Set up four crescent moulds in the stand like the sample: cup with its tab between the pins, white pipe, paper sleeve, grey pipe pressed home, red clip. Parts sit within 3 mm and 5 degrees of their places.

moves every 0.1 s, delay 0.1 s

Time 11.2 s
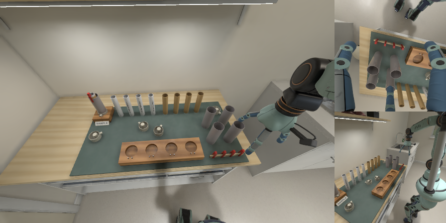C549 R583598305500600500402500521142t500418647i571541647m429541647e552506230

hold
R500496500
R500488501e500490500
R500482502501500500500e501480501
R501482503e501476501
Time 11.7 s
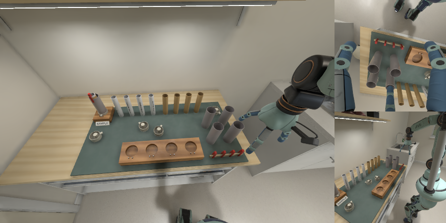C548 R583596305500600500402500521142t500418647i571541647m429541647e552506230

R501492501499500500500e501484502
R500499498e501494502
R498501496499500500500
hold
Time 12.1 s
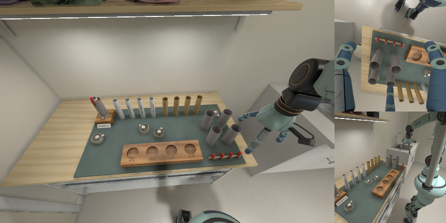C549 R583599305500600500402500521142t500418647i571541647m429541647e553505230

hold
hold
R489507507500499500500t500507500i494497500m506497500
R474515512500497500500t500512500i490494500m510494500
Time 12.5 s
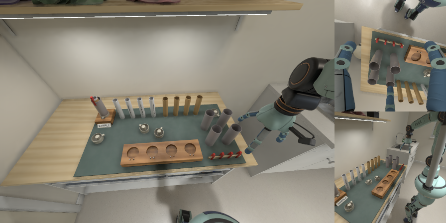C549 R582598306500600500402500521142t500418647i571541647m429541647e553505231

R461522517500496500500t500511500i490494500m510494500
R453526522501496501500t500509499i491495499m509495499
R450528523501495501500t500506500i491495500m509495500
R449529523500495501500t500505500i490495500m510495500
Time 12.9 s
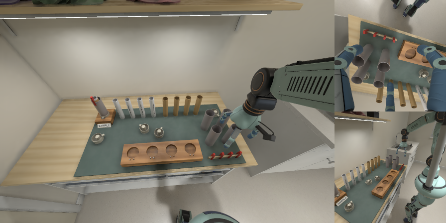C549 R565608314501600500401501515118t500433647i558533647m442533647e554506237

R448529524500495501500t500505500i490494500m510494500
R448529525501495501500t500507500i490494500m510494500
R448530524501495501500t500508500i490494500m510494500
R449529523501495501500t500508500i496498500m504498500
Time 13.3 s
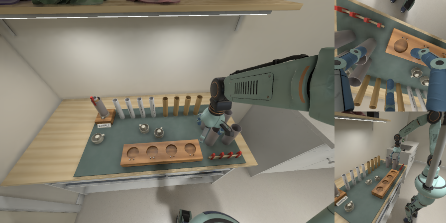C549 R543621324501600499400501507095t500440647i546526647m454526647e551509252

R449529523501495501500t500508500i496498500m504498500
R449529523500495501500t500508500
R449529524500495501500t500501500i493496499m507496499
R450529524501496501500t500519497i473484492m527484492
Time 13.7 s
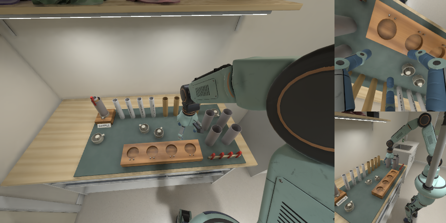C548 R523632333501600499400501501082t500449647i541524647m459524647e542517269

R450530523501496501500t500507499i492495499m508495499
R450530523501495501500t500501500i507504501m493504501
R451530523501495501500
R454530522501495501500
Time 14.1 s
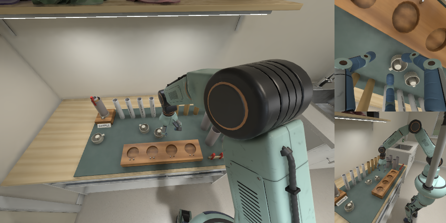C549 R498646345501600500400501493064t500456646i533519646m467519646e530529283

R464526517501496501500
R476520512501497501500t500499500
R488511507
R497503502
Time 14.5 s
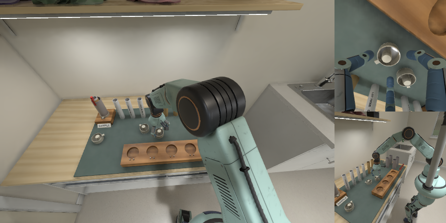C549 R485656351500600500401500488076t500454646i540523646m460523646e520542291

hold
hold
R503509501
R505517502t500501500i499499500m501500500
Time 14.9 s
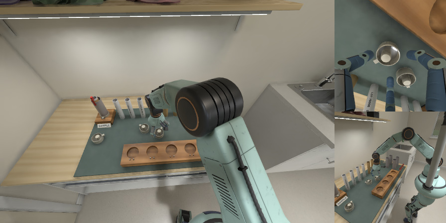C548 R484657351500600500401500487076t500454646i540523646m460523646e519543292

R504520502t500505500i494497500m506497500
R501518501t500501500i499500500m501500500
R500511499t500506499i493496499m507496499
Rt500499500i501501500m499500500
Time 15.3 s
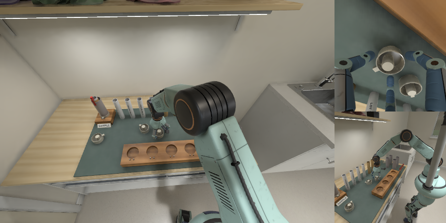C549 R485665352500600500401500487070t500456646i537522646m463522646e518547294

R500500500t500499500
Rt500504501i497498501m503498501
Rt500504500i496497500
Rt500505500i496497500
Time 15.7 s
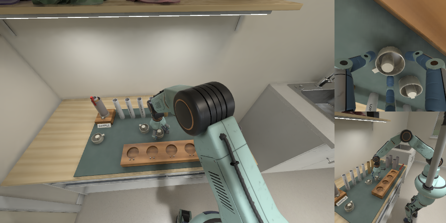C549 R485666352500600501401500487065t500459647i535521647m465520647e518547295

Rt500505500i496497500m505497500
Rt500501500i499499500m502499500
Rt500505499i492496498m508495498
Rt500510497i485492495m514492495
Rt500514496i482490494m518490493
Rm517491494
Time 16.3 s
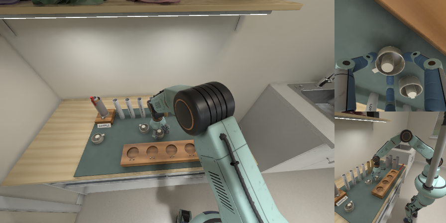C549 R485666352500600501401500487059t500462647i532519646m468518647e518547295

hold
hold
R500492500500507500500
R500485499499515500500
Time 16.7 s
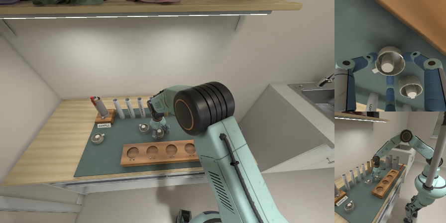C549 R485665352500600500401500489058t500463646i532518646m469518646e518547295

R500481498499524500500
R499480496500531500500
R498480493500535500500
R497482490500535500500
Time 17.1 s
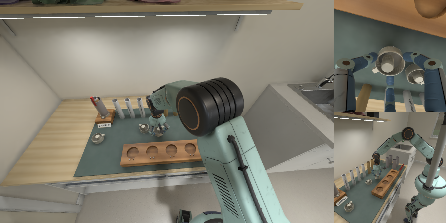C549 R485657350500600500404500528058t500463646i532518646m469518646e519543292

R497484488500535500500
R496486485499535500500
R495488482499535500500
R495491481500535500500
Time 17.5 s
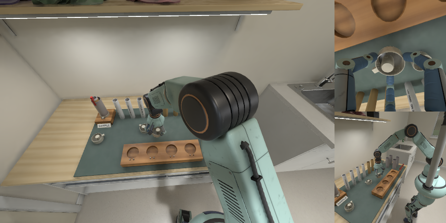C549 R484651346500600500427500568058t500463646i532518646m469518646e520537287

R496494481500535500500
R495495480499536500500
R495496481499535500500
R495498480500535500500
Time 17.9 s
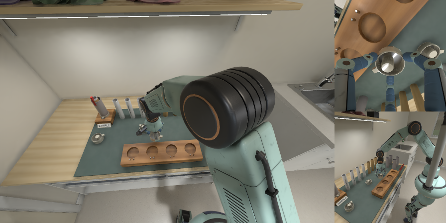C549 R482648336500600500479500598058t500463646i532518646m469518646e520532281

R495499479500534500500
R495499480499534501500
R494499480499535501500
R495500480499535500500
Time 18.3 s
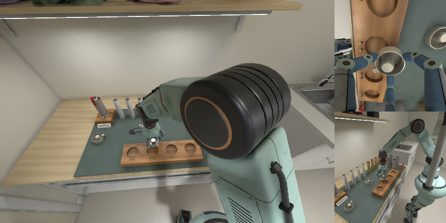C548 R479647327500600500531500595058t500463646i532518646m469518646e520528277

R495503480500535500500
R495504481500533500500
R496505486499526500500
R498506492499519500500
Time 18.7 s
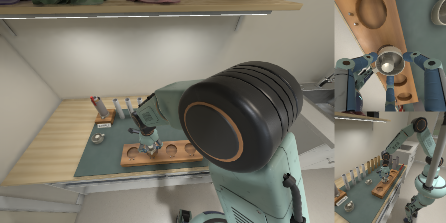C548 R477648319500600500569500572058t500463646i532518646m469518646e519526273

R499504497500511500500
R500501499
hold
hold
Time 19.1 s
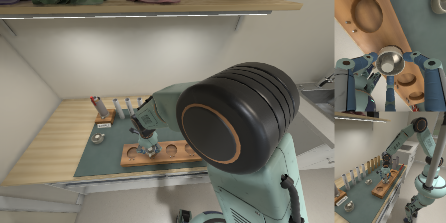C549 R477650317500600500582500558058t500463646i532518646m469518646e518526273

R502502501
R505504502
R505507502
R503510501
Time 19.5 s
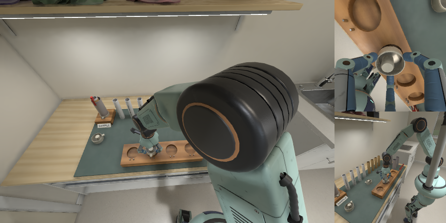C549 R478651317500600500581500558058t500463646i532518646m469518646e518526273

R501512500
R500512500
R500512500
R500511500
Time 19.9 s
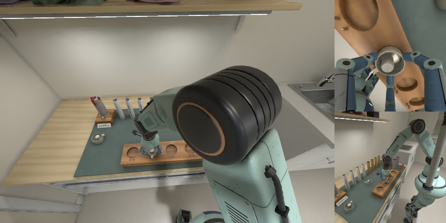C549 R479656318500600500581500558058t500463646i532518646m469518646e517528275

R500507500
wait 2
R500500500t500506499i491495498m508496498
Rt500499500i499500500m500500501
Rt500498500i502501500m498501500
R500500500t500496500i503502500m497502500
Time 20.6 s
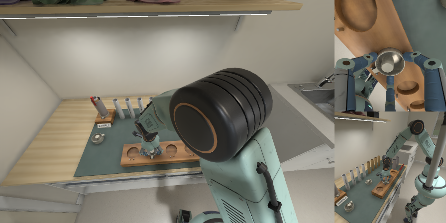C549 R479658318500600500581500558060t500461646i533519646m468519647e516530277

Rt500492500i507504500m492505500
hold
Rt500496500
R500498501m498501500
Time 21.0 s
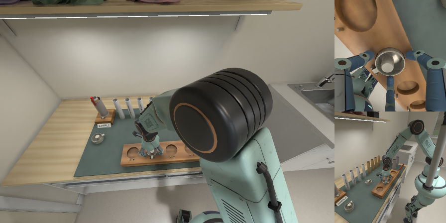C549 R479658318500600500581500558073t500454646i538522646m462522647e516530277

R499486503500501500500
R496476509500502500500
R488479528500503500500
R480489547500505500500
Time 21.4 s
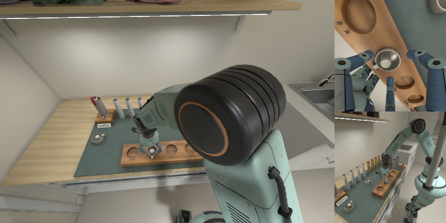C548 R477652321500600500583500556077t500453646i540523646m460523647e517528275

R476496557500506500500
R476499557500507500500
R476503556500507500500
R478508552501506500500
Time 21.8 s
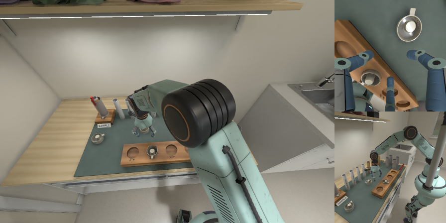C549 R468649342500600499587500549077t500453646i540523646m460523647e512540285

R484514540501505500500
R490517524501503500500
R495511511
hold
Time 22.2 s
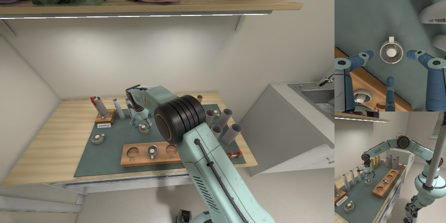C549 R461654360501600499590500543077t500453646i540523646m460523647e507558295

hold
hold
R500511501
R500521502t500501500i499500500m501499500
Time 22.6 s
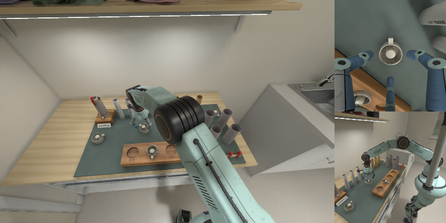C548 R460656361500600500590500543077t500453646i540523646m460523647e506559296

R500524501t500505500i494497500m506496499
R500520500t500501500i499500500m501499500
R500512500t500506499i493496499m507496499
Rt500499500i501500500m499501500
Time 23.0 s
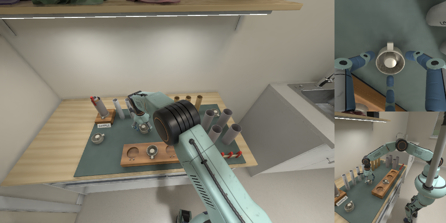C549 R460665361500600500590500543071t500456646i537522646m463521646e505564298

R500500500t500499500
Rt500504501i496498501m504498501
Rt500504500i496498500m504498500
Rt500505500
Rt500505500i495497500m505497500
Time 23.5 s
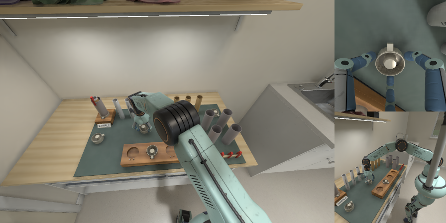C549 R460665361500600500590500543065t500459647i535520647m465520647e505565298

Ri499500500m501500500
Rt500504499i494496498m506496498
Rt500508497i487493496m513492496
Rt500513496i482489494m518489494
hold
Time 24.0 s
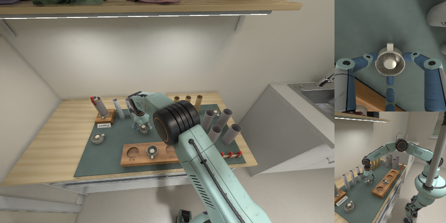C549 R460665361500600500590500543059t500462646i532519646m468519646e505565298

Ri484491495
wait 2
R500492499500494500500
R499484497500487500500
R498480492500478500500
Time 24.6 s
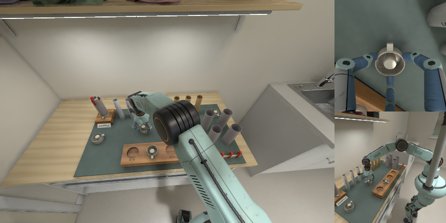C549 R460664361500600500589500546058t500463646i532518646m468518646e505564298

R497480486500471500500
R496483480500468500500
R495486477500467500500
R495489476500467500500
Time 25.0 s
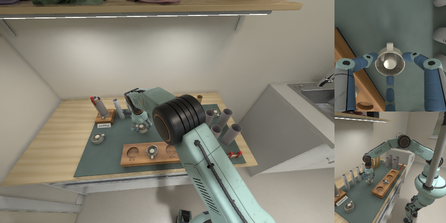C549 R459656355500600500563500577058t500463646i532518646m468518646e506555293

R494491475500466500500
R495493475499467500500
R494493475499467500500
R494494474500466500500
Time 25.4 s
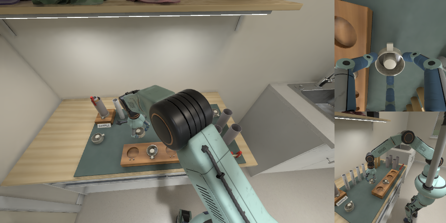C548 R457652344500600500518500598058t500463646i532518646m468518646e506547287

R494495474500466500500
R495495473500467500500
R495496474500467500500
R494496474500467499500
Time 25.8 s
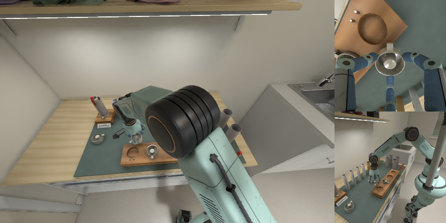C549 R454650333499600501467499594058t500463646i532518646m468518646e505540281

R494497474500467499500
R494498474499468500500
R495501476499470500500
R496503482500475500500
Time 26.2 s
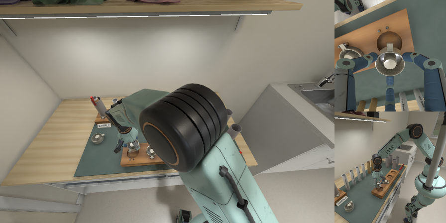C548 R452649321500600500426500567058t500463646i532518646m468518646e505536275

R497505488500482500500
R499504495499491500500
R500501499
hold
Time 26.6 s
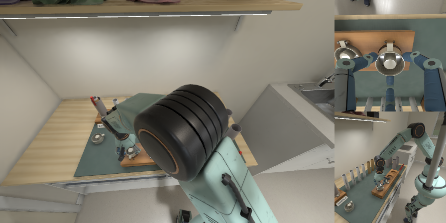C548 R451650316500600500410500543058t500463646i532518646m468518646e504535273

hold
R500506501
R501512502i483492495
R501514502
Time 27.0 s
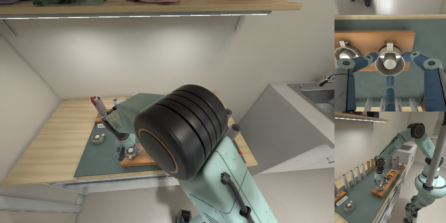C548 R451651316500600500410500543058t500463646i532518646m468518646e503535274

R500513501
R500512500
R500511500
R500507500
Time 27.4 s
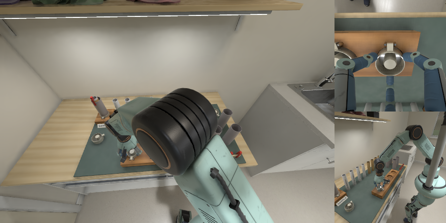C549 R451657316500600500410500544058t500463646i532518646m468518646e502538275

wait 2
R500501500t500509498i487494497m513493497
Rt500503499i496498499m505498499
Rt500499500i501500500m499500500
Rt500497500i503501500m497501500
Rt500495500i504502500m496502500
R500500500t500491500i507505500m492505500
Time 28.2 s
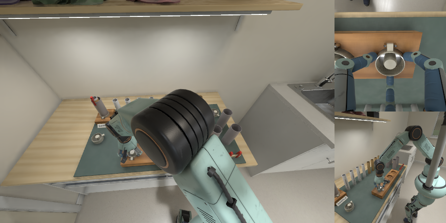C548 R451658316500600500410500544062t500461646i534519646m466519646e501539276

Rt500494500i506504500m494504500
hold
R500498500
R500486500
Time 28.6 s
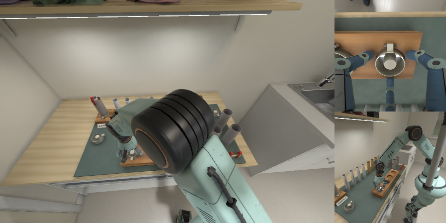C548 R451658316500600500410500544076t500454646i540523646m460523646e501539276

R500474500
R500470500
R500474500
R500485500
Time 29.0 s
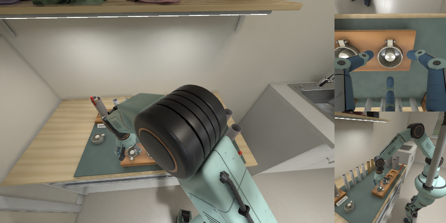C548 R451649316500600500410500544077t500454646i540524646m460523646e504534273

hold
hold
hold
R500500500 B501502504
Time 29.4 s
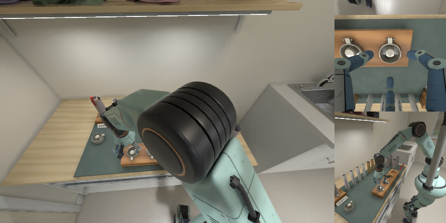C549 R451645316500600500410500544077t500454646i540524646m460523646e505533272

B505508517
B511517535
B516524550
B518529559
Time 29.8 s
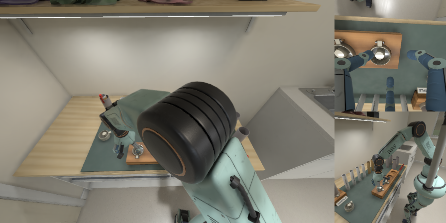C548 R451645316500600500410500544077t500454646i540524646m460523646e507533272

B519531563
B518529560
B515524550
B511517536
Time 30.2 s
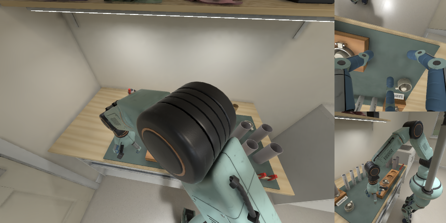C549 R451646316500600500410500544077t500454646i540524646m460523646e508533271

B505508517
hold
hold
hold
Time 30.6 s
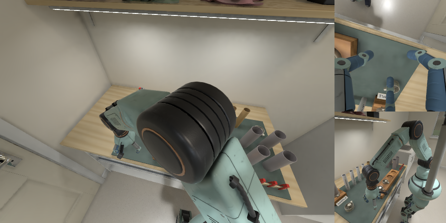C549 R451646316500600500410500544077t500454646i540524646m460523646e505533272

hold
hold
hold
hold
R515497503500504500500
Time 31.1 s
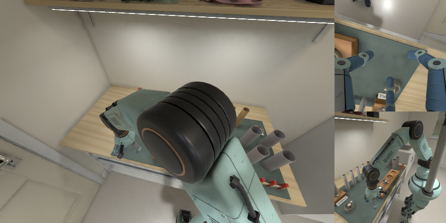C549 R451645316500600500410500544077t500454646i540524646m460523646e505533272

R531495507500508500500
R546492510500512500500
R556490512500515500500
R560489513500516500500
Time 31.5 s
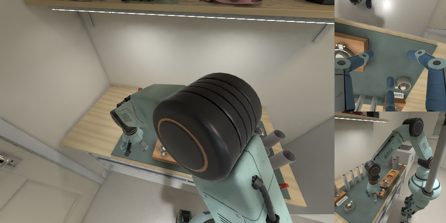C549 R463644319500600500415500553077t500454646i540524646m460523646e513528272

R561490513500517499500
R561490514500517499500
R559490514500516499500
R561489513500516499500
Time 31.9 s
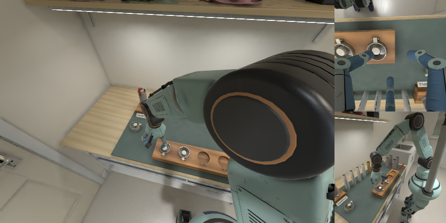C549 R486640323499600500429499570077t500454646i540524646m460523646e527521270

R560489513500516499500
R560490513500516499500
R560491513500516499500
R559490513500516499500
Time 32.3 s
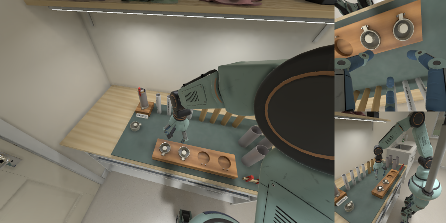C548 R513635329499600500449499586077t500454646i540524646m460523646e540517268

R560490513500516499500
R561489514500516499500
R561490514500516499500
R560491513500516499500
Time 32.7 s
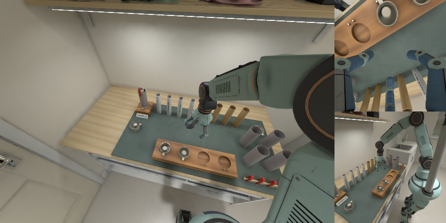C548 R542630335499600500474500597077t500454646i540524646m460523646e550516267

R560491514500517499500
R560491513500516499500
R561492513500516499500
R560494513500516499500
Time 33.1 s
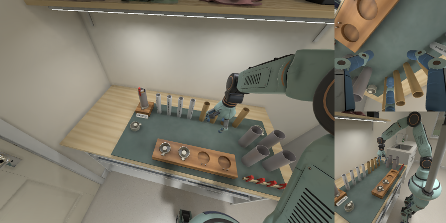C549 R569626341499600500499500600077t500454646i540524646m460523646e559517269

R560495513500516499500
R561496513500516499500
R561497513500516499500
R561499513500516499500
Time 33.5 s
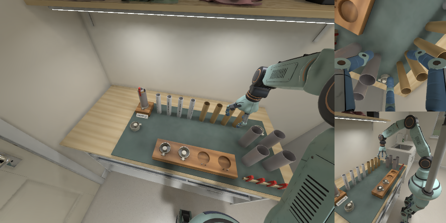C549 R596623346499600500524500597077t500454646i540524646m460523646e569522274

R561502513500517499500
R561505513500517499500
R559508513500516499500
R559514513500516499500
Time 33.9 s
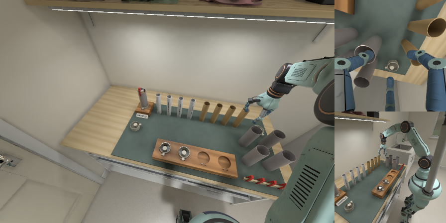C549 R622624352499600499547501588077t500454646i540524646m460523646e582532282

R556521512501516499500
R550531510501516499500
R539539508501515499500
R524539505500512499500
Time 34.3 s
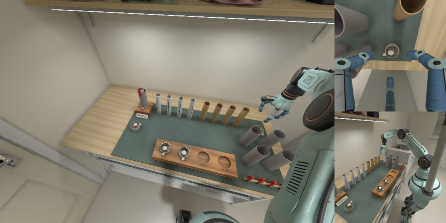C549 R647632357499600500567501574077t500454646i540524646m460523646e597551289

R510530503500508499500
R503517501501505499500
hold
R499500500
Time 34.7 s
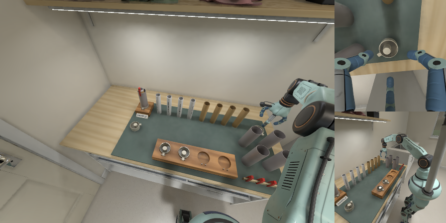C549 R654645359500600500577500564077t500454646i540524646m460523646e603561292

hold
R499501500500499500500
R498510499500497500500
R497520497500496500500
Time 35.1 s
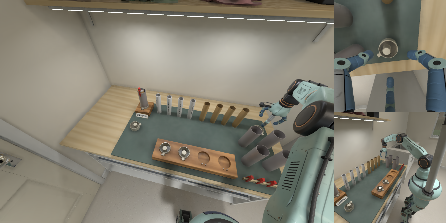C549 R653646359500600500577500564077t500454646i540524646m460523646e602561292

R497523497500496500500
R498520498500496500500
R499512499
R500504500500499500500
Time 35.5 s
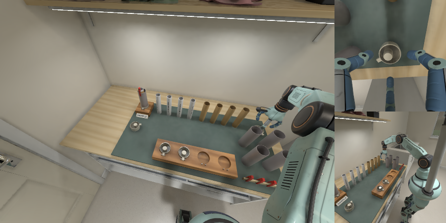C549 R652654358500600500573500569077t500454646i540524646m460523646e603563293

hold
hold
R501510500
R501521500
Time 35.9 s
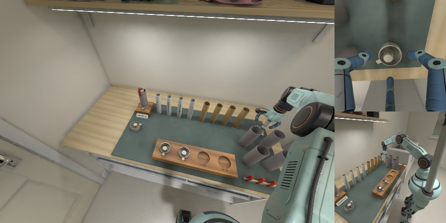C548 R652656358500600500572500569077t500454646i540524646m460523646e603563293

R501524500t500504500i495497500m506497500
R500520500t500503500i498498500m502499500
R500511500t500505500i493496499m507496499
Rt500500501i501500500m499500500
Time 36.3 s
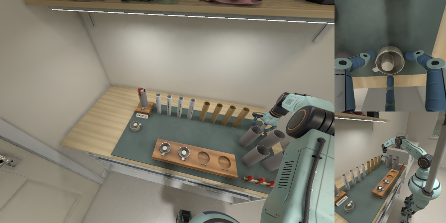C549 R652665357500600500572500569071t500456646i538522646m463522647e604568295

R500500500t500499500i501501500
Rt500505500i496498500m504498500
Rt500505500i496498500m504498500
Rt500505500m504498500
Rt500505500i496498500m504498500
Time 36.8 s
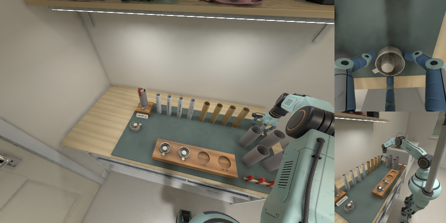C549 R652666358500600500572500569063t500460647i534520646m466520646e604568295

Rt500501500m504498500
Rt500502500i498498500m503498500
Rt500507498i491495498m509494498
Rt500513496i485491495m515491495
Rt500514496i483490495m517490494
hold
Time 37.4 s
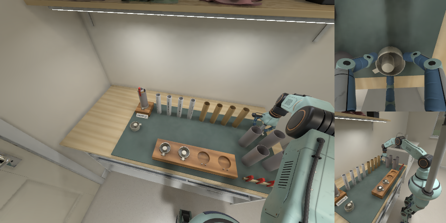C549 R652666358500600500572500569058t500463646i532519646m468518646e604568295

hold
R500486500500501500500i484491495
R499470499500502500500
R497455498500504500500
R494447496500505500500
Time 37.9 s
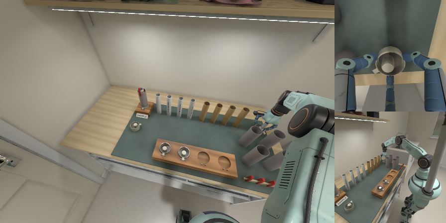C549 R652659357500600500573500568058t500463646i532519646m468518646e603565294

R489443492500505500500
R483445488499505501500
R476449483499506501500
R470455479500506500500
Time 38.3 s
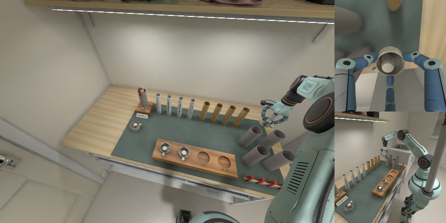C549 R648636354500600500578500562058t500463646i532519646m468518646e598549288

R463463475500506500500
R458473471499505501500
R454482468499505501500
R453490467499506501500
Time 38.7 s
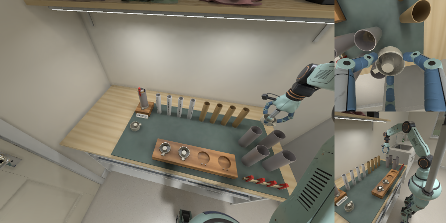C549 R634621345501600501583499556058t500463646i532519646m468518646e585529276

R452496466499506501500
R452501466499505501500
R452506467499505501500
R452510467500506501500
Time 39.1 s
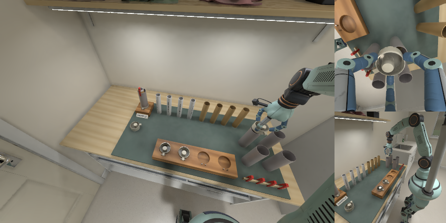C548 R614617330500600500587500549058t500463646i532519646m468518646e572516262

R454515468500506500500
R456520469499505500500
R459527471499505501500
R464535475500506501500
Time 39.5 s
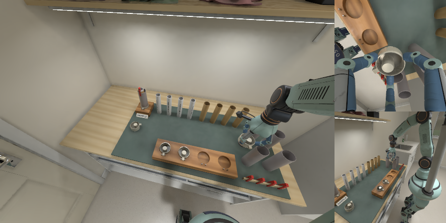C548 R593623315501600501591499541058t500463646i532519646m468518646e562510251

R472543480500506501500
R480547486499505501500
R489541492500504501500
R496530497500503500500
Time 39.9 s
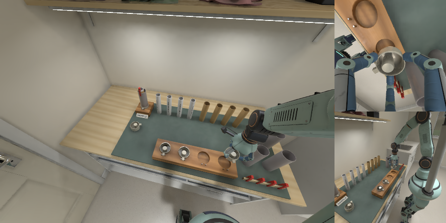C548 R578642304500600500595500532058t500463646i532519646m468518646e561511255

R499515499
hold
hold
hold
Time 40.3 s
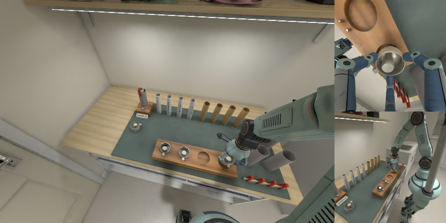C549 R576650303500600500595500530058t500463646i532519646m468518646e563514261

R499502498
R498504496
R498506496
R499509498
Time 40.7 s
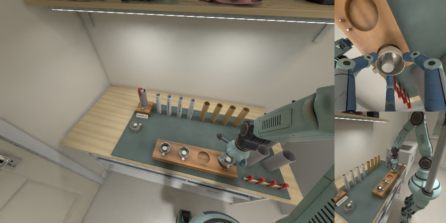C549 R576651302500600500595500530058t500463646i532519646m468518646e563514261

R500511499
R500512499
R500512499
R500512499
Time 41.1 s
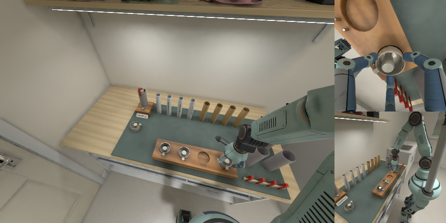C549 R576655302500600500595500530058t500463646i532519646m468518646e564516265

R500507500
hold
hold
hold
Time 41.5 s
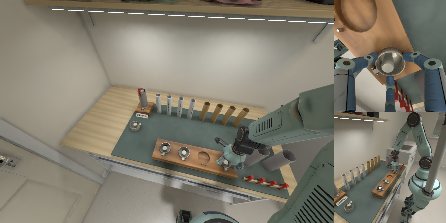C549 R576658302500600500595500530058t500463646i532519646m468518646e565517268

Rt500506499i492495498m508496498
R500499500t500499500i500500501m501500500
Rt500498500i502501500m498501500
Rt500496500i503502500m496502500
Rt500492500i507504500m492504500
Rm493504500
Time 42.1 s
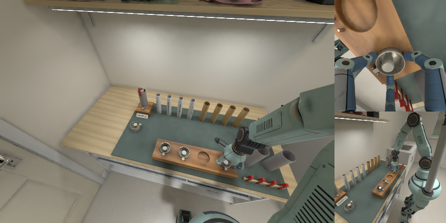C549 R576658302500600500595500530063t500460646i535520647m466519646e565517268

Ri504503500
R500498500m498501500
R499487501500498500500
R495475503500495500500
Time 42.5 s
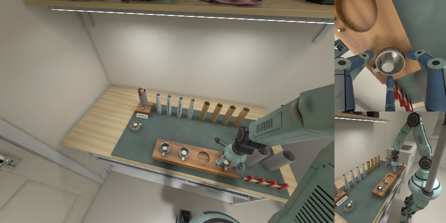C549 R576658302500600500595500530077t500454646i540523647m460523646e564517267

R477475510500488500500
R458482518500480500500
R448490524500477501500
R447495524500477501500
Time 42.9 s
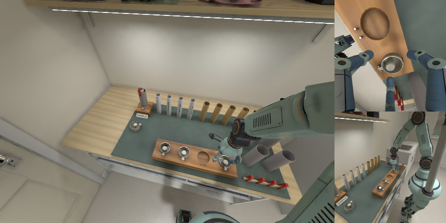C548 R566648306501600500588499547077t500454646i540524647m460523646e558513261

R446498524500477501500
R445500524500477501500
R446502525500477501500
R445502525500476501500
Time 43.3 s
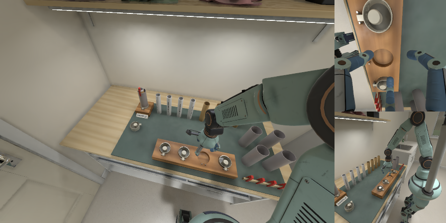C548 R543647317501600500567500574077t500454646i540524647m460523646e549515266

R444503524500476501500
R446503524500477501500
R445504524500476501500
R447504524501477501500
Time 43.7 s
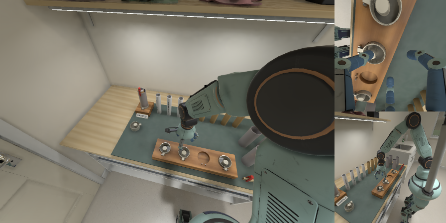C548 R519648328501600499536500593077t500454646i540524647m460523646e539521274

R446504524501477501500
R447504524500477501500
R446505524500476501500
R447505524501477501500
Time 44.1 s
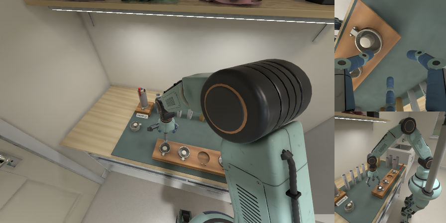C548 R498649337501600500506500600077t500454646i540524647m460523646e526530282

R447505524501477501500
R448505523500477501500
R447505523500477501500
R447506524501477501500
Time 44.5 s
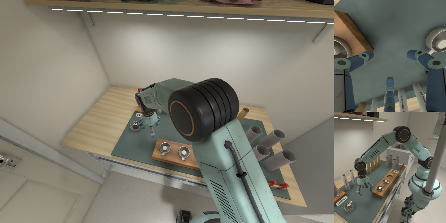C548 R472651349500600499466501594077t500454646i540524647m460523646e514543289

R448506524501477501500
R450506522501478501500
R461507517501483501500
R474507512501488501500
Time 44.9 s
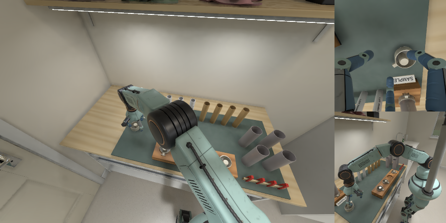C549 R449654359500600499436501577077t500453646i540524647m460523646e501565295

R487503507
hold
hold
R500500500500500500500
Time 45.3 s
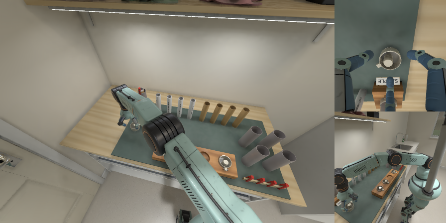C549 R442655362500600500428500570077t500453646i540524647m460523646e496577296

hold
hold
R502508508
R504517514t500501500i499499500m501500500
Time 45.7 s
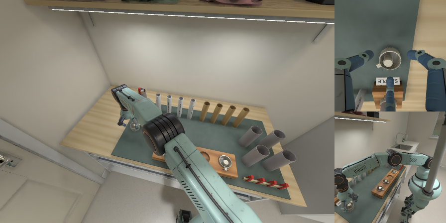C549 R442655362500600500428500570077t500453646i540524647m460523646e496577296

R503523510t500505499i494496499m506497499
R500523503t500501500i499499500m501500500
R500515500t500506499i493496499m507496499
Rt500500501i501501501m499500501
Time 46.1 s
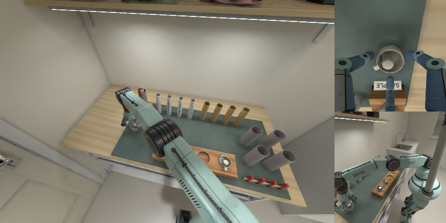C549 R443664366500600500428500570070t500456646i537521646m463522646e496588299

Ri501501500
Rt500504501i496498501m504498501
Rt500505500i496497500m505498500
Rt500506500i496497500m505497500
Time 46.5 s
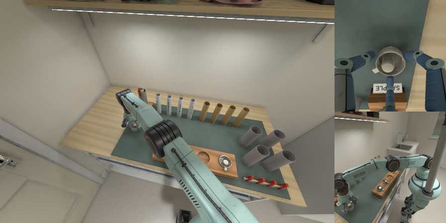C549 R443665366500600500428500570070t500457647i537522647m463521647e496589299

Rt500506500i495497500m505497500
Rt500503499i496498499m504498499
Rt500507498i489494497m510494497
Rt500512496i483490494m516490494
Rt500514496i482490494m518490494
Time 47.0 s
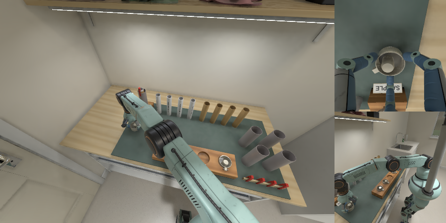C549 R443665366500600500428500570059t500463647i532519647m468519647e496589299

hold
hold
R503487498500505500500
R507474496500510500500
R519470490500516500500
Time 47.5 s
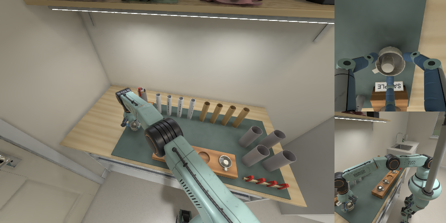C549 R444662366500600500432500573058t500463646i532519646m468518646e496586298

R531474484500520500500
R541477479500523500500
R547482474499526500500
R550487472499527499500
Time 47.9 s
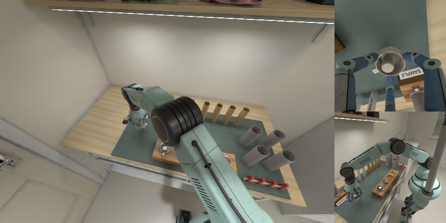C549 R458651358499600501458499591058t500463646i532519646m468518646e505558295

R551490472499527499500
R552492471499527499500
R553494471499527500500
R553495472499527500500
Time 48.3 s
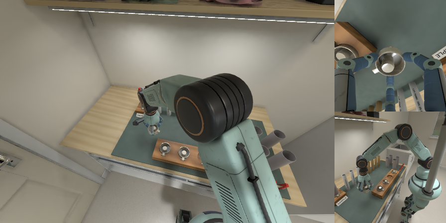C549 R481647346499600501499499600058t500463646i532519646m468518646e518537286

R553496472499527499500
R552497472499527499500
R552498471499527499500
R552498471499527499500
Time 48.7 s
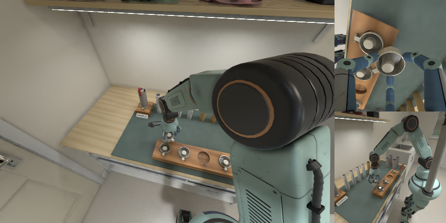C549 R504645333499600501539499592058t500463646i532519646m468518646e531525277

R552499472499527500500
R552500472499526500500
R552501473499526499500
R551503473499526499500
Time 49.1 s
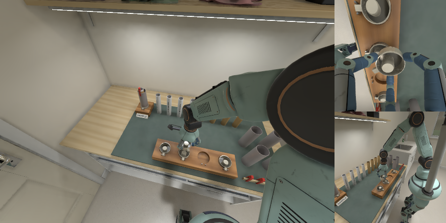C549 R524645322499600501569500572058t500463646i532519646m468518646e542517268

R550505473499526499500
R541509478500522499500
R528513485500517499500i483490494m518492494
R514511493499510499500
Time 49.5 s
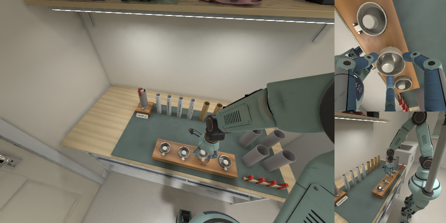C548 R545648310499600501591500541058t500463646i532519646m468518646e551513262

R505505498
R501501500
hold
hold
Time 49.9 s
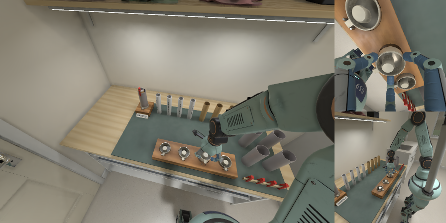C549 R549650308500600500595500532058t500463646i532518646m469519646e552514264

R500501500500500500500
R501503500500502500500
R501505500
R501508500500501500500
R500510500
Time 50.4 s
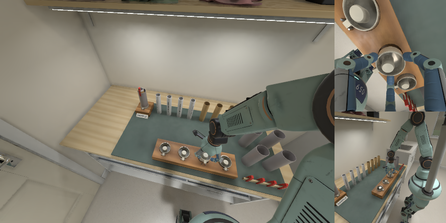C549 R549651308500600500595500531058t500463646i532518646m469519646e552515265

R500511500
R500512499
R500513500
R500509500
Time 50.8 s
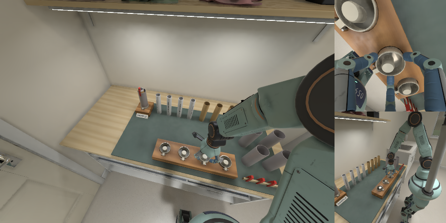C549 R549657308500600500595500530058t500463646i532518646m469519646e552517269

Ri482491494m517490494
hold
hold
Rt500509498i487494497m512493497
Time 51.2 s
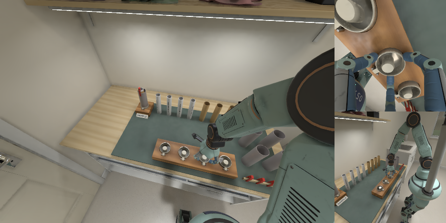C548 R549659308500600500595500530057t500463646i532518646m468518646e552518271

R500500500t500503499i496498499m504498499
Rt500499500i501501500m499501500
Rt500497500i503501500m497502500
Rt500495500i504502500m495503500
Rt500491500i508504500m492504500
Rt500493500i506503500m494503500
Rt500496500i503502500
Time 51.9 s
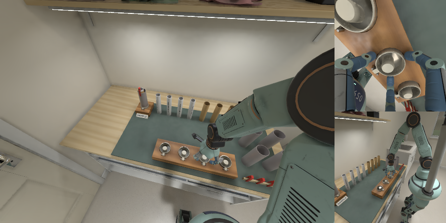C549 R549659308500600500595500530069t500457646i537521646m463522647e552518271

R500498501t500507500i494497500m506497500
R499486503500497500500t500512500i489494500m510494500
R497474507500491500500t500512500m510494500
R492471523500480500500t500501500i498499500m501499500
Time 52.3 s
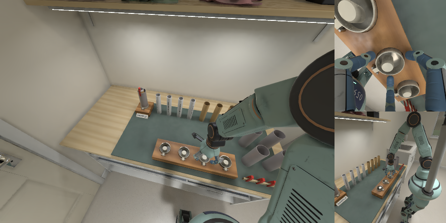C549 R549656309500600500595500532065t500460646i535520647m465521647e552517269

R487474540500470500500t500505499i494497498m506496498
R484476548500466500500t500504500i496498500m504498500
R482477550500464500500t500505499i494497499m506497499
R482478551500464500500t500508498i489494497m511494497
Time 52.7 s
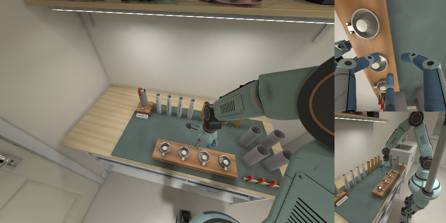C549 R544644323500600500575500566050t500467646i528516646m471516646e550516268

R483480550500465500500t500502500i498499500m502499500
R483480550501465500500t500506499i494496498m506496498
R483480549501465500500t500497502i505503502m495503502
R482479551501463500500
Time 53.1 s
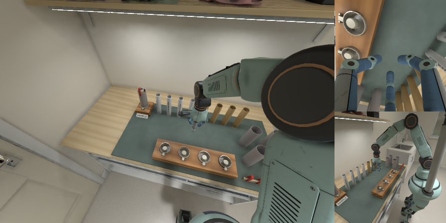C549 R537635346500600500530500595037t500472645i522513645m477513645e547522277

R483480552500464501500m495503502
R483482551500465501500t500498500
R482483551501465500500
R482485551501465500500
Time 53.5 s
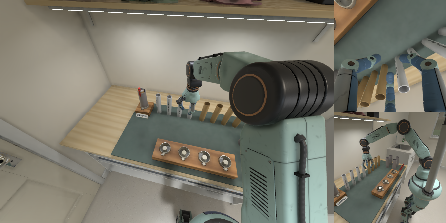C548 R530626366500600499482501598045t500470647i526515646m474515646e543533290

R484488549501466500500
R487497539501472500500
R491504526501481500500
R495504513501490500500
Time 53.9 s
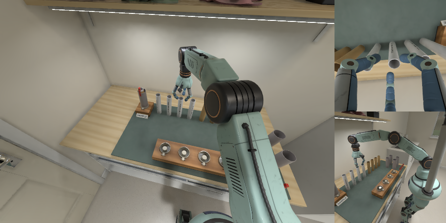C549 R522621388500600499433501574046t500469646i527515646m473516647e538553304

hold
R500500501
hold
hold
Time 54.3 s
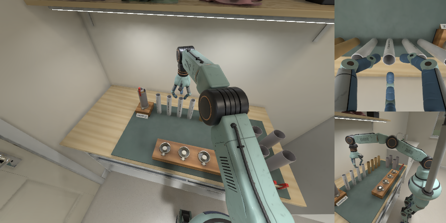C548 R521622392501600500426501567046t500469646i527515646m473516647e537559307

R502511501
R503521501
R502524501t500504499i496497499m505497499
R501520501t500503500i498499500m502499500
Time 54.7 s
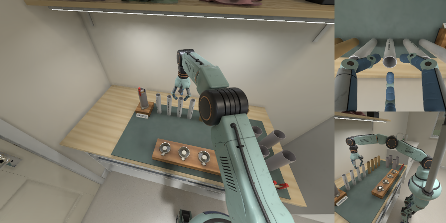C548 R521626393500600500426501568046t500469646i527515646m473516647e537560308

R500512500t500504499i496497499m505497499
R500504500t500499500i501501500m499500500
Rt500499501i501500501
Rt500503501i497499501m503498501
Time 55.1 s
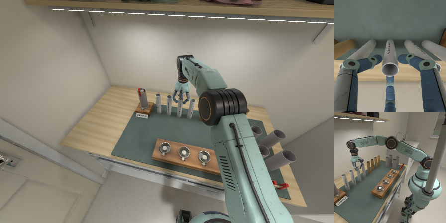C548 R522632393500600500426500568039t500472646i524514646m476513646e537561308

Ri497498501m503498501
Rt500505500i496498500m504498500
Rt500505500i495497500m505497500
Rt500505500i495497500m505497500
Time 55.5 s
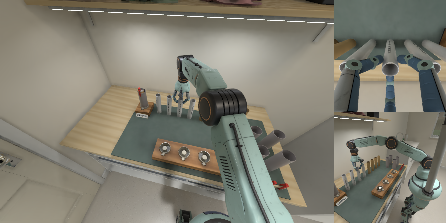C549 R522632393500600500426500568033t500476647i521512647m479512647e537561308

Rt500501499i499499499m501499499
Rt500505498i494496497m506497497
Rt500509496i489493494m511494494
Rt500512495i486492493m514492493
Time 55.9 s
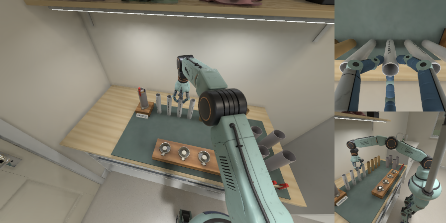C549 R522632393500600500426500568030t500477647i520512647m480511647e537561308

Rt500511495
hold
Rt500510496
hold
R500497500
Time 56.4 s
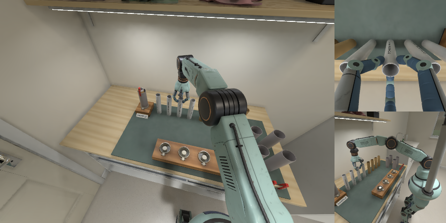C549 R522632393500600500426500568028t500479646i520511646m481511646e537561308

R500485500
R500471496
R500466479
R501469460
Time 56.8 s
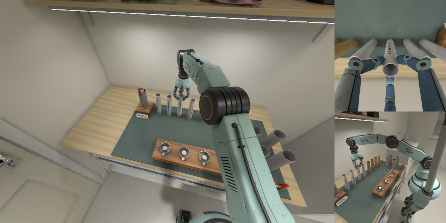C549 R522624391500600500426500568028t500479646i520511646m481511646e538558307

R502475447
R502482440
R502487438
R503489437
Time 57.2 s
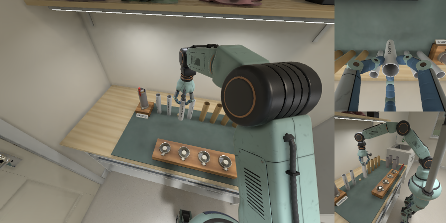C548 R522615371500600501426500568028t500479646i520511646m481511646e540532289

R502493438
R502497438499500500500
R502499439
R502501441
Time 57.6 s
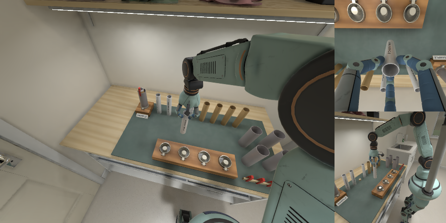C548 R523612343500600501426499568028t500479646i520511646m481511646e544516266

R502502453
R501503467
R500502483i486493494
hold
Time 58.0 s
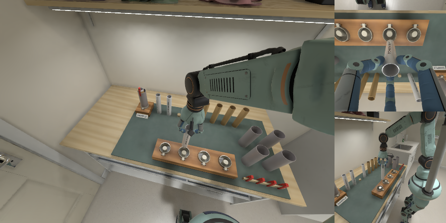C548 R524613322500600501426499568028t500479646i520511646m481511646e547509250

hold
hold
R500500493
R499501487500500501500
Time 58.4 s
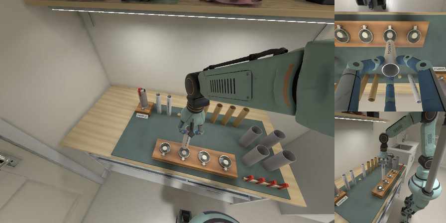C549 R524613320500600500426500568028t500479646i519511646m481511646e547509249

R498502485
R499503486499500501500
R499503490
R499504494
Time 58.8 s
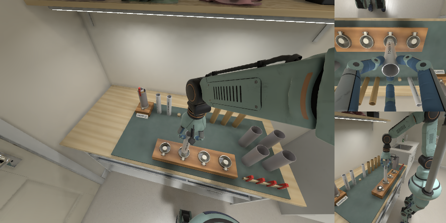C548 R523614314499600500426499568028t500479646i519511646m481511646e548508245

R499507497
R500510499
R500514500
R500516501
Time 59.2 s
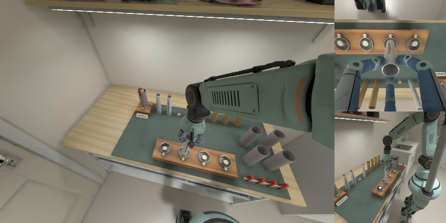C548 R523618313499600499426500568028t500479646i519511646m481511646e548508246

R500516500
R500514500
R500508500
hold
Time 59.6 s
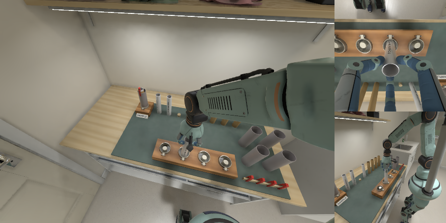C549 R523624313499600499426500568028t500479646i519511646m481511646e547509249

hold
R500499500t500507497i489495495m511494495
Rt500502499i496498499m504498499
Rt500499500i501500500m499501500
Rt500497500i503502500m497502500
Rt500495500i504503500m496502500
Rt500492500i507504500m493504500
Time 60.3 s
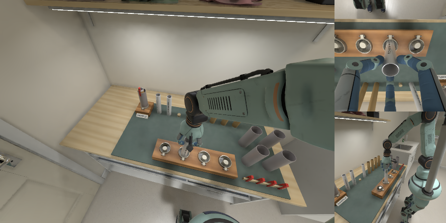C549 R523624313499600499426499568032t500476646i521512647m479512647e547509250

Rt500494500i505503500m495503500
Ri503501500
R500497500
R500486500
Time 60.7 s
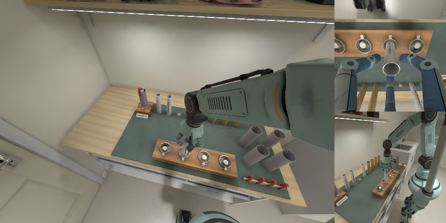C549 R523624313499600499426499568046t500469646i527516647m473515647e547509250

R501474502
R504469516
R507472532
R510484547
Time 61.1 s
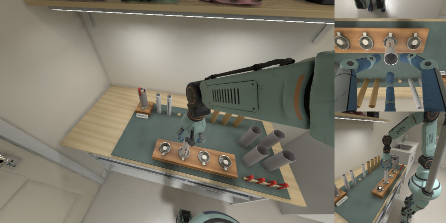C548 R524615316499600500426499568046t500469646i527515647m473515647e548508247

R513497555500500499500
R514505557
R514508557
R513509556
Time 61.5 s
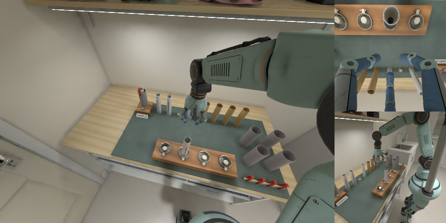C549 R529611338499600499426500568046t500469646i527515647m473515647e546514262

R513510556
R513512556
R513513556
R513513555
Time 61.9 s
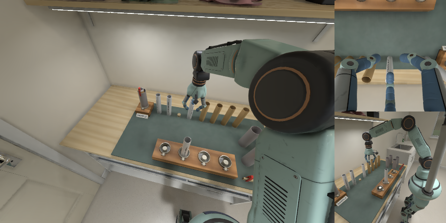C549 R535615363499600499426500568046t500469646i527515647m473515647e546526283

R512513551502500499500
R510513540
R506512528
R503507514
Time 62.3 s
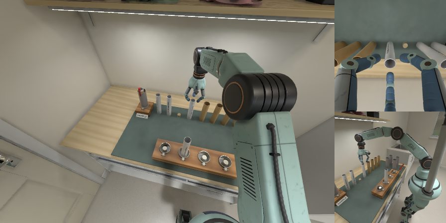C549 R540620384500600499426501568046t500469646i527515647m473515647e547544300

hold
hold
hold
R499511500
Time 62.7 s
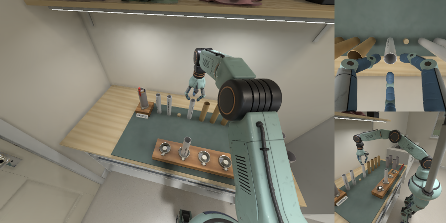C549 R541622388500600500426500568046t500469646i527515647m473515647e547549303

R499521500
R500523500t500503499i495497498m505497498
R500519500t500502500i498499500m502499500
R500511499t500503500i495497499m505498499
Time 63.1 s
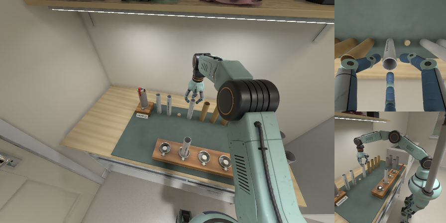C549 R540629388500600500426500568044t500470646i526515646m474515646e547550304

Rt500501501i501500501m500500501
R500500500t500503499i496498499m504498499
Rt500504501i497498501m503498501
hold
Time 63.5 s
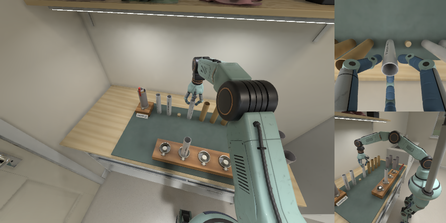C548 R540632388500600500426500568038t500472646i523513646m477513646e547551304

Rt500504501i497499501m503498501
Rt500506500i496498500m504498500
Rt500501500i498499500m501500500
Rt500505498i494496497m506496497
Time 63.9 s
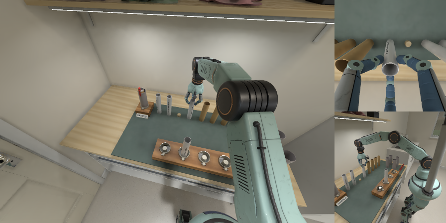C548 R540632388500600500426500568031t500477647i520512647m480512647e547551304

Rt500509496i489493495m511493495
Rt500512494i485491492m515491492
Ri486492493
Rt500511495
Rm513491493
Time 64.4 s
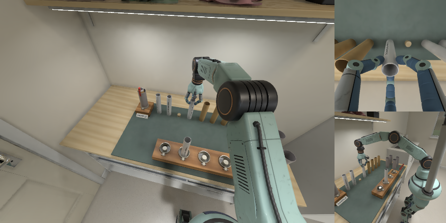C549 R540632388500600500426500568028t500478646i519511646m481511646e547551304

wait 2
R500487500
R500474498
R502469485
R505470470
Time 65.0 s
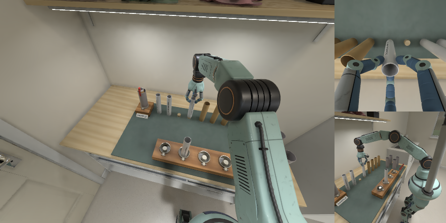C549 R540626388500600500426500568028t500478646i519511646m481511646e547549303

R507474456
R508483449
R508487447
R508489447
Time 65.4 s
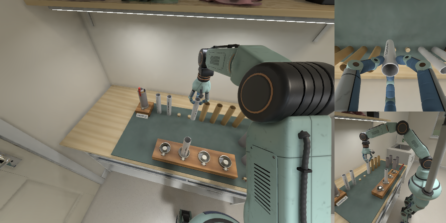C548 R543616370500600501426499568028t500478646i519511646m481511646e549530287

R508491446
R508493445
R508496446
R509499446
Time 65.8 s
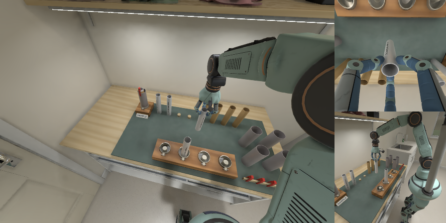C549 R547612346500600501426499568028t500478646i519511646m481511646e551515266

R509501446
R507501450
R506502460
R504502473
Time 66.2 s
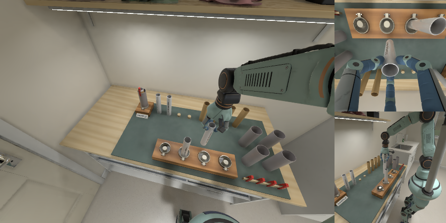C548 R550613323500600501426499568028t500478646i519511646m481511646e553508247

R502501487
hold
hold
R500500500
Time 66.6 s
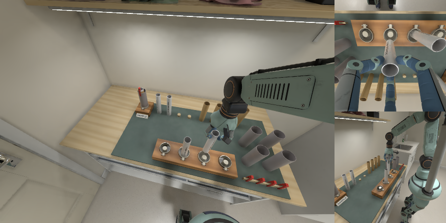C548 R551613315500600501426500568028t500478646i519511646m481511646e553507241

hold
R499500496
R498501490500500501500
R496501485
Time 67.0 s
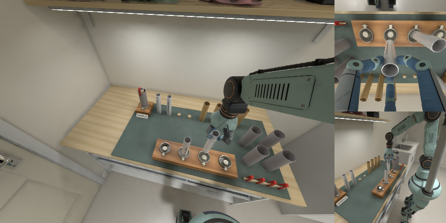C548 R551613315500600500426500568028t500478646i519511646m481511646e553506240

R496502483
R497503486
R498504491
R499506495500500501500
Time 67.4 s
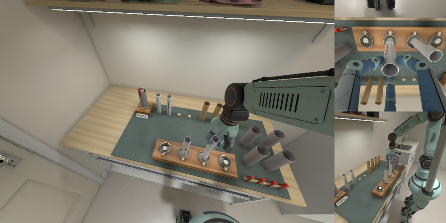C548 R550614308499600500426499568028t500478646i519511646m481511646e553506235

R499509498
R500512500
R500515501
R500516500
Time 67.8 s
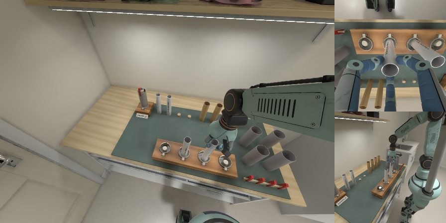C548 R549618307498600501426498568028t500478646i519511646m481511646e553506236

R500515500
R500511500
hold
hold
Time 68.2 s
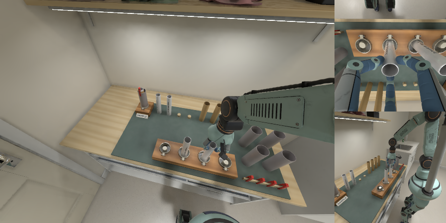C549 R549625307498600500426499568028t500478646i519511646m481511646e553507241

Rt500508497i490494495m510493495
R500500500t500503499i496498499m503498499
Rt500499500i501501500m499500500
Rt500497500i503502500m498502500
Rt500495500i504502500m496502500
Rt500492500i508504500m493504500
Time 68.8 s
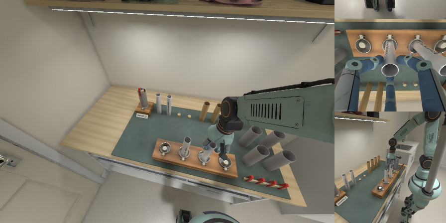C548 R549625307498600500426498568033t500475647i521512646m479513646e553506240

Rt500494500i506503500m494503500
Rt500497500m497502500
R500497500i501501500
R500485500
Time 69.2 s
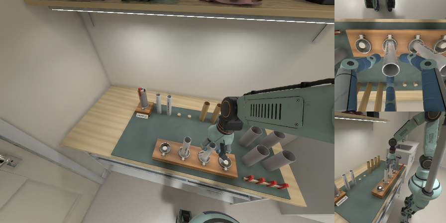C549 R549625307498600500426499568046t500469647i527515647m473516646e553507240

R500472500
R500468500
R500472500
R500484500
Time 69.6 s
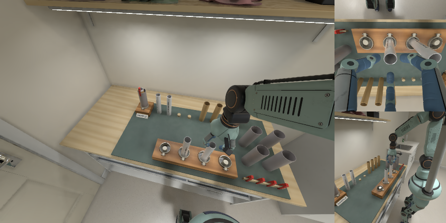C548 R549615307498600501426498568046t500469647i527516647m474516646e553506234

hold
R500500500
hold
hold
B500503500
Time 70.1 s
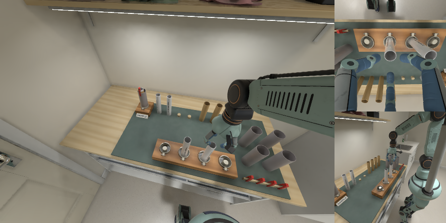C549 R549611307498600501426498568046t500469647i527516647m474516646e553505231

B500508500
B500513500
B500519500
B500524500
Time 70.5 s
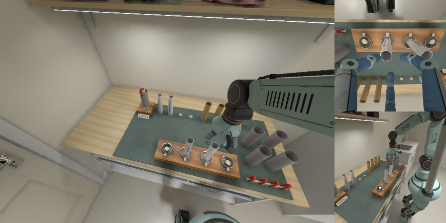C548 R549611307498600501426498568046t500469647i527516647m474516646e554505231

B500528500
B499531500
B499533500
B500535500
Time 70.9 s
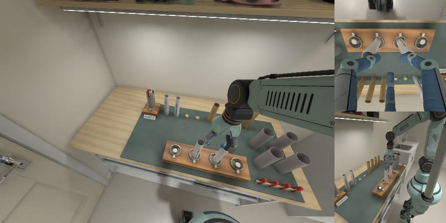C549 R549611307498600500426498568046t500469647i527516647m474516646e555505231

B500536500
B500535500
B500534500
B500532500
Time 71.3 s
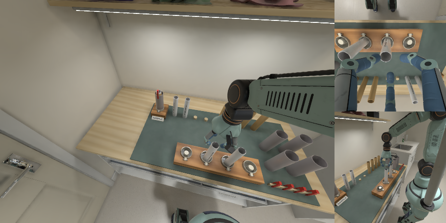C549 R549611307498600500426499568046t500469647i527516647m474516646e555505231

B500529500
B500525500
B500521500
B500516500
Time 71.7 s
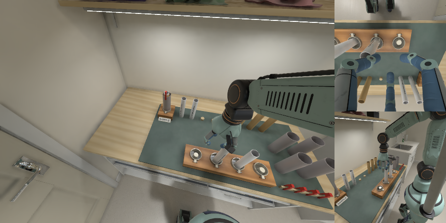C549 R550611307499600500426499568046t500469647i527516647m474516646e554505231

B500511500
hold
hold
hold
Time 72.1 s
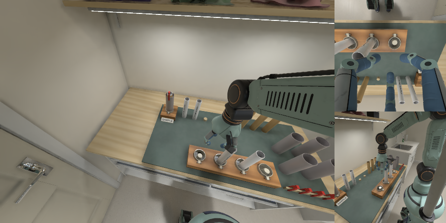C549 R550611307499600500426499568046t500469647i527516647m474516646e553505231

hold
hold
hold
hold
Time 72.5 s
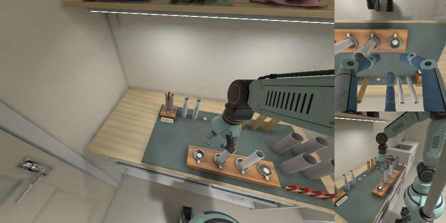C549 R549611307498600500426499568046t500469647i527516647m474516646e553505231

R498501513
R494503527
R490506542
R488506551
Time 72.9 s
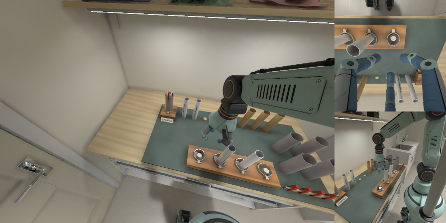C548 R548611315498600500426499568046t500469647i527516647m474516646e553506237

R488507555
R488507556
R488507556
R488506556501500499500
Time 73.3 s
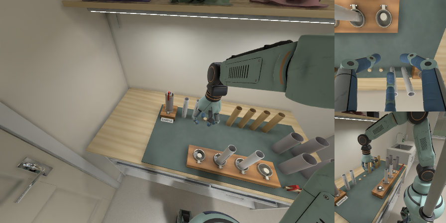C549 R542614338499600500426499568046t500469647i527516647m474516646e551512259

R488507556
R487507556
R488507556
R488508555
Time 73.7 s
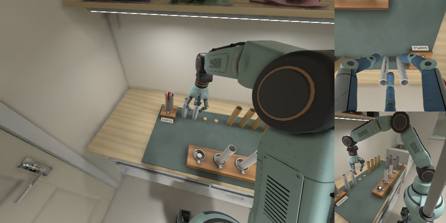C549 R537617363500600500426500568046t500469647i527516647m474516646e547524280

R488509554
R489509551
R491510540
R494509526
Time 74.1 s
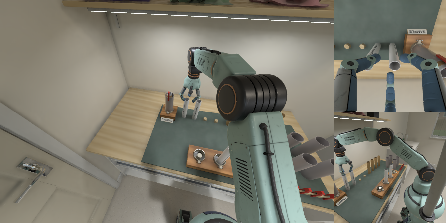C549 R532620385500600499426500568046t500469647i527516647m474516646e544544299

R497505514
hold
hold
hold
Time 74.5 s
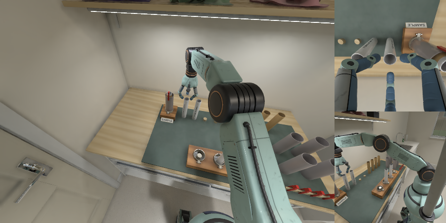C549 R531622391500600500426499568046t500469647i527516647m474516646e542554305

R500510500
R500520501
R501523501t500504499i495497499m504497499
R501521500t500503500i498499500m502498500
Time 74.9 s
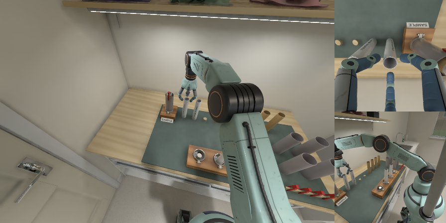C548 R531626391500600500426499568046t500469647i527516647m474516646e543554306

R500511500t500504499i495497499m505497499
Rt500499500i501500500m499500500
Rt500499500m499501500
R500500500t500503501i497498501m503498501
Ri497498501m503498501
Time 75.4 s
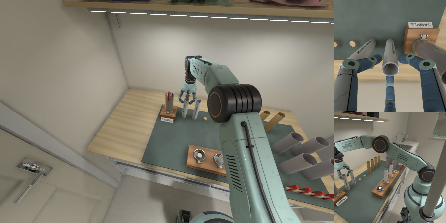C548 R531632391500600500426499568040t500471646i524514646m476514646e543555306

Rt500504500i496498500m504498500
Rt500505500i495497500m505497500
Rt500505500i495497500
Rt500501500i499500500m501500500
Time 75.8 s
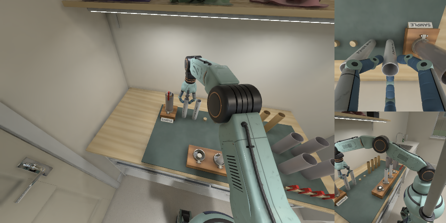C549 R531632391499600500426499568032t500476647i521512647m479512647e543555306

Rt500504498i494497497m506497497
Rt500508496i489494494m511494494
Rt500511495i485492492m515492492
Ri486492493m514492493
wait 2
R500487500
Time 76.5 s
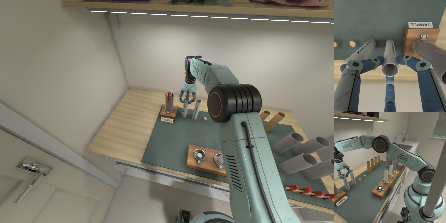C549 R531632391500600500426499568028t500478646i519511646m481511646e543555306

R500473497
R503468484
R506470469
R508475456499500499500
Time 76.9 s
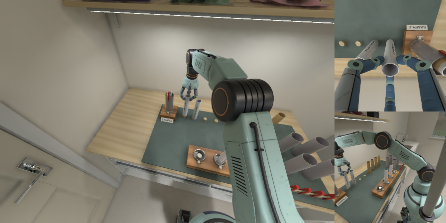C549 R532621386500600501426499568028t500478646i519511646m481511646e543549303

R510483449
R510487445
R510488445
R510491445
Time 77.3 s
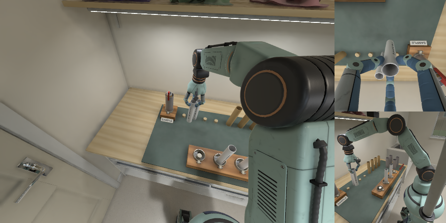C549 R536614364500600501426500568028t500478646i519511646m481511646e546528285

R511493444
R511496444
R511498444
R511500445
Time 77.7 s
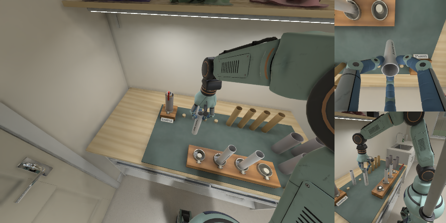C549 R541612339500600501426500568028t500478646i519511646m481511646e549514264

R510501449
R507502460
R505502472
R503501486
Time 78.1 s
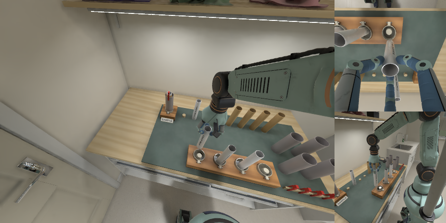C548 R544613321500600501426500568028t500478646i519511646m481511646e552508246

hold
hold
hold
R499501494
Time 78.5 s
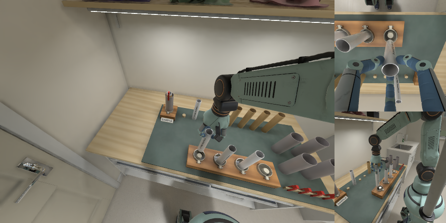C549 R545613317500600500426500568028t500478646i519511646m481511646e552507243

R497501487500500501500
R496501485
R497502487
R498503490
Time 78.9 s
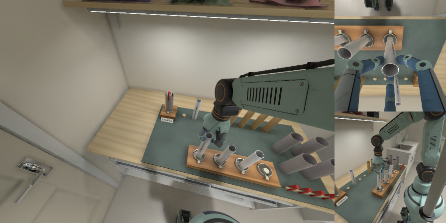C548 R544614312499600500426500568028t500478646i519511646m481511646e552506239

R499504494499500501500
R500507498
R500510499
R500513500
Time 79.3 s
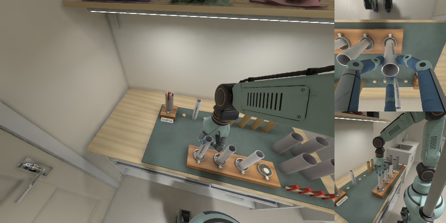C548 R543616309499600499426499568028t500478646i519511646m481511646e552506238

R500516500i486493493m514494494
R500516500
R500514500
R500509500
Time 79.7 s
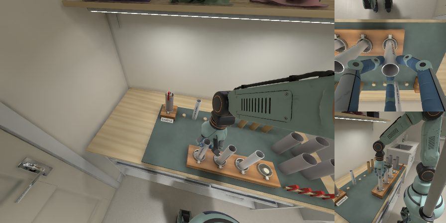C549 R543623309499600499426499568028t500478646i519511646m481511646e552507242

hold
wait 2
R500499500t500505498i493496497m507496497
Rt500499500i499500500m501500500
R500499500t500498500i502501500m498501500
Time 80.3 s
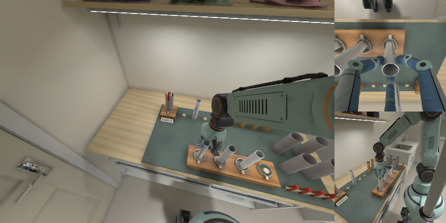C549 R543624309499600499426499568028t500478646i519511646m481511646e552507244

Rt500496500i503502500m497502500
Rt500493500i507504500m493504500
hold
Ri504502500
R500498500i501501500
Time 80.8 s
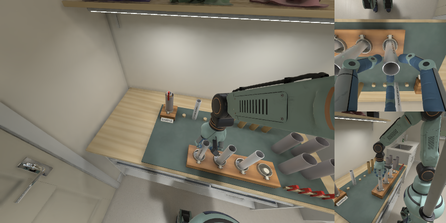C549 R543624309499600499426499568043t500471646i526515647m475515647e552507243

R500486500
R500473503
R501469516
R503473533
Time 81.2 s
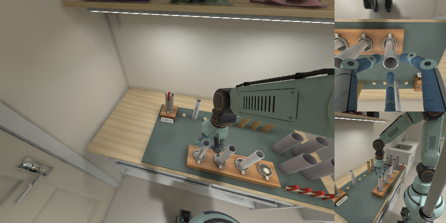C549 R543618310499600499426499568046t500469646i527515647m473516647e552506240

R504485548500500499500
R505498557
R505505559
R505508558
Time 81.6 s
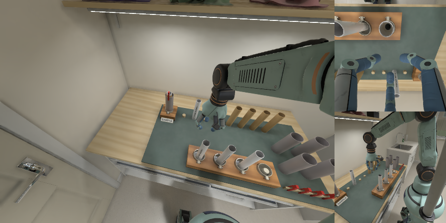C549 R545610329499600499426500568046t500469646i527515647m473516647e551510253

R505510557
R506511557
R506512559
R505513558
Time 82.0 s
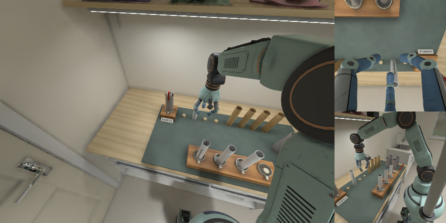C548 R547614355499600499426500568046t500469646i527515647m473516647e551520275

R505513556
R504514553502500499500
R503514541
R503512528
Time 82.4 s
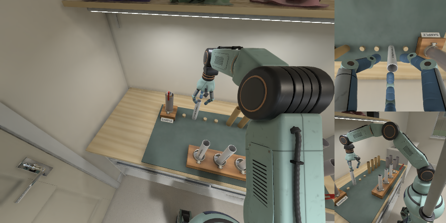C549 R549619379500600499426501568046t500469646i527515647m473516647e551538295

R502506514
hold
hold
hold
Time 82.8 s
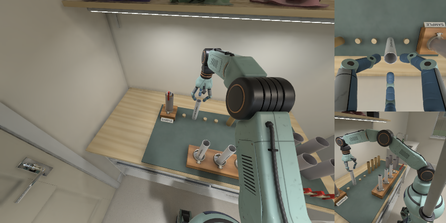C549 R550622387500600500426500568046t500469646i527515647m473516647e552547302

R499511500
R499521499i499499500
R499523499t500503499i495497498m505497498
R500520500t500502500i498499500m502498500
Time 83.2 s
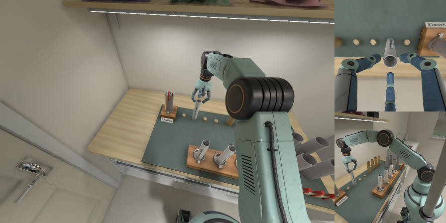C548 R550625387500600500426500568046t500469646i527515647m473516647e551547302

R500512500t500503499i495497498m505497498
Rt500499501i501501501m499500501
Rt500503500i495497499m504498499
Rt500503501i498499501m502499501
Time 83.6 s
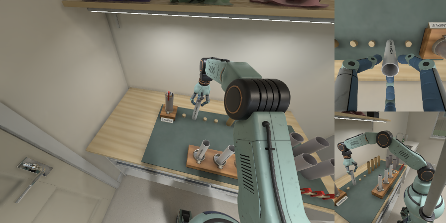C549 R550632386500600500426500568038t500472646i523513646m477513645e551549303

Rt500504501i497498501m503498501
Rt500504500i497498501m502499501
Rt500505500i496498500m504498500
Ri495497500m505497500
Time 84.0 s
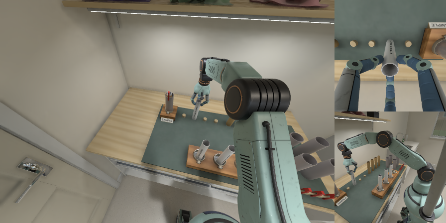C549 R550632387500600500426500568031t500476647i520511647m479512647e551548303

Rt500503499i496498498m504498498
Rt500507496i491494495m509495495
Rt500511495i486492492m514492493
Rt500511495i486492493m514492493
R500500500
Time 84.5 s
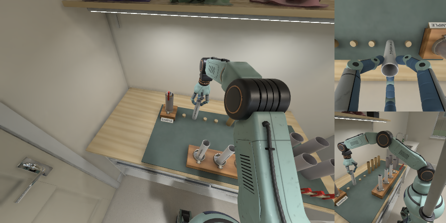C549 R550632387500600500426500568028t500477646i518510646m480511646e551548303

hold
hold
R500486500
R502473498
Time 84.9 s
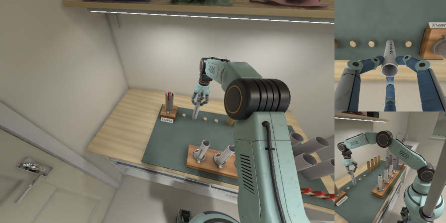C549 R550632386500600500426500568028t500478646i518511646m481511646e551549303

R511470486
R523475473
R532481464
R536487459
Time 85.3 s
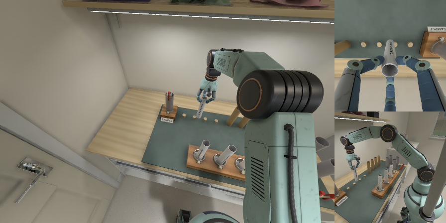C549 R557620379500600501426500568028t500478646i518511646m481511646e554539296

R537490457
R538491456
R538492456
R538493457
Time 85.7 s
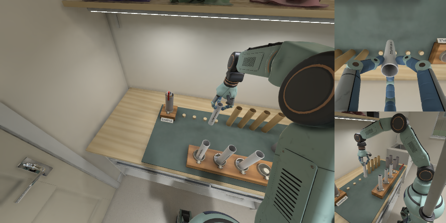C549 R571616362500600501426499568028t500478646i518511646m481511646e560525281

R538494456
R538494457
R538494457
R537495457
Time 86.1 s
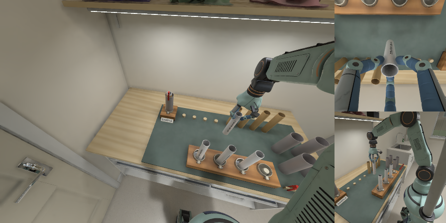C548 R589613340500600501426499568028t500478646i518511646m481511646e564517267

R538496457
R538497457
R539499456499501499500
R538500457
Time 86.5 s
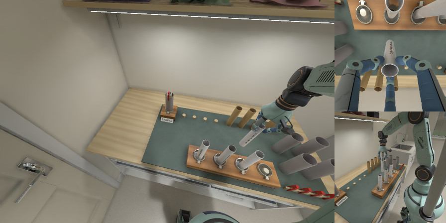C549 R604612323500600501426499568028t500478646i518511646m481511646e566512255

R537501458
R535502460
R528502468
R520502478
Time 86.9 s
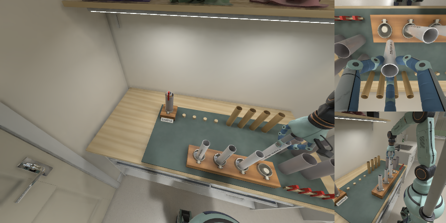C548 R621613303500600501427499568028t500478646i518511646m481511646e568510248

R510501489
hold
hold
hold
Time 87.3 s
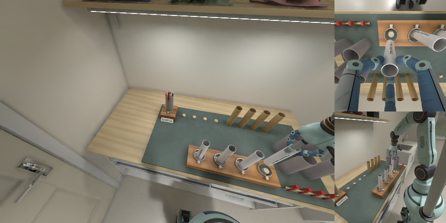C549 R625613298500600500427500568028t500478646i518511646m481511646e569510247

R497501493
R495501486i488491494m513491494
R494501483
R494502485
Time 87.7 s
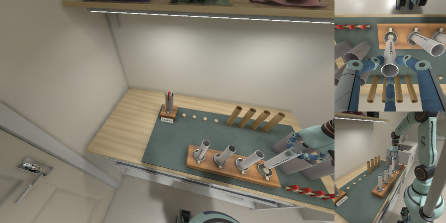C549 R624614295500600500427500568028t500478646i518510646m481511646e568509245

R496504489
R498505493
R499507497
R500509499
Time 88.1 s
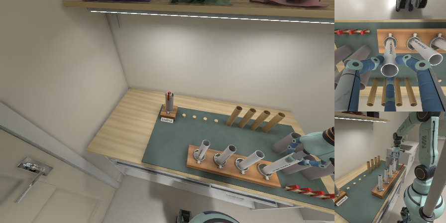C549 R622616290500600500427500568028t500477646i518510646m481511646e566508242

R500513500
R500516500
R500516500
R500514500
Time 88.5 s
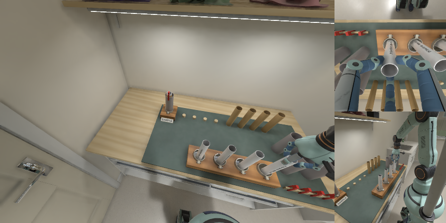C549 R622621290500600500427500568028t500477646i518510646m481511646e568509244

R500508500
hold
R500500500
hold
Rt500508497i490494496m510493496
Rt500503499i497498499m503498499
R500499500t500499500i501500500m499501500
Rt500497500i503501500m497502500
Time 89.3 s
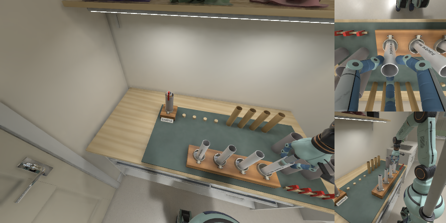C549 R622625290500600500427500568029t500477646i519510647m480511647e570510246

Rt500495500i504502500m496502500
Rt500492500i508505500m494504500
Rt500495500i506504500m495503500
Rm497502500
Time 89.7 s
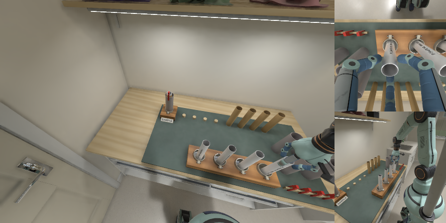C549 R622624290500600500427500568039t500471647i523513647m476514647e570510246

R500498500t500498500i503502500m497502500
R500486500m498501500
R501473503
R505469516
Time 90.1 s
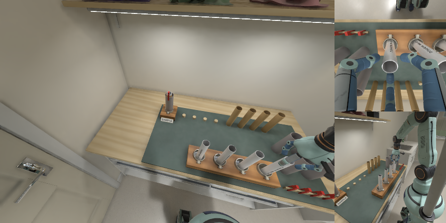C549 R622620290500600500427500568049t500467647i528516647m472516647e568509245

R510474532
R516486547
R519498554
R519507556
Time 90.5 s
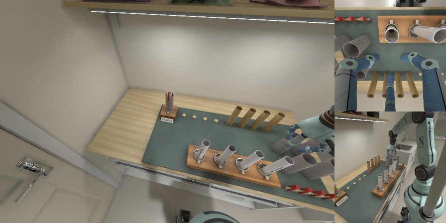C548 R627611306500600499427501568050t500467647i529516647m472516647e571511249

R519510556
R519511555
R519512556
R518514556
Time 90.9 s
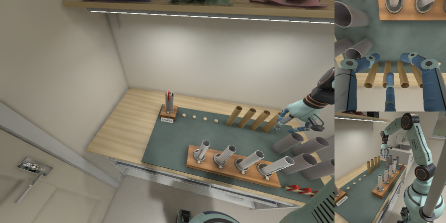C548 R636615330500600499427501568050t500467647i529516647m472516647e583521266

R518515555
R518515553
R518515551
R514514540
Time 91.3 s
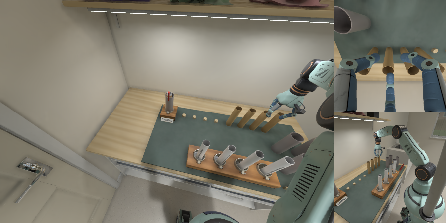C549 R644620354500600499427501568050t500467647i529516647m472516647e593540284

R509513526
R504507513
R501502504
hold
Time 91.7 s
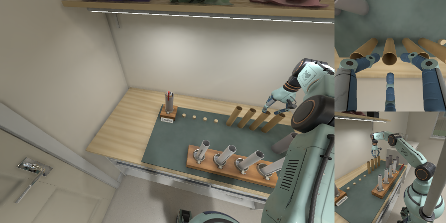C549 R647624364500600499427501568050t500467647i529516647m472516647e598557293

hold
R501510499
R501520498t500501500i499500500m501499500
R501522498t500505499i494497499m506497499
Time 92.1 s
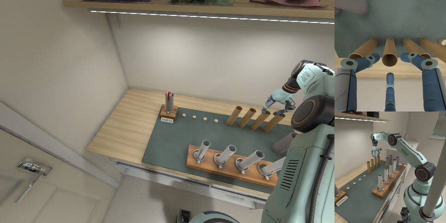C548 R647628364500600500427500568050t500467647i529516647m472516647e598557293

R501519499t500501500i499500500m501500500
R500511500t500504499i495497499m505497499
Rt500499500i501500500m499500500
hold
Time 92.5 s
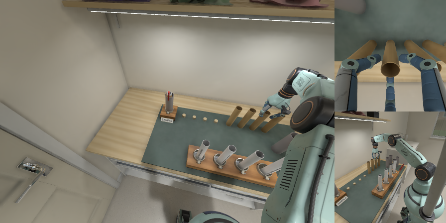C549 R647634363500600500427500568042t500471646i525514646m475514646e599558293

Rt500504500i496498500m503498500
Rt500504500i496498500
Rt500504500
Rt500504500i496498500m504498500
Ri496498500m500501500
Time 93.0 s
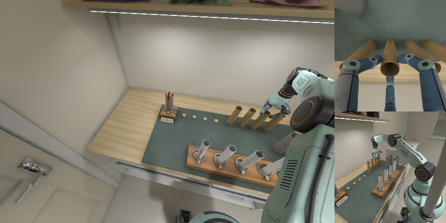C549 R647634363500600500427500568035t500474646i522513647m478513646e599558293

Rt500501500i498499500m502499500
Rt500503498i494497497m506496497
Rt500502499i496497498m506496498
Rm505497498
hold
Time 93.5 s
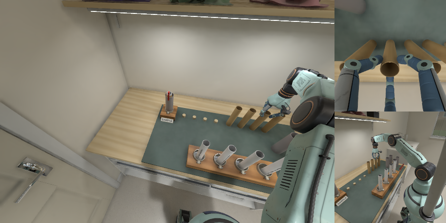C549 R647634363500600500427500568034t500474646i521512646m478512646e599558293

Rt500503499m504498499
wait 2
R500485500m505498498
R497472498
R484474490499500501500
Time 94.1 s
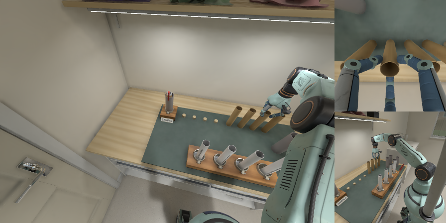C549 R647633363500600500427500568034t500474646i521512646m478512646e598557293

R469484481498500501500
R457495473497500501500t500504499i495498498
R450502469497499501500i494498498m505497498
R448500468497500501500
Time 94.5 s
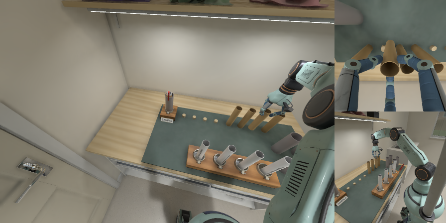C549 R636624356500600498427501568034t500474646i521512646m479512646e590542287

R450493468497500501500
R452483469496500501500m506497498
R454473471496500501500
R458464475497500501500
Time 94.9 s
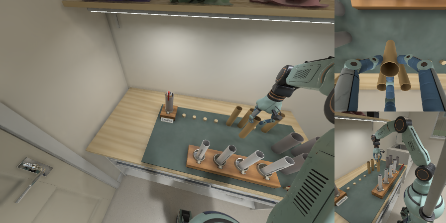C549 R613621342499600494427503568033t500475646i521512646m479512646e577525275

R463458477497500501500
R466454479496500502500
R468452480496500502500
R468451481496500501500
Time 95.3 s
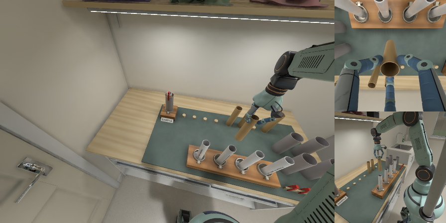C548 R596604331498600490427505568033t500475646i521512646m479512646e566514262

R467452480497500501500
R466457479497500502500
R465465477497500502500
R468479479497500501500
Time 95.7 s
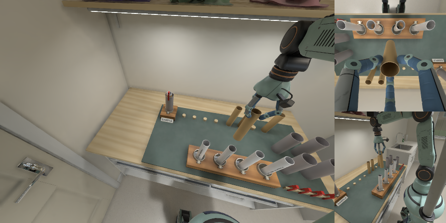C548 R582584322497599486427507568033t500475646i521512646m479512646e559509249

R475493484497500501500
R486500492
hold
hold
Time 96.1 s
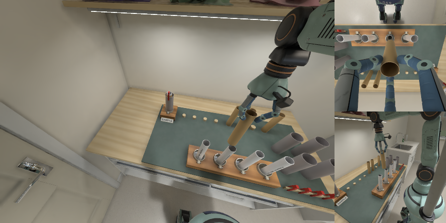C548 R571579314497599484427509567033t500475646i521512646m479512646e555507241

hold
R501500494
R501501489t500505498i495496497
R501501489
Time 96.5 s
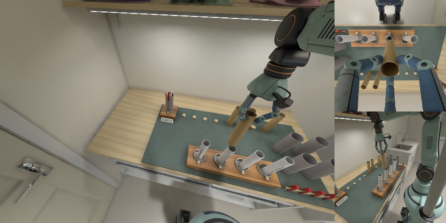C549 R571579313496598483427509567033t500475646i521512646m479512646e555507240

R501503493
R500505496
R499507496
R498508493503500499500
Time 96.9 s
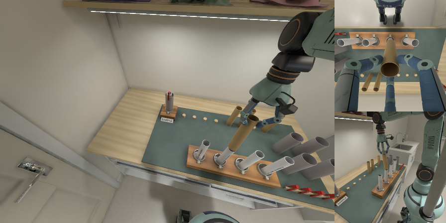C549 R571581310496598483427509567033t500475646i521511646m479512646e554506238

R498507491506500498500
R498505493t500504499i494498499m505496498
hold
R500503501
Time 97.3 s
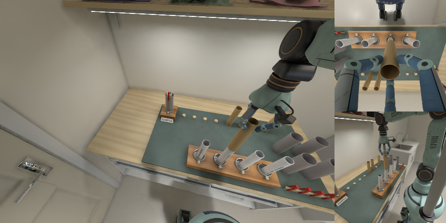C548 R571583307498599489427506568033t500475646i521511645m479512646e553505232

hold
R500500500
R500493500
R501486502
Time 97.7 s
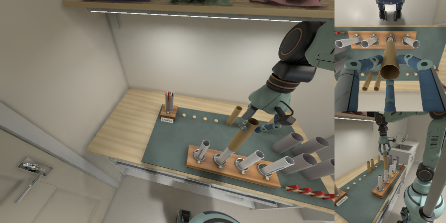C549 R571583307498599488427506568033t500475646i521511646m478512646e553505232

R502488508498500501500
R503496514496500501500
R504502517495500501500
R503504516495500501500
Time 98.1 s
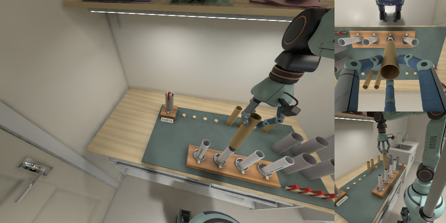C548 R571579310497599486427508568033t500475646i521512646m478512646e554506236

R502503509
hold
hold
hold
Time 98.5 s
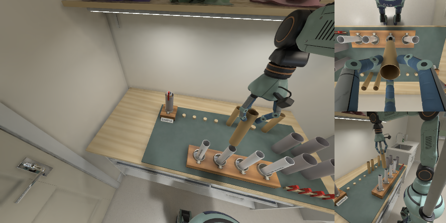C549 R572580314496598481427510567033t500475646i521512646m478512646e556507243

R499501495
R497503491
R497504491
R498505493
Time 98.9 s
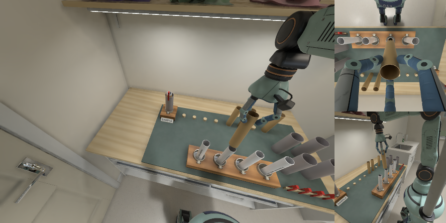C549 R572581312496598481427510567033t500475646i521512646m478512646e555507241

R499507496i494499498m506497498
R499508496
R498508492504500499500
R498507488508500498500
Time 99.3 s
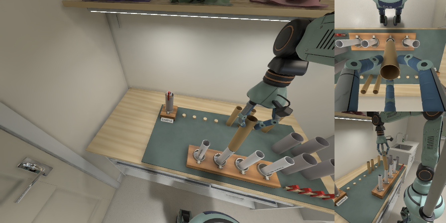C549 R571583310496598481427510567033t500475646i521512646m478512646e555506239

R498503490
hold
R500500501501500500500
hold
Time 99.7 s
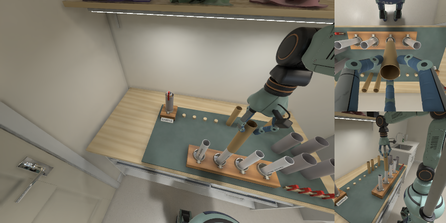C548 R570586306498599488427506568033t500475646i521512646m478512646e553505232

R500500500500500500500
R500501498500500500500
R499507492506500499500
R497516486510500498500i495497498m507498497
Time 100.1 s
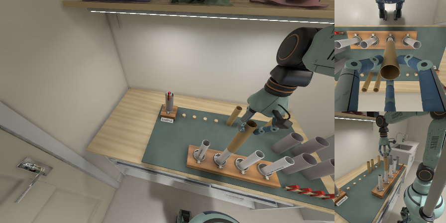C548 R570586306498599489427506568033t500475646i521512646m478512646e553505231

R497527487507500498500
R499536495503500499500
R500541501
R500544502
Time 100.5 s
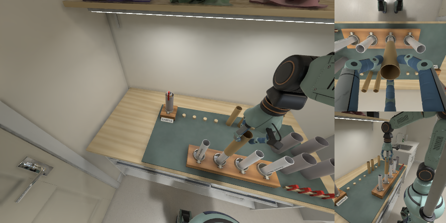C548 R570595302500600499427501568033t500475646i521512646m479513646e551505225

R500545500
R500545499
R500539500
R500530501
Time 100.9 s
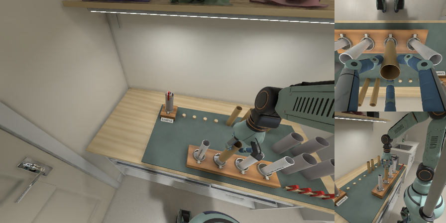C548 R570615302500600499427501568033t500475646i521512646m479513646e553506234

R500523500
R500515499
R500507499i494499498m507496498
R500502500
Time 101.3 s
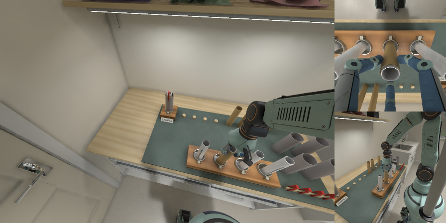C549 R569627302500600499427501568033t500475646i521512646m479513646e555507241

hold
hold
Rt500502499i497499499m504498499
R500499500t500499500i500499500m501500500
Rt500498500i502501500m498501500
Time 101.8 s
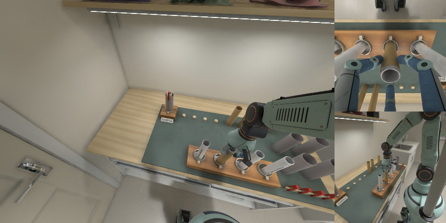C549 R569628302500600499427500568033t500475646i521513646m478513646e555507241

Rt500496500i504502500m496502500
Rt500493500i506504500m494504500
Rm495503500
hold
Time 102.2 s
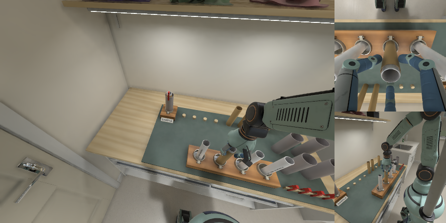C549 R569628302500600499427500568042t500471646i525514646m475515647e555507241

R500498500
R500485500
R501471502
R507464513
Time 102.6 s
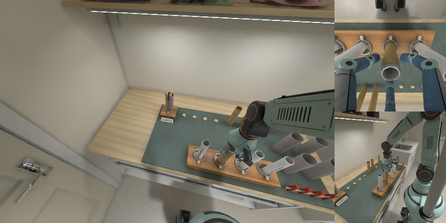C549 R569625302500600499427501568049t500467646i528516647m472517647e555506239

R515467526
R523481541
R529495551
R531505553
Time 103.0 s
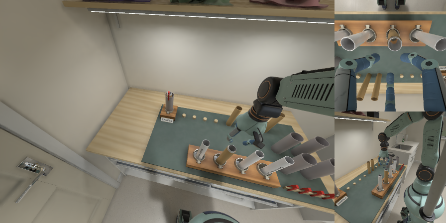C548 R576612313500600499427500568050t500467646i528516647m472517647e556507242

R531509553
R531511554
R530511553
R531512553
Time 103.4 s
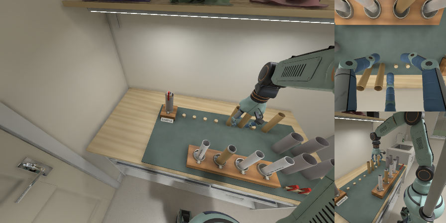C549 R589614337500600499427501568050t500467646i528516647m472517647e564515264

R530513552
R530514551502500499500
R528515549
R522514539
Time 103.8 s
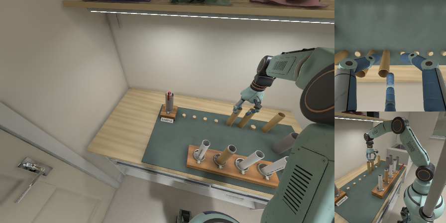C549 R602619360500600499427501568050t500467646i528516647m472517647e573530284

R516513528
R508508513
R502503504
hold
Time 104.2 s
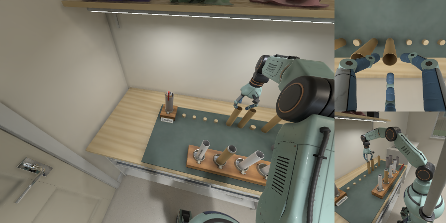C549 R609624372500600499427500568050t500467646i528516647m472517647e578543294

hold
R500510500
R500520500
R500522500t500503500i495497499m505497499
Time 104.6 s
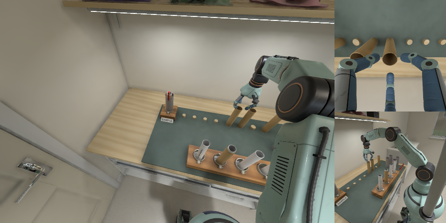C548 R609626372501600500427500568050t500467646i528516647m472517647e579543294

R500519500t500502500i498499500m502499500
R500512499t500503500i496498499m504497499
Rt500499500i501500500m499500500
Rt500500501m499500500
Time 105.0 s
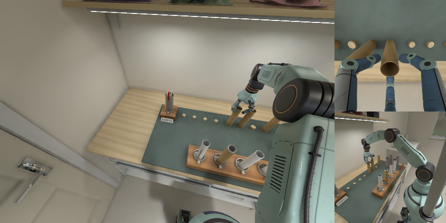C549 R609634372500600500427500568044t500470646i525515646m474515646e579546296

Rt500504501i497498501m503498501
hold
Rt500506499m504498500
Rt500506500i495497500m505497500
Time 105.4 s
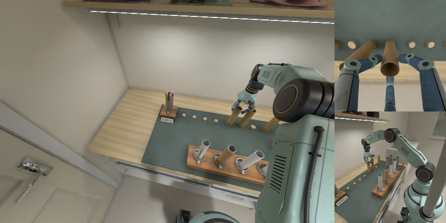C549 R609634372500600500427500568038t500473647i523513647m477513647e579545296

Rt500506500i495497500m505497500
Rt500501499i497499499m502499499
Rt500504498i493496497m507496497
Rt500505497i492495496m508495496
Rm508496497
Ri493496497m507496497
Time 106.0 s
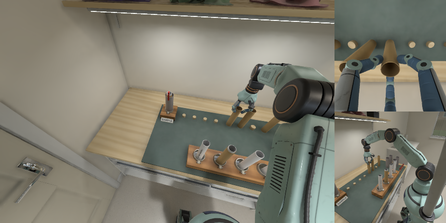C549 R609634372500600500427500568033t500476647i521512647m478512647e579545296

Ri493497497
hold
hold
R500486501
R498474499
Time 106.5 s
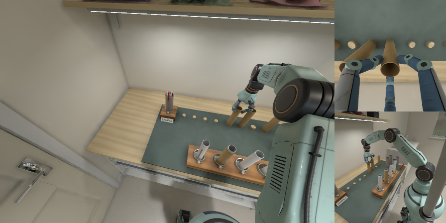C549 R609634372500600500427500568033t500476646i521512647m478512647e579545296

R487475489499500501500
R474483479498500501500
R464493472497500501500
R458501467497500501500
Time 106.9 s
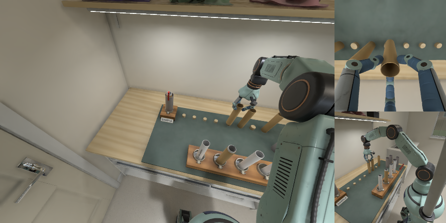C549 R604624368500600499427500568033t500476646i521512647m478512647e575538290

R456500465497499501500
R455492465497500501500
R457481466496500501500
R462471470496500501500
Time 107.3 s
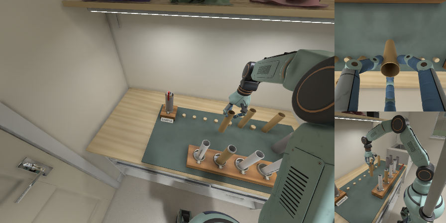C549 R585623352499600495426502568033t500476646i521512647m478512647e566525279

R466462474497500501500
R469456477497500501500
R472453478496500501500
R473451480496500502500i494496497
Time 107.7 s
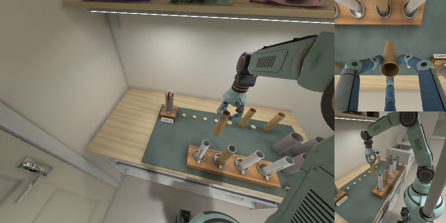C548 R569608340499600492426505568033t500476646i521512647m478512647e558515266

R474451481497500502500
R474453480497500501500
R471459477496500501500
R469467475496500501500
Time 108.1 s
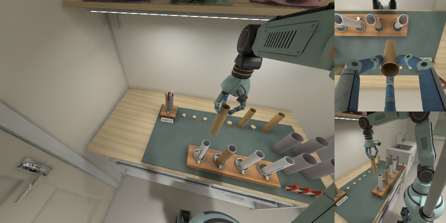C549 R558587331497599487426507567033t500476646i521512646m478512647e554510254

R473482478
R479495483498500501500
R489500491
R497500497
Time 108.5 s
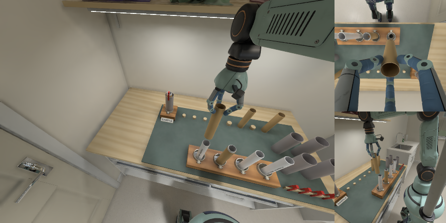C548 R546579321497599484426509567033t500476646i521512646m478512647e552508246

R500500500
hold
R500500500
R499501496
R499502492
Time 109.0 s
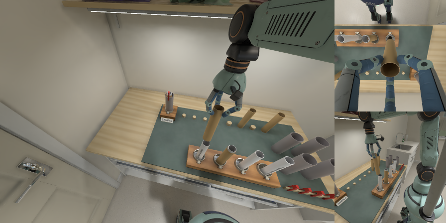C549 R545579320496599483426509567033t500476646i521512646m478512647e552508245

R499503492
R499503494
R499505496
R499508496
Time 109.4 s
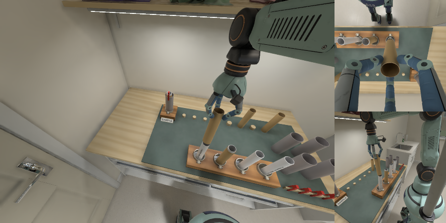C548 R545580317496599483426509567033t500476646i521512646m478512647e552507243

R498508492504500499500
R497506488508500499500
R498503490506500499500
hold
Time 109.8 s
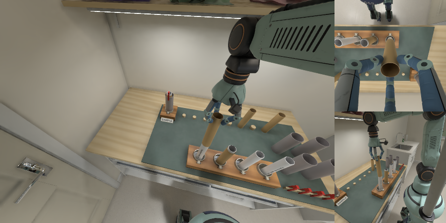C549 R544583314497599489426505567033t500476646i521512646m478512647e552506236

hold
hold
R498508491506500499500
R497517483511500498500
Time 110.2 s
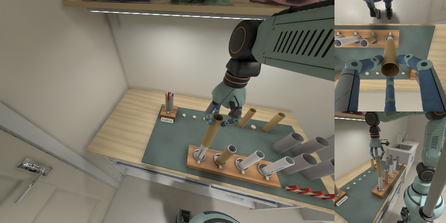C549 R544584313498600491426505567033t500476646i521512646m478512647e553506235

R497526486508500498500
R499535496
R499542502
R500545501t500506498i494497498m507495497
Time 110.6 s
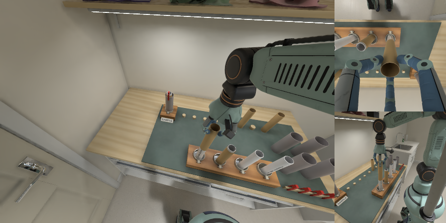C548 R543593309500600501426499568033t500475646i521512646m479512647e553505228

R500546499
R500545499
R500539500
R500532500
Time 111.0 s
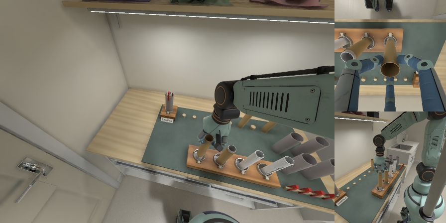C548 R543615309500600501426500568033t500476646i521512646m478512647e552506237

R500523500
R500515500
R500508500
hold
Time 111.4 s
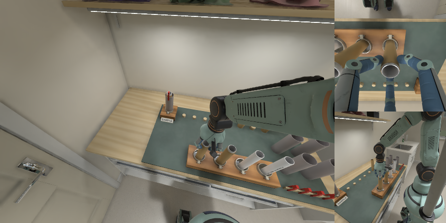C549 R543626309500600501426499568033t500476646i521512646m478512647e551507244

hold
R500499500t500504499i496497499m505497498
Rt500501499i499499499m502499499
R500499500t500499500i501501500m499501500
Rt500497500i502502500m497501500
Rt500495500i504503500m496502500
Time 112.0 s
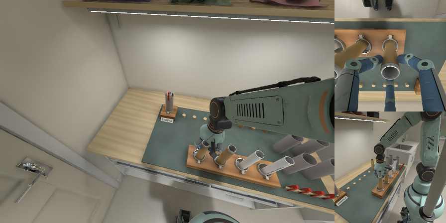C549 R543626309500600501426499568036t500474646i523512647m477513647e551507244

Rt500493500i506504500m494504500
Ri505503500
Rm497502500
R500498500
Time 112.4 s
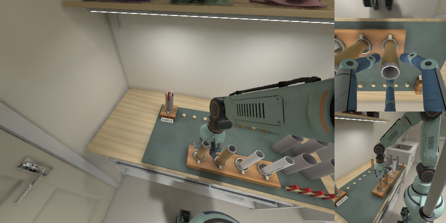C549 R543626309500600501426499568048t500468647i527516647m472516647e551507244

R500486500
R502473501
R511465507
R524466516
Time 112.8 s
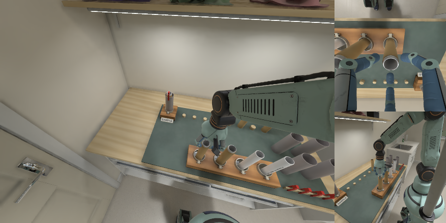C548 R544618310500600501426499567050t500467647i529516647m471516647e552506240

R537479526
R546493533
R549502535
R550506535
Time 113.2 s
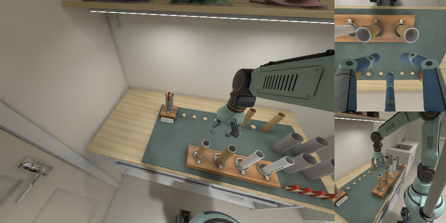C548 R558610319499600501426499568050t500467647i529516647m471516647e554507243

R550508534
R550509534
R549509534
R549510534
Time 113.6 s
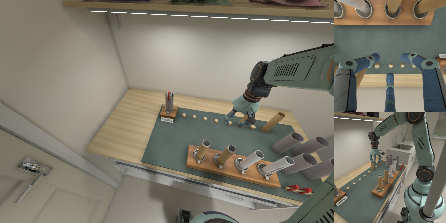C549 R582613336499600500426499568050t500467647i529516647m471516647e560513259

R549511534
R548511534500500499500
R548511534
R549513534
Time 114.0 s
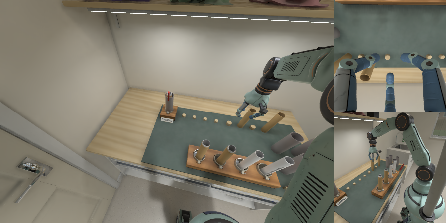C548 R604617351499600500426500568050t500467647i529516647m471516647e571523275

R547513533
R544513531
R535513524
R524512517
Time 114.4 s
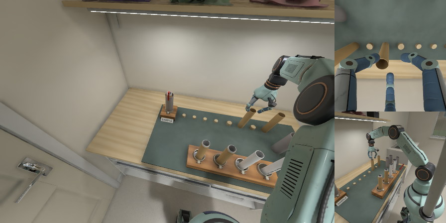C549 R624622365499600499426500568050t500467647i529516647m471516647e584540289

R512506509
hold
hold
hold
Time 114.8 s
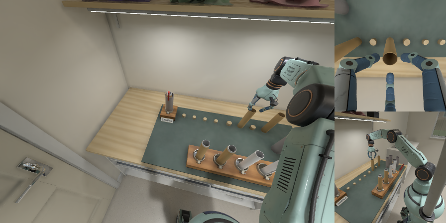C549 R628624368500600500426500568050t500467647i529516647m471516647e588548293

R500510500
R500520500i499500500m501500500
R500523500t500504499i495497498m505497498
R499519500t500503500i498499500m502499500
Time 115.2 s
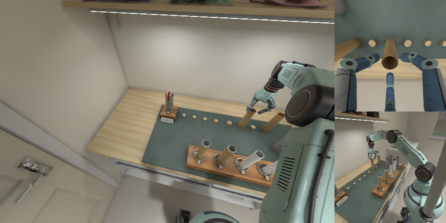C548 R628629368500600500426500568050t500467647i529516647m471516647e588549294

R499512500t500503499i496498499m504498499
Rt500499501i501501501m499501501
Rt500500501i501500501
Rt500504501i497498501m503498501
Rt500505500
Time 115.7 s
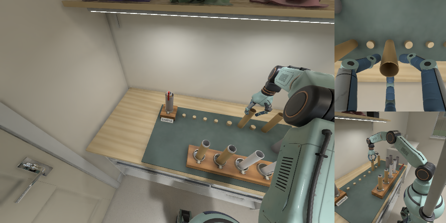C549 R628634368500600500426500568045t500469647i526515646m474515646e588550294

Rt500506500i495497500m505497500
Rt500506500i495497500m505497500
Rt500506500i495497500m505497500
Rt500503498i496498498m504497498
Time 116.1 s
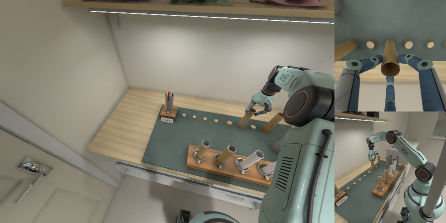C549 R628634368500600500426500568035t500475647i522513647m478513647e589550294

Rt500505497i492495496m509495496
hold
Ri493496497m508496497
hold
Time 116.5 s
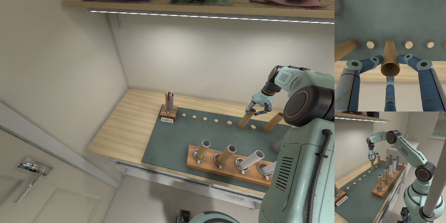C549 R628634368500600500426500568033t500476647i521512647m479512647e588550294

hold
R500486500
R499474497
R493475485499500500500
R486483471497500501500
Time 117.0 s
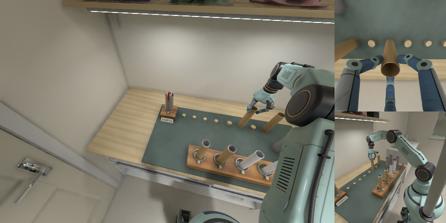C549 R628629368500600500426500568033t500476647i521512647m479512647e588548293

R480493460497500501500
R477499453497500501500
R476491452496500501500
R478477455496500501500
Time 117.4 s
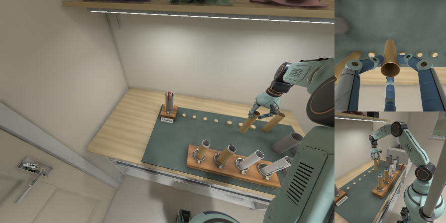C549 R620625351499600497426501568033t500476647i521512647m479512647e582532282

R481464462496500501500
R485455470496500501500
R487449474496500501500
R487448475496500501500
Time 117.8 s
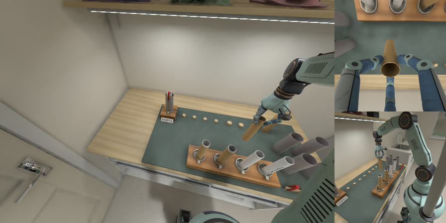C548 R611611334498600492426504568033t500476647i521512647m479512647e573519268

R488448476496500501500
R488449476496500501500
R486454472496500501500
R485465469496500501500
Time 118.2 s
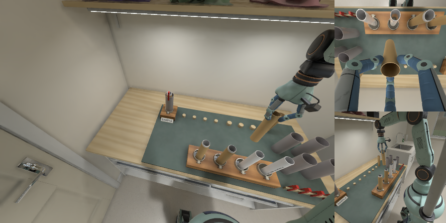C548 R606591324498599488427506568033t500476647i521512647m479512647e567512256

R486481471497500501500i493497497m507495496
R489494476498500501500
R494499486
hold
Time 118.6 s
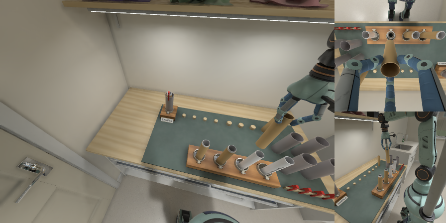C548 R600579311497599484427508567033t500476647i521512647m479512647e561508245

hold
hold
R498500495
R497501490
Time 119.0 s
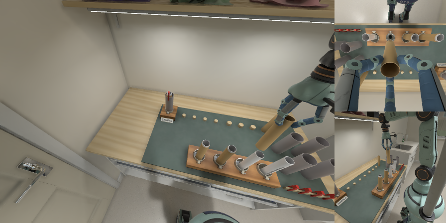C549 R599579309496599484427508567033t500476647i521512646m478512646e560508244

R497501489
R497502490
R498503493
R498504496
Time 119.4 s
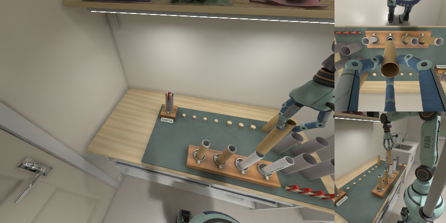C548 R598580304496599484427508567033t500476647i521512646m478512646e558507240

R499505497
R499507496
R499508494502500500500
R499507492504500499500
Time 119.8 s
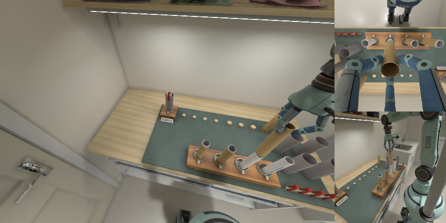C549 R597582303496599484427508567033t500476647i521512646m478512646e558506239

R500504494503500499500m507497498
R500501498502500500500
hold
hold
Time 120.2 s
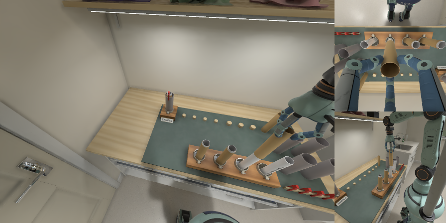C548 R597584300497599488427506568033t500476647i521512646m478512646e556506236

R498507491506500499500
R497516483511500498500
R497526486508500498500
R499536496
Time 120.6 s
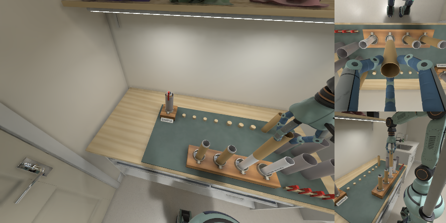C549 R596588297498600496427501568033t500476646i521512646m478512647e552505229

R501542502
R501544502
R500545500
R500544499
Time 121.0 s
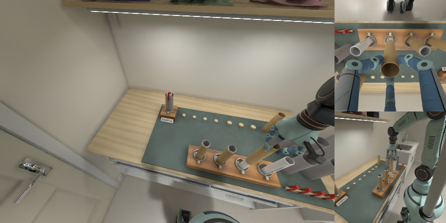C549 R596605296499600498427500568033t500476646i521512646m478512647e554505232

R500538500
R500532500
R500523500
R500515500
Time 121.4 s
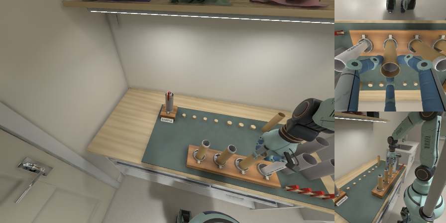C549 R596621296499600498426500568033t500476646i521512646m478512647e559507241

R500508500
hold
hold
R500499500t500504499i495497498m506497498
Rt500501499i498499499m502499499
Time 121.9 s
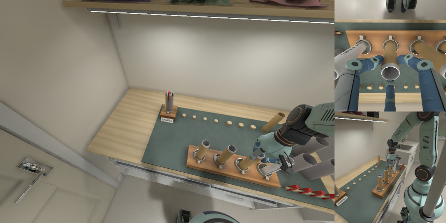C549 R596627296499600499426500568033t500476646i521512646m478512647e561508243

R500499500t500499500i501501500m499501500
Rt500497500i503502500m497502500
Rt500495500i504502500m496502500
Rt500493500i506504500m494504500
Ri505503500m496503500
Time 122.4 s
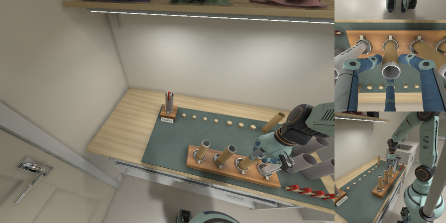C549 R596626296499600499426500568041t500471647i524514646m475514647e561507243

hold
R500498500m499500500
R500491500
R500482500
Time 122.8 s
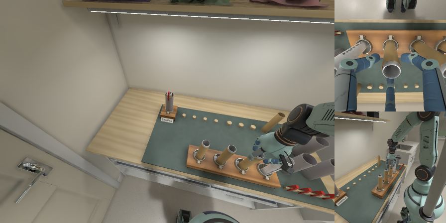C549 R596625296499600499426500568050t500467647i529517647m472517647e560507243

R500473500
R500469499
R500472500
R500480500
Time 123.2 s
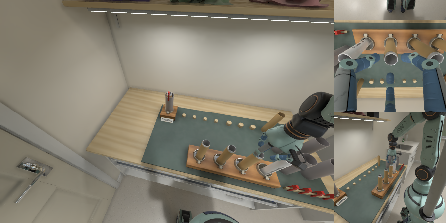C548 R596614296499600499427500568050t500467647i529517647m471516647e557506237

R500490500
hold
hold
hold
B500495500
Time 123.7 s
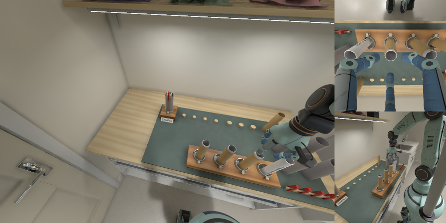C549 R596610296499600499427500568050t500467647i529517647m471516647e555506234

B500487500
B500479500
B500474500
B500471500
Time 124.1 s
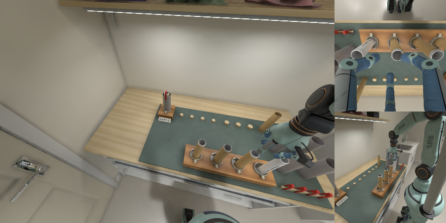C549 R596610296499600499427500568050t500467647i529517647m471516647e554506235

B500472500
B500477500
B500484500
B500492500
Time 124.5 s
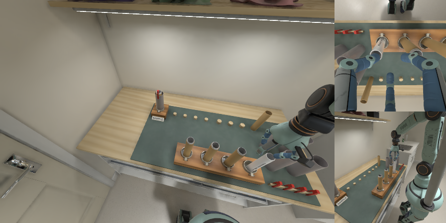C548 R596610296499600499426500568050t500467647i529517647m471516647e553506235

hold
hold
hold
hold
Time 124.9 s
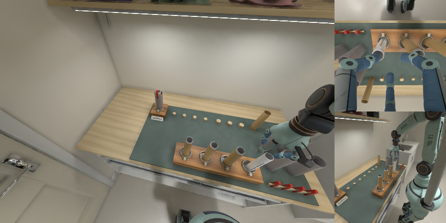C549 R596610296499600499427500568050t500467647i529517647m471516647e556506234

R501500500
hold
hold
R508502510
R517504521
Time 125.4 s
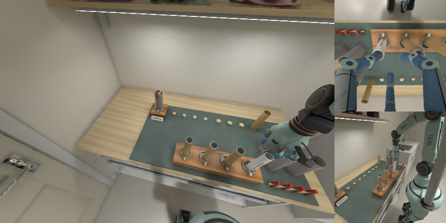C549 R596610296499600499427500568050t500467647i529517647m471516647e555506235

R524507532
R530508540
R533509543
R534509544501500499500
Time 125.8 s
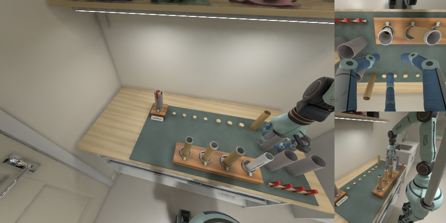C549 R606612309499600498426500568050t500467647i529517647m471516647e564509248

R534509544
R534509544
R533509544
R533510544
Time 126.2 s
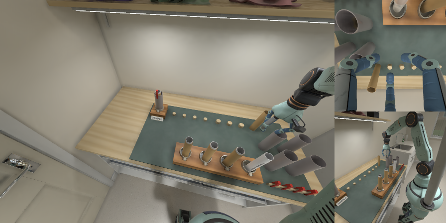C548 R621616329499600498427500568050t500467647i529517647m471516647e577519265

R533510544
R533510544502500499500
R532510542
R531511540
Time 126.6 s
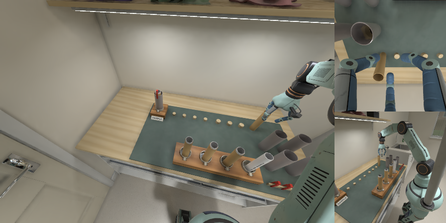C549 R636620348499600499427500568050t500467647i529517647m471516647e589534281

R524511531
R516510521
R508505510
R502502503
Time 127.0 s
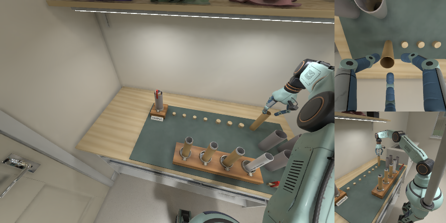C549 R646624362499600499427500568050t500467647i529517647m471516647e597554291

hold
hold
R502509501
R504517502m501500500
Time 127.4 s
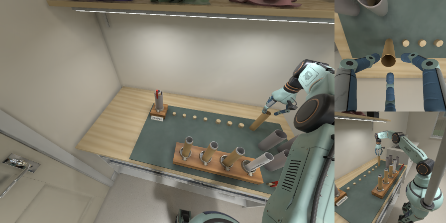C548 R647625363500600500427500568050t500467647i529517647m471516647e598555292

R503520501t500504499i495497499m505497499
R501518500t500502500i498498500m502499500
R500511500t500503499i496497499m504498499
Rt500499500i500500501m501500500
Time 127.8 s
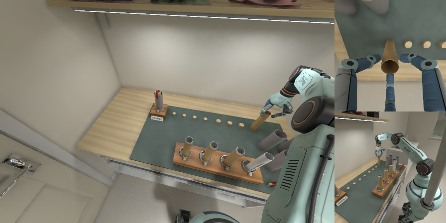C549 R648633363500600500427500568044t500470646i526515646m474515646e599558293

Rt500500501m499500500
Rt500503501i497498501m503498501
Ri495497500
Rt500505500i495497500m504498500
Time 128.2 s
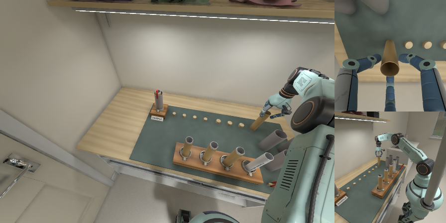C549 R648634363500600500427500568043t500470647i526515647m475514646e599558293

Rt500506500i495497500m505497500
Ri495497500m505497500
Rt500503499i496498498m504498498
Rt500505497i492495496m508495496
hold
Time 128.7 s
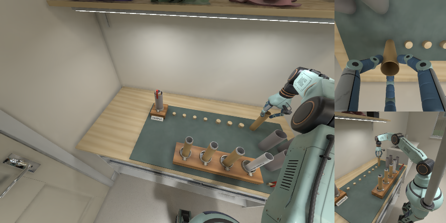C548 R648633363500600500427500568034t500475648i521512648m478513648e599558293

Rm507496497
Ri493497497
hold
hold
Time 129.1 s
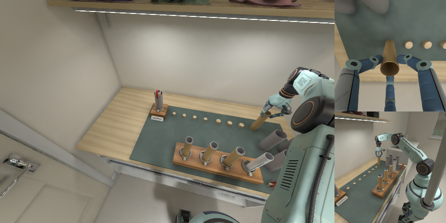C549 R648634363500600500427500568033t500475646i521511647m479512647e599558293

R500486500
R499473498
R490475486499500500500
R480485472497500500500
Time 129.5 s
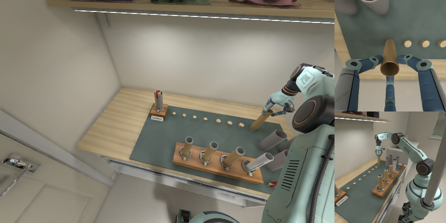C549 R648628363500600500427500568033t500475646i521512647m479512647e598556292

R471494461497500501500
R467500456497500501500
R467492455496500501500
R468480457496500501500
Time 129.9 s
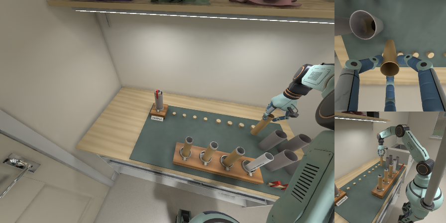C548 R636624347499600497427502568033t500475646i521512647m479512647e590536282

R471466462496500501500
R476456468496500501500
R480451473496500501500
R482449476496500502500
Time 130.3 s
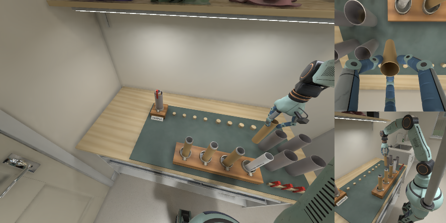C548 R624611330499600492427504568033t500475646i521512647m479512647e579521268

R482448477496500502500
R482449477496500501500
R480454473496500501500
R479463470496500501500
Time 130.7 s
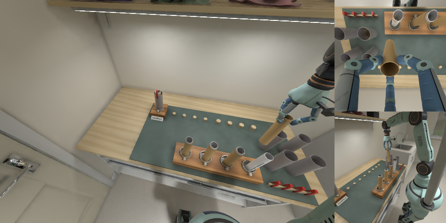C549 R616589319498599488427507568033t500475646i521512647m479512647e570513256

R480478471497500501500
R484493477497500501500
R491500487
hold
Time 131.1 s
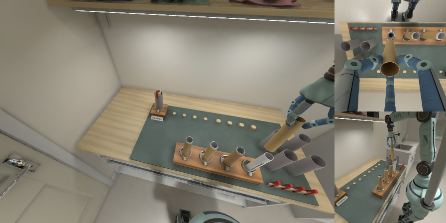C548 R607579307497599484426509567033t500475646i520512647m479512647e563508246

hold
hold
hold
R499500495
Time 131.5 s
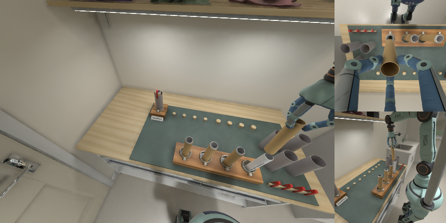C549 R606579306497598483426509567033t500475646i520512647m479512647e562508245

R497501490
R497502490
R498503493
R499506495
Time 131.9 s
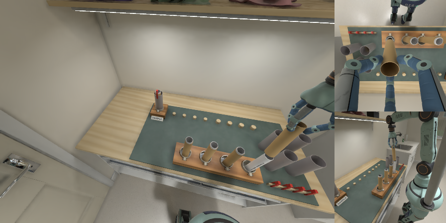C548 R606580303497598483426509567033t500475646i520512647m479512647e561507243

R500507496501500500500
R500507491504500500500
R499506487507500500500
R499503491506500500500
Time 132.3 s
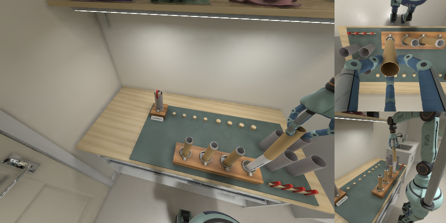C549 R605583300496599486426507567033t500475646i520512647m479512647e559507239

hold
hold
hold
hold
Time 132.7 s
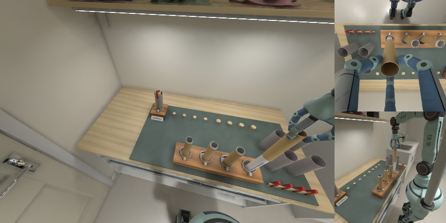C549 R605584298496600491426503568033t500475646i520512647m479512647e557506236

R498508490505500498500
R497517483510500497500
R497526487508500498500i494496498m508497497
R499534496
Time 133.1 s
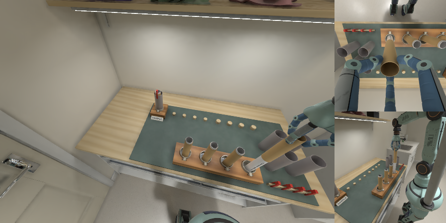C549 R605586296498600496426501568033t500475646i520512646m479512647e552505230

R501542502
R500545502
R500545500i492496497m507496497
R500544499
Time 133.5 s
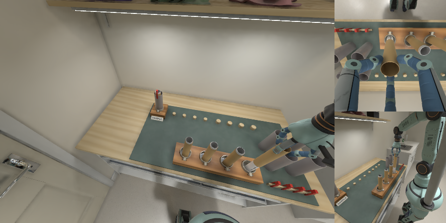C549 R604605294499600501426499568033t500475646i521511647m479513647e555506234

R500539500
R500531501
R500523500
R500516500
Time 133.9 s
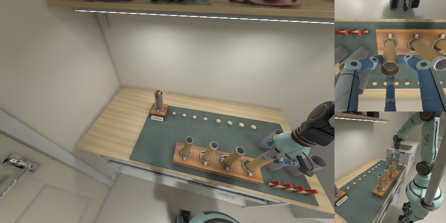C549 R604621294499600501426499568033t500475646i521511647m479513646e561507241

R500508500
hold
hold
R500500500t500502500i496498499m503498499
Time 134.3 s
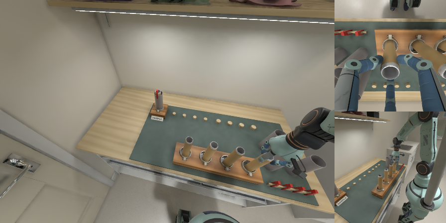C549 R604626294499600501426499568033t500475646i521511647m479513646e563508243

R500499500t500501500i499500500m501500500
Rt500498500i502501500m498501500
Rt500496500i504502500m497502500
Rt500492500i508504500m493504500
Rt500494500m494503500
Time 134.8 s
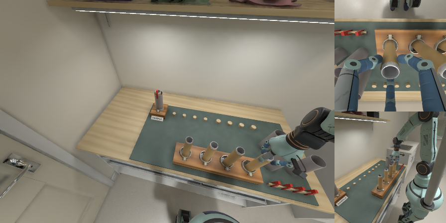C549 R604626294499600501426499568036t500473647i523512647m478513647e563508243

Rt500497500i504503500
R500498500
R500485500
R502472500t500495500i504503500m495503500
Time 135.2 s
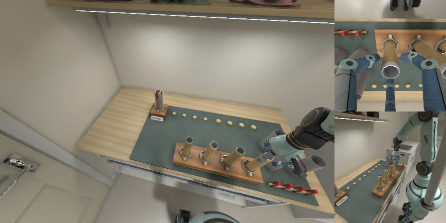C549 R604626294499600501426499568050t500467647i529516647m472517647e562508243

R514466500t500491500i507505500m492504500
R529468500
R546484500
R557502501
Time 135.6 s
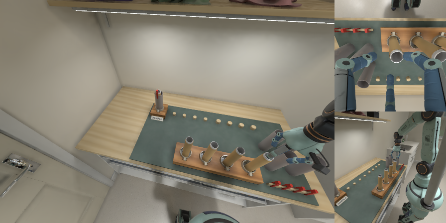C548 R611612294499600501426499568064t500460647i534520647m465520647e560507239

R561513501499500499500
R559517500
R559518500
R559519500
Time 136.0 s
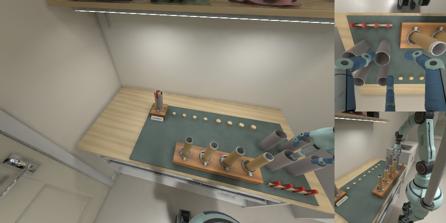C549 R632614294499600500426499568067t500458647i536521647m464521647e576512249

R557521500
R554521500
R542519500
R528516500
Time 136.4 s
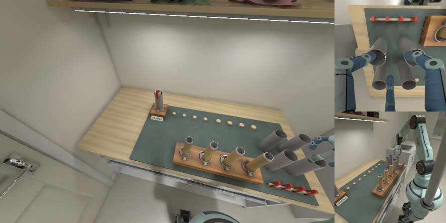C549 R660624295499600500426499568068t500458647i536521647m464521647e595522256

R514509500
hold
hold
hold
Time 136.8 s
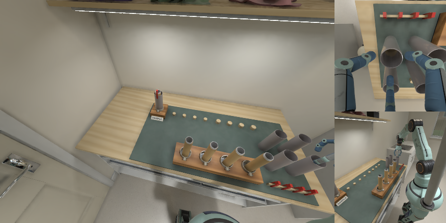C549 R668628295499600500426499568068t500458647i536521647m464521647e601527257

R498511500
R497521500t500501500i499499500m501500500
R498523500t500506499i493495498m507496499
R499520500t500501500i499499500m501500500
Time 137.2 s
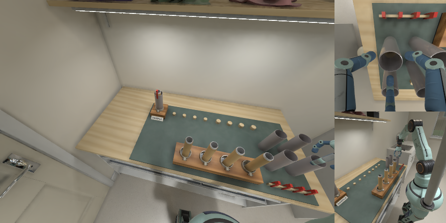C548 R668632295500600500426500568067t500458647i536521647m464521647e602528258

R500512500t500507499i491495498m509495498
R500504500t500499500i502501500m499501500
Rm498501500
Rt500504501i501500501m503498501
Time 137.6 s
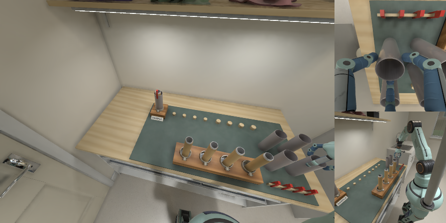C549 R667638295500600500426500568055t500463646i530518646m469518646e604530259

Rt500504501i501500501m503498501
Rt500505500m504498500
Rt500501500i499500500m501499500
Rt500507498i490495497m509495497
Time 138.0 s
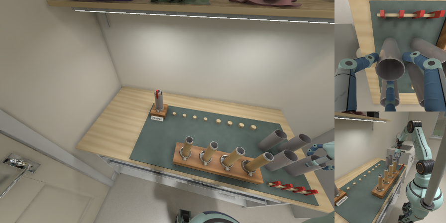C549 R667638294500600500426500568055t500465647i533518647m470518647e604530259

Rt500514496i483490494m516490494
Rt500518494i479488492m521487491
Ri481489493
Rm520487491
Rt500516494
R500500500
R500498500t500521491i476487489m525484487
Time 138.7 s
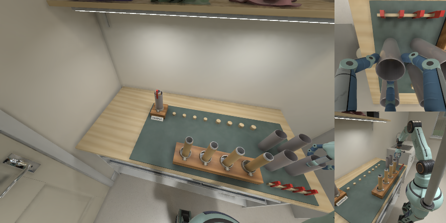C549 R667638294500600500426500568050t500467646i529517646m472517646e604530259

R500486500t500535482i460477474m541475471
R500472500t500544472i451472458m549470455
R499458500i451472457m549470454
R497447501t500543472
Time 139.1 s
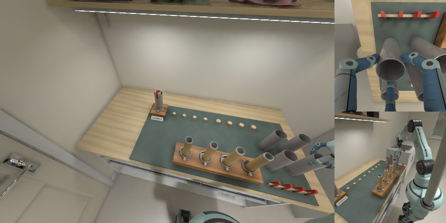C549 R667632294500600500426500568048t500469646i528516645m472517646e601527258

R493442501m550469453
R488444502t500542473
R481446503
R473450504
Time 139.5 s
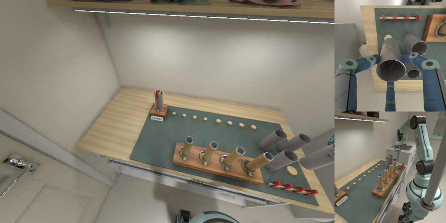C548 R664608295500600500426500568048t500470645i528517645m472517646e593520254

R464456505
R457463506
R451472507
R447480508
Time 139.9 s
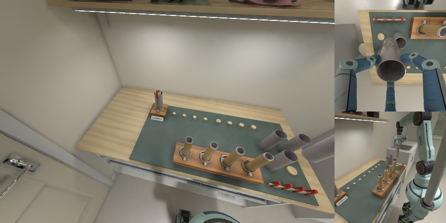C549 R649588297500600500426500568048t500470645i528517645m472517646e579513249

R444487508
R443492509
R443497509
R446500508
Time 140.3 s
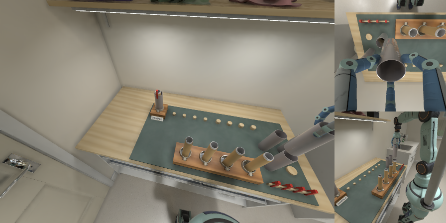C549 R626582300501600500426500568048t500470645i528517645m472517646e564507241

R457502506
R471503504
R485502503
hold
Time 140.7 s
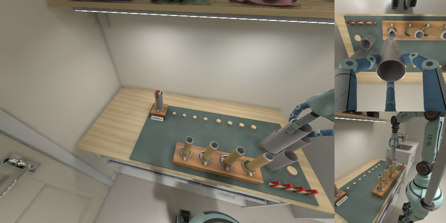C548 R607582303501600500426500568048t500470645i528517645m472517646e556506235

hold
R500500500
R499500499
R499501493
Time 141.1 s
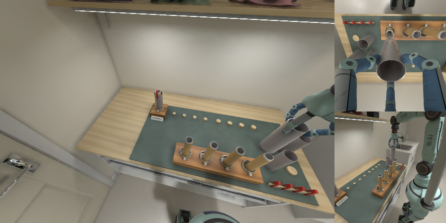C549 R605582303500600500426500568048t500470645i528517645m472517646e555506234

R499501486
R499502483
R499503484501500501500
R500504489
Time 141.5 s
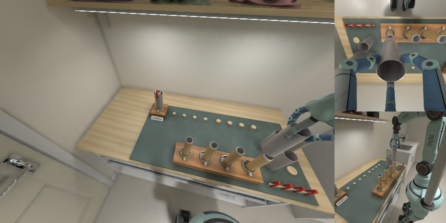C549 R605583299500600501426500568048t500470645i528517645m472517646e553505231

R500507493
R500521497
R500536500
R500546501
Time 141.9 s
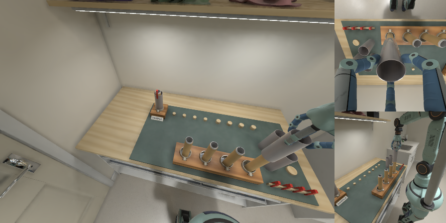C548 R605588295499600501426498568048t500470645i528517645m472517646e552505230

R500550501
R500548501
R500545501
R500537501
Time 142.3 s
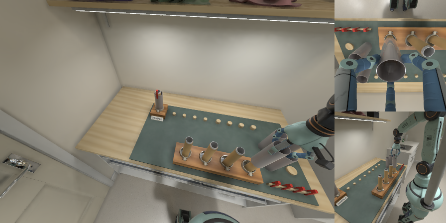C549 R605609295499600501426498568048t500470645i528517645m472517646e557506236

R500529501
R500515500
hold
Rt500541474i451472457m550468452
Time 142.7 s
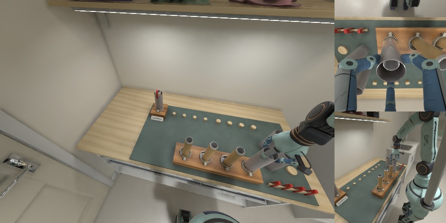C549 R605622296499600501426498568048t500470645i528517645m472517646e562507242

hold
R500500500
R499502500
R499505500
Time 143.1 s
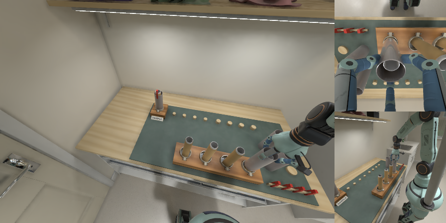C549 R605622296499600501426498568048t500470645i527518645m471517646e562507242

R499508501
R500510501
R500513500
R500516499
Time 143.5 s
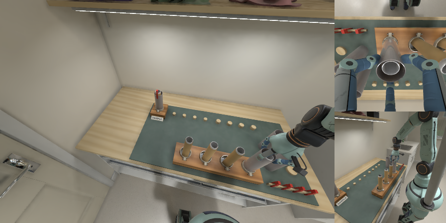C549 R605625296499600501426498568048t500470645i527518645m471516646e563508244

R500515500
R500512500i453471458m551470451
R500511499m550470453
R500514500t500542473i453470458m551471455
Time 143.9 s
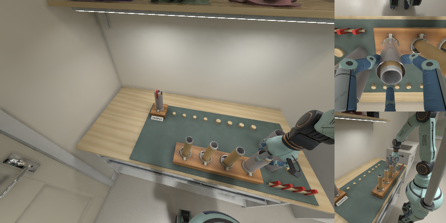C548 R605630296499600502426498568048t500470645i526518645m471517646e565509247

R500516500
R500516500
hold
hold
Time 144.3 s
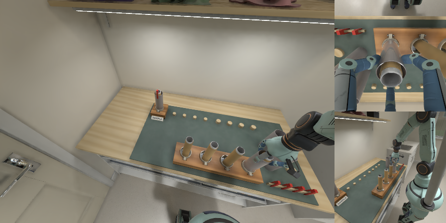C548 R605631296500600502426498568048t500471644i527518644m471518645e566509247

R500512501
R500508501
R500505501
R500503501
R500503500
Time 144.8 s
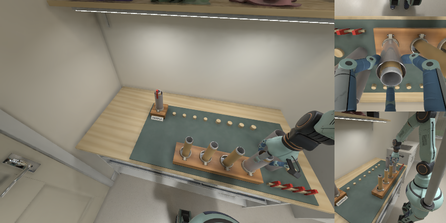C548 R605631296499600502426498568048t500470644i527518644m471517645e565509247

R500503500
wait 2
Rt500523490i471482485m531482484
R500502500t500500501i499500501m501500501
Rt500498500i501501500m499501500
Rt500496500i503501500m497502500
Rt500493500i505502500m495502500
Rt500491502i507502501m495502501
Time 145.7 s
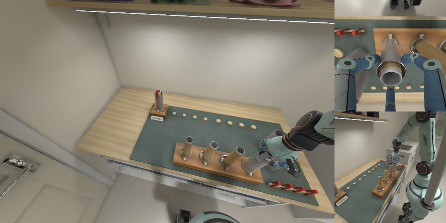C548 R605631296499600502426498568054t500467645i529520645m469519646e565509247

hold
R500498500
R500487500
R500474500
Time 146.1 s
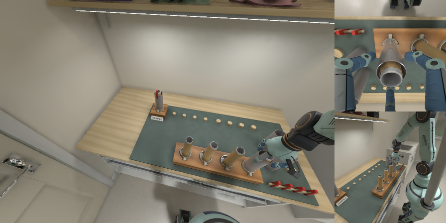C549 R605631296499600501426498568067t500459646i536521646m464521647e565509246

R502461500
R508456501
R526471503499501500500
R545492506
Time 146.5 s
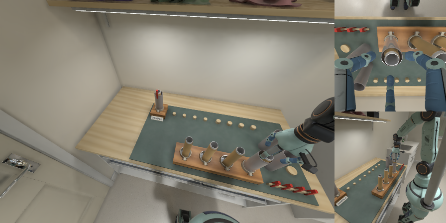C548 R605618296499600502426498568067t500458646i536521646m464521647e560507239

R553509508499500500500
R554518507
R549524505
R543526504500500498500
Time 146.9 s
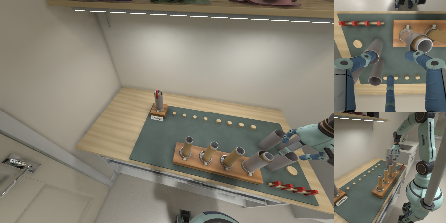C549 R627616299499600500427499568068t500458646i536521646m464521647e572511248

R531526503
R517523502
R506513501
R501504500
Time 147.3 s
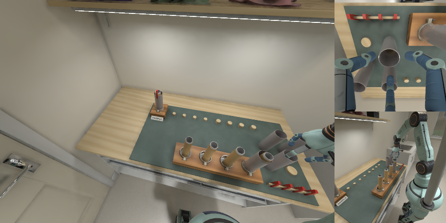C549 R640627300500600500427500568068t500458646i536521646m464521647e584517256

hold
R500500500
R500502501
R500511501
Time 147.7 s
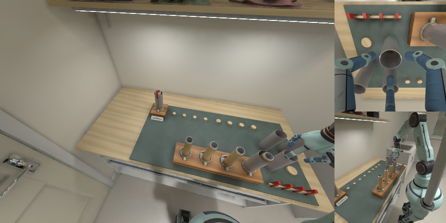C548 R641628300500600500427500568068t500458646i536521646m464521647e584517256

R499520501m501500500
R499523500t500505499i494496499m506496499
R500521500t500502500i498498500m502499500
R500512500t500506499i492495499m508495498
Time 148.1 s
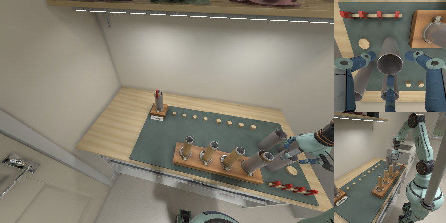C549 R641634300500600500427500568067t500458646i536521646m464521647e587519258

Rt500499501i501500501m498501501
hold
Rt500504501i497498501m503498501
Rt500505500i496498500m505497500
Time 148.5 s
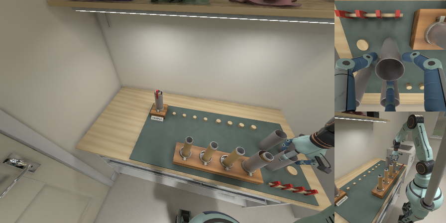C549 R641638301500600500427500568058t500462646i532518646m468518646e588520259

Rt500506500i495497500
Rt500501500i498499500m501500500
Rt500507498i492495497m508495497
Rt500513496i484491494m517490494
Rt500518493i478488490m522487490
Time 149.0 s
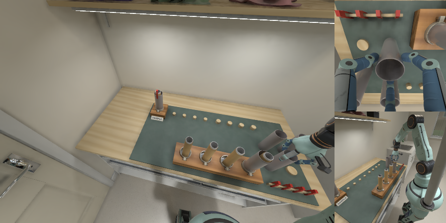C549 R641638300500600500427500568052t500466647i529517647m470517647e588520259

Rt500517494i479488491
hold
hold
R500487500t500528488i466481481m534480480
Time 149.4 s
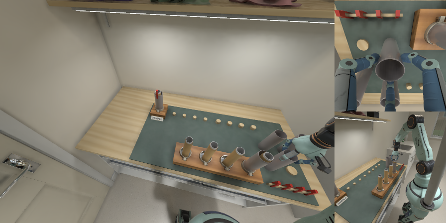C549 R641638300500600500427500568050t500467646i528516646m472517646e588520259

R500472500t500542475i453473461m548472460
R496458502t500545471i450472454m550470453
R491450505
R483448511t500543472m550470453
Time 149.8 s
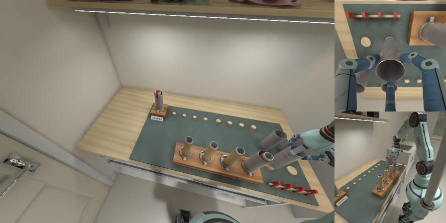C549 R639624301501600500427500568048t500469645i527516646m472517646e584517256

R476453516t500543473
R469456520t500542473
R465459522
R463462523
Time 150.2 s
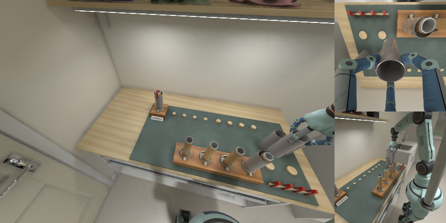C549 R628603308501600500427500568048t500469645i527517645m472517646e573512251

R462466522
R458469519
R454472514
R450476506500500501500
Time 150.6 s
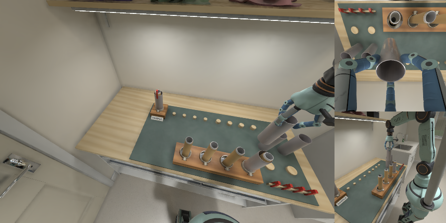C549 R610589317501600500427501568048t500469645i527517645m472517646e564509247

R448482497
R449489487
R452495481
R462500482
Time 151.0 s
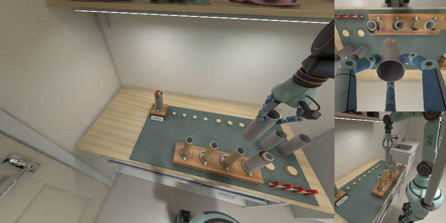C549 R588582314501600500427501568048t500469645i527517645m472517646e556506238

R474502486
R488502492
hold
R500500500
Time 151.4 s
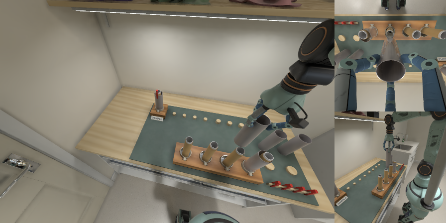C548 R579582309501600500427500568048t500469645i527517645m472517646e552505229

hold
R500500499
R499501493500500501500
R499501486
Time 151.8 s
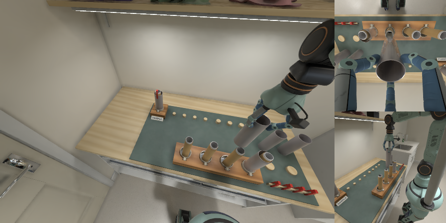C549 R579582309500600500427500568048t500469645i527517645m472517646e552505228

R499502483
R499503484501500501500
R500504489
R500507494
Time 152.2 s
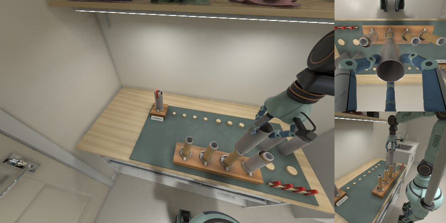C548 R578584303499600501427499568048t500469645i527517645m472517646e550505223

R500522498
R500537500
R500547501
R500549501
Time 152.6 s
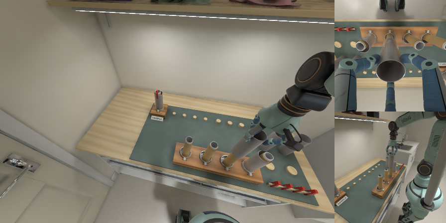C548 R578593301499600501427498568048t500469645i527517645m472517646e550505224

R500548501
R499545501
R500537500
R500528500
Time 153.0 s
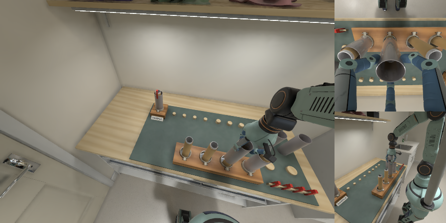C549 R578616302498600501427498568048t500469645i527517645m472517646e554505233

R500515500t500542474i450472454m551469452
hold
hold
hold
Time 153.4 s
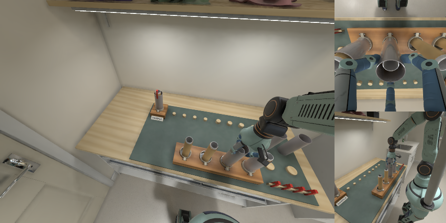C549 R578622302499600501427498568048t500470645i527517645m472517646e555506238

R501502501
R501506502
R500509501
R500510500
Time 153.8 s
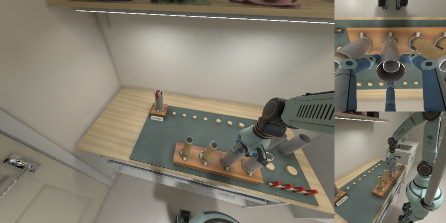C549 R578624302499600501427498568048t500470645i527517645m472517646e556506239

R500513499
R500516499
R500515500
R500512500
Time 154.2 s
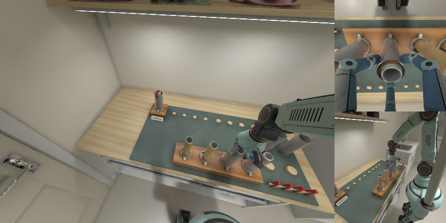C549 R578630302499600501427498568048t500470645i527517645m472517646e557507243

R500511499
R500514500t500542473i451470456m551470454
R500515500
R500516500
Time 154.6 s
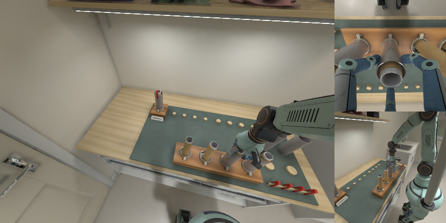C548 R578631302499600502427498568048t500470644i527518645m472518645e558507245

hold
hold
R500511501
R500507501
R500505501
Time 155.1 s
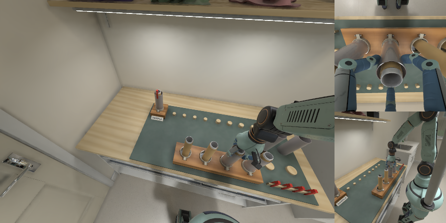C548 R578631302499600502427498568048t500471644i527518645m472518645e558507244

R500503501
R501502501
hold
R500503500
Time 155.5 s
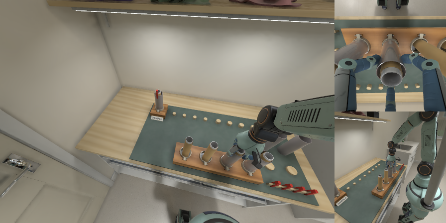C548 R578630302499600502427498568048t500470644i527517645m471518645e558507244

hold
Rt500533483i459475471m543474471
Rt500512496i483490494m517490494
R500502500t500499500i500500501m500500501
Rt500497500i502501500m498501500
Rt500496500i503502500m496502500
Rt500492501i507503500m494503500
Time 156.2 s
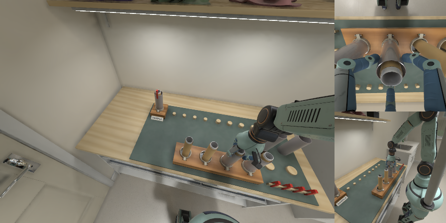C548 R578631302499600501427498568054t500467644i530519646m469519646e558507244

Rt500491502i508503501
Rt500494502i505502501m497501501
R500498500i502500500
R500486500
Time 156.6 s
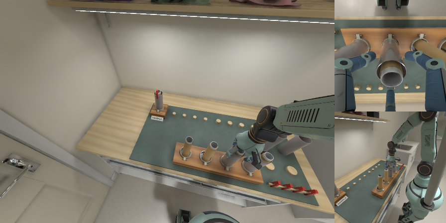C549 R578631302499600501427498568068t500459646i536522647m464522646e558507244

R501472500
R507461501
R516457503
R534471508
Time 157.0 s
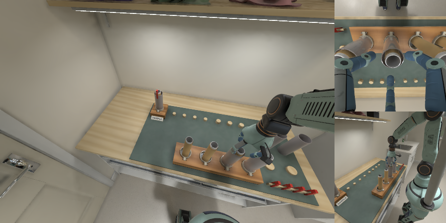C548 R580618302499600502427498568068t500458646i536521646m464521647e555506237

R551490511
R559502513499500499500
R559506513
R558508512
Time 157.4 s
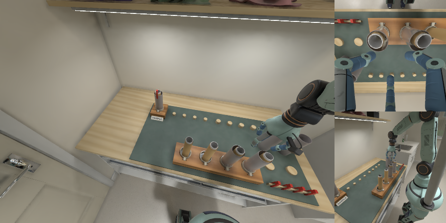C549 R601613307499600501427499568068t500458646i536521646m464521647e560507242

R559509512
R558510513
R559512513
R558513512
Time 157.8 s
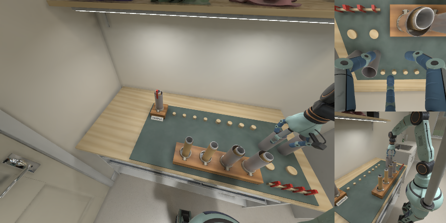C548 R627616313498600500427499568068t500458646i536521646m464521647e574513255

R557513512
R557513512500500498500
R556513512
R556514513500500499500
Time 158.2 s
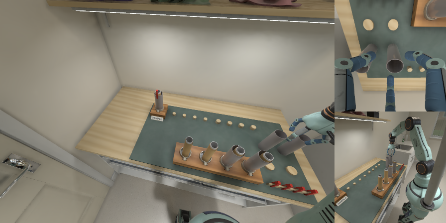C548 R652621318499600500427499568068t500458646i536521646m464521647e591524264

R553515512
R541514509
R528512506
R514507503
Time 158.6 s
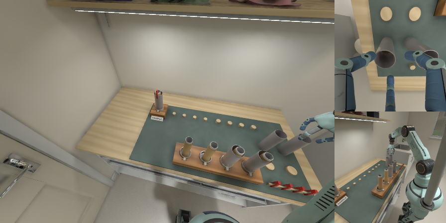C549 R672627322499600500427500568068t500458646i536521646m464521647e606539271

hold
hold
hold
R500510500
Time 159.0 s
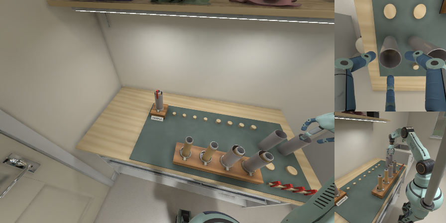C548 R674628323500600500427500568068t500458646i536521646m464521647e609543272

R499520499m500499500
R499524499t500505499i494497499m506496498
R500520499t500502500i498499500m502499500
R500511500t500506499i492496499m508495498
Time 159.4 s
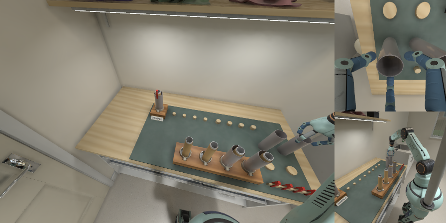C549 R674635322500600500427500568065t500459646i535520646m465520646e610544273

Rt500499501i501500501m498501501
hold
Rt500504501i497498501m503498501
Rt500505500i496498500m504498500
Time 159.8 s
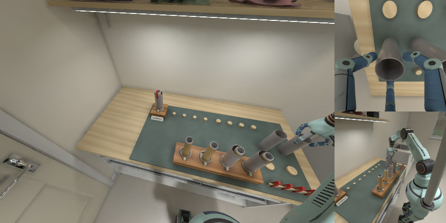C549 R674637322500600500427500568060t500461647i533519646m467519646e610545273

Rt500506500m504497500
Rt500501500i495498500m501500500
Rt500504499i495497499m505497499
Rt500511496i487492495m514492495
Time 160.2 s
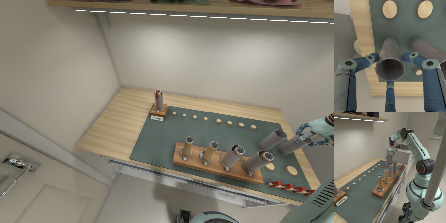C549 R674637322500600500427500568053t500465647i529517647m470518647e610545273

Rt500517494i481488491m521488491
Rt500517494i480488491m522487491
hold
hold
R500486500t500528487i467482481m534480480
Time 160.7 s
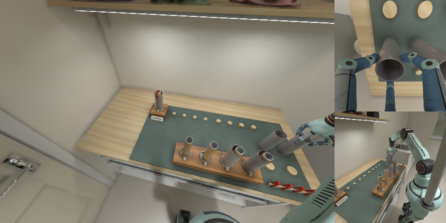C549 R674637322500600500427500568050t500467646i528516646m471517646e610545273

R500469500t500542476i453474462m547472461
R498454499t500545471i450472455m550471454
R496445500t500544472m550470454
R492441500
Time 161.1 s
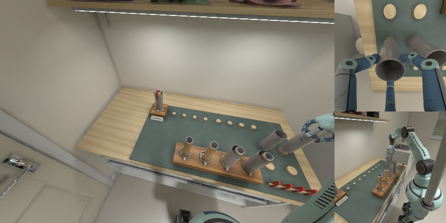C549 R674628322500600500427500568048t500469645i527516646m472517646e608541271

R485442499t500542473m550469453
R474447499
R464453498
R454468497
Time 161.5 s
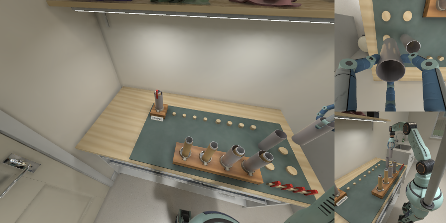C549 R667601322500600500427500568048t500469645i527517645m472517646e600532267

R446480497
R442492497
R440498497
R439499497
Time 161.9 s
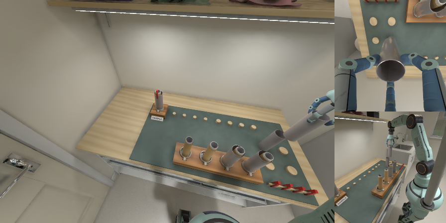C549 R645591321501600500427500568048t500469645i527517645m472517646e583519260

R440496497
R440492497
R440489497
R441486497
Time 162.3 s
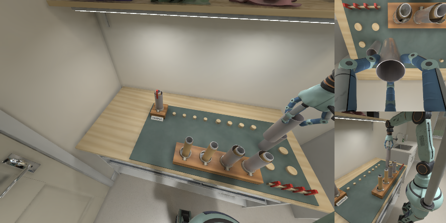C549 R621590319501600500427500568048t500469645i527517645m472517646e568511251

R441484497
R441482497
R442482497
R441484497
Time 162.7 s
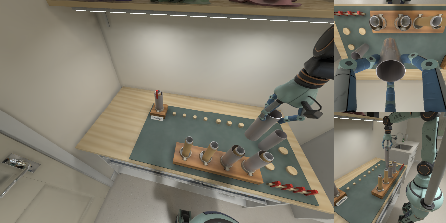C549 R592583317501600500427501568048t500469645i527517645m472517646e557507240

R441490497
R442497498
R444504498
R455509498
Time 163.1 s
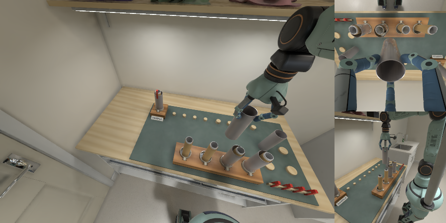C548 R570579316501600500427501568048t500469645i527517645m472517646e553505231

R469511499
R485507500
R495502501
hold
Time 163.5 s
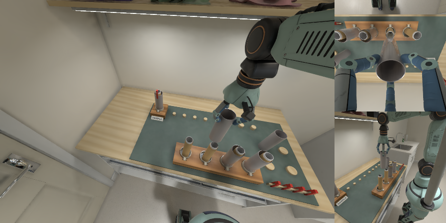C549 R553583315501600500427500568048t500469645i527517645m472517646e553505230

hold
R500500494t500542475
R500501487500500501500
R500501484
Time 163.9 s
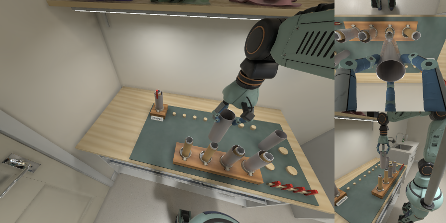C549 R552583315500600500427500568048t500469645i527517645m472517646e553505229

R499502485501500501500
R499503489
R500506493i451472455m551470452
R500516498
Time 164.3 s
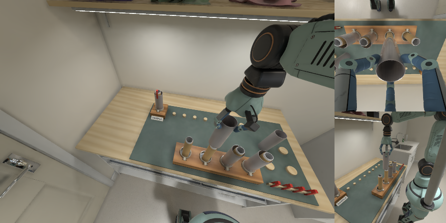C548 R552584308499600501427498568048t500469645i527517645m471517646e553505223

R500528500
R500536501
R500540500
R500540500
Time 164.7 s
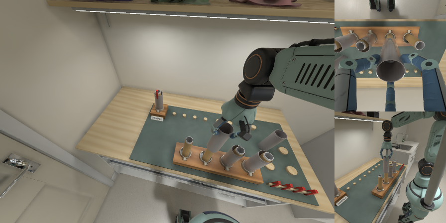C549 R552595308499600501427498568048t500469645i527517645m472518646e553505225

R500540500
R500537501
R500533501
R500527501
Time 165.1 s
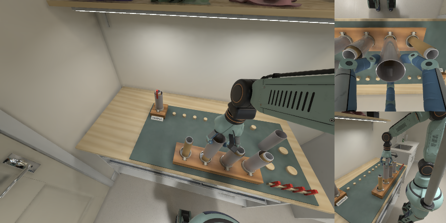C548 R552611308499600501427499568048t500469645i527517645m472518646e553506234

R500521500
R500511500
hold
hold
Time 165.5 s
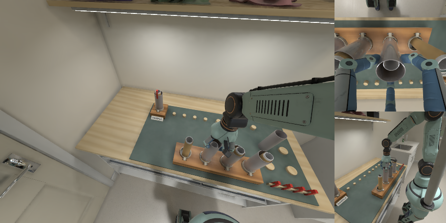C549 R552622308499600501427498568048t500469645i527517645m472518646e553506239

hold
R500502500
R500504500
R500507500
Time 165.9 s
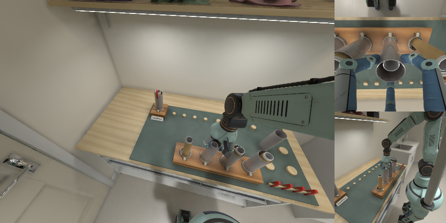C548 R552623308499600501427498568048t500469645i527517645m472518646e553506240

R500510500
R500514500
R500516500
R500515500
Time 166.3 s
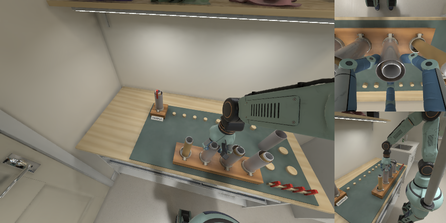C548 R552628308499600501427498568048t500469645i527517645m472518646e553507243

R500512500
R500510499
R500513499t500542473i451471456m550470455
R500514500
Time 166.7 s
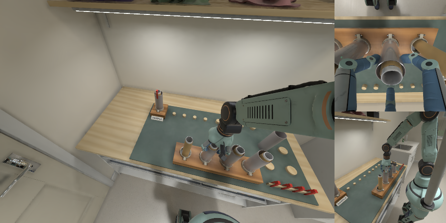C548 R552630308499600502427498568048t500469645i527517645m472517645e553508246

R500515500
hold
hold
R500510501
R500506501
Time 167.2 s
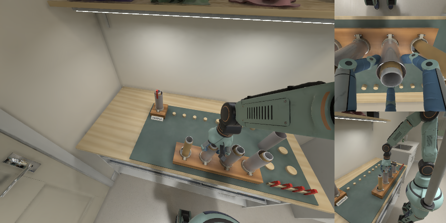C548 R552631309499600502427498568048t500471644i527517645m472518645e553508247

R500504501
R501502500
R501501500
hold
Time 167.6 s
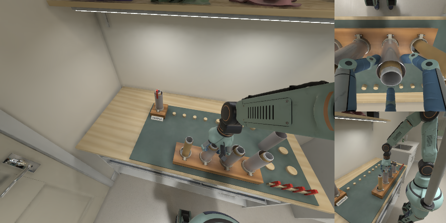C548 R552630308499600502427498568048t500470644i527517645m472518645e553508245

hold
Rt500523490i470482484m531481484
R500501500t500501500i499500501m501500501
Rt500498500i501501500m499501500
Rt500496500i502501500m497502500
Rt500493501i506503500m495502500
Rt500491501i507503500m494502500
Rt500494502i507502501
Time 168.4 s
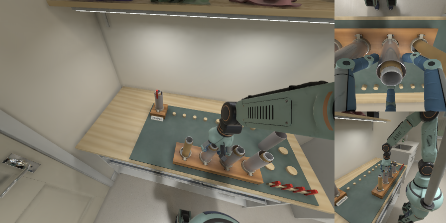C549 R552631308499600501427498568057t500465645i531519646m468520646e553508246

R500497500t500497501i503501500m498500500
R500486500t500499501i501500501m499500501
R501473500
R507462501
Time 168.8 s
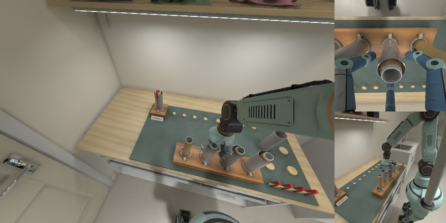C549 R552628308499600501427498568068t500459646i537521646m464521646e553507243

R516458503
R534471507
R551489511
R559501513499500499500
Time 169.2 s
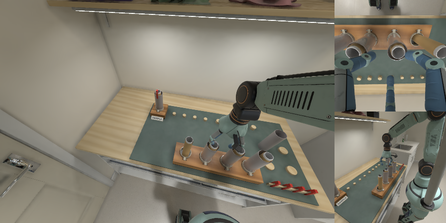C548 R560613310498600502427498568068t500458647i537521647m464522647e554506236

R559505513
R559508512
R558510512
R558511512
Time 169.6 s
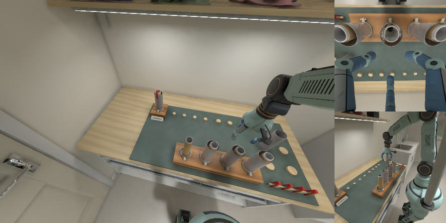C549 R582613314498600501427498568068t500458647i536521647m464522647e559508245

R558512512500500498500
R558512512
R559513512
R558513512
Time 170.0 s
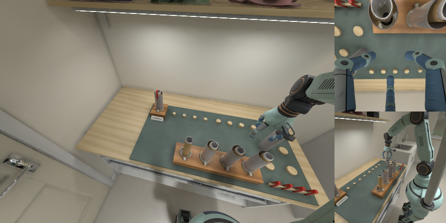C549 R607617320499600500427499568068t500458647i536521647m464522647e570513257

R557513511
R555514511
R553515511
R542515509500500498500
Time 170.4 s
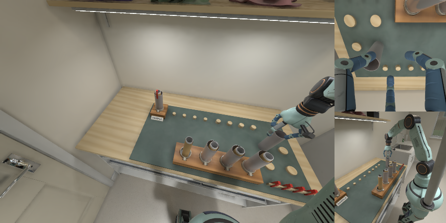C549 R632622325499600500427499568068t500458647i536521647m464522647e584522267

R529513506
R515508503500500499500
hold
hold
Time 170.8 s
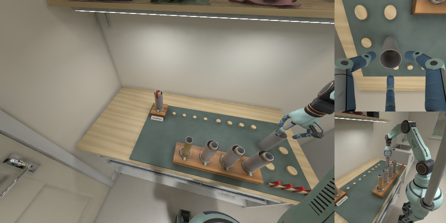C549 R648627328500600500427500568068t500458647i536521647m464522647e593530272

hold
hold
R499511501
R498521501i499499500m500499500
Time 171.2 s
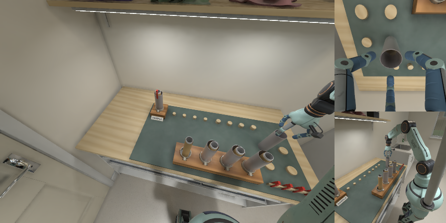C549 R648627328500600500427500568068t500458647i536521647m464522647e593530272

R498524500t500505499i493496498m506496498
R499519500t500502500i498499500m502498500
R500512500t500506499i492495498m508495498
Rt500499501i502501501m499501501
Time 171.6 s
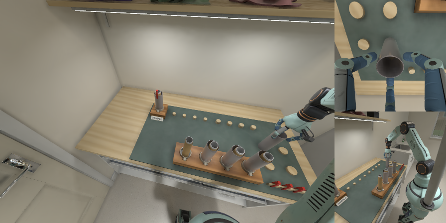C549 R647636328500600500427500568061t500461646i533519646m467519646e595533274

hold
Rt500504501i497498501m503499501
Rt500505500i496497500m504498500
Rt500506500i495497500m504497500
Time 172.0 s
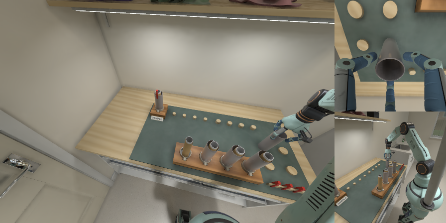C549 R648638328500600500427500568060t500462647i533519647m467519647e595533274

Rt500501500i498499500m501499500
Rt500507498i492495498m508495498
Rt500513496i484491494m516491495
Rt500518494i478487491m522487491
Ri479488491m521488491
Rt500517494
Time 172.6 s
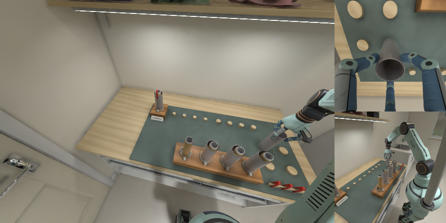C549 R648638328500600500427500568050t500467647i528516647m471517646e595533274

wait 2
R500486500t500528487i466481480m534480480
R497471500t500542475i453473460m547472460
R483464499t500545471i450471453m550470454
R468464498m550470454
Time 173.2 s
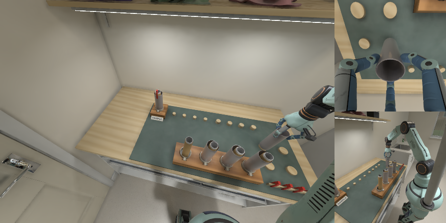C549 R647631328500600500427500568048t500469646i528516646m472517646e593531273

R457466497i450472454
R450469497t500543472
R448472497
R447473498
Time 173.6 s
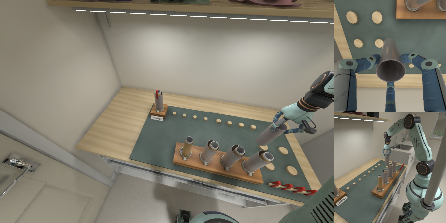C549 R633618328501600500427500568048t500470645i527516646m472518646e580520265

R448474498
R447474497
R446473497
R447473497
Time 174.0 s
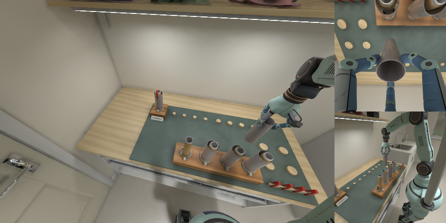C549 R610607326501600500427501568048t500470645i527517646m472518646e567512256

R447474498
R445475498
R445476497
R445477497
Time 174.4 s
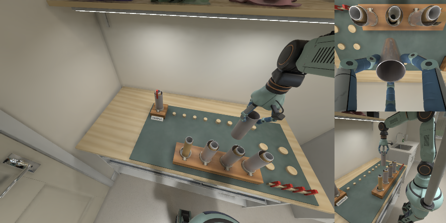C549 R583594325501600500427501568048t500470645i527517646m472518646e558508246

R445478497
R443480497t500542474m550469453
R443483498
R442486498
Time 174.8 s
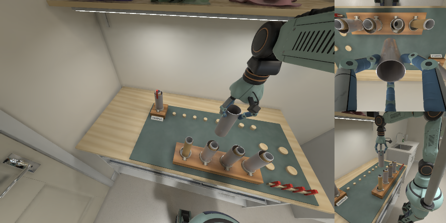C548 R562585323501600500427501568048t500470645i527517646m472518646e553506238

R441491497
R445497497
R456503498
R469507499
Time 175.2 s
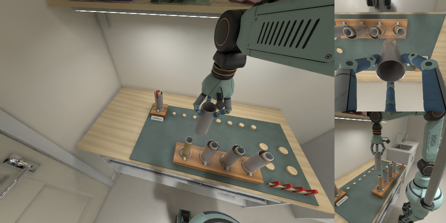C548 R535580322502600500427501568048t500470645i527517646m472518646e551506238

R484506500
hold
hold
hold
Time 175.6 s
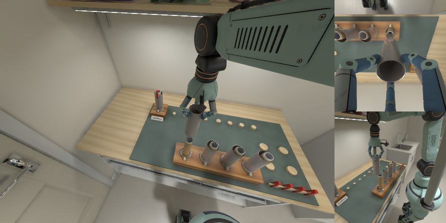C549 R526582321501600500427501568048t500470645i527517646m472518646e550506240

R499500493500500501500
R498501487
R499501484501500501500
R499502485
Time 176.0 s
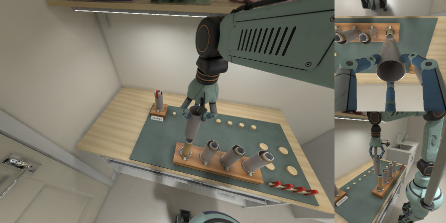C549 R526583319500600500427500568048t500470645i527517646m472518646e551506237

R499503489500500501500
R499506494
R499517498
R500528500
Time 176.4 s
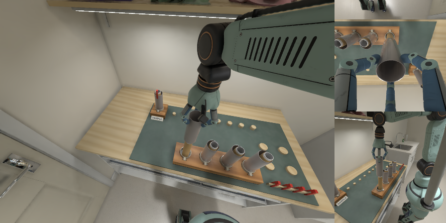C548 R526584314499600501427498568048t500470645i527517646m472518646e552505233

R500536501
R500540501
R500541500
R500541500
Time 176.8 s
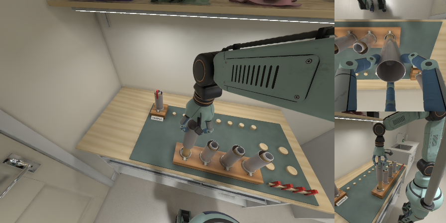C549 R525597314499600501427499568048t500470645i527517646m472518646e551506237

R500537501i450472454m551470452
R500533501
R500527500
R501520500
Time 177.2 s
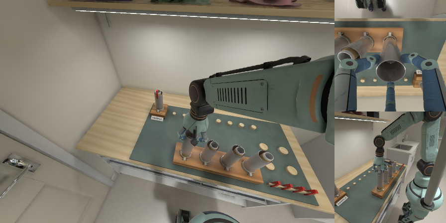C549 R525616314499600501427499568048t500470645i527517646m472518646e549507245

R501511500
hold
hold
hold
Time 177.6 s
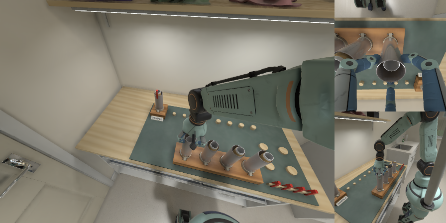C549 R526622314499600501427498568048t500470645i527517646m472518646e548508248

R499502501
R499505502
R500508501
R501510500
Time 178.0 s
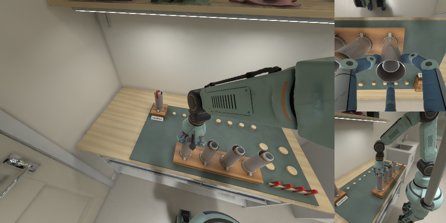C549 R525623315499600501427498568048t500470645i527517646m472518646e548508249

R500514500
R500516500
R500515500
R500512499
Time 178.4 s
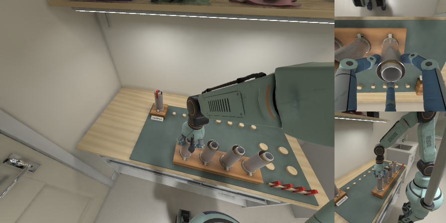C549 R526629315499600501427499568048t500470645i527517646m472518646e547510252

R500510499
R500513500t500542473i451470455m550469455
R500515500
R500515500
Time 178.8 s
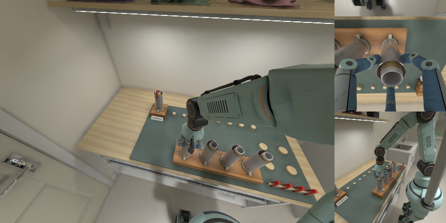C548 R525631315498600502427498568048t500470644i527517645m472518645e546510254

R500515500
hold
R500511500
R500507500
R500504501
R500502500
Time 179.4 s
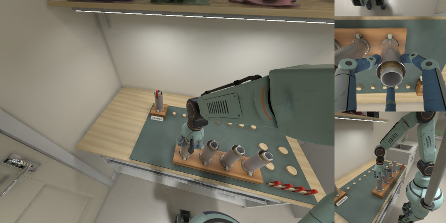C548 R525631315498600502427498568047t500470644i527516645m472518645e546510254

R500502500
hold
R501502500
hold
Rt500534482i458476470m542475471
R500502500t500512496i483490494m517490494
R500501500t500499500i500500501m500500501
Rt500497500i502501500m498501500
Rt500496500i503502500m496502500
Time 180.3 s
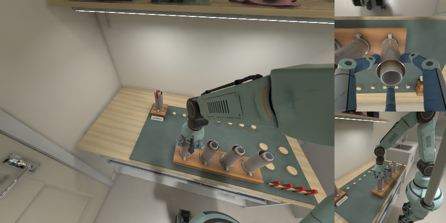C548 R525630315498600501427498568049t500469644i528517646m471518646e546510253

Rt500492501i507504500m494503500
Rt500491501i507504500m494502500
Rt500495501i505502500
R500498500t500498501i502501500
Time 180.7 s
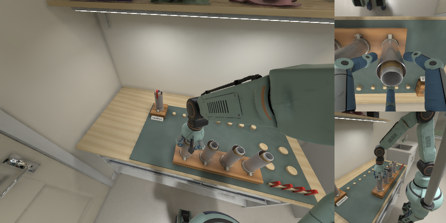C549 R525631314499600501427498568064t500460645i535520646m466521646e546510253

R500486500m499500501
R501471499500501500500t500505501i495497501m504497501
R505457498500506500500t500511500i490494500m510494500
R513451495500512500500t500512500i490494500m510494500
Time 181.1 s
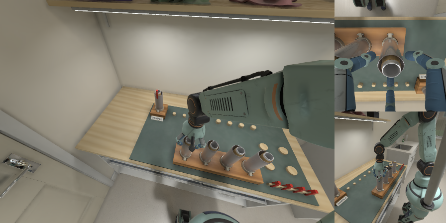C549 R526624314499600501427498568067t500459646i536521646m464521647e548509249

R531461490499516500500t500512500i489494500m511494500
R548477486499519500500t500510500i490494500m510494500
R557488483499521500500t500511496i486492494m514491494
R559494481499522500500t500504500i497498500m503498500
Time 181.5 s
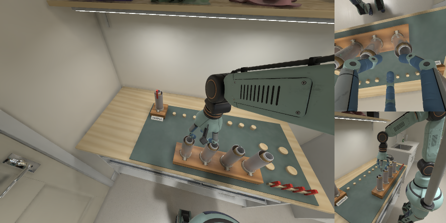C548 R535609311498600501441498581041t500473647i525514647m475515647e552506235

R559499481499522499500t500512495i485491492m515491492
R559502482499521499500t500524487i472484480m528484480
R560503482499521499500t500503499i495498499m505498499
R560504481499521499500t500488506i513508508m487508508
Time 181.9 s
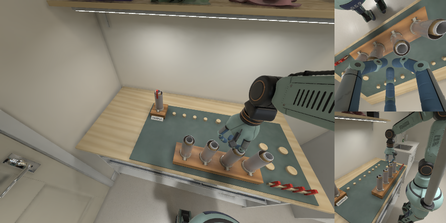C548 R560606303498600501470498595012t500485643i511506642m488506642e552505226

R560506481499521498500
R559507481499521498500
R559507482499521499500
R560508481499521499500
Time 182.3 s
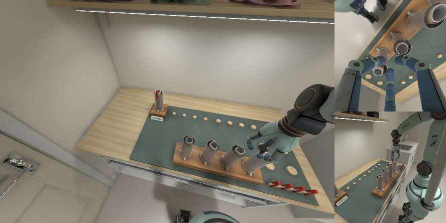C548 R588608294498600501505499600025t500479646i518510646m482510646e551505228

R559509481499521498500
R559511481499521498500
R559513481499521499500
R558515482500521499500
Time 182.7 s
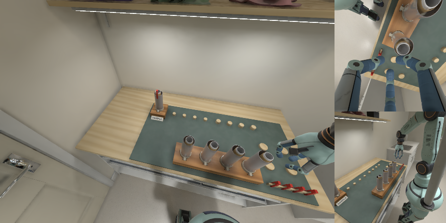C548 R614612286498600501536500593028t500478646i519511646m481511647e559506236

R557517482500521498500
R557520481499522499500
R555524482499521499500
R553528483499521499500
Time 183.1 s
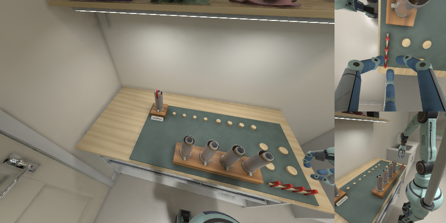C549 R635617279499600501561500579028t500478646i519511646m481511647e575510243

R549534484499521499500
R545540485500521499500
R536547488500521498500
R527550491499520498500
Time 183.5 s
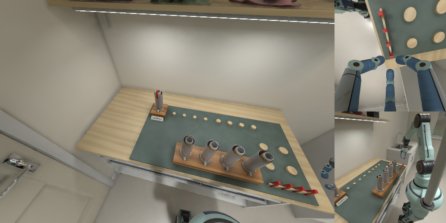C549 R660632272498600501585501553028t500478646i519511646m481511647e595519247

R515543495499515499500
R507533497500511499500
R502518499500506499500
hold
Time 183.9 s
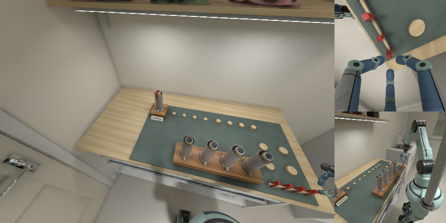C549 R667648269499600500594501533028t500478646i519511646m481511647e607529250

hold
hold
R498508502
R496516503
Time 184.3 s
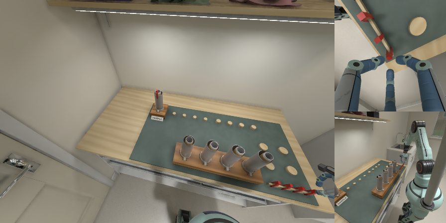C549 R668651269500600500595500530028t500478646i519511646m481511647e608529250

R497518503t500503499i496497498m505497498
R499515501t500502500i498499500m502499500
R500510500t500503499i496498499m504498499
Rt500504499i494497498m505497498
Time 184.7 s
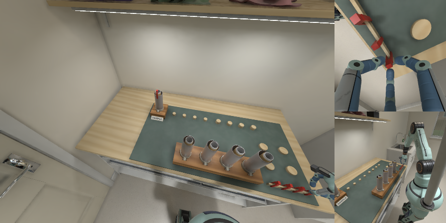C549 R666658270500600500595500530023t500480646i517509646m483509646e611532252

Rt500501500i499499500m501499500
Rt500503499i497498499m503498499
Rt500502501i499499502m501500502
Rm502499501
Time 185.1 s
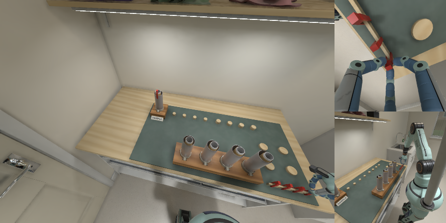C549 R667659270500600500595500530017t500483646i514508645m486508645e611533252

Rt500502501i498499501m502499501
Rt500504500i496498500m504498500
Rt500504500i496498500m504498500
Rt500499500i496498500m499500500
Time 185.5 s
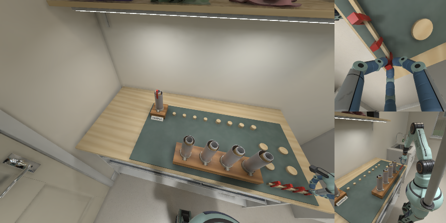C549 R667659270500600500595500530012t500485646i512507646m488507646e611533252

Ri496498500m499500500
Rt500503499i498499499m503498499
Rt500507497i495497496m508495496
Rt500507498
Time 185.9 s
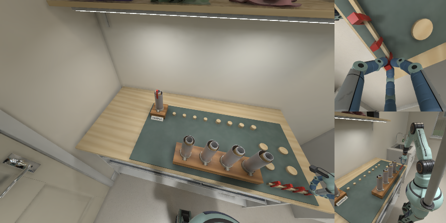C549 R667659270500600500595500530009t500485647i508504647m488507647e611533252

Rt500505498
Ri496498498
hold
hold
R500486500t500507497i492496496m509493495
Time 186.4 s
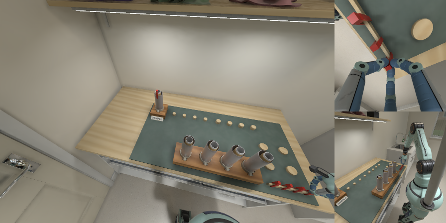C549 R667659270500600500595500530006t500487646i507504645m490507646e611533252

R500470500t500508496i492495495m510493494
R498455500
R495447501t500507497i494497497m508494495
R488445504m509493495
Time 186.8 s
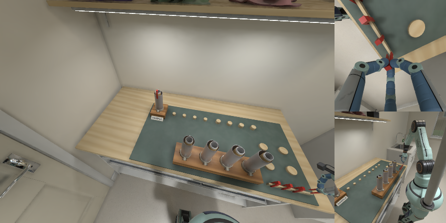C549 R666647270500600500595500530005t500488646i507504645m490507646e605527250

R479447507t500508496i492496496m510492494
R469450509499500501500t500509495i491495494m511492493
R462456511m512491492
R456463513499500501500i491495494
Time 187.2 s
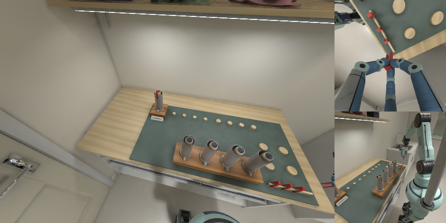C549 R657624272500600499595500530005t500488646i506504645m490507646e589516246

R452470514m512491493
R448474515499500501500t500509496
R446478516
R445483516
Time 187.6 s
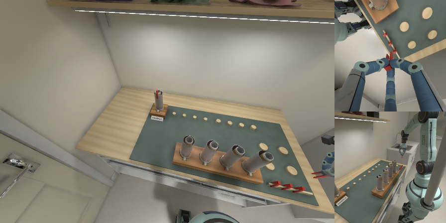C549 R640611278500600498595500530005t500488646i506504645m490507646e570509241

R445486516
R444488516499500502500
R443490517t500510495i492496495
R442492517
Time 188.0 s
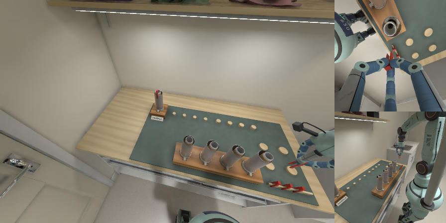C548 R613603285500600497595500530005t500488646i506504645m491507646e555506233

R443494517
R442495517
R442496517499500501500
R441497517
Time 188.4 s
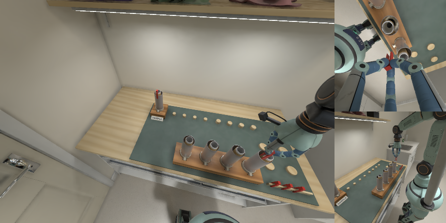C548 R588600292500600497595501530005t500488646i506504645m491507646e549505224

R441498517500500502500
R440499517500500502500
R440500517
R441502517499500502500
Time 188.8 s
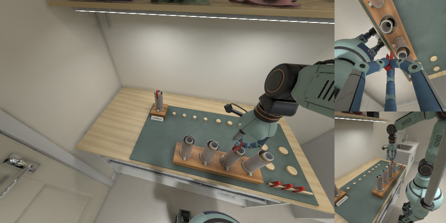C548 R562598299500600495595501530005t500488646i506504645m491507646e552505222

R441504517i492497496m512490492
R442507517
R445510515
R457512512
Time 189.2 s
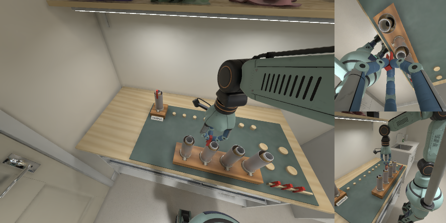C549 R538599306500600494595502530005t500488646i506504645m491507646e553505231

R470512509
R485508504
R495502501500500501500
R499500500
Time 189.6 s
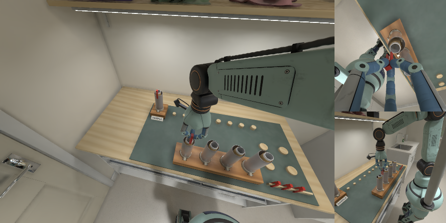C549 R525603310500600494595502530005t500488646i506504645m491507646e550506239

hold
hold
hold
R500501501500502500500
R500503501500503500500
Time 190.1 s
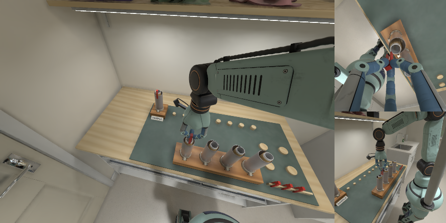C549 R524603310499600494595503530005t500488646i506504645m491507646e550506239

R500504501
R501505501500501500500
R501508500
R500510500
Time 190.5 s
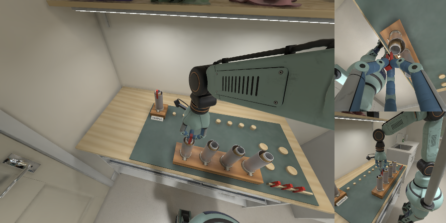C549 R524605310499600494596503527005t500488646i506504645m491507646e550506240

R500511500
R500513500
R500514500
R500513500
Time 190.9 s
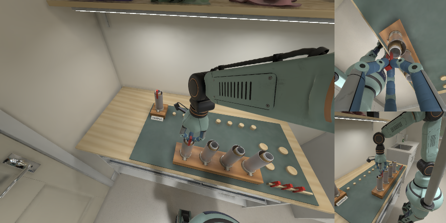C549 R524609310499600494596503527005t500488646i506504645m491507646e549507242

R500512500t501510495i493497497
R500511500
R500508500
R500506500
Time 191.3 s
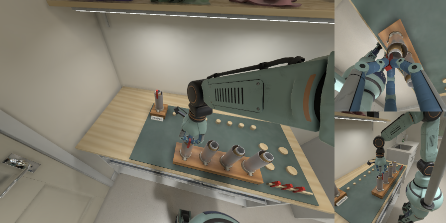C549 R524616310499600494596503527005t500488646i507504646m491507646e549507245

hold
hold
R500500500
hold
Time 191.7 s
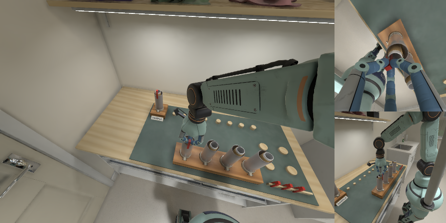C548 R524617310499600494596503527005t500488646i506504646m491507646e548508246

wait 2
Rt501509496i494498497m510491493
Rt500504498i497499498m504496497
Rt500499500i501500500m499500500
Rt500497500i503501500m498501500
Rt500495500i504502500m496502500
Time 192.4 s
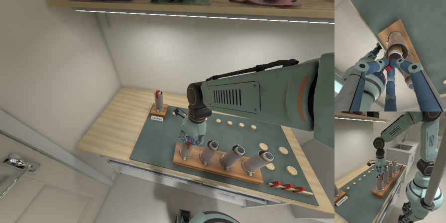C549 R524617310499600494596503527006t500487646i507504646m490507647e548508245

Rt500490500i512507501m492504500
Rt500492500i510506501
Rt500496500m495502500
hold
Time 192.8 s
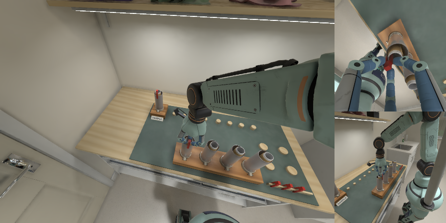C549 R524617310499600494596503527024t500478646i516509646m483511647e548508245

hold
R500486500
R503472499
R522472493
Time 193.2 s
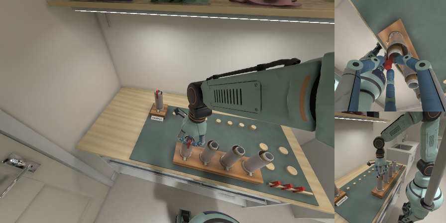C549 R524614310499600494596503527028t500478646i519511647m481511647e549507244

R544479487
R556489484
R560497483501500499500
R561502482
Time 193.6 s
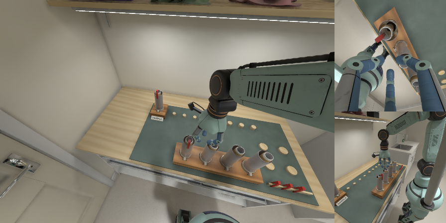C548 R540605306498600495596503527028t500478646i519511647m481511647e553505232

R560504482
R561505483500499499500
R560506483
R561507482
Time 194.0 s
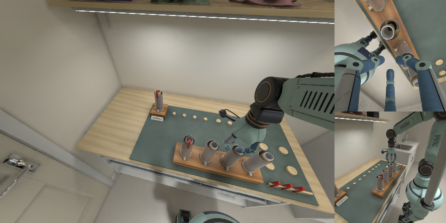C548 R563606299498600496596503527028t500478646i519511647m481511647e552505225

R562508482501500498500
R561509482
R561510482
R560511483500499498500
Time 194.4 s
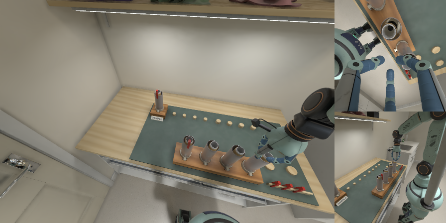C548 R592610290498600497596503528028t500478646i519511647m481511647e552505229

R561514482
R560517482
R558519483500500499500
R556524483501500499500
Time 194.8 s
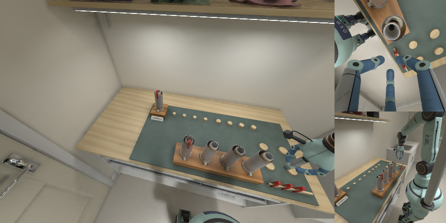C549 R618615283498600498596502528028t500478646i519511647m481511647e562507239

R555529484501499498500
R551534485
R547541486
R537548489
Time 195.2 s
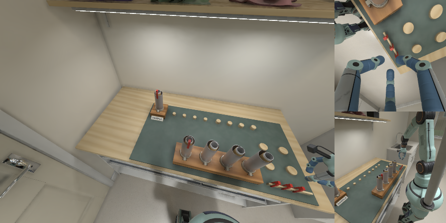C548 R641627276499600499596502529028t500478646i519511647m481511647e581512246

R528552491501500499500
R516544495
R507534498
R501519499
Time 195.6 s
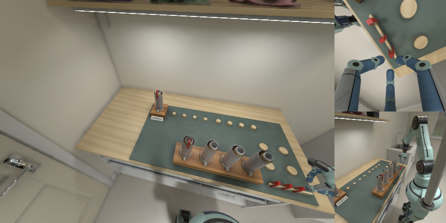C549 R654647272499600500596501529028t500478646i519511647m481511647e598522250

hold
hold
hold
R501508503
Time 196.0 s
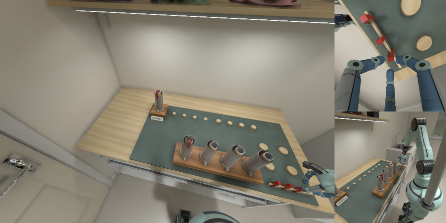C548 R654651272500600500596500529028t500478646i519511647m481511647e601524251

R501516504i499499500
R501518503t500503499i495497498m504497498
R500515501t500503500i498499500m502499500
R500509500t500502499i496498498m504498498
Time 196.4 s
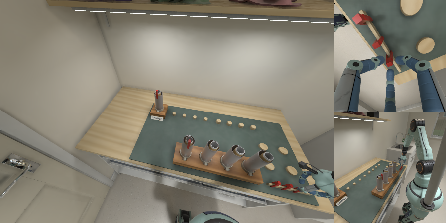C549 R654657273499600500596501529026t500478646i517510646m482511646e604527253

R500503500t500501501i501501501m500500501
Rt500502499i497498499m502498499
Rt500503501i498499501m501499501
Rt500504501i497498501m503498501
Rt500503501i497498501
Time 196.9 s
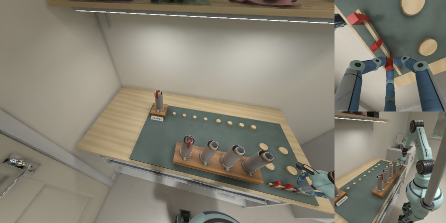C549 R654659273500600500596500529019t500482646i514508646m485509646e605528254

Rt500505500i496497500m504498500
Rt500506500i495497500m505498500
Ri495497500m505498500
Rt500500499i495497500m500500499
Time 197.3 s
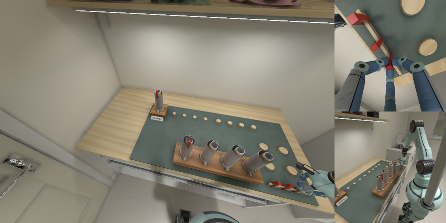C549 R654659273500600500596500529011t500486647i511506647m487507647e605528254

Rt500503498i497498498m503497498
Rt500507496i493496495m508494495
Rt500507497i496498496m508495496
Rt500505498i497499498m506496497
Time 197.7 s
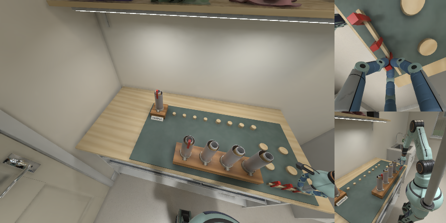C549 R654659273500600500596500529007t500488647i507504646m489507647e605528254

hold
Ri497498498m505495497
hold
Rt500505498m505494497
R500498500t500506497i495497497m507493496
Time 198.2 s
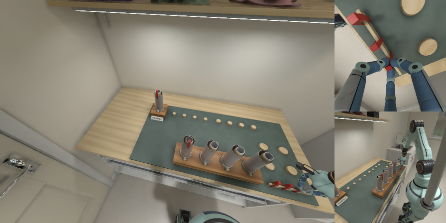C549 R654659273500600500596500529007t500488647i508504646m489507647e605528254

R500486500t500509496i492496496m510492494
R500470500m511492494
R498456501t500509496i492495496
R496446502i492495495m511491493
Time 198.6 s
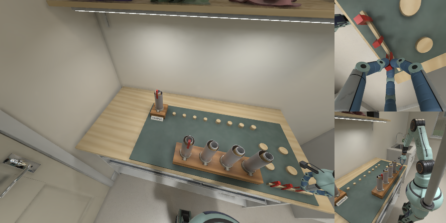C549 R654652273500600500596500529005t500489646i507504646m489507647e601525252

R490442503499500500500t500510495m512490492
R483442505i491495494
R474447508499500501500
R466452511
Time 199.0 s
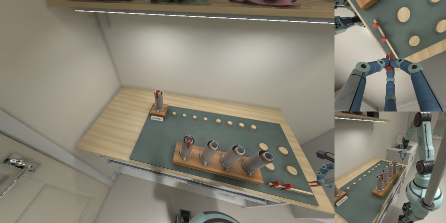C548 R650628274500600499596500529005t500489647i507504646m489507646e586515247

R459459513499499501500
R453465515
R448472516499500501500
R446478516
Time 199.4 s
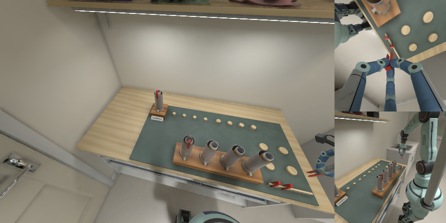C549 R633609279500600498595500530005t500489647i507504645m489507646e567508240

R445484517499500501500
R444488518
R442490519499500502500
R441492519
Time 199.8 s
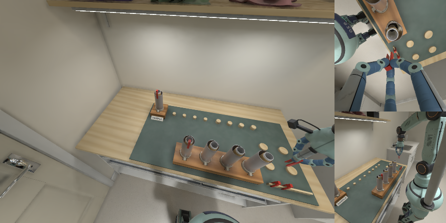C549 R609601287501600497595500530005t500489647i507504645m489507646e553505231

R441495518t499511495i492495496m512489492
R442497518499500502500
R441500518
R440503519
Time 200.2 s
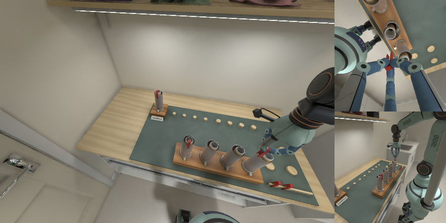C548 R584598294500600495595501530005t500489647i507504646m489507647e550505224

R442507518
R445510517499500501500
R457512513
R470512509
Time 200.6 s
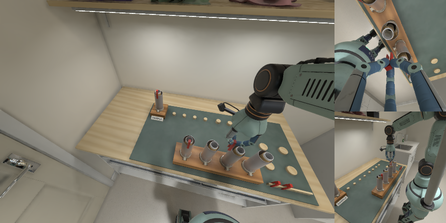C548 R559600302500600494595501530005t500489647i507504646m489507647e552505226

R484508504
R495503501
hold
R500501500500500501500
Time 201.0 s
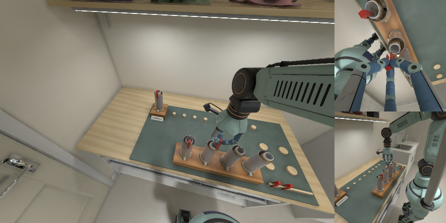C549 R551603304500600494595502530005t500489647i507504646m489507647e553505229

Rt499511494i493496495
hold
R500501500501501501500
R499502500502501501500
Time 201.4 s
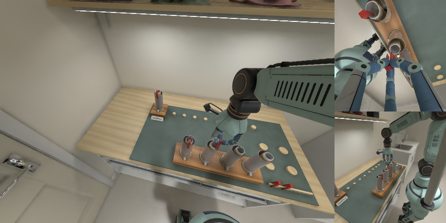C549 R551604304499600494595503530005t500489647i507504646m489507647e553505229

R499503499502501501500
R499505500
R500508500t499510495i494496497
R500510500
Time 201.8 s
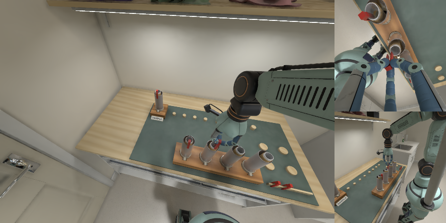C548 R550605304497600496596504529005t500489647i507504646m489507647e553505229

R500511500
R500513500t499511495m512488492
R500514500t499511494
R500513500
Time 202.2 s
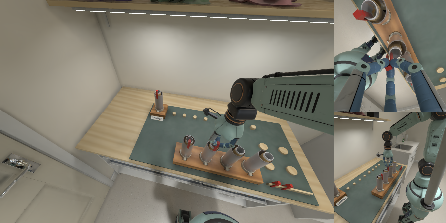C548 R550610304497600496596504529005t500489647i507504646m489507647e553505231

R500512500
R500511500t499511494
R500508499t499511495
R500505500t499511495
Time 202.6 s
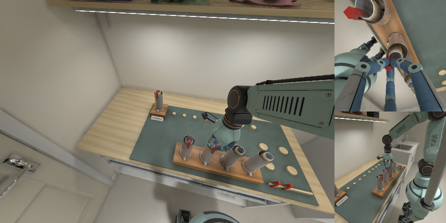C549 R550615304497600496596504529005t500489647i507504646m489507647e553506234

R500503500t499511495
Rt499511495i494497497
Rt499511494
Rt499511494i495497497
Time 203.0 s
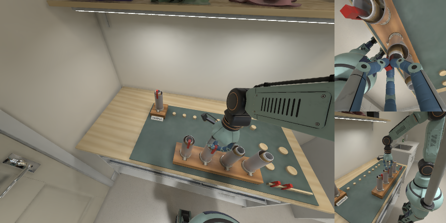C548 R550617304497600496596504529005t500489647i507504646m489507647e553506235

R500500500t499511494
Rt499511494
Rt499511494
Rt499511494
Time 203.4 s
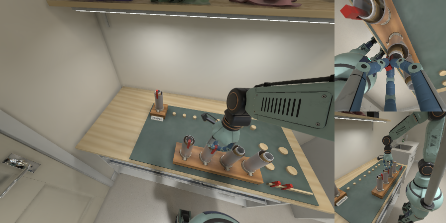C548 R550617304497600496596504529005t500489647i507504646m489507647e553506235

Rt499509496i496497498m511490493
Rt500504498i498499499m504495497
Rt500499500i501500500m499500500
Rt500497500i502502500m498501500
Rt500496500i504503500m496502500
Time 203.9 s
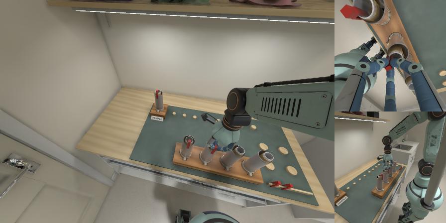C548 R550617304497600496596504529008t500488647i508504646m488507647e553506235

Rt500490499i511506500m491505499
Rm492504500
Rt500494500m496502500
Rt500499500
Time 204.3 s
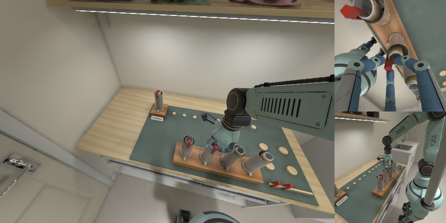C549 R550617304497600496596504529024t500479646i516509646m481511646e553506235

hold
hold
R500487500
R503474499
R519472494
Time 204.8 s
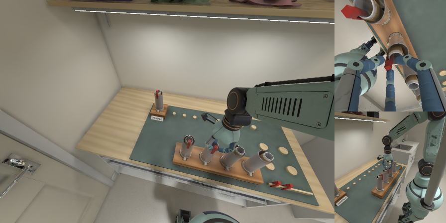C549 R550616303497600496596504529028t500478646i519511646m481511646e553506234

R537478488
R550488485500500500500
R555498483
R557505482500500499500
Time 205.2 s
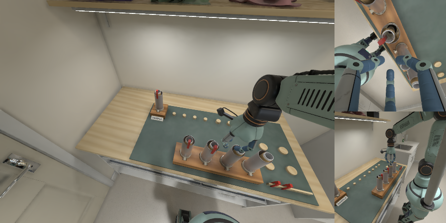C548 R564605299497600497596504529028t500478646i519511646m481511646e552505226

R557508482501500498500
R558509482
R557510482
R556512483
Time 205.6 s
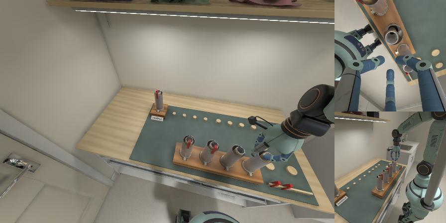C549 R585607293497600498596504529028t500478646i519511646m481511646e551505228

R556514482500499498500
R556517482
R554521483500500498500
R551527484
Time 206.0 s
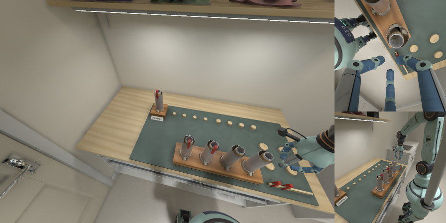C549 R612614284497600499596503529028t500478646i519511646m481511646e559506236

R547532485500500498500
R542539486
R536545488
R528550491
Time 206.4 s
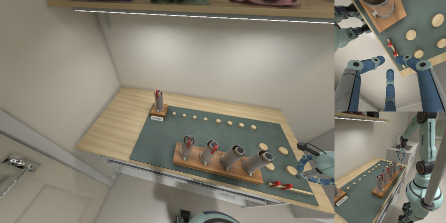C549 R633627278498600499596502529028t500478646i519511646m481511646e575511245

R519551494501500498500
R510544496
R503532498
R500517499
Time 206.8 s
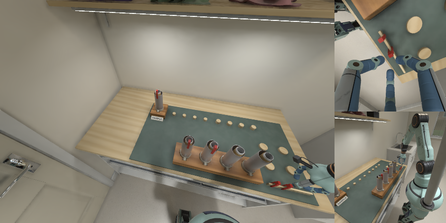C549 R642647275499600500596501529028t500478646i519511646m481511646e592519251

hold
hold
hold
R500508502
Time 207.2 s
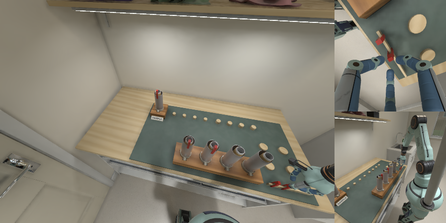C549 R642651275500600500596500529028t500478646i519511646m481511646e594521253

R500516503
R501518503t500503499i496498499m504497498
R501515501t500502500i498499500m502498500
R500508500t500502499i497498499m503498499
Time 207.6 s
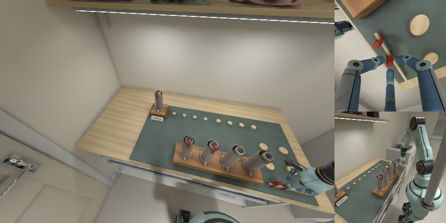C549 R642657275500600500596500529027t500479646i518510646m481511646e597523255

Rt500500501i500500501m500500501
R500500500t500502499i497499499m503499499
Rt500503501i498499501m503499501
Rt500504501i497498501m503498501
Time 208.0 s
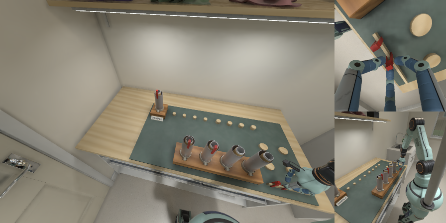C548 R642659276500600500596500529021t500481646i515509646m484509646e599525256

Rt500503501i498498501m503498501
Rt500505500i496498500m504497500
Rt500506500i495497500m505497500
Ri495498500m505497500
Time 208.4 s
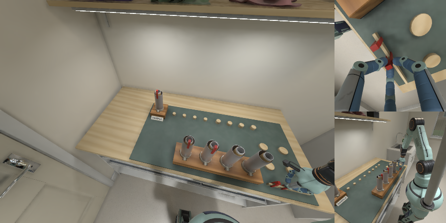C549 R642659276500600500596500529012t500486647i512507647m488507647e599525256

Rt500499500i495497500m501500500
Rt500499499i497498500
Rt500506497i496497497m507496496
Rt500509496i495498496m509494495
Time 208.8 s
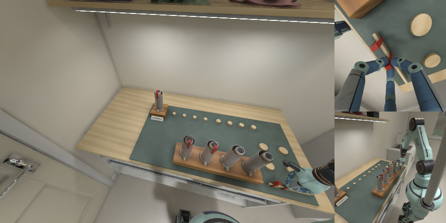C549 R642659276500600500596500529009t500486647i508505647m488507648e599525256

Rt500507498i497499498m507495497
Ri497498498m506494497
hold
Rm506493496
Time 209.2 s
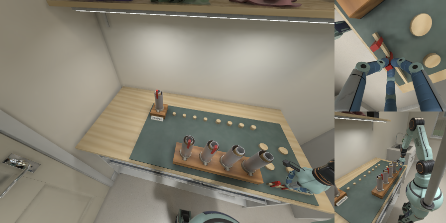C549 R642659276500600500596500529007t500488647i508505646m490507648e599525256

hold
R500498500t500507497i495497497m508492495
R500486500t500509496i492496496m510491494
R500470500i492495495m511490493
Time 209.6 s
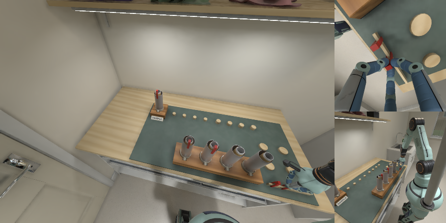C549 R642658275500600500596500529006t500488647i508505646m490507647e598524255

R498455501t500510495
R496445502
R491441504499500501500i491495495m512489492
R484442506498500501500t500511494i490495494m513488491
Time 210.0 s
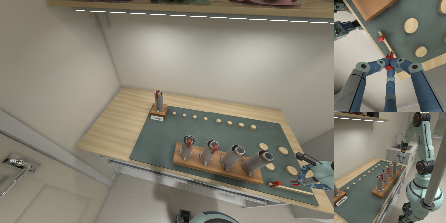C548 R641637276500600500596500529005t500489647i507504646m490507647e587516250

R475447509
R467451512499499501500
R460457515499500501500
R454463517498500501500
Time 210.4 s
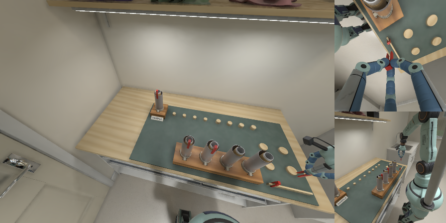C549 R629614280500600498596500530005t500489647i507504646m490507647e569509242

R450471518
R447476520
R445483520499500502500
R442488520
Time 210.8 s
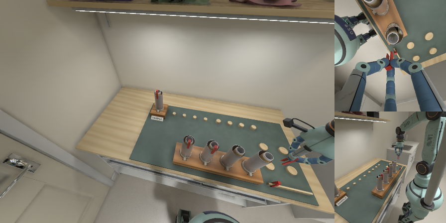C549 R607602288500600496596501530005t500489647i507504646m490507647e555505233

R443497520499500501500i492495495m512487491
R445505519499500501500
R456510516499500502500
R470511511
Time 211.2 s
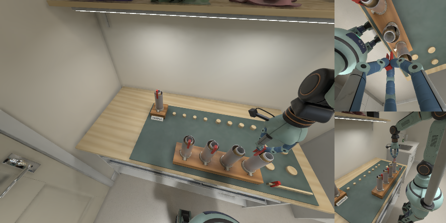C548 R584601296500600494596501530005t500489647i507504646m490506647e551505227

R484508506
hold
hold
hold
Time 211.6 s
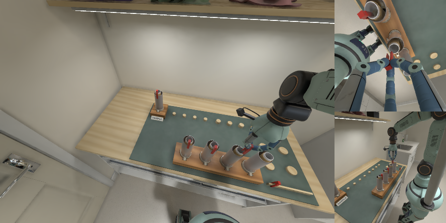C549 R578603298499600494596503530005t500489647i507504646m490506647e552505228

R499502499
R498503498500501500500
R498504498500502500500i493496496m512487491
R499506498
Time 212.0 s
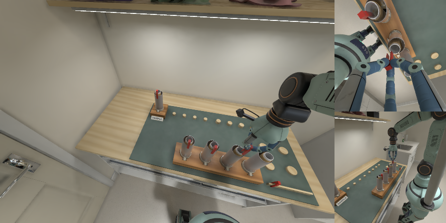C549 R577604297499600494596503528005t500489647i507504646m490506647e552505228

R499508499
R500510500
R500511500
R500513500
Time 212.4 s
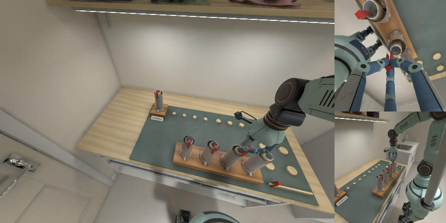C549 R577608297499600494596503528005t500489647i507504646m490506647e552505229

R500514500
R500513500
R500512500t499511494m513486490
R500511500t499511494
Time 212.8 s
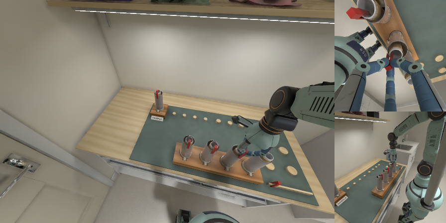C549 R577613297499600494596503528005t500489647i507504646m490506647e553505232

R500508500t499511494i494497497
R499506500
hold
R500501500
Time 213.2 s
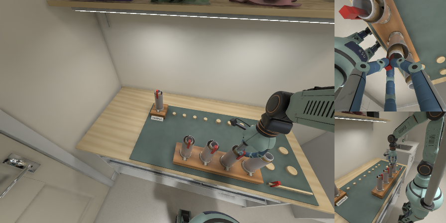C549 R577617297499600494596503528005t500488647i507504646m490506647e554506234

hold
hold
R500500500
hold
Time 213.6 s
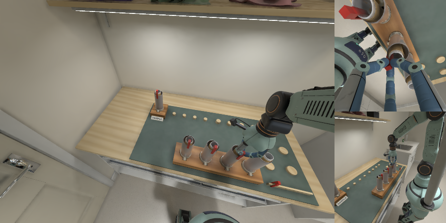C548 R577617297499600494596503528005t500488647i507504646m490506647e554506234

hold
hold
Rt499507497i497498498m508492495
Rt500501500i499500500m501499500
Rt500498500i501501500m498501500
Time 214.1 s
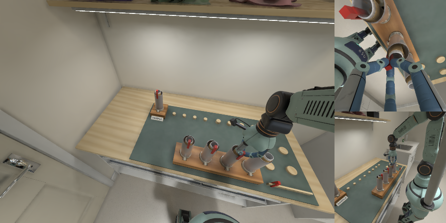C548 R577617297499600494596503528006t500488647i508504646m490506647e554506234

Rt500496500i503502500m497502500
Rt500492499i508505500m493503499
Rt500490499i511506500m491504499
Rt500494500m494503500
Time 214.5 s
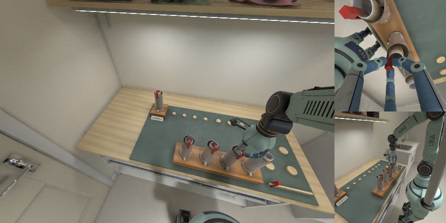C549 R577617297499600494596503528014t500483647i510506646m486508647e554506234

Rt500498500i505503501m497502500
hold
hold
R500486500
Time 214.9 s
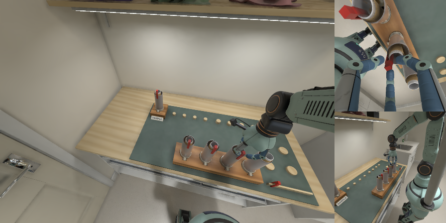C549 R577617297499600494596503528028t500478646i519511647m481511647e554506234

R503472499
R520473492
R539480486501500500500
R550495482
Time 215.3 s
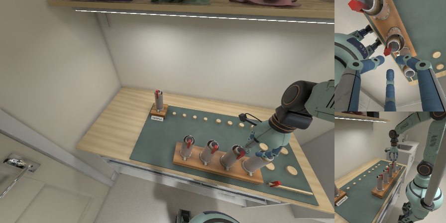C548 R581608296499600494596503528029t500478646i519511647m481511647e552505229

R556507480501499499500
R557516480
R554521480501500499500
R552530480
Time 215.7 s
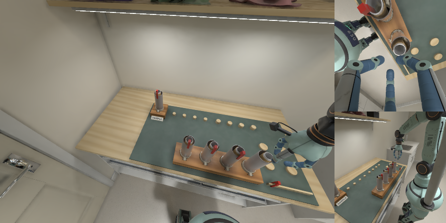C548 R606611287498600497596503529029t500478646i519511647m481511647e555505233

R547537482501499498500
R539545485
R531553488
R521557492501500499500
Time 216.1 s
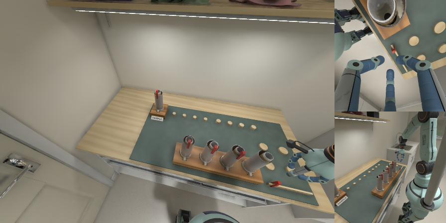C548 R625627280499600498596502529029t500478646i519511647m481511647e568509243

R513557495
R507547496501500498500
R502534498
R500518500
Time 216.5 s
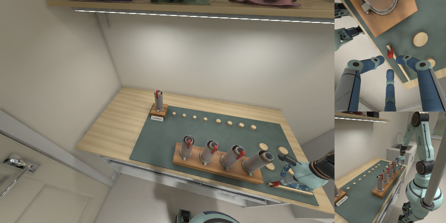C549 R630649277499600499596501529029t500478646i519511647m481511647e585516252

R499506500
hold
hold
R500508502
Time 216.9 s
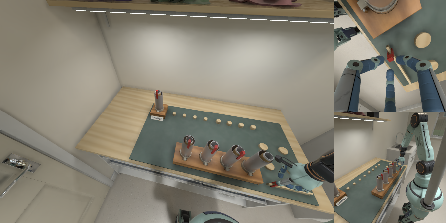C548 R630651277500600500596500529029t500478646i519511647m481511647e588518254

R501516503t500501500m501499500
R501518502t500503499i495497498m505497498
R500515501t500503500i498499500m502499500
R500508500t500503499i496498498m504498498
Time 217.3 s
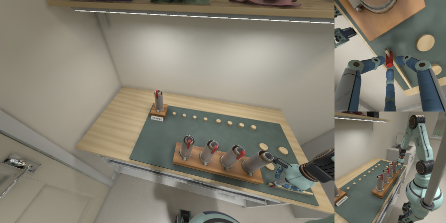C549 R630657278500600499596500529026t500479646i518511646m482510646e591521256

Rt500499501i501501501m499501501
R500500500t500502499i497498499m504498499
Rt500503501i498499501m502499501
Ri497498501m503498501
Rt500503501i497498501m503498501
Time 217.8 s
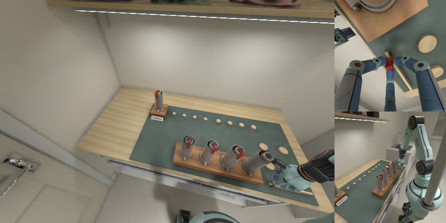C548 R630659278500600500596500529020t500481646i515509646m485509646e593522257

Rt500505500i496498500m504497500
Rt500505500i495497500m505497500
Rt500506500i495497500m505497500
Rt500500499i495497500m500500499
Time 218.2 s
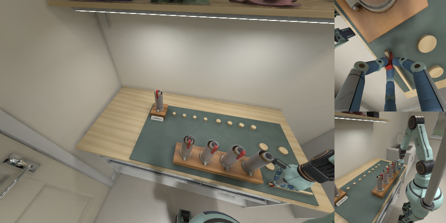C549 R630659278500600500596500529011t500486647i511506647m489507647e593522257

Rt500503499i498499499m503498498
Rt500506497i495497497m508495496
Rt500508497i495497496m509494496
Rt500506497i496497497m507495496
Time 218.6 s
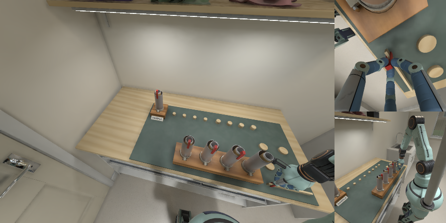C549 R630659278500600500596500529008t500487647i508505647m489507647e593522257

Rt500505498
Ri496498498m506494497
hold
hold
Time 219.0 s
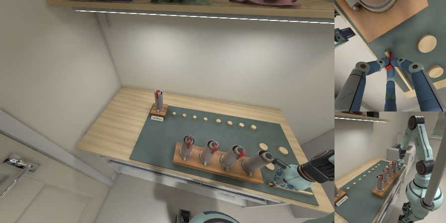C549 R630659278500600500596500529007t500488647i509505646m490507647e593522257

R500486500t500508496i492496496m509492494
R500471500t500509496i491496495m510492494
R498458501m511492493
R497448502499499501500t500509495i491496495m511491493
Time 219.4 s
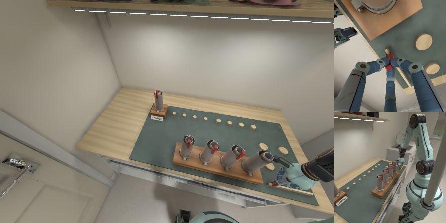C549 R630653278500600500596500529006t500488647i508505646m490507647e588518254

R494444504t500510495i491495494m512490492
R490445506498500501500t500511494i489494493m513490491
R487445508
R485444509498500501500i490494494m513490492
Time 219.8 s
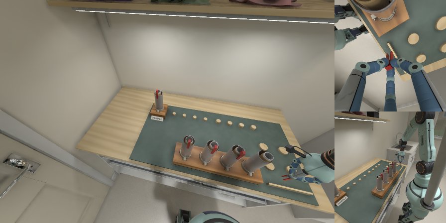C548 R627629280500600498595501530005t500488647i507504646m490507647e573510245

R483446510t500511495
R479450512498500501500
R469465517
R461483521499500501500
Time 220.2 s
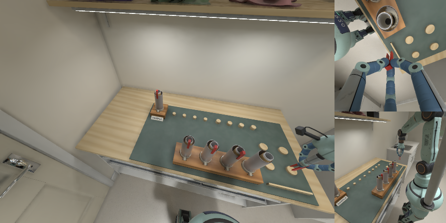C548 R620606284500600496595502530005t500488647i507504646m490507647e560506237

R465500518499500501500
R474508513499500501500i490495494m512489491
R487507507
hold
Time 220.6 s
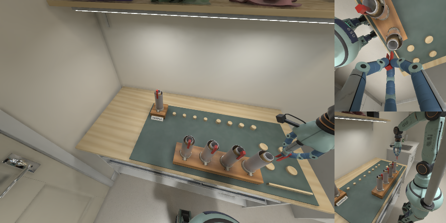C549 R606603291500600494595502530005t500488647i507504646m490507647e556506234

hold
hold
R498501499500501501500
R496503498
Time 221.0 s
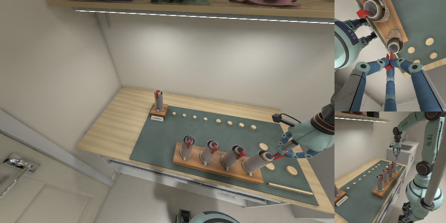C548 R605603292499600494595503530005t500488647i507504646m490506647e556506234

R496504497500501500500
R497505498
R499507500500501500500
R500510500
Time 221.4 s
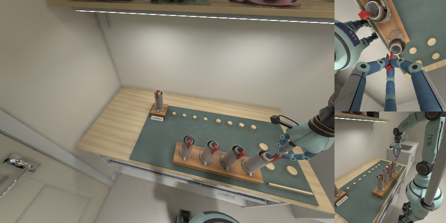C549 R603605291498600494596503528005t500488647i507504646m490506647e555506234

R500512500
R500513500i491495495m512488492
R500513500
R500513500
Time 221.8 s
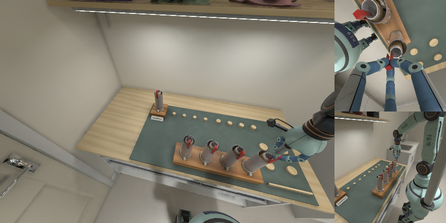C549 R603610291498600494596504528005t500488647i507504646m490506647e557506236

R500512500
R500511500
R500508500
R500506500
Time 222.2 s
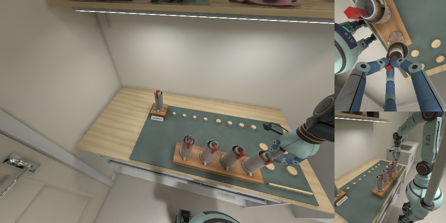C549 R603615291498600494596504528006t500488647i507504646m490506647e559506238

hold
R500501500
hold
hold
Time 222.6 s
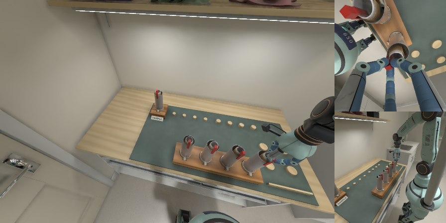C548 R603617291498600494596503528005t500488647i507504646m490506647e559507239

Rt499509496i494497497m509491494
Rt500503499i498499499m503497498
Rt500499500i501501500m499500500
Rt500497500i503502500m497501500
Rt500495500i504502500m496502500
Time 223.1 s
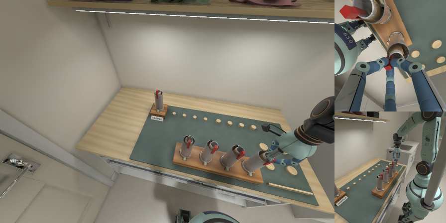C548 R603617291498600494596503528007t500487648i508505646m489507647e559507239

Rt500490499i510506500m491505499
Rt500492499m493504499
Rt500496500i507504501m496503500
Rm499501500
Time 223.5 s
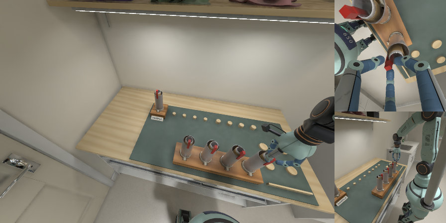C549 R603617291498600494596503528024t500478647i515509646m482510646e559507239

Rt500501500
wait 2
R500487500t500489500i510506500m490505500
R500474501
R501464506
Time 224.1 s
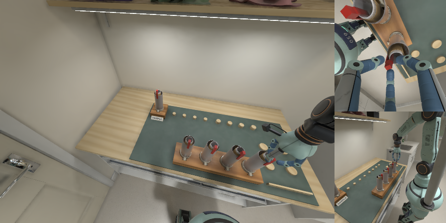C549 R603616291498600494596504528028t500478647i519511647m481511647e558506238

R503460515i504502500m497502500
R506465527m499501500
R508475535
R508482533
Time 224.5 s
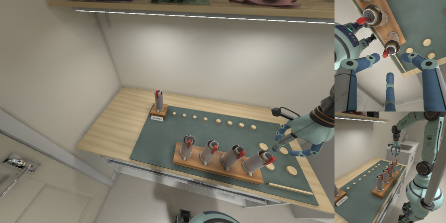C548 R604600296498600495596503528049t500467647i528517647m472516647e557506237

R506488524
R502494512
R500499504
hold
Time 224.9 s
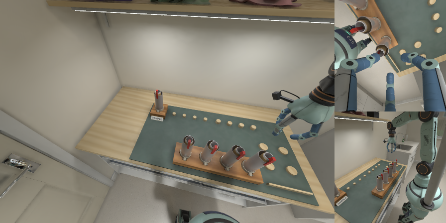C549 R607593308498600494596504527050t500467647i529517647m471516647e561508243

hold
hold
hold
hold
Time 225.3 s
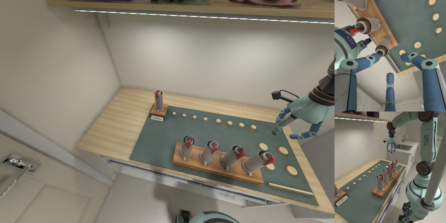C549 R607593308498600494596503528050t500467647i529517647m471516647e561508243

hold
hold
hold
hold
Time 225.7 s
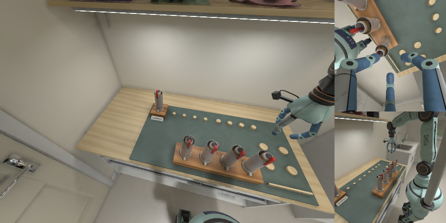C549 R607593308498600494596503528050t500467647i529517647m471516647e561508243

done
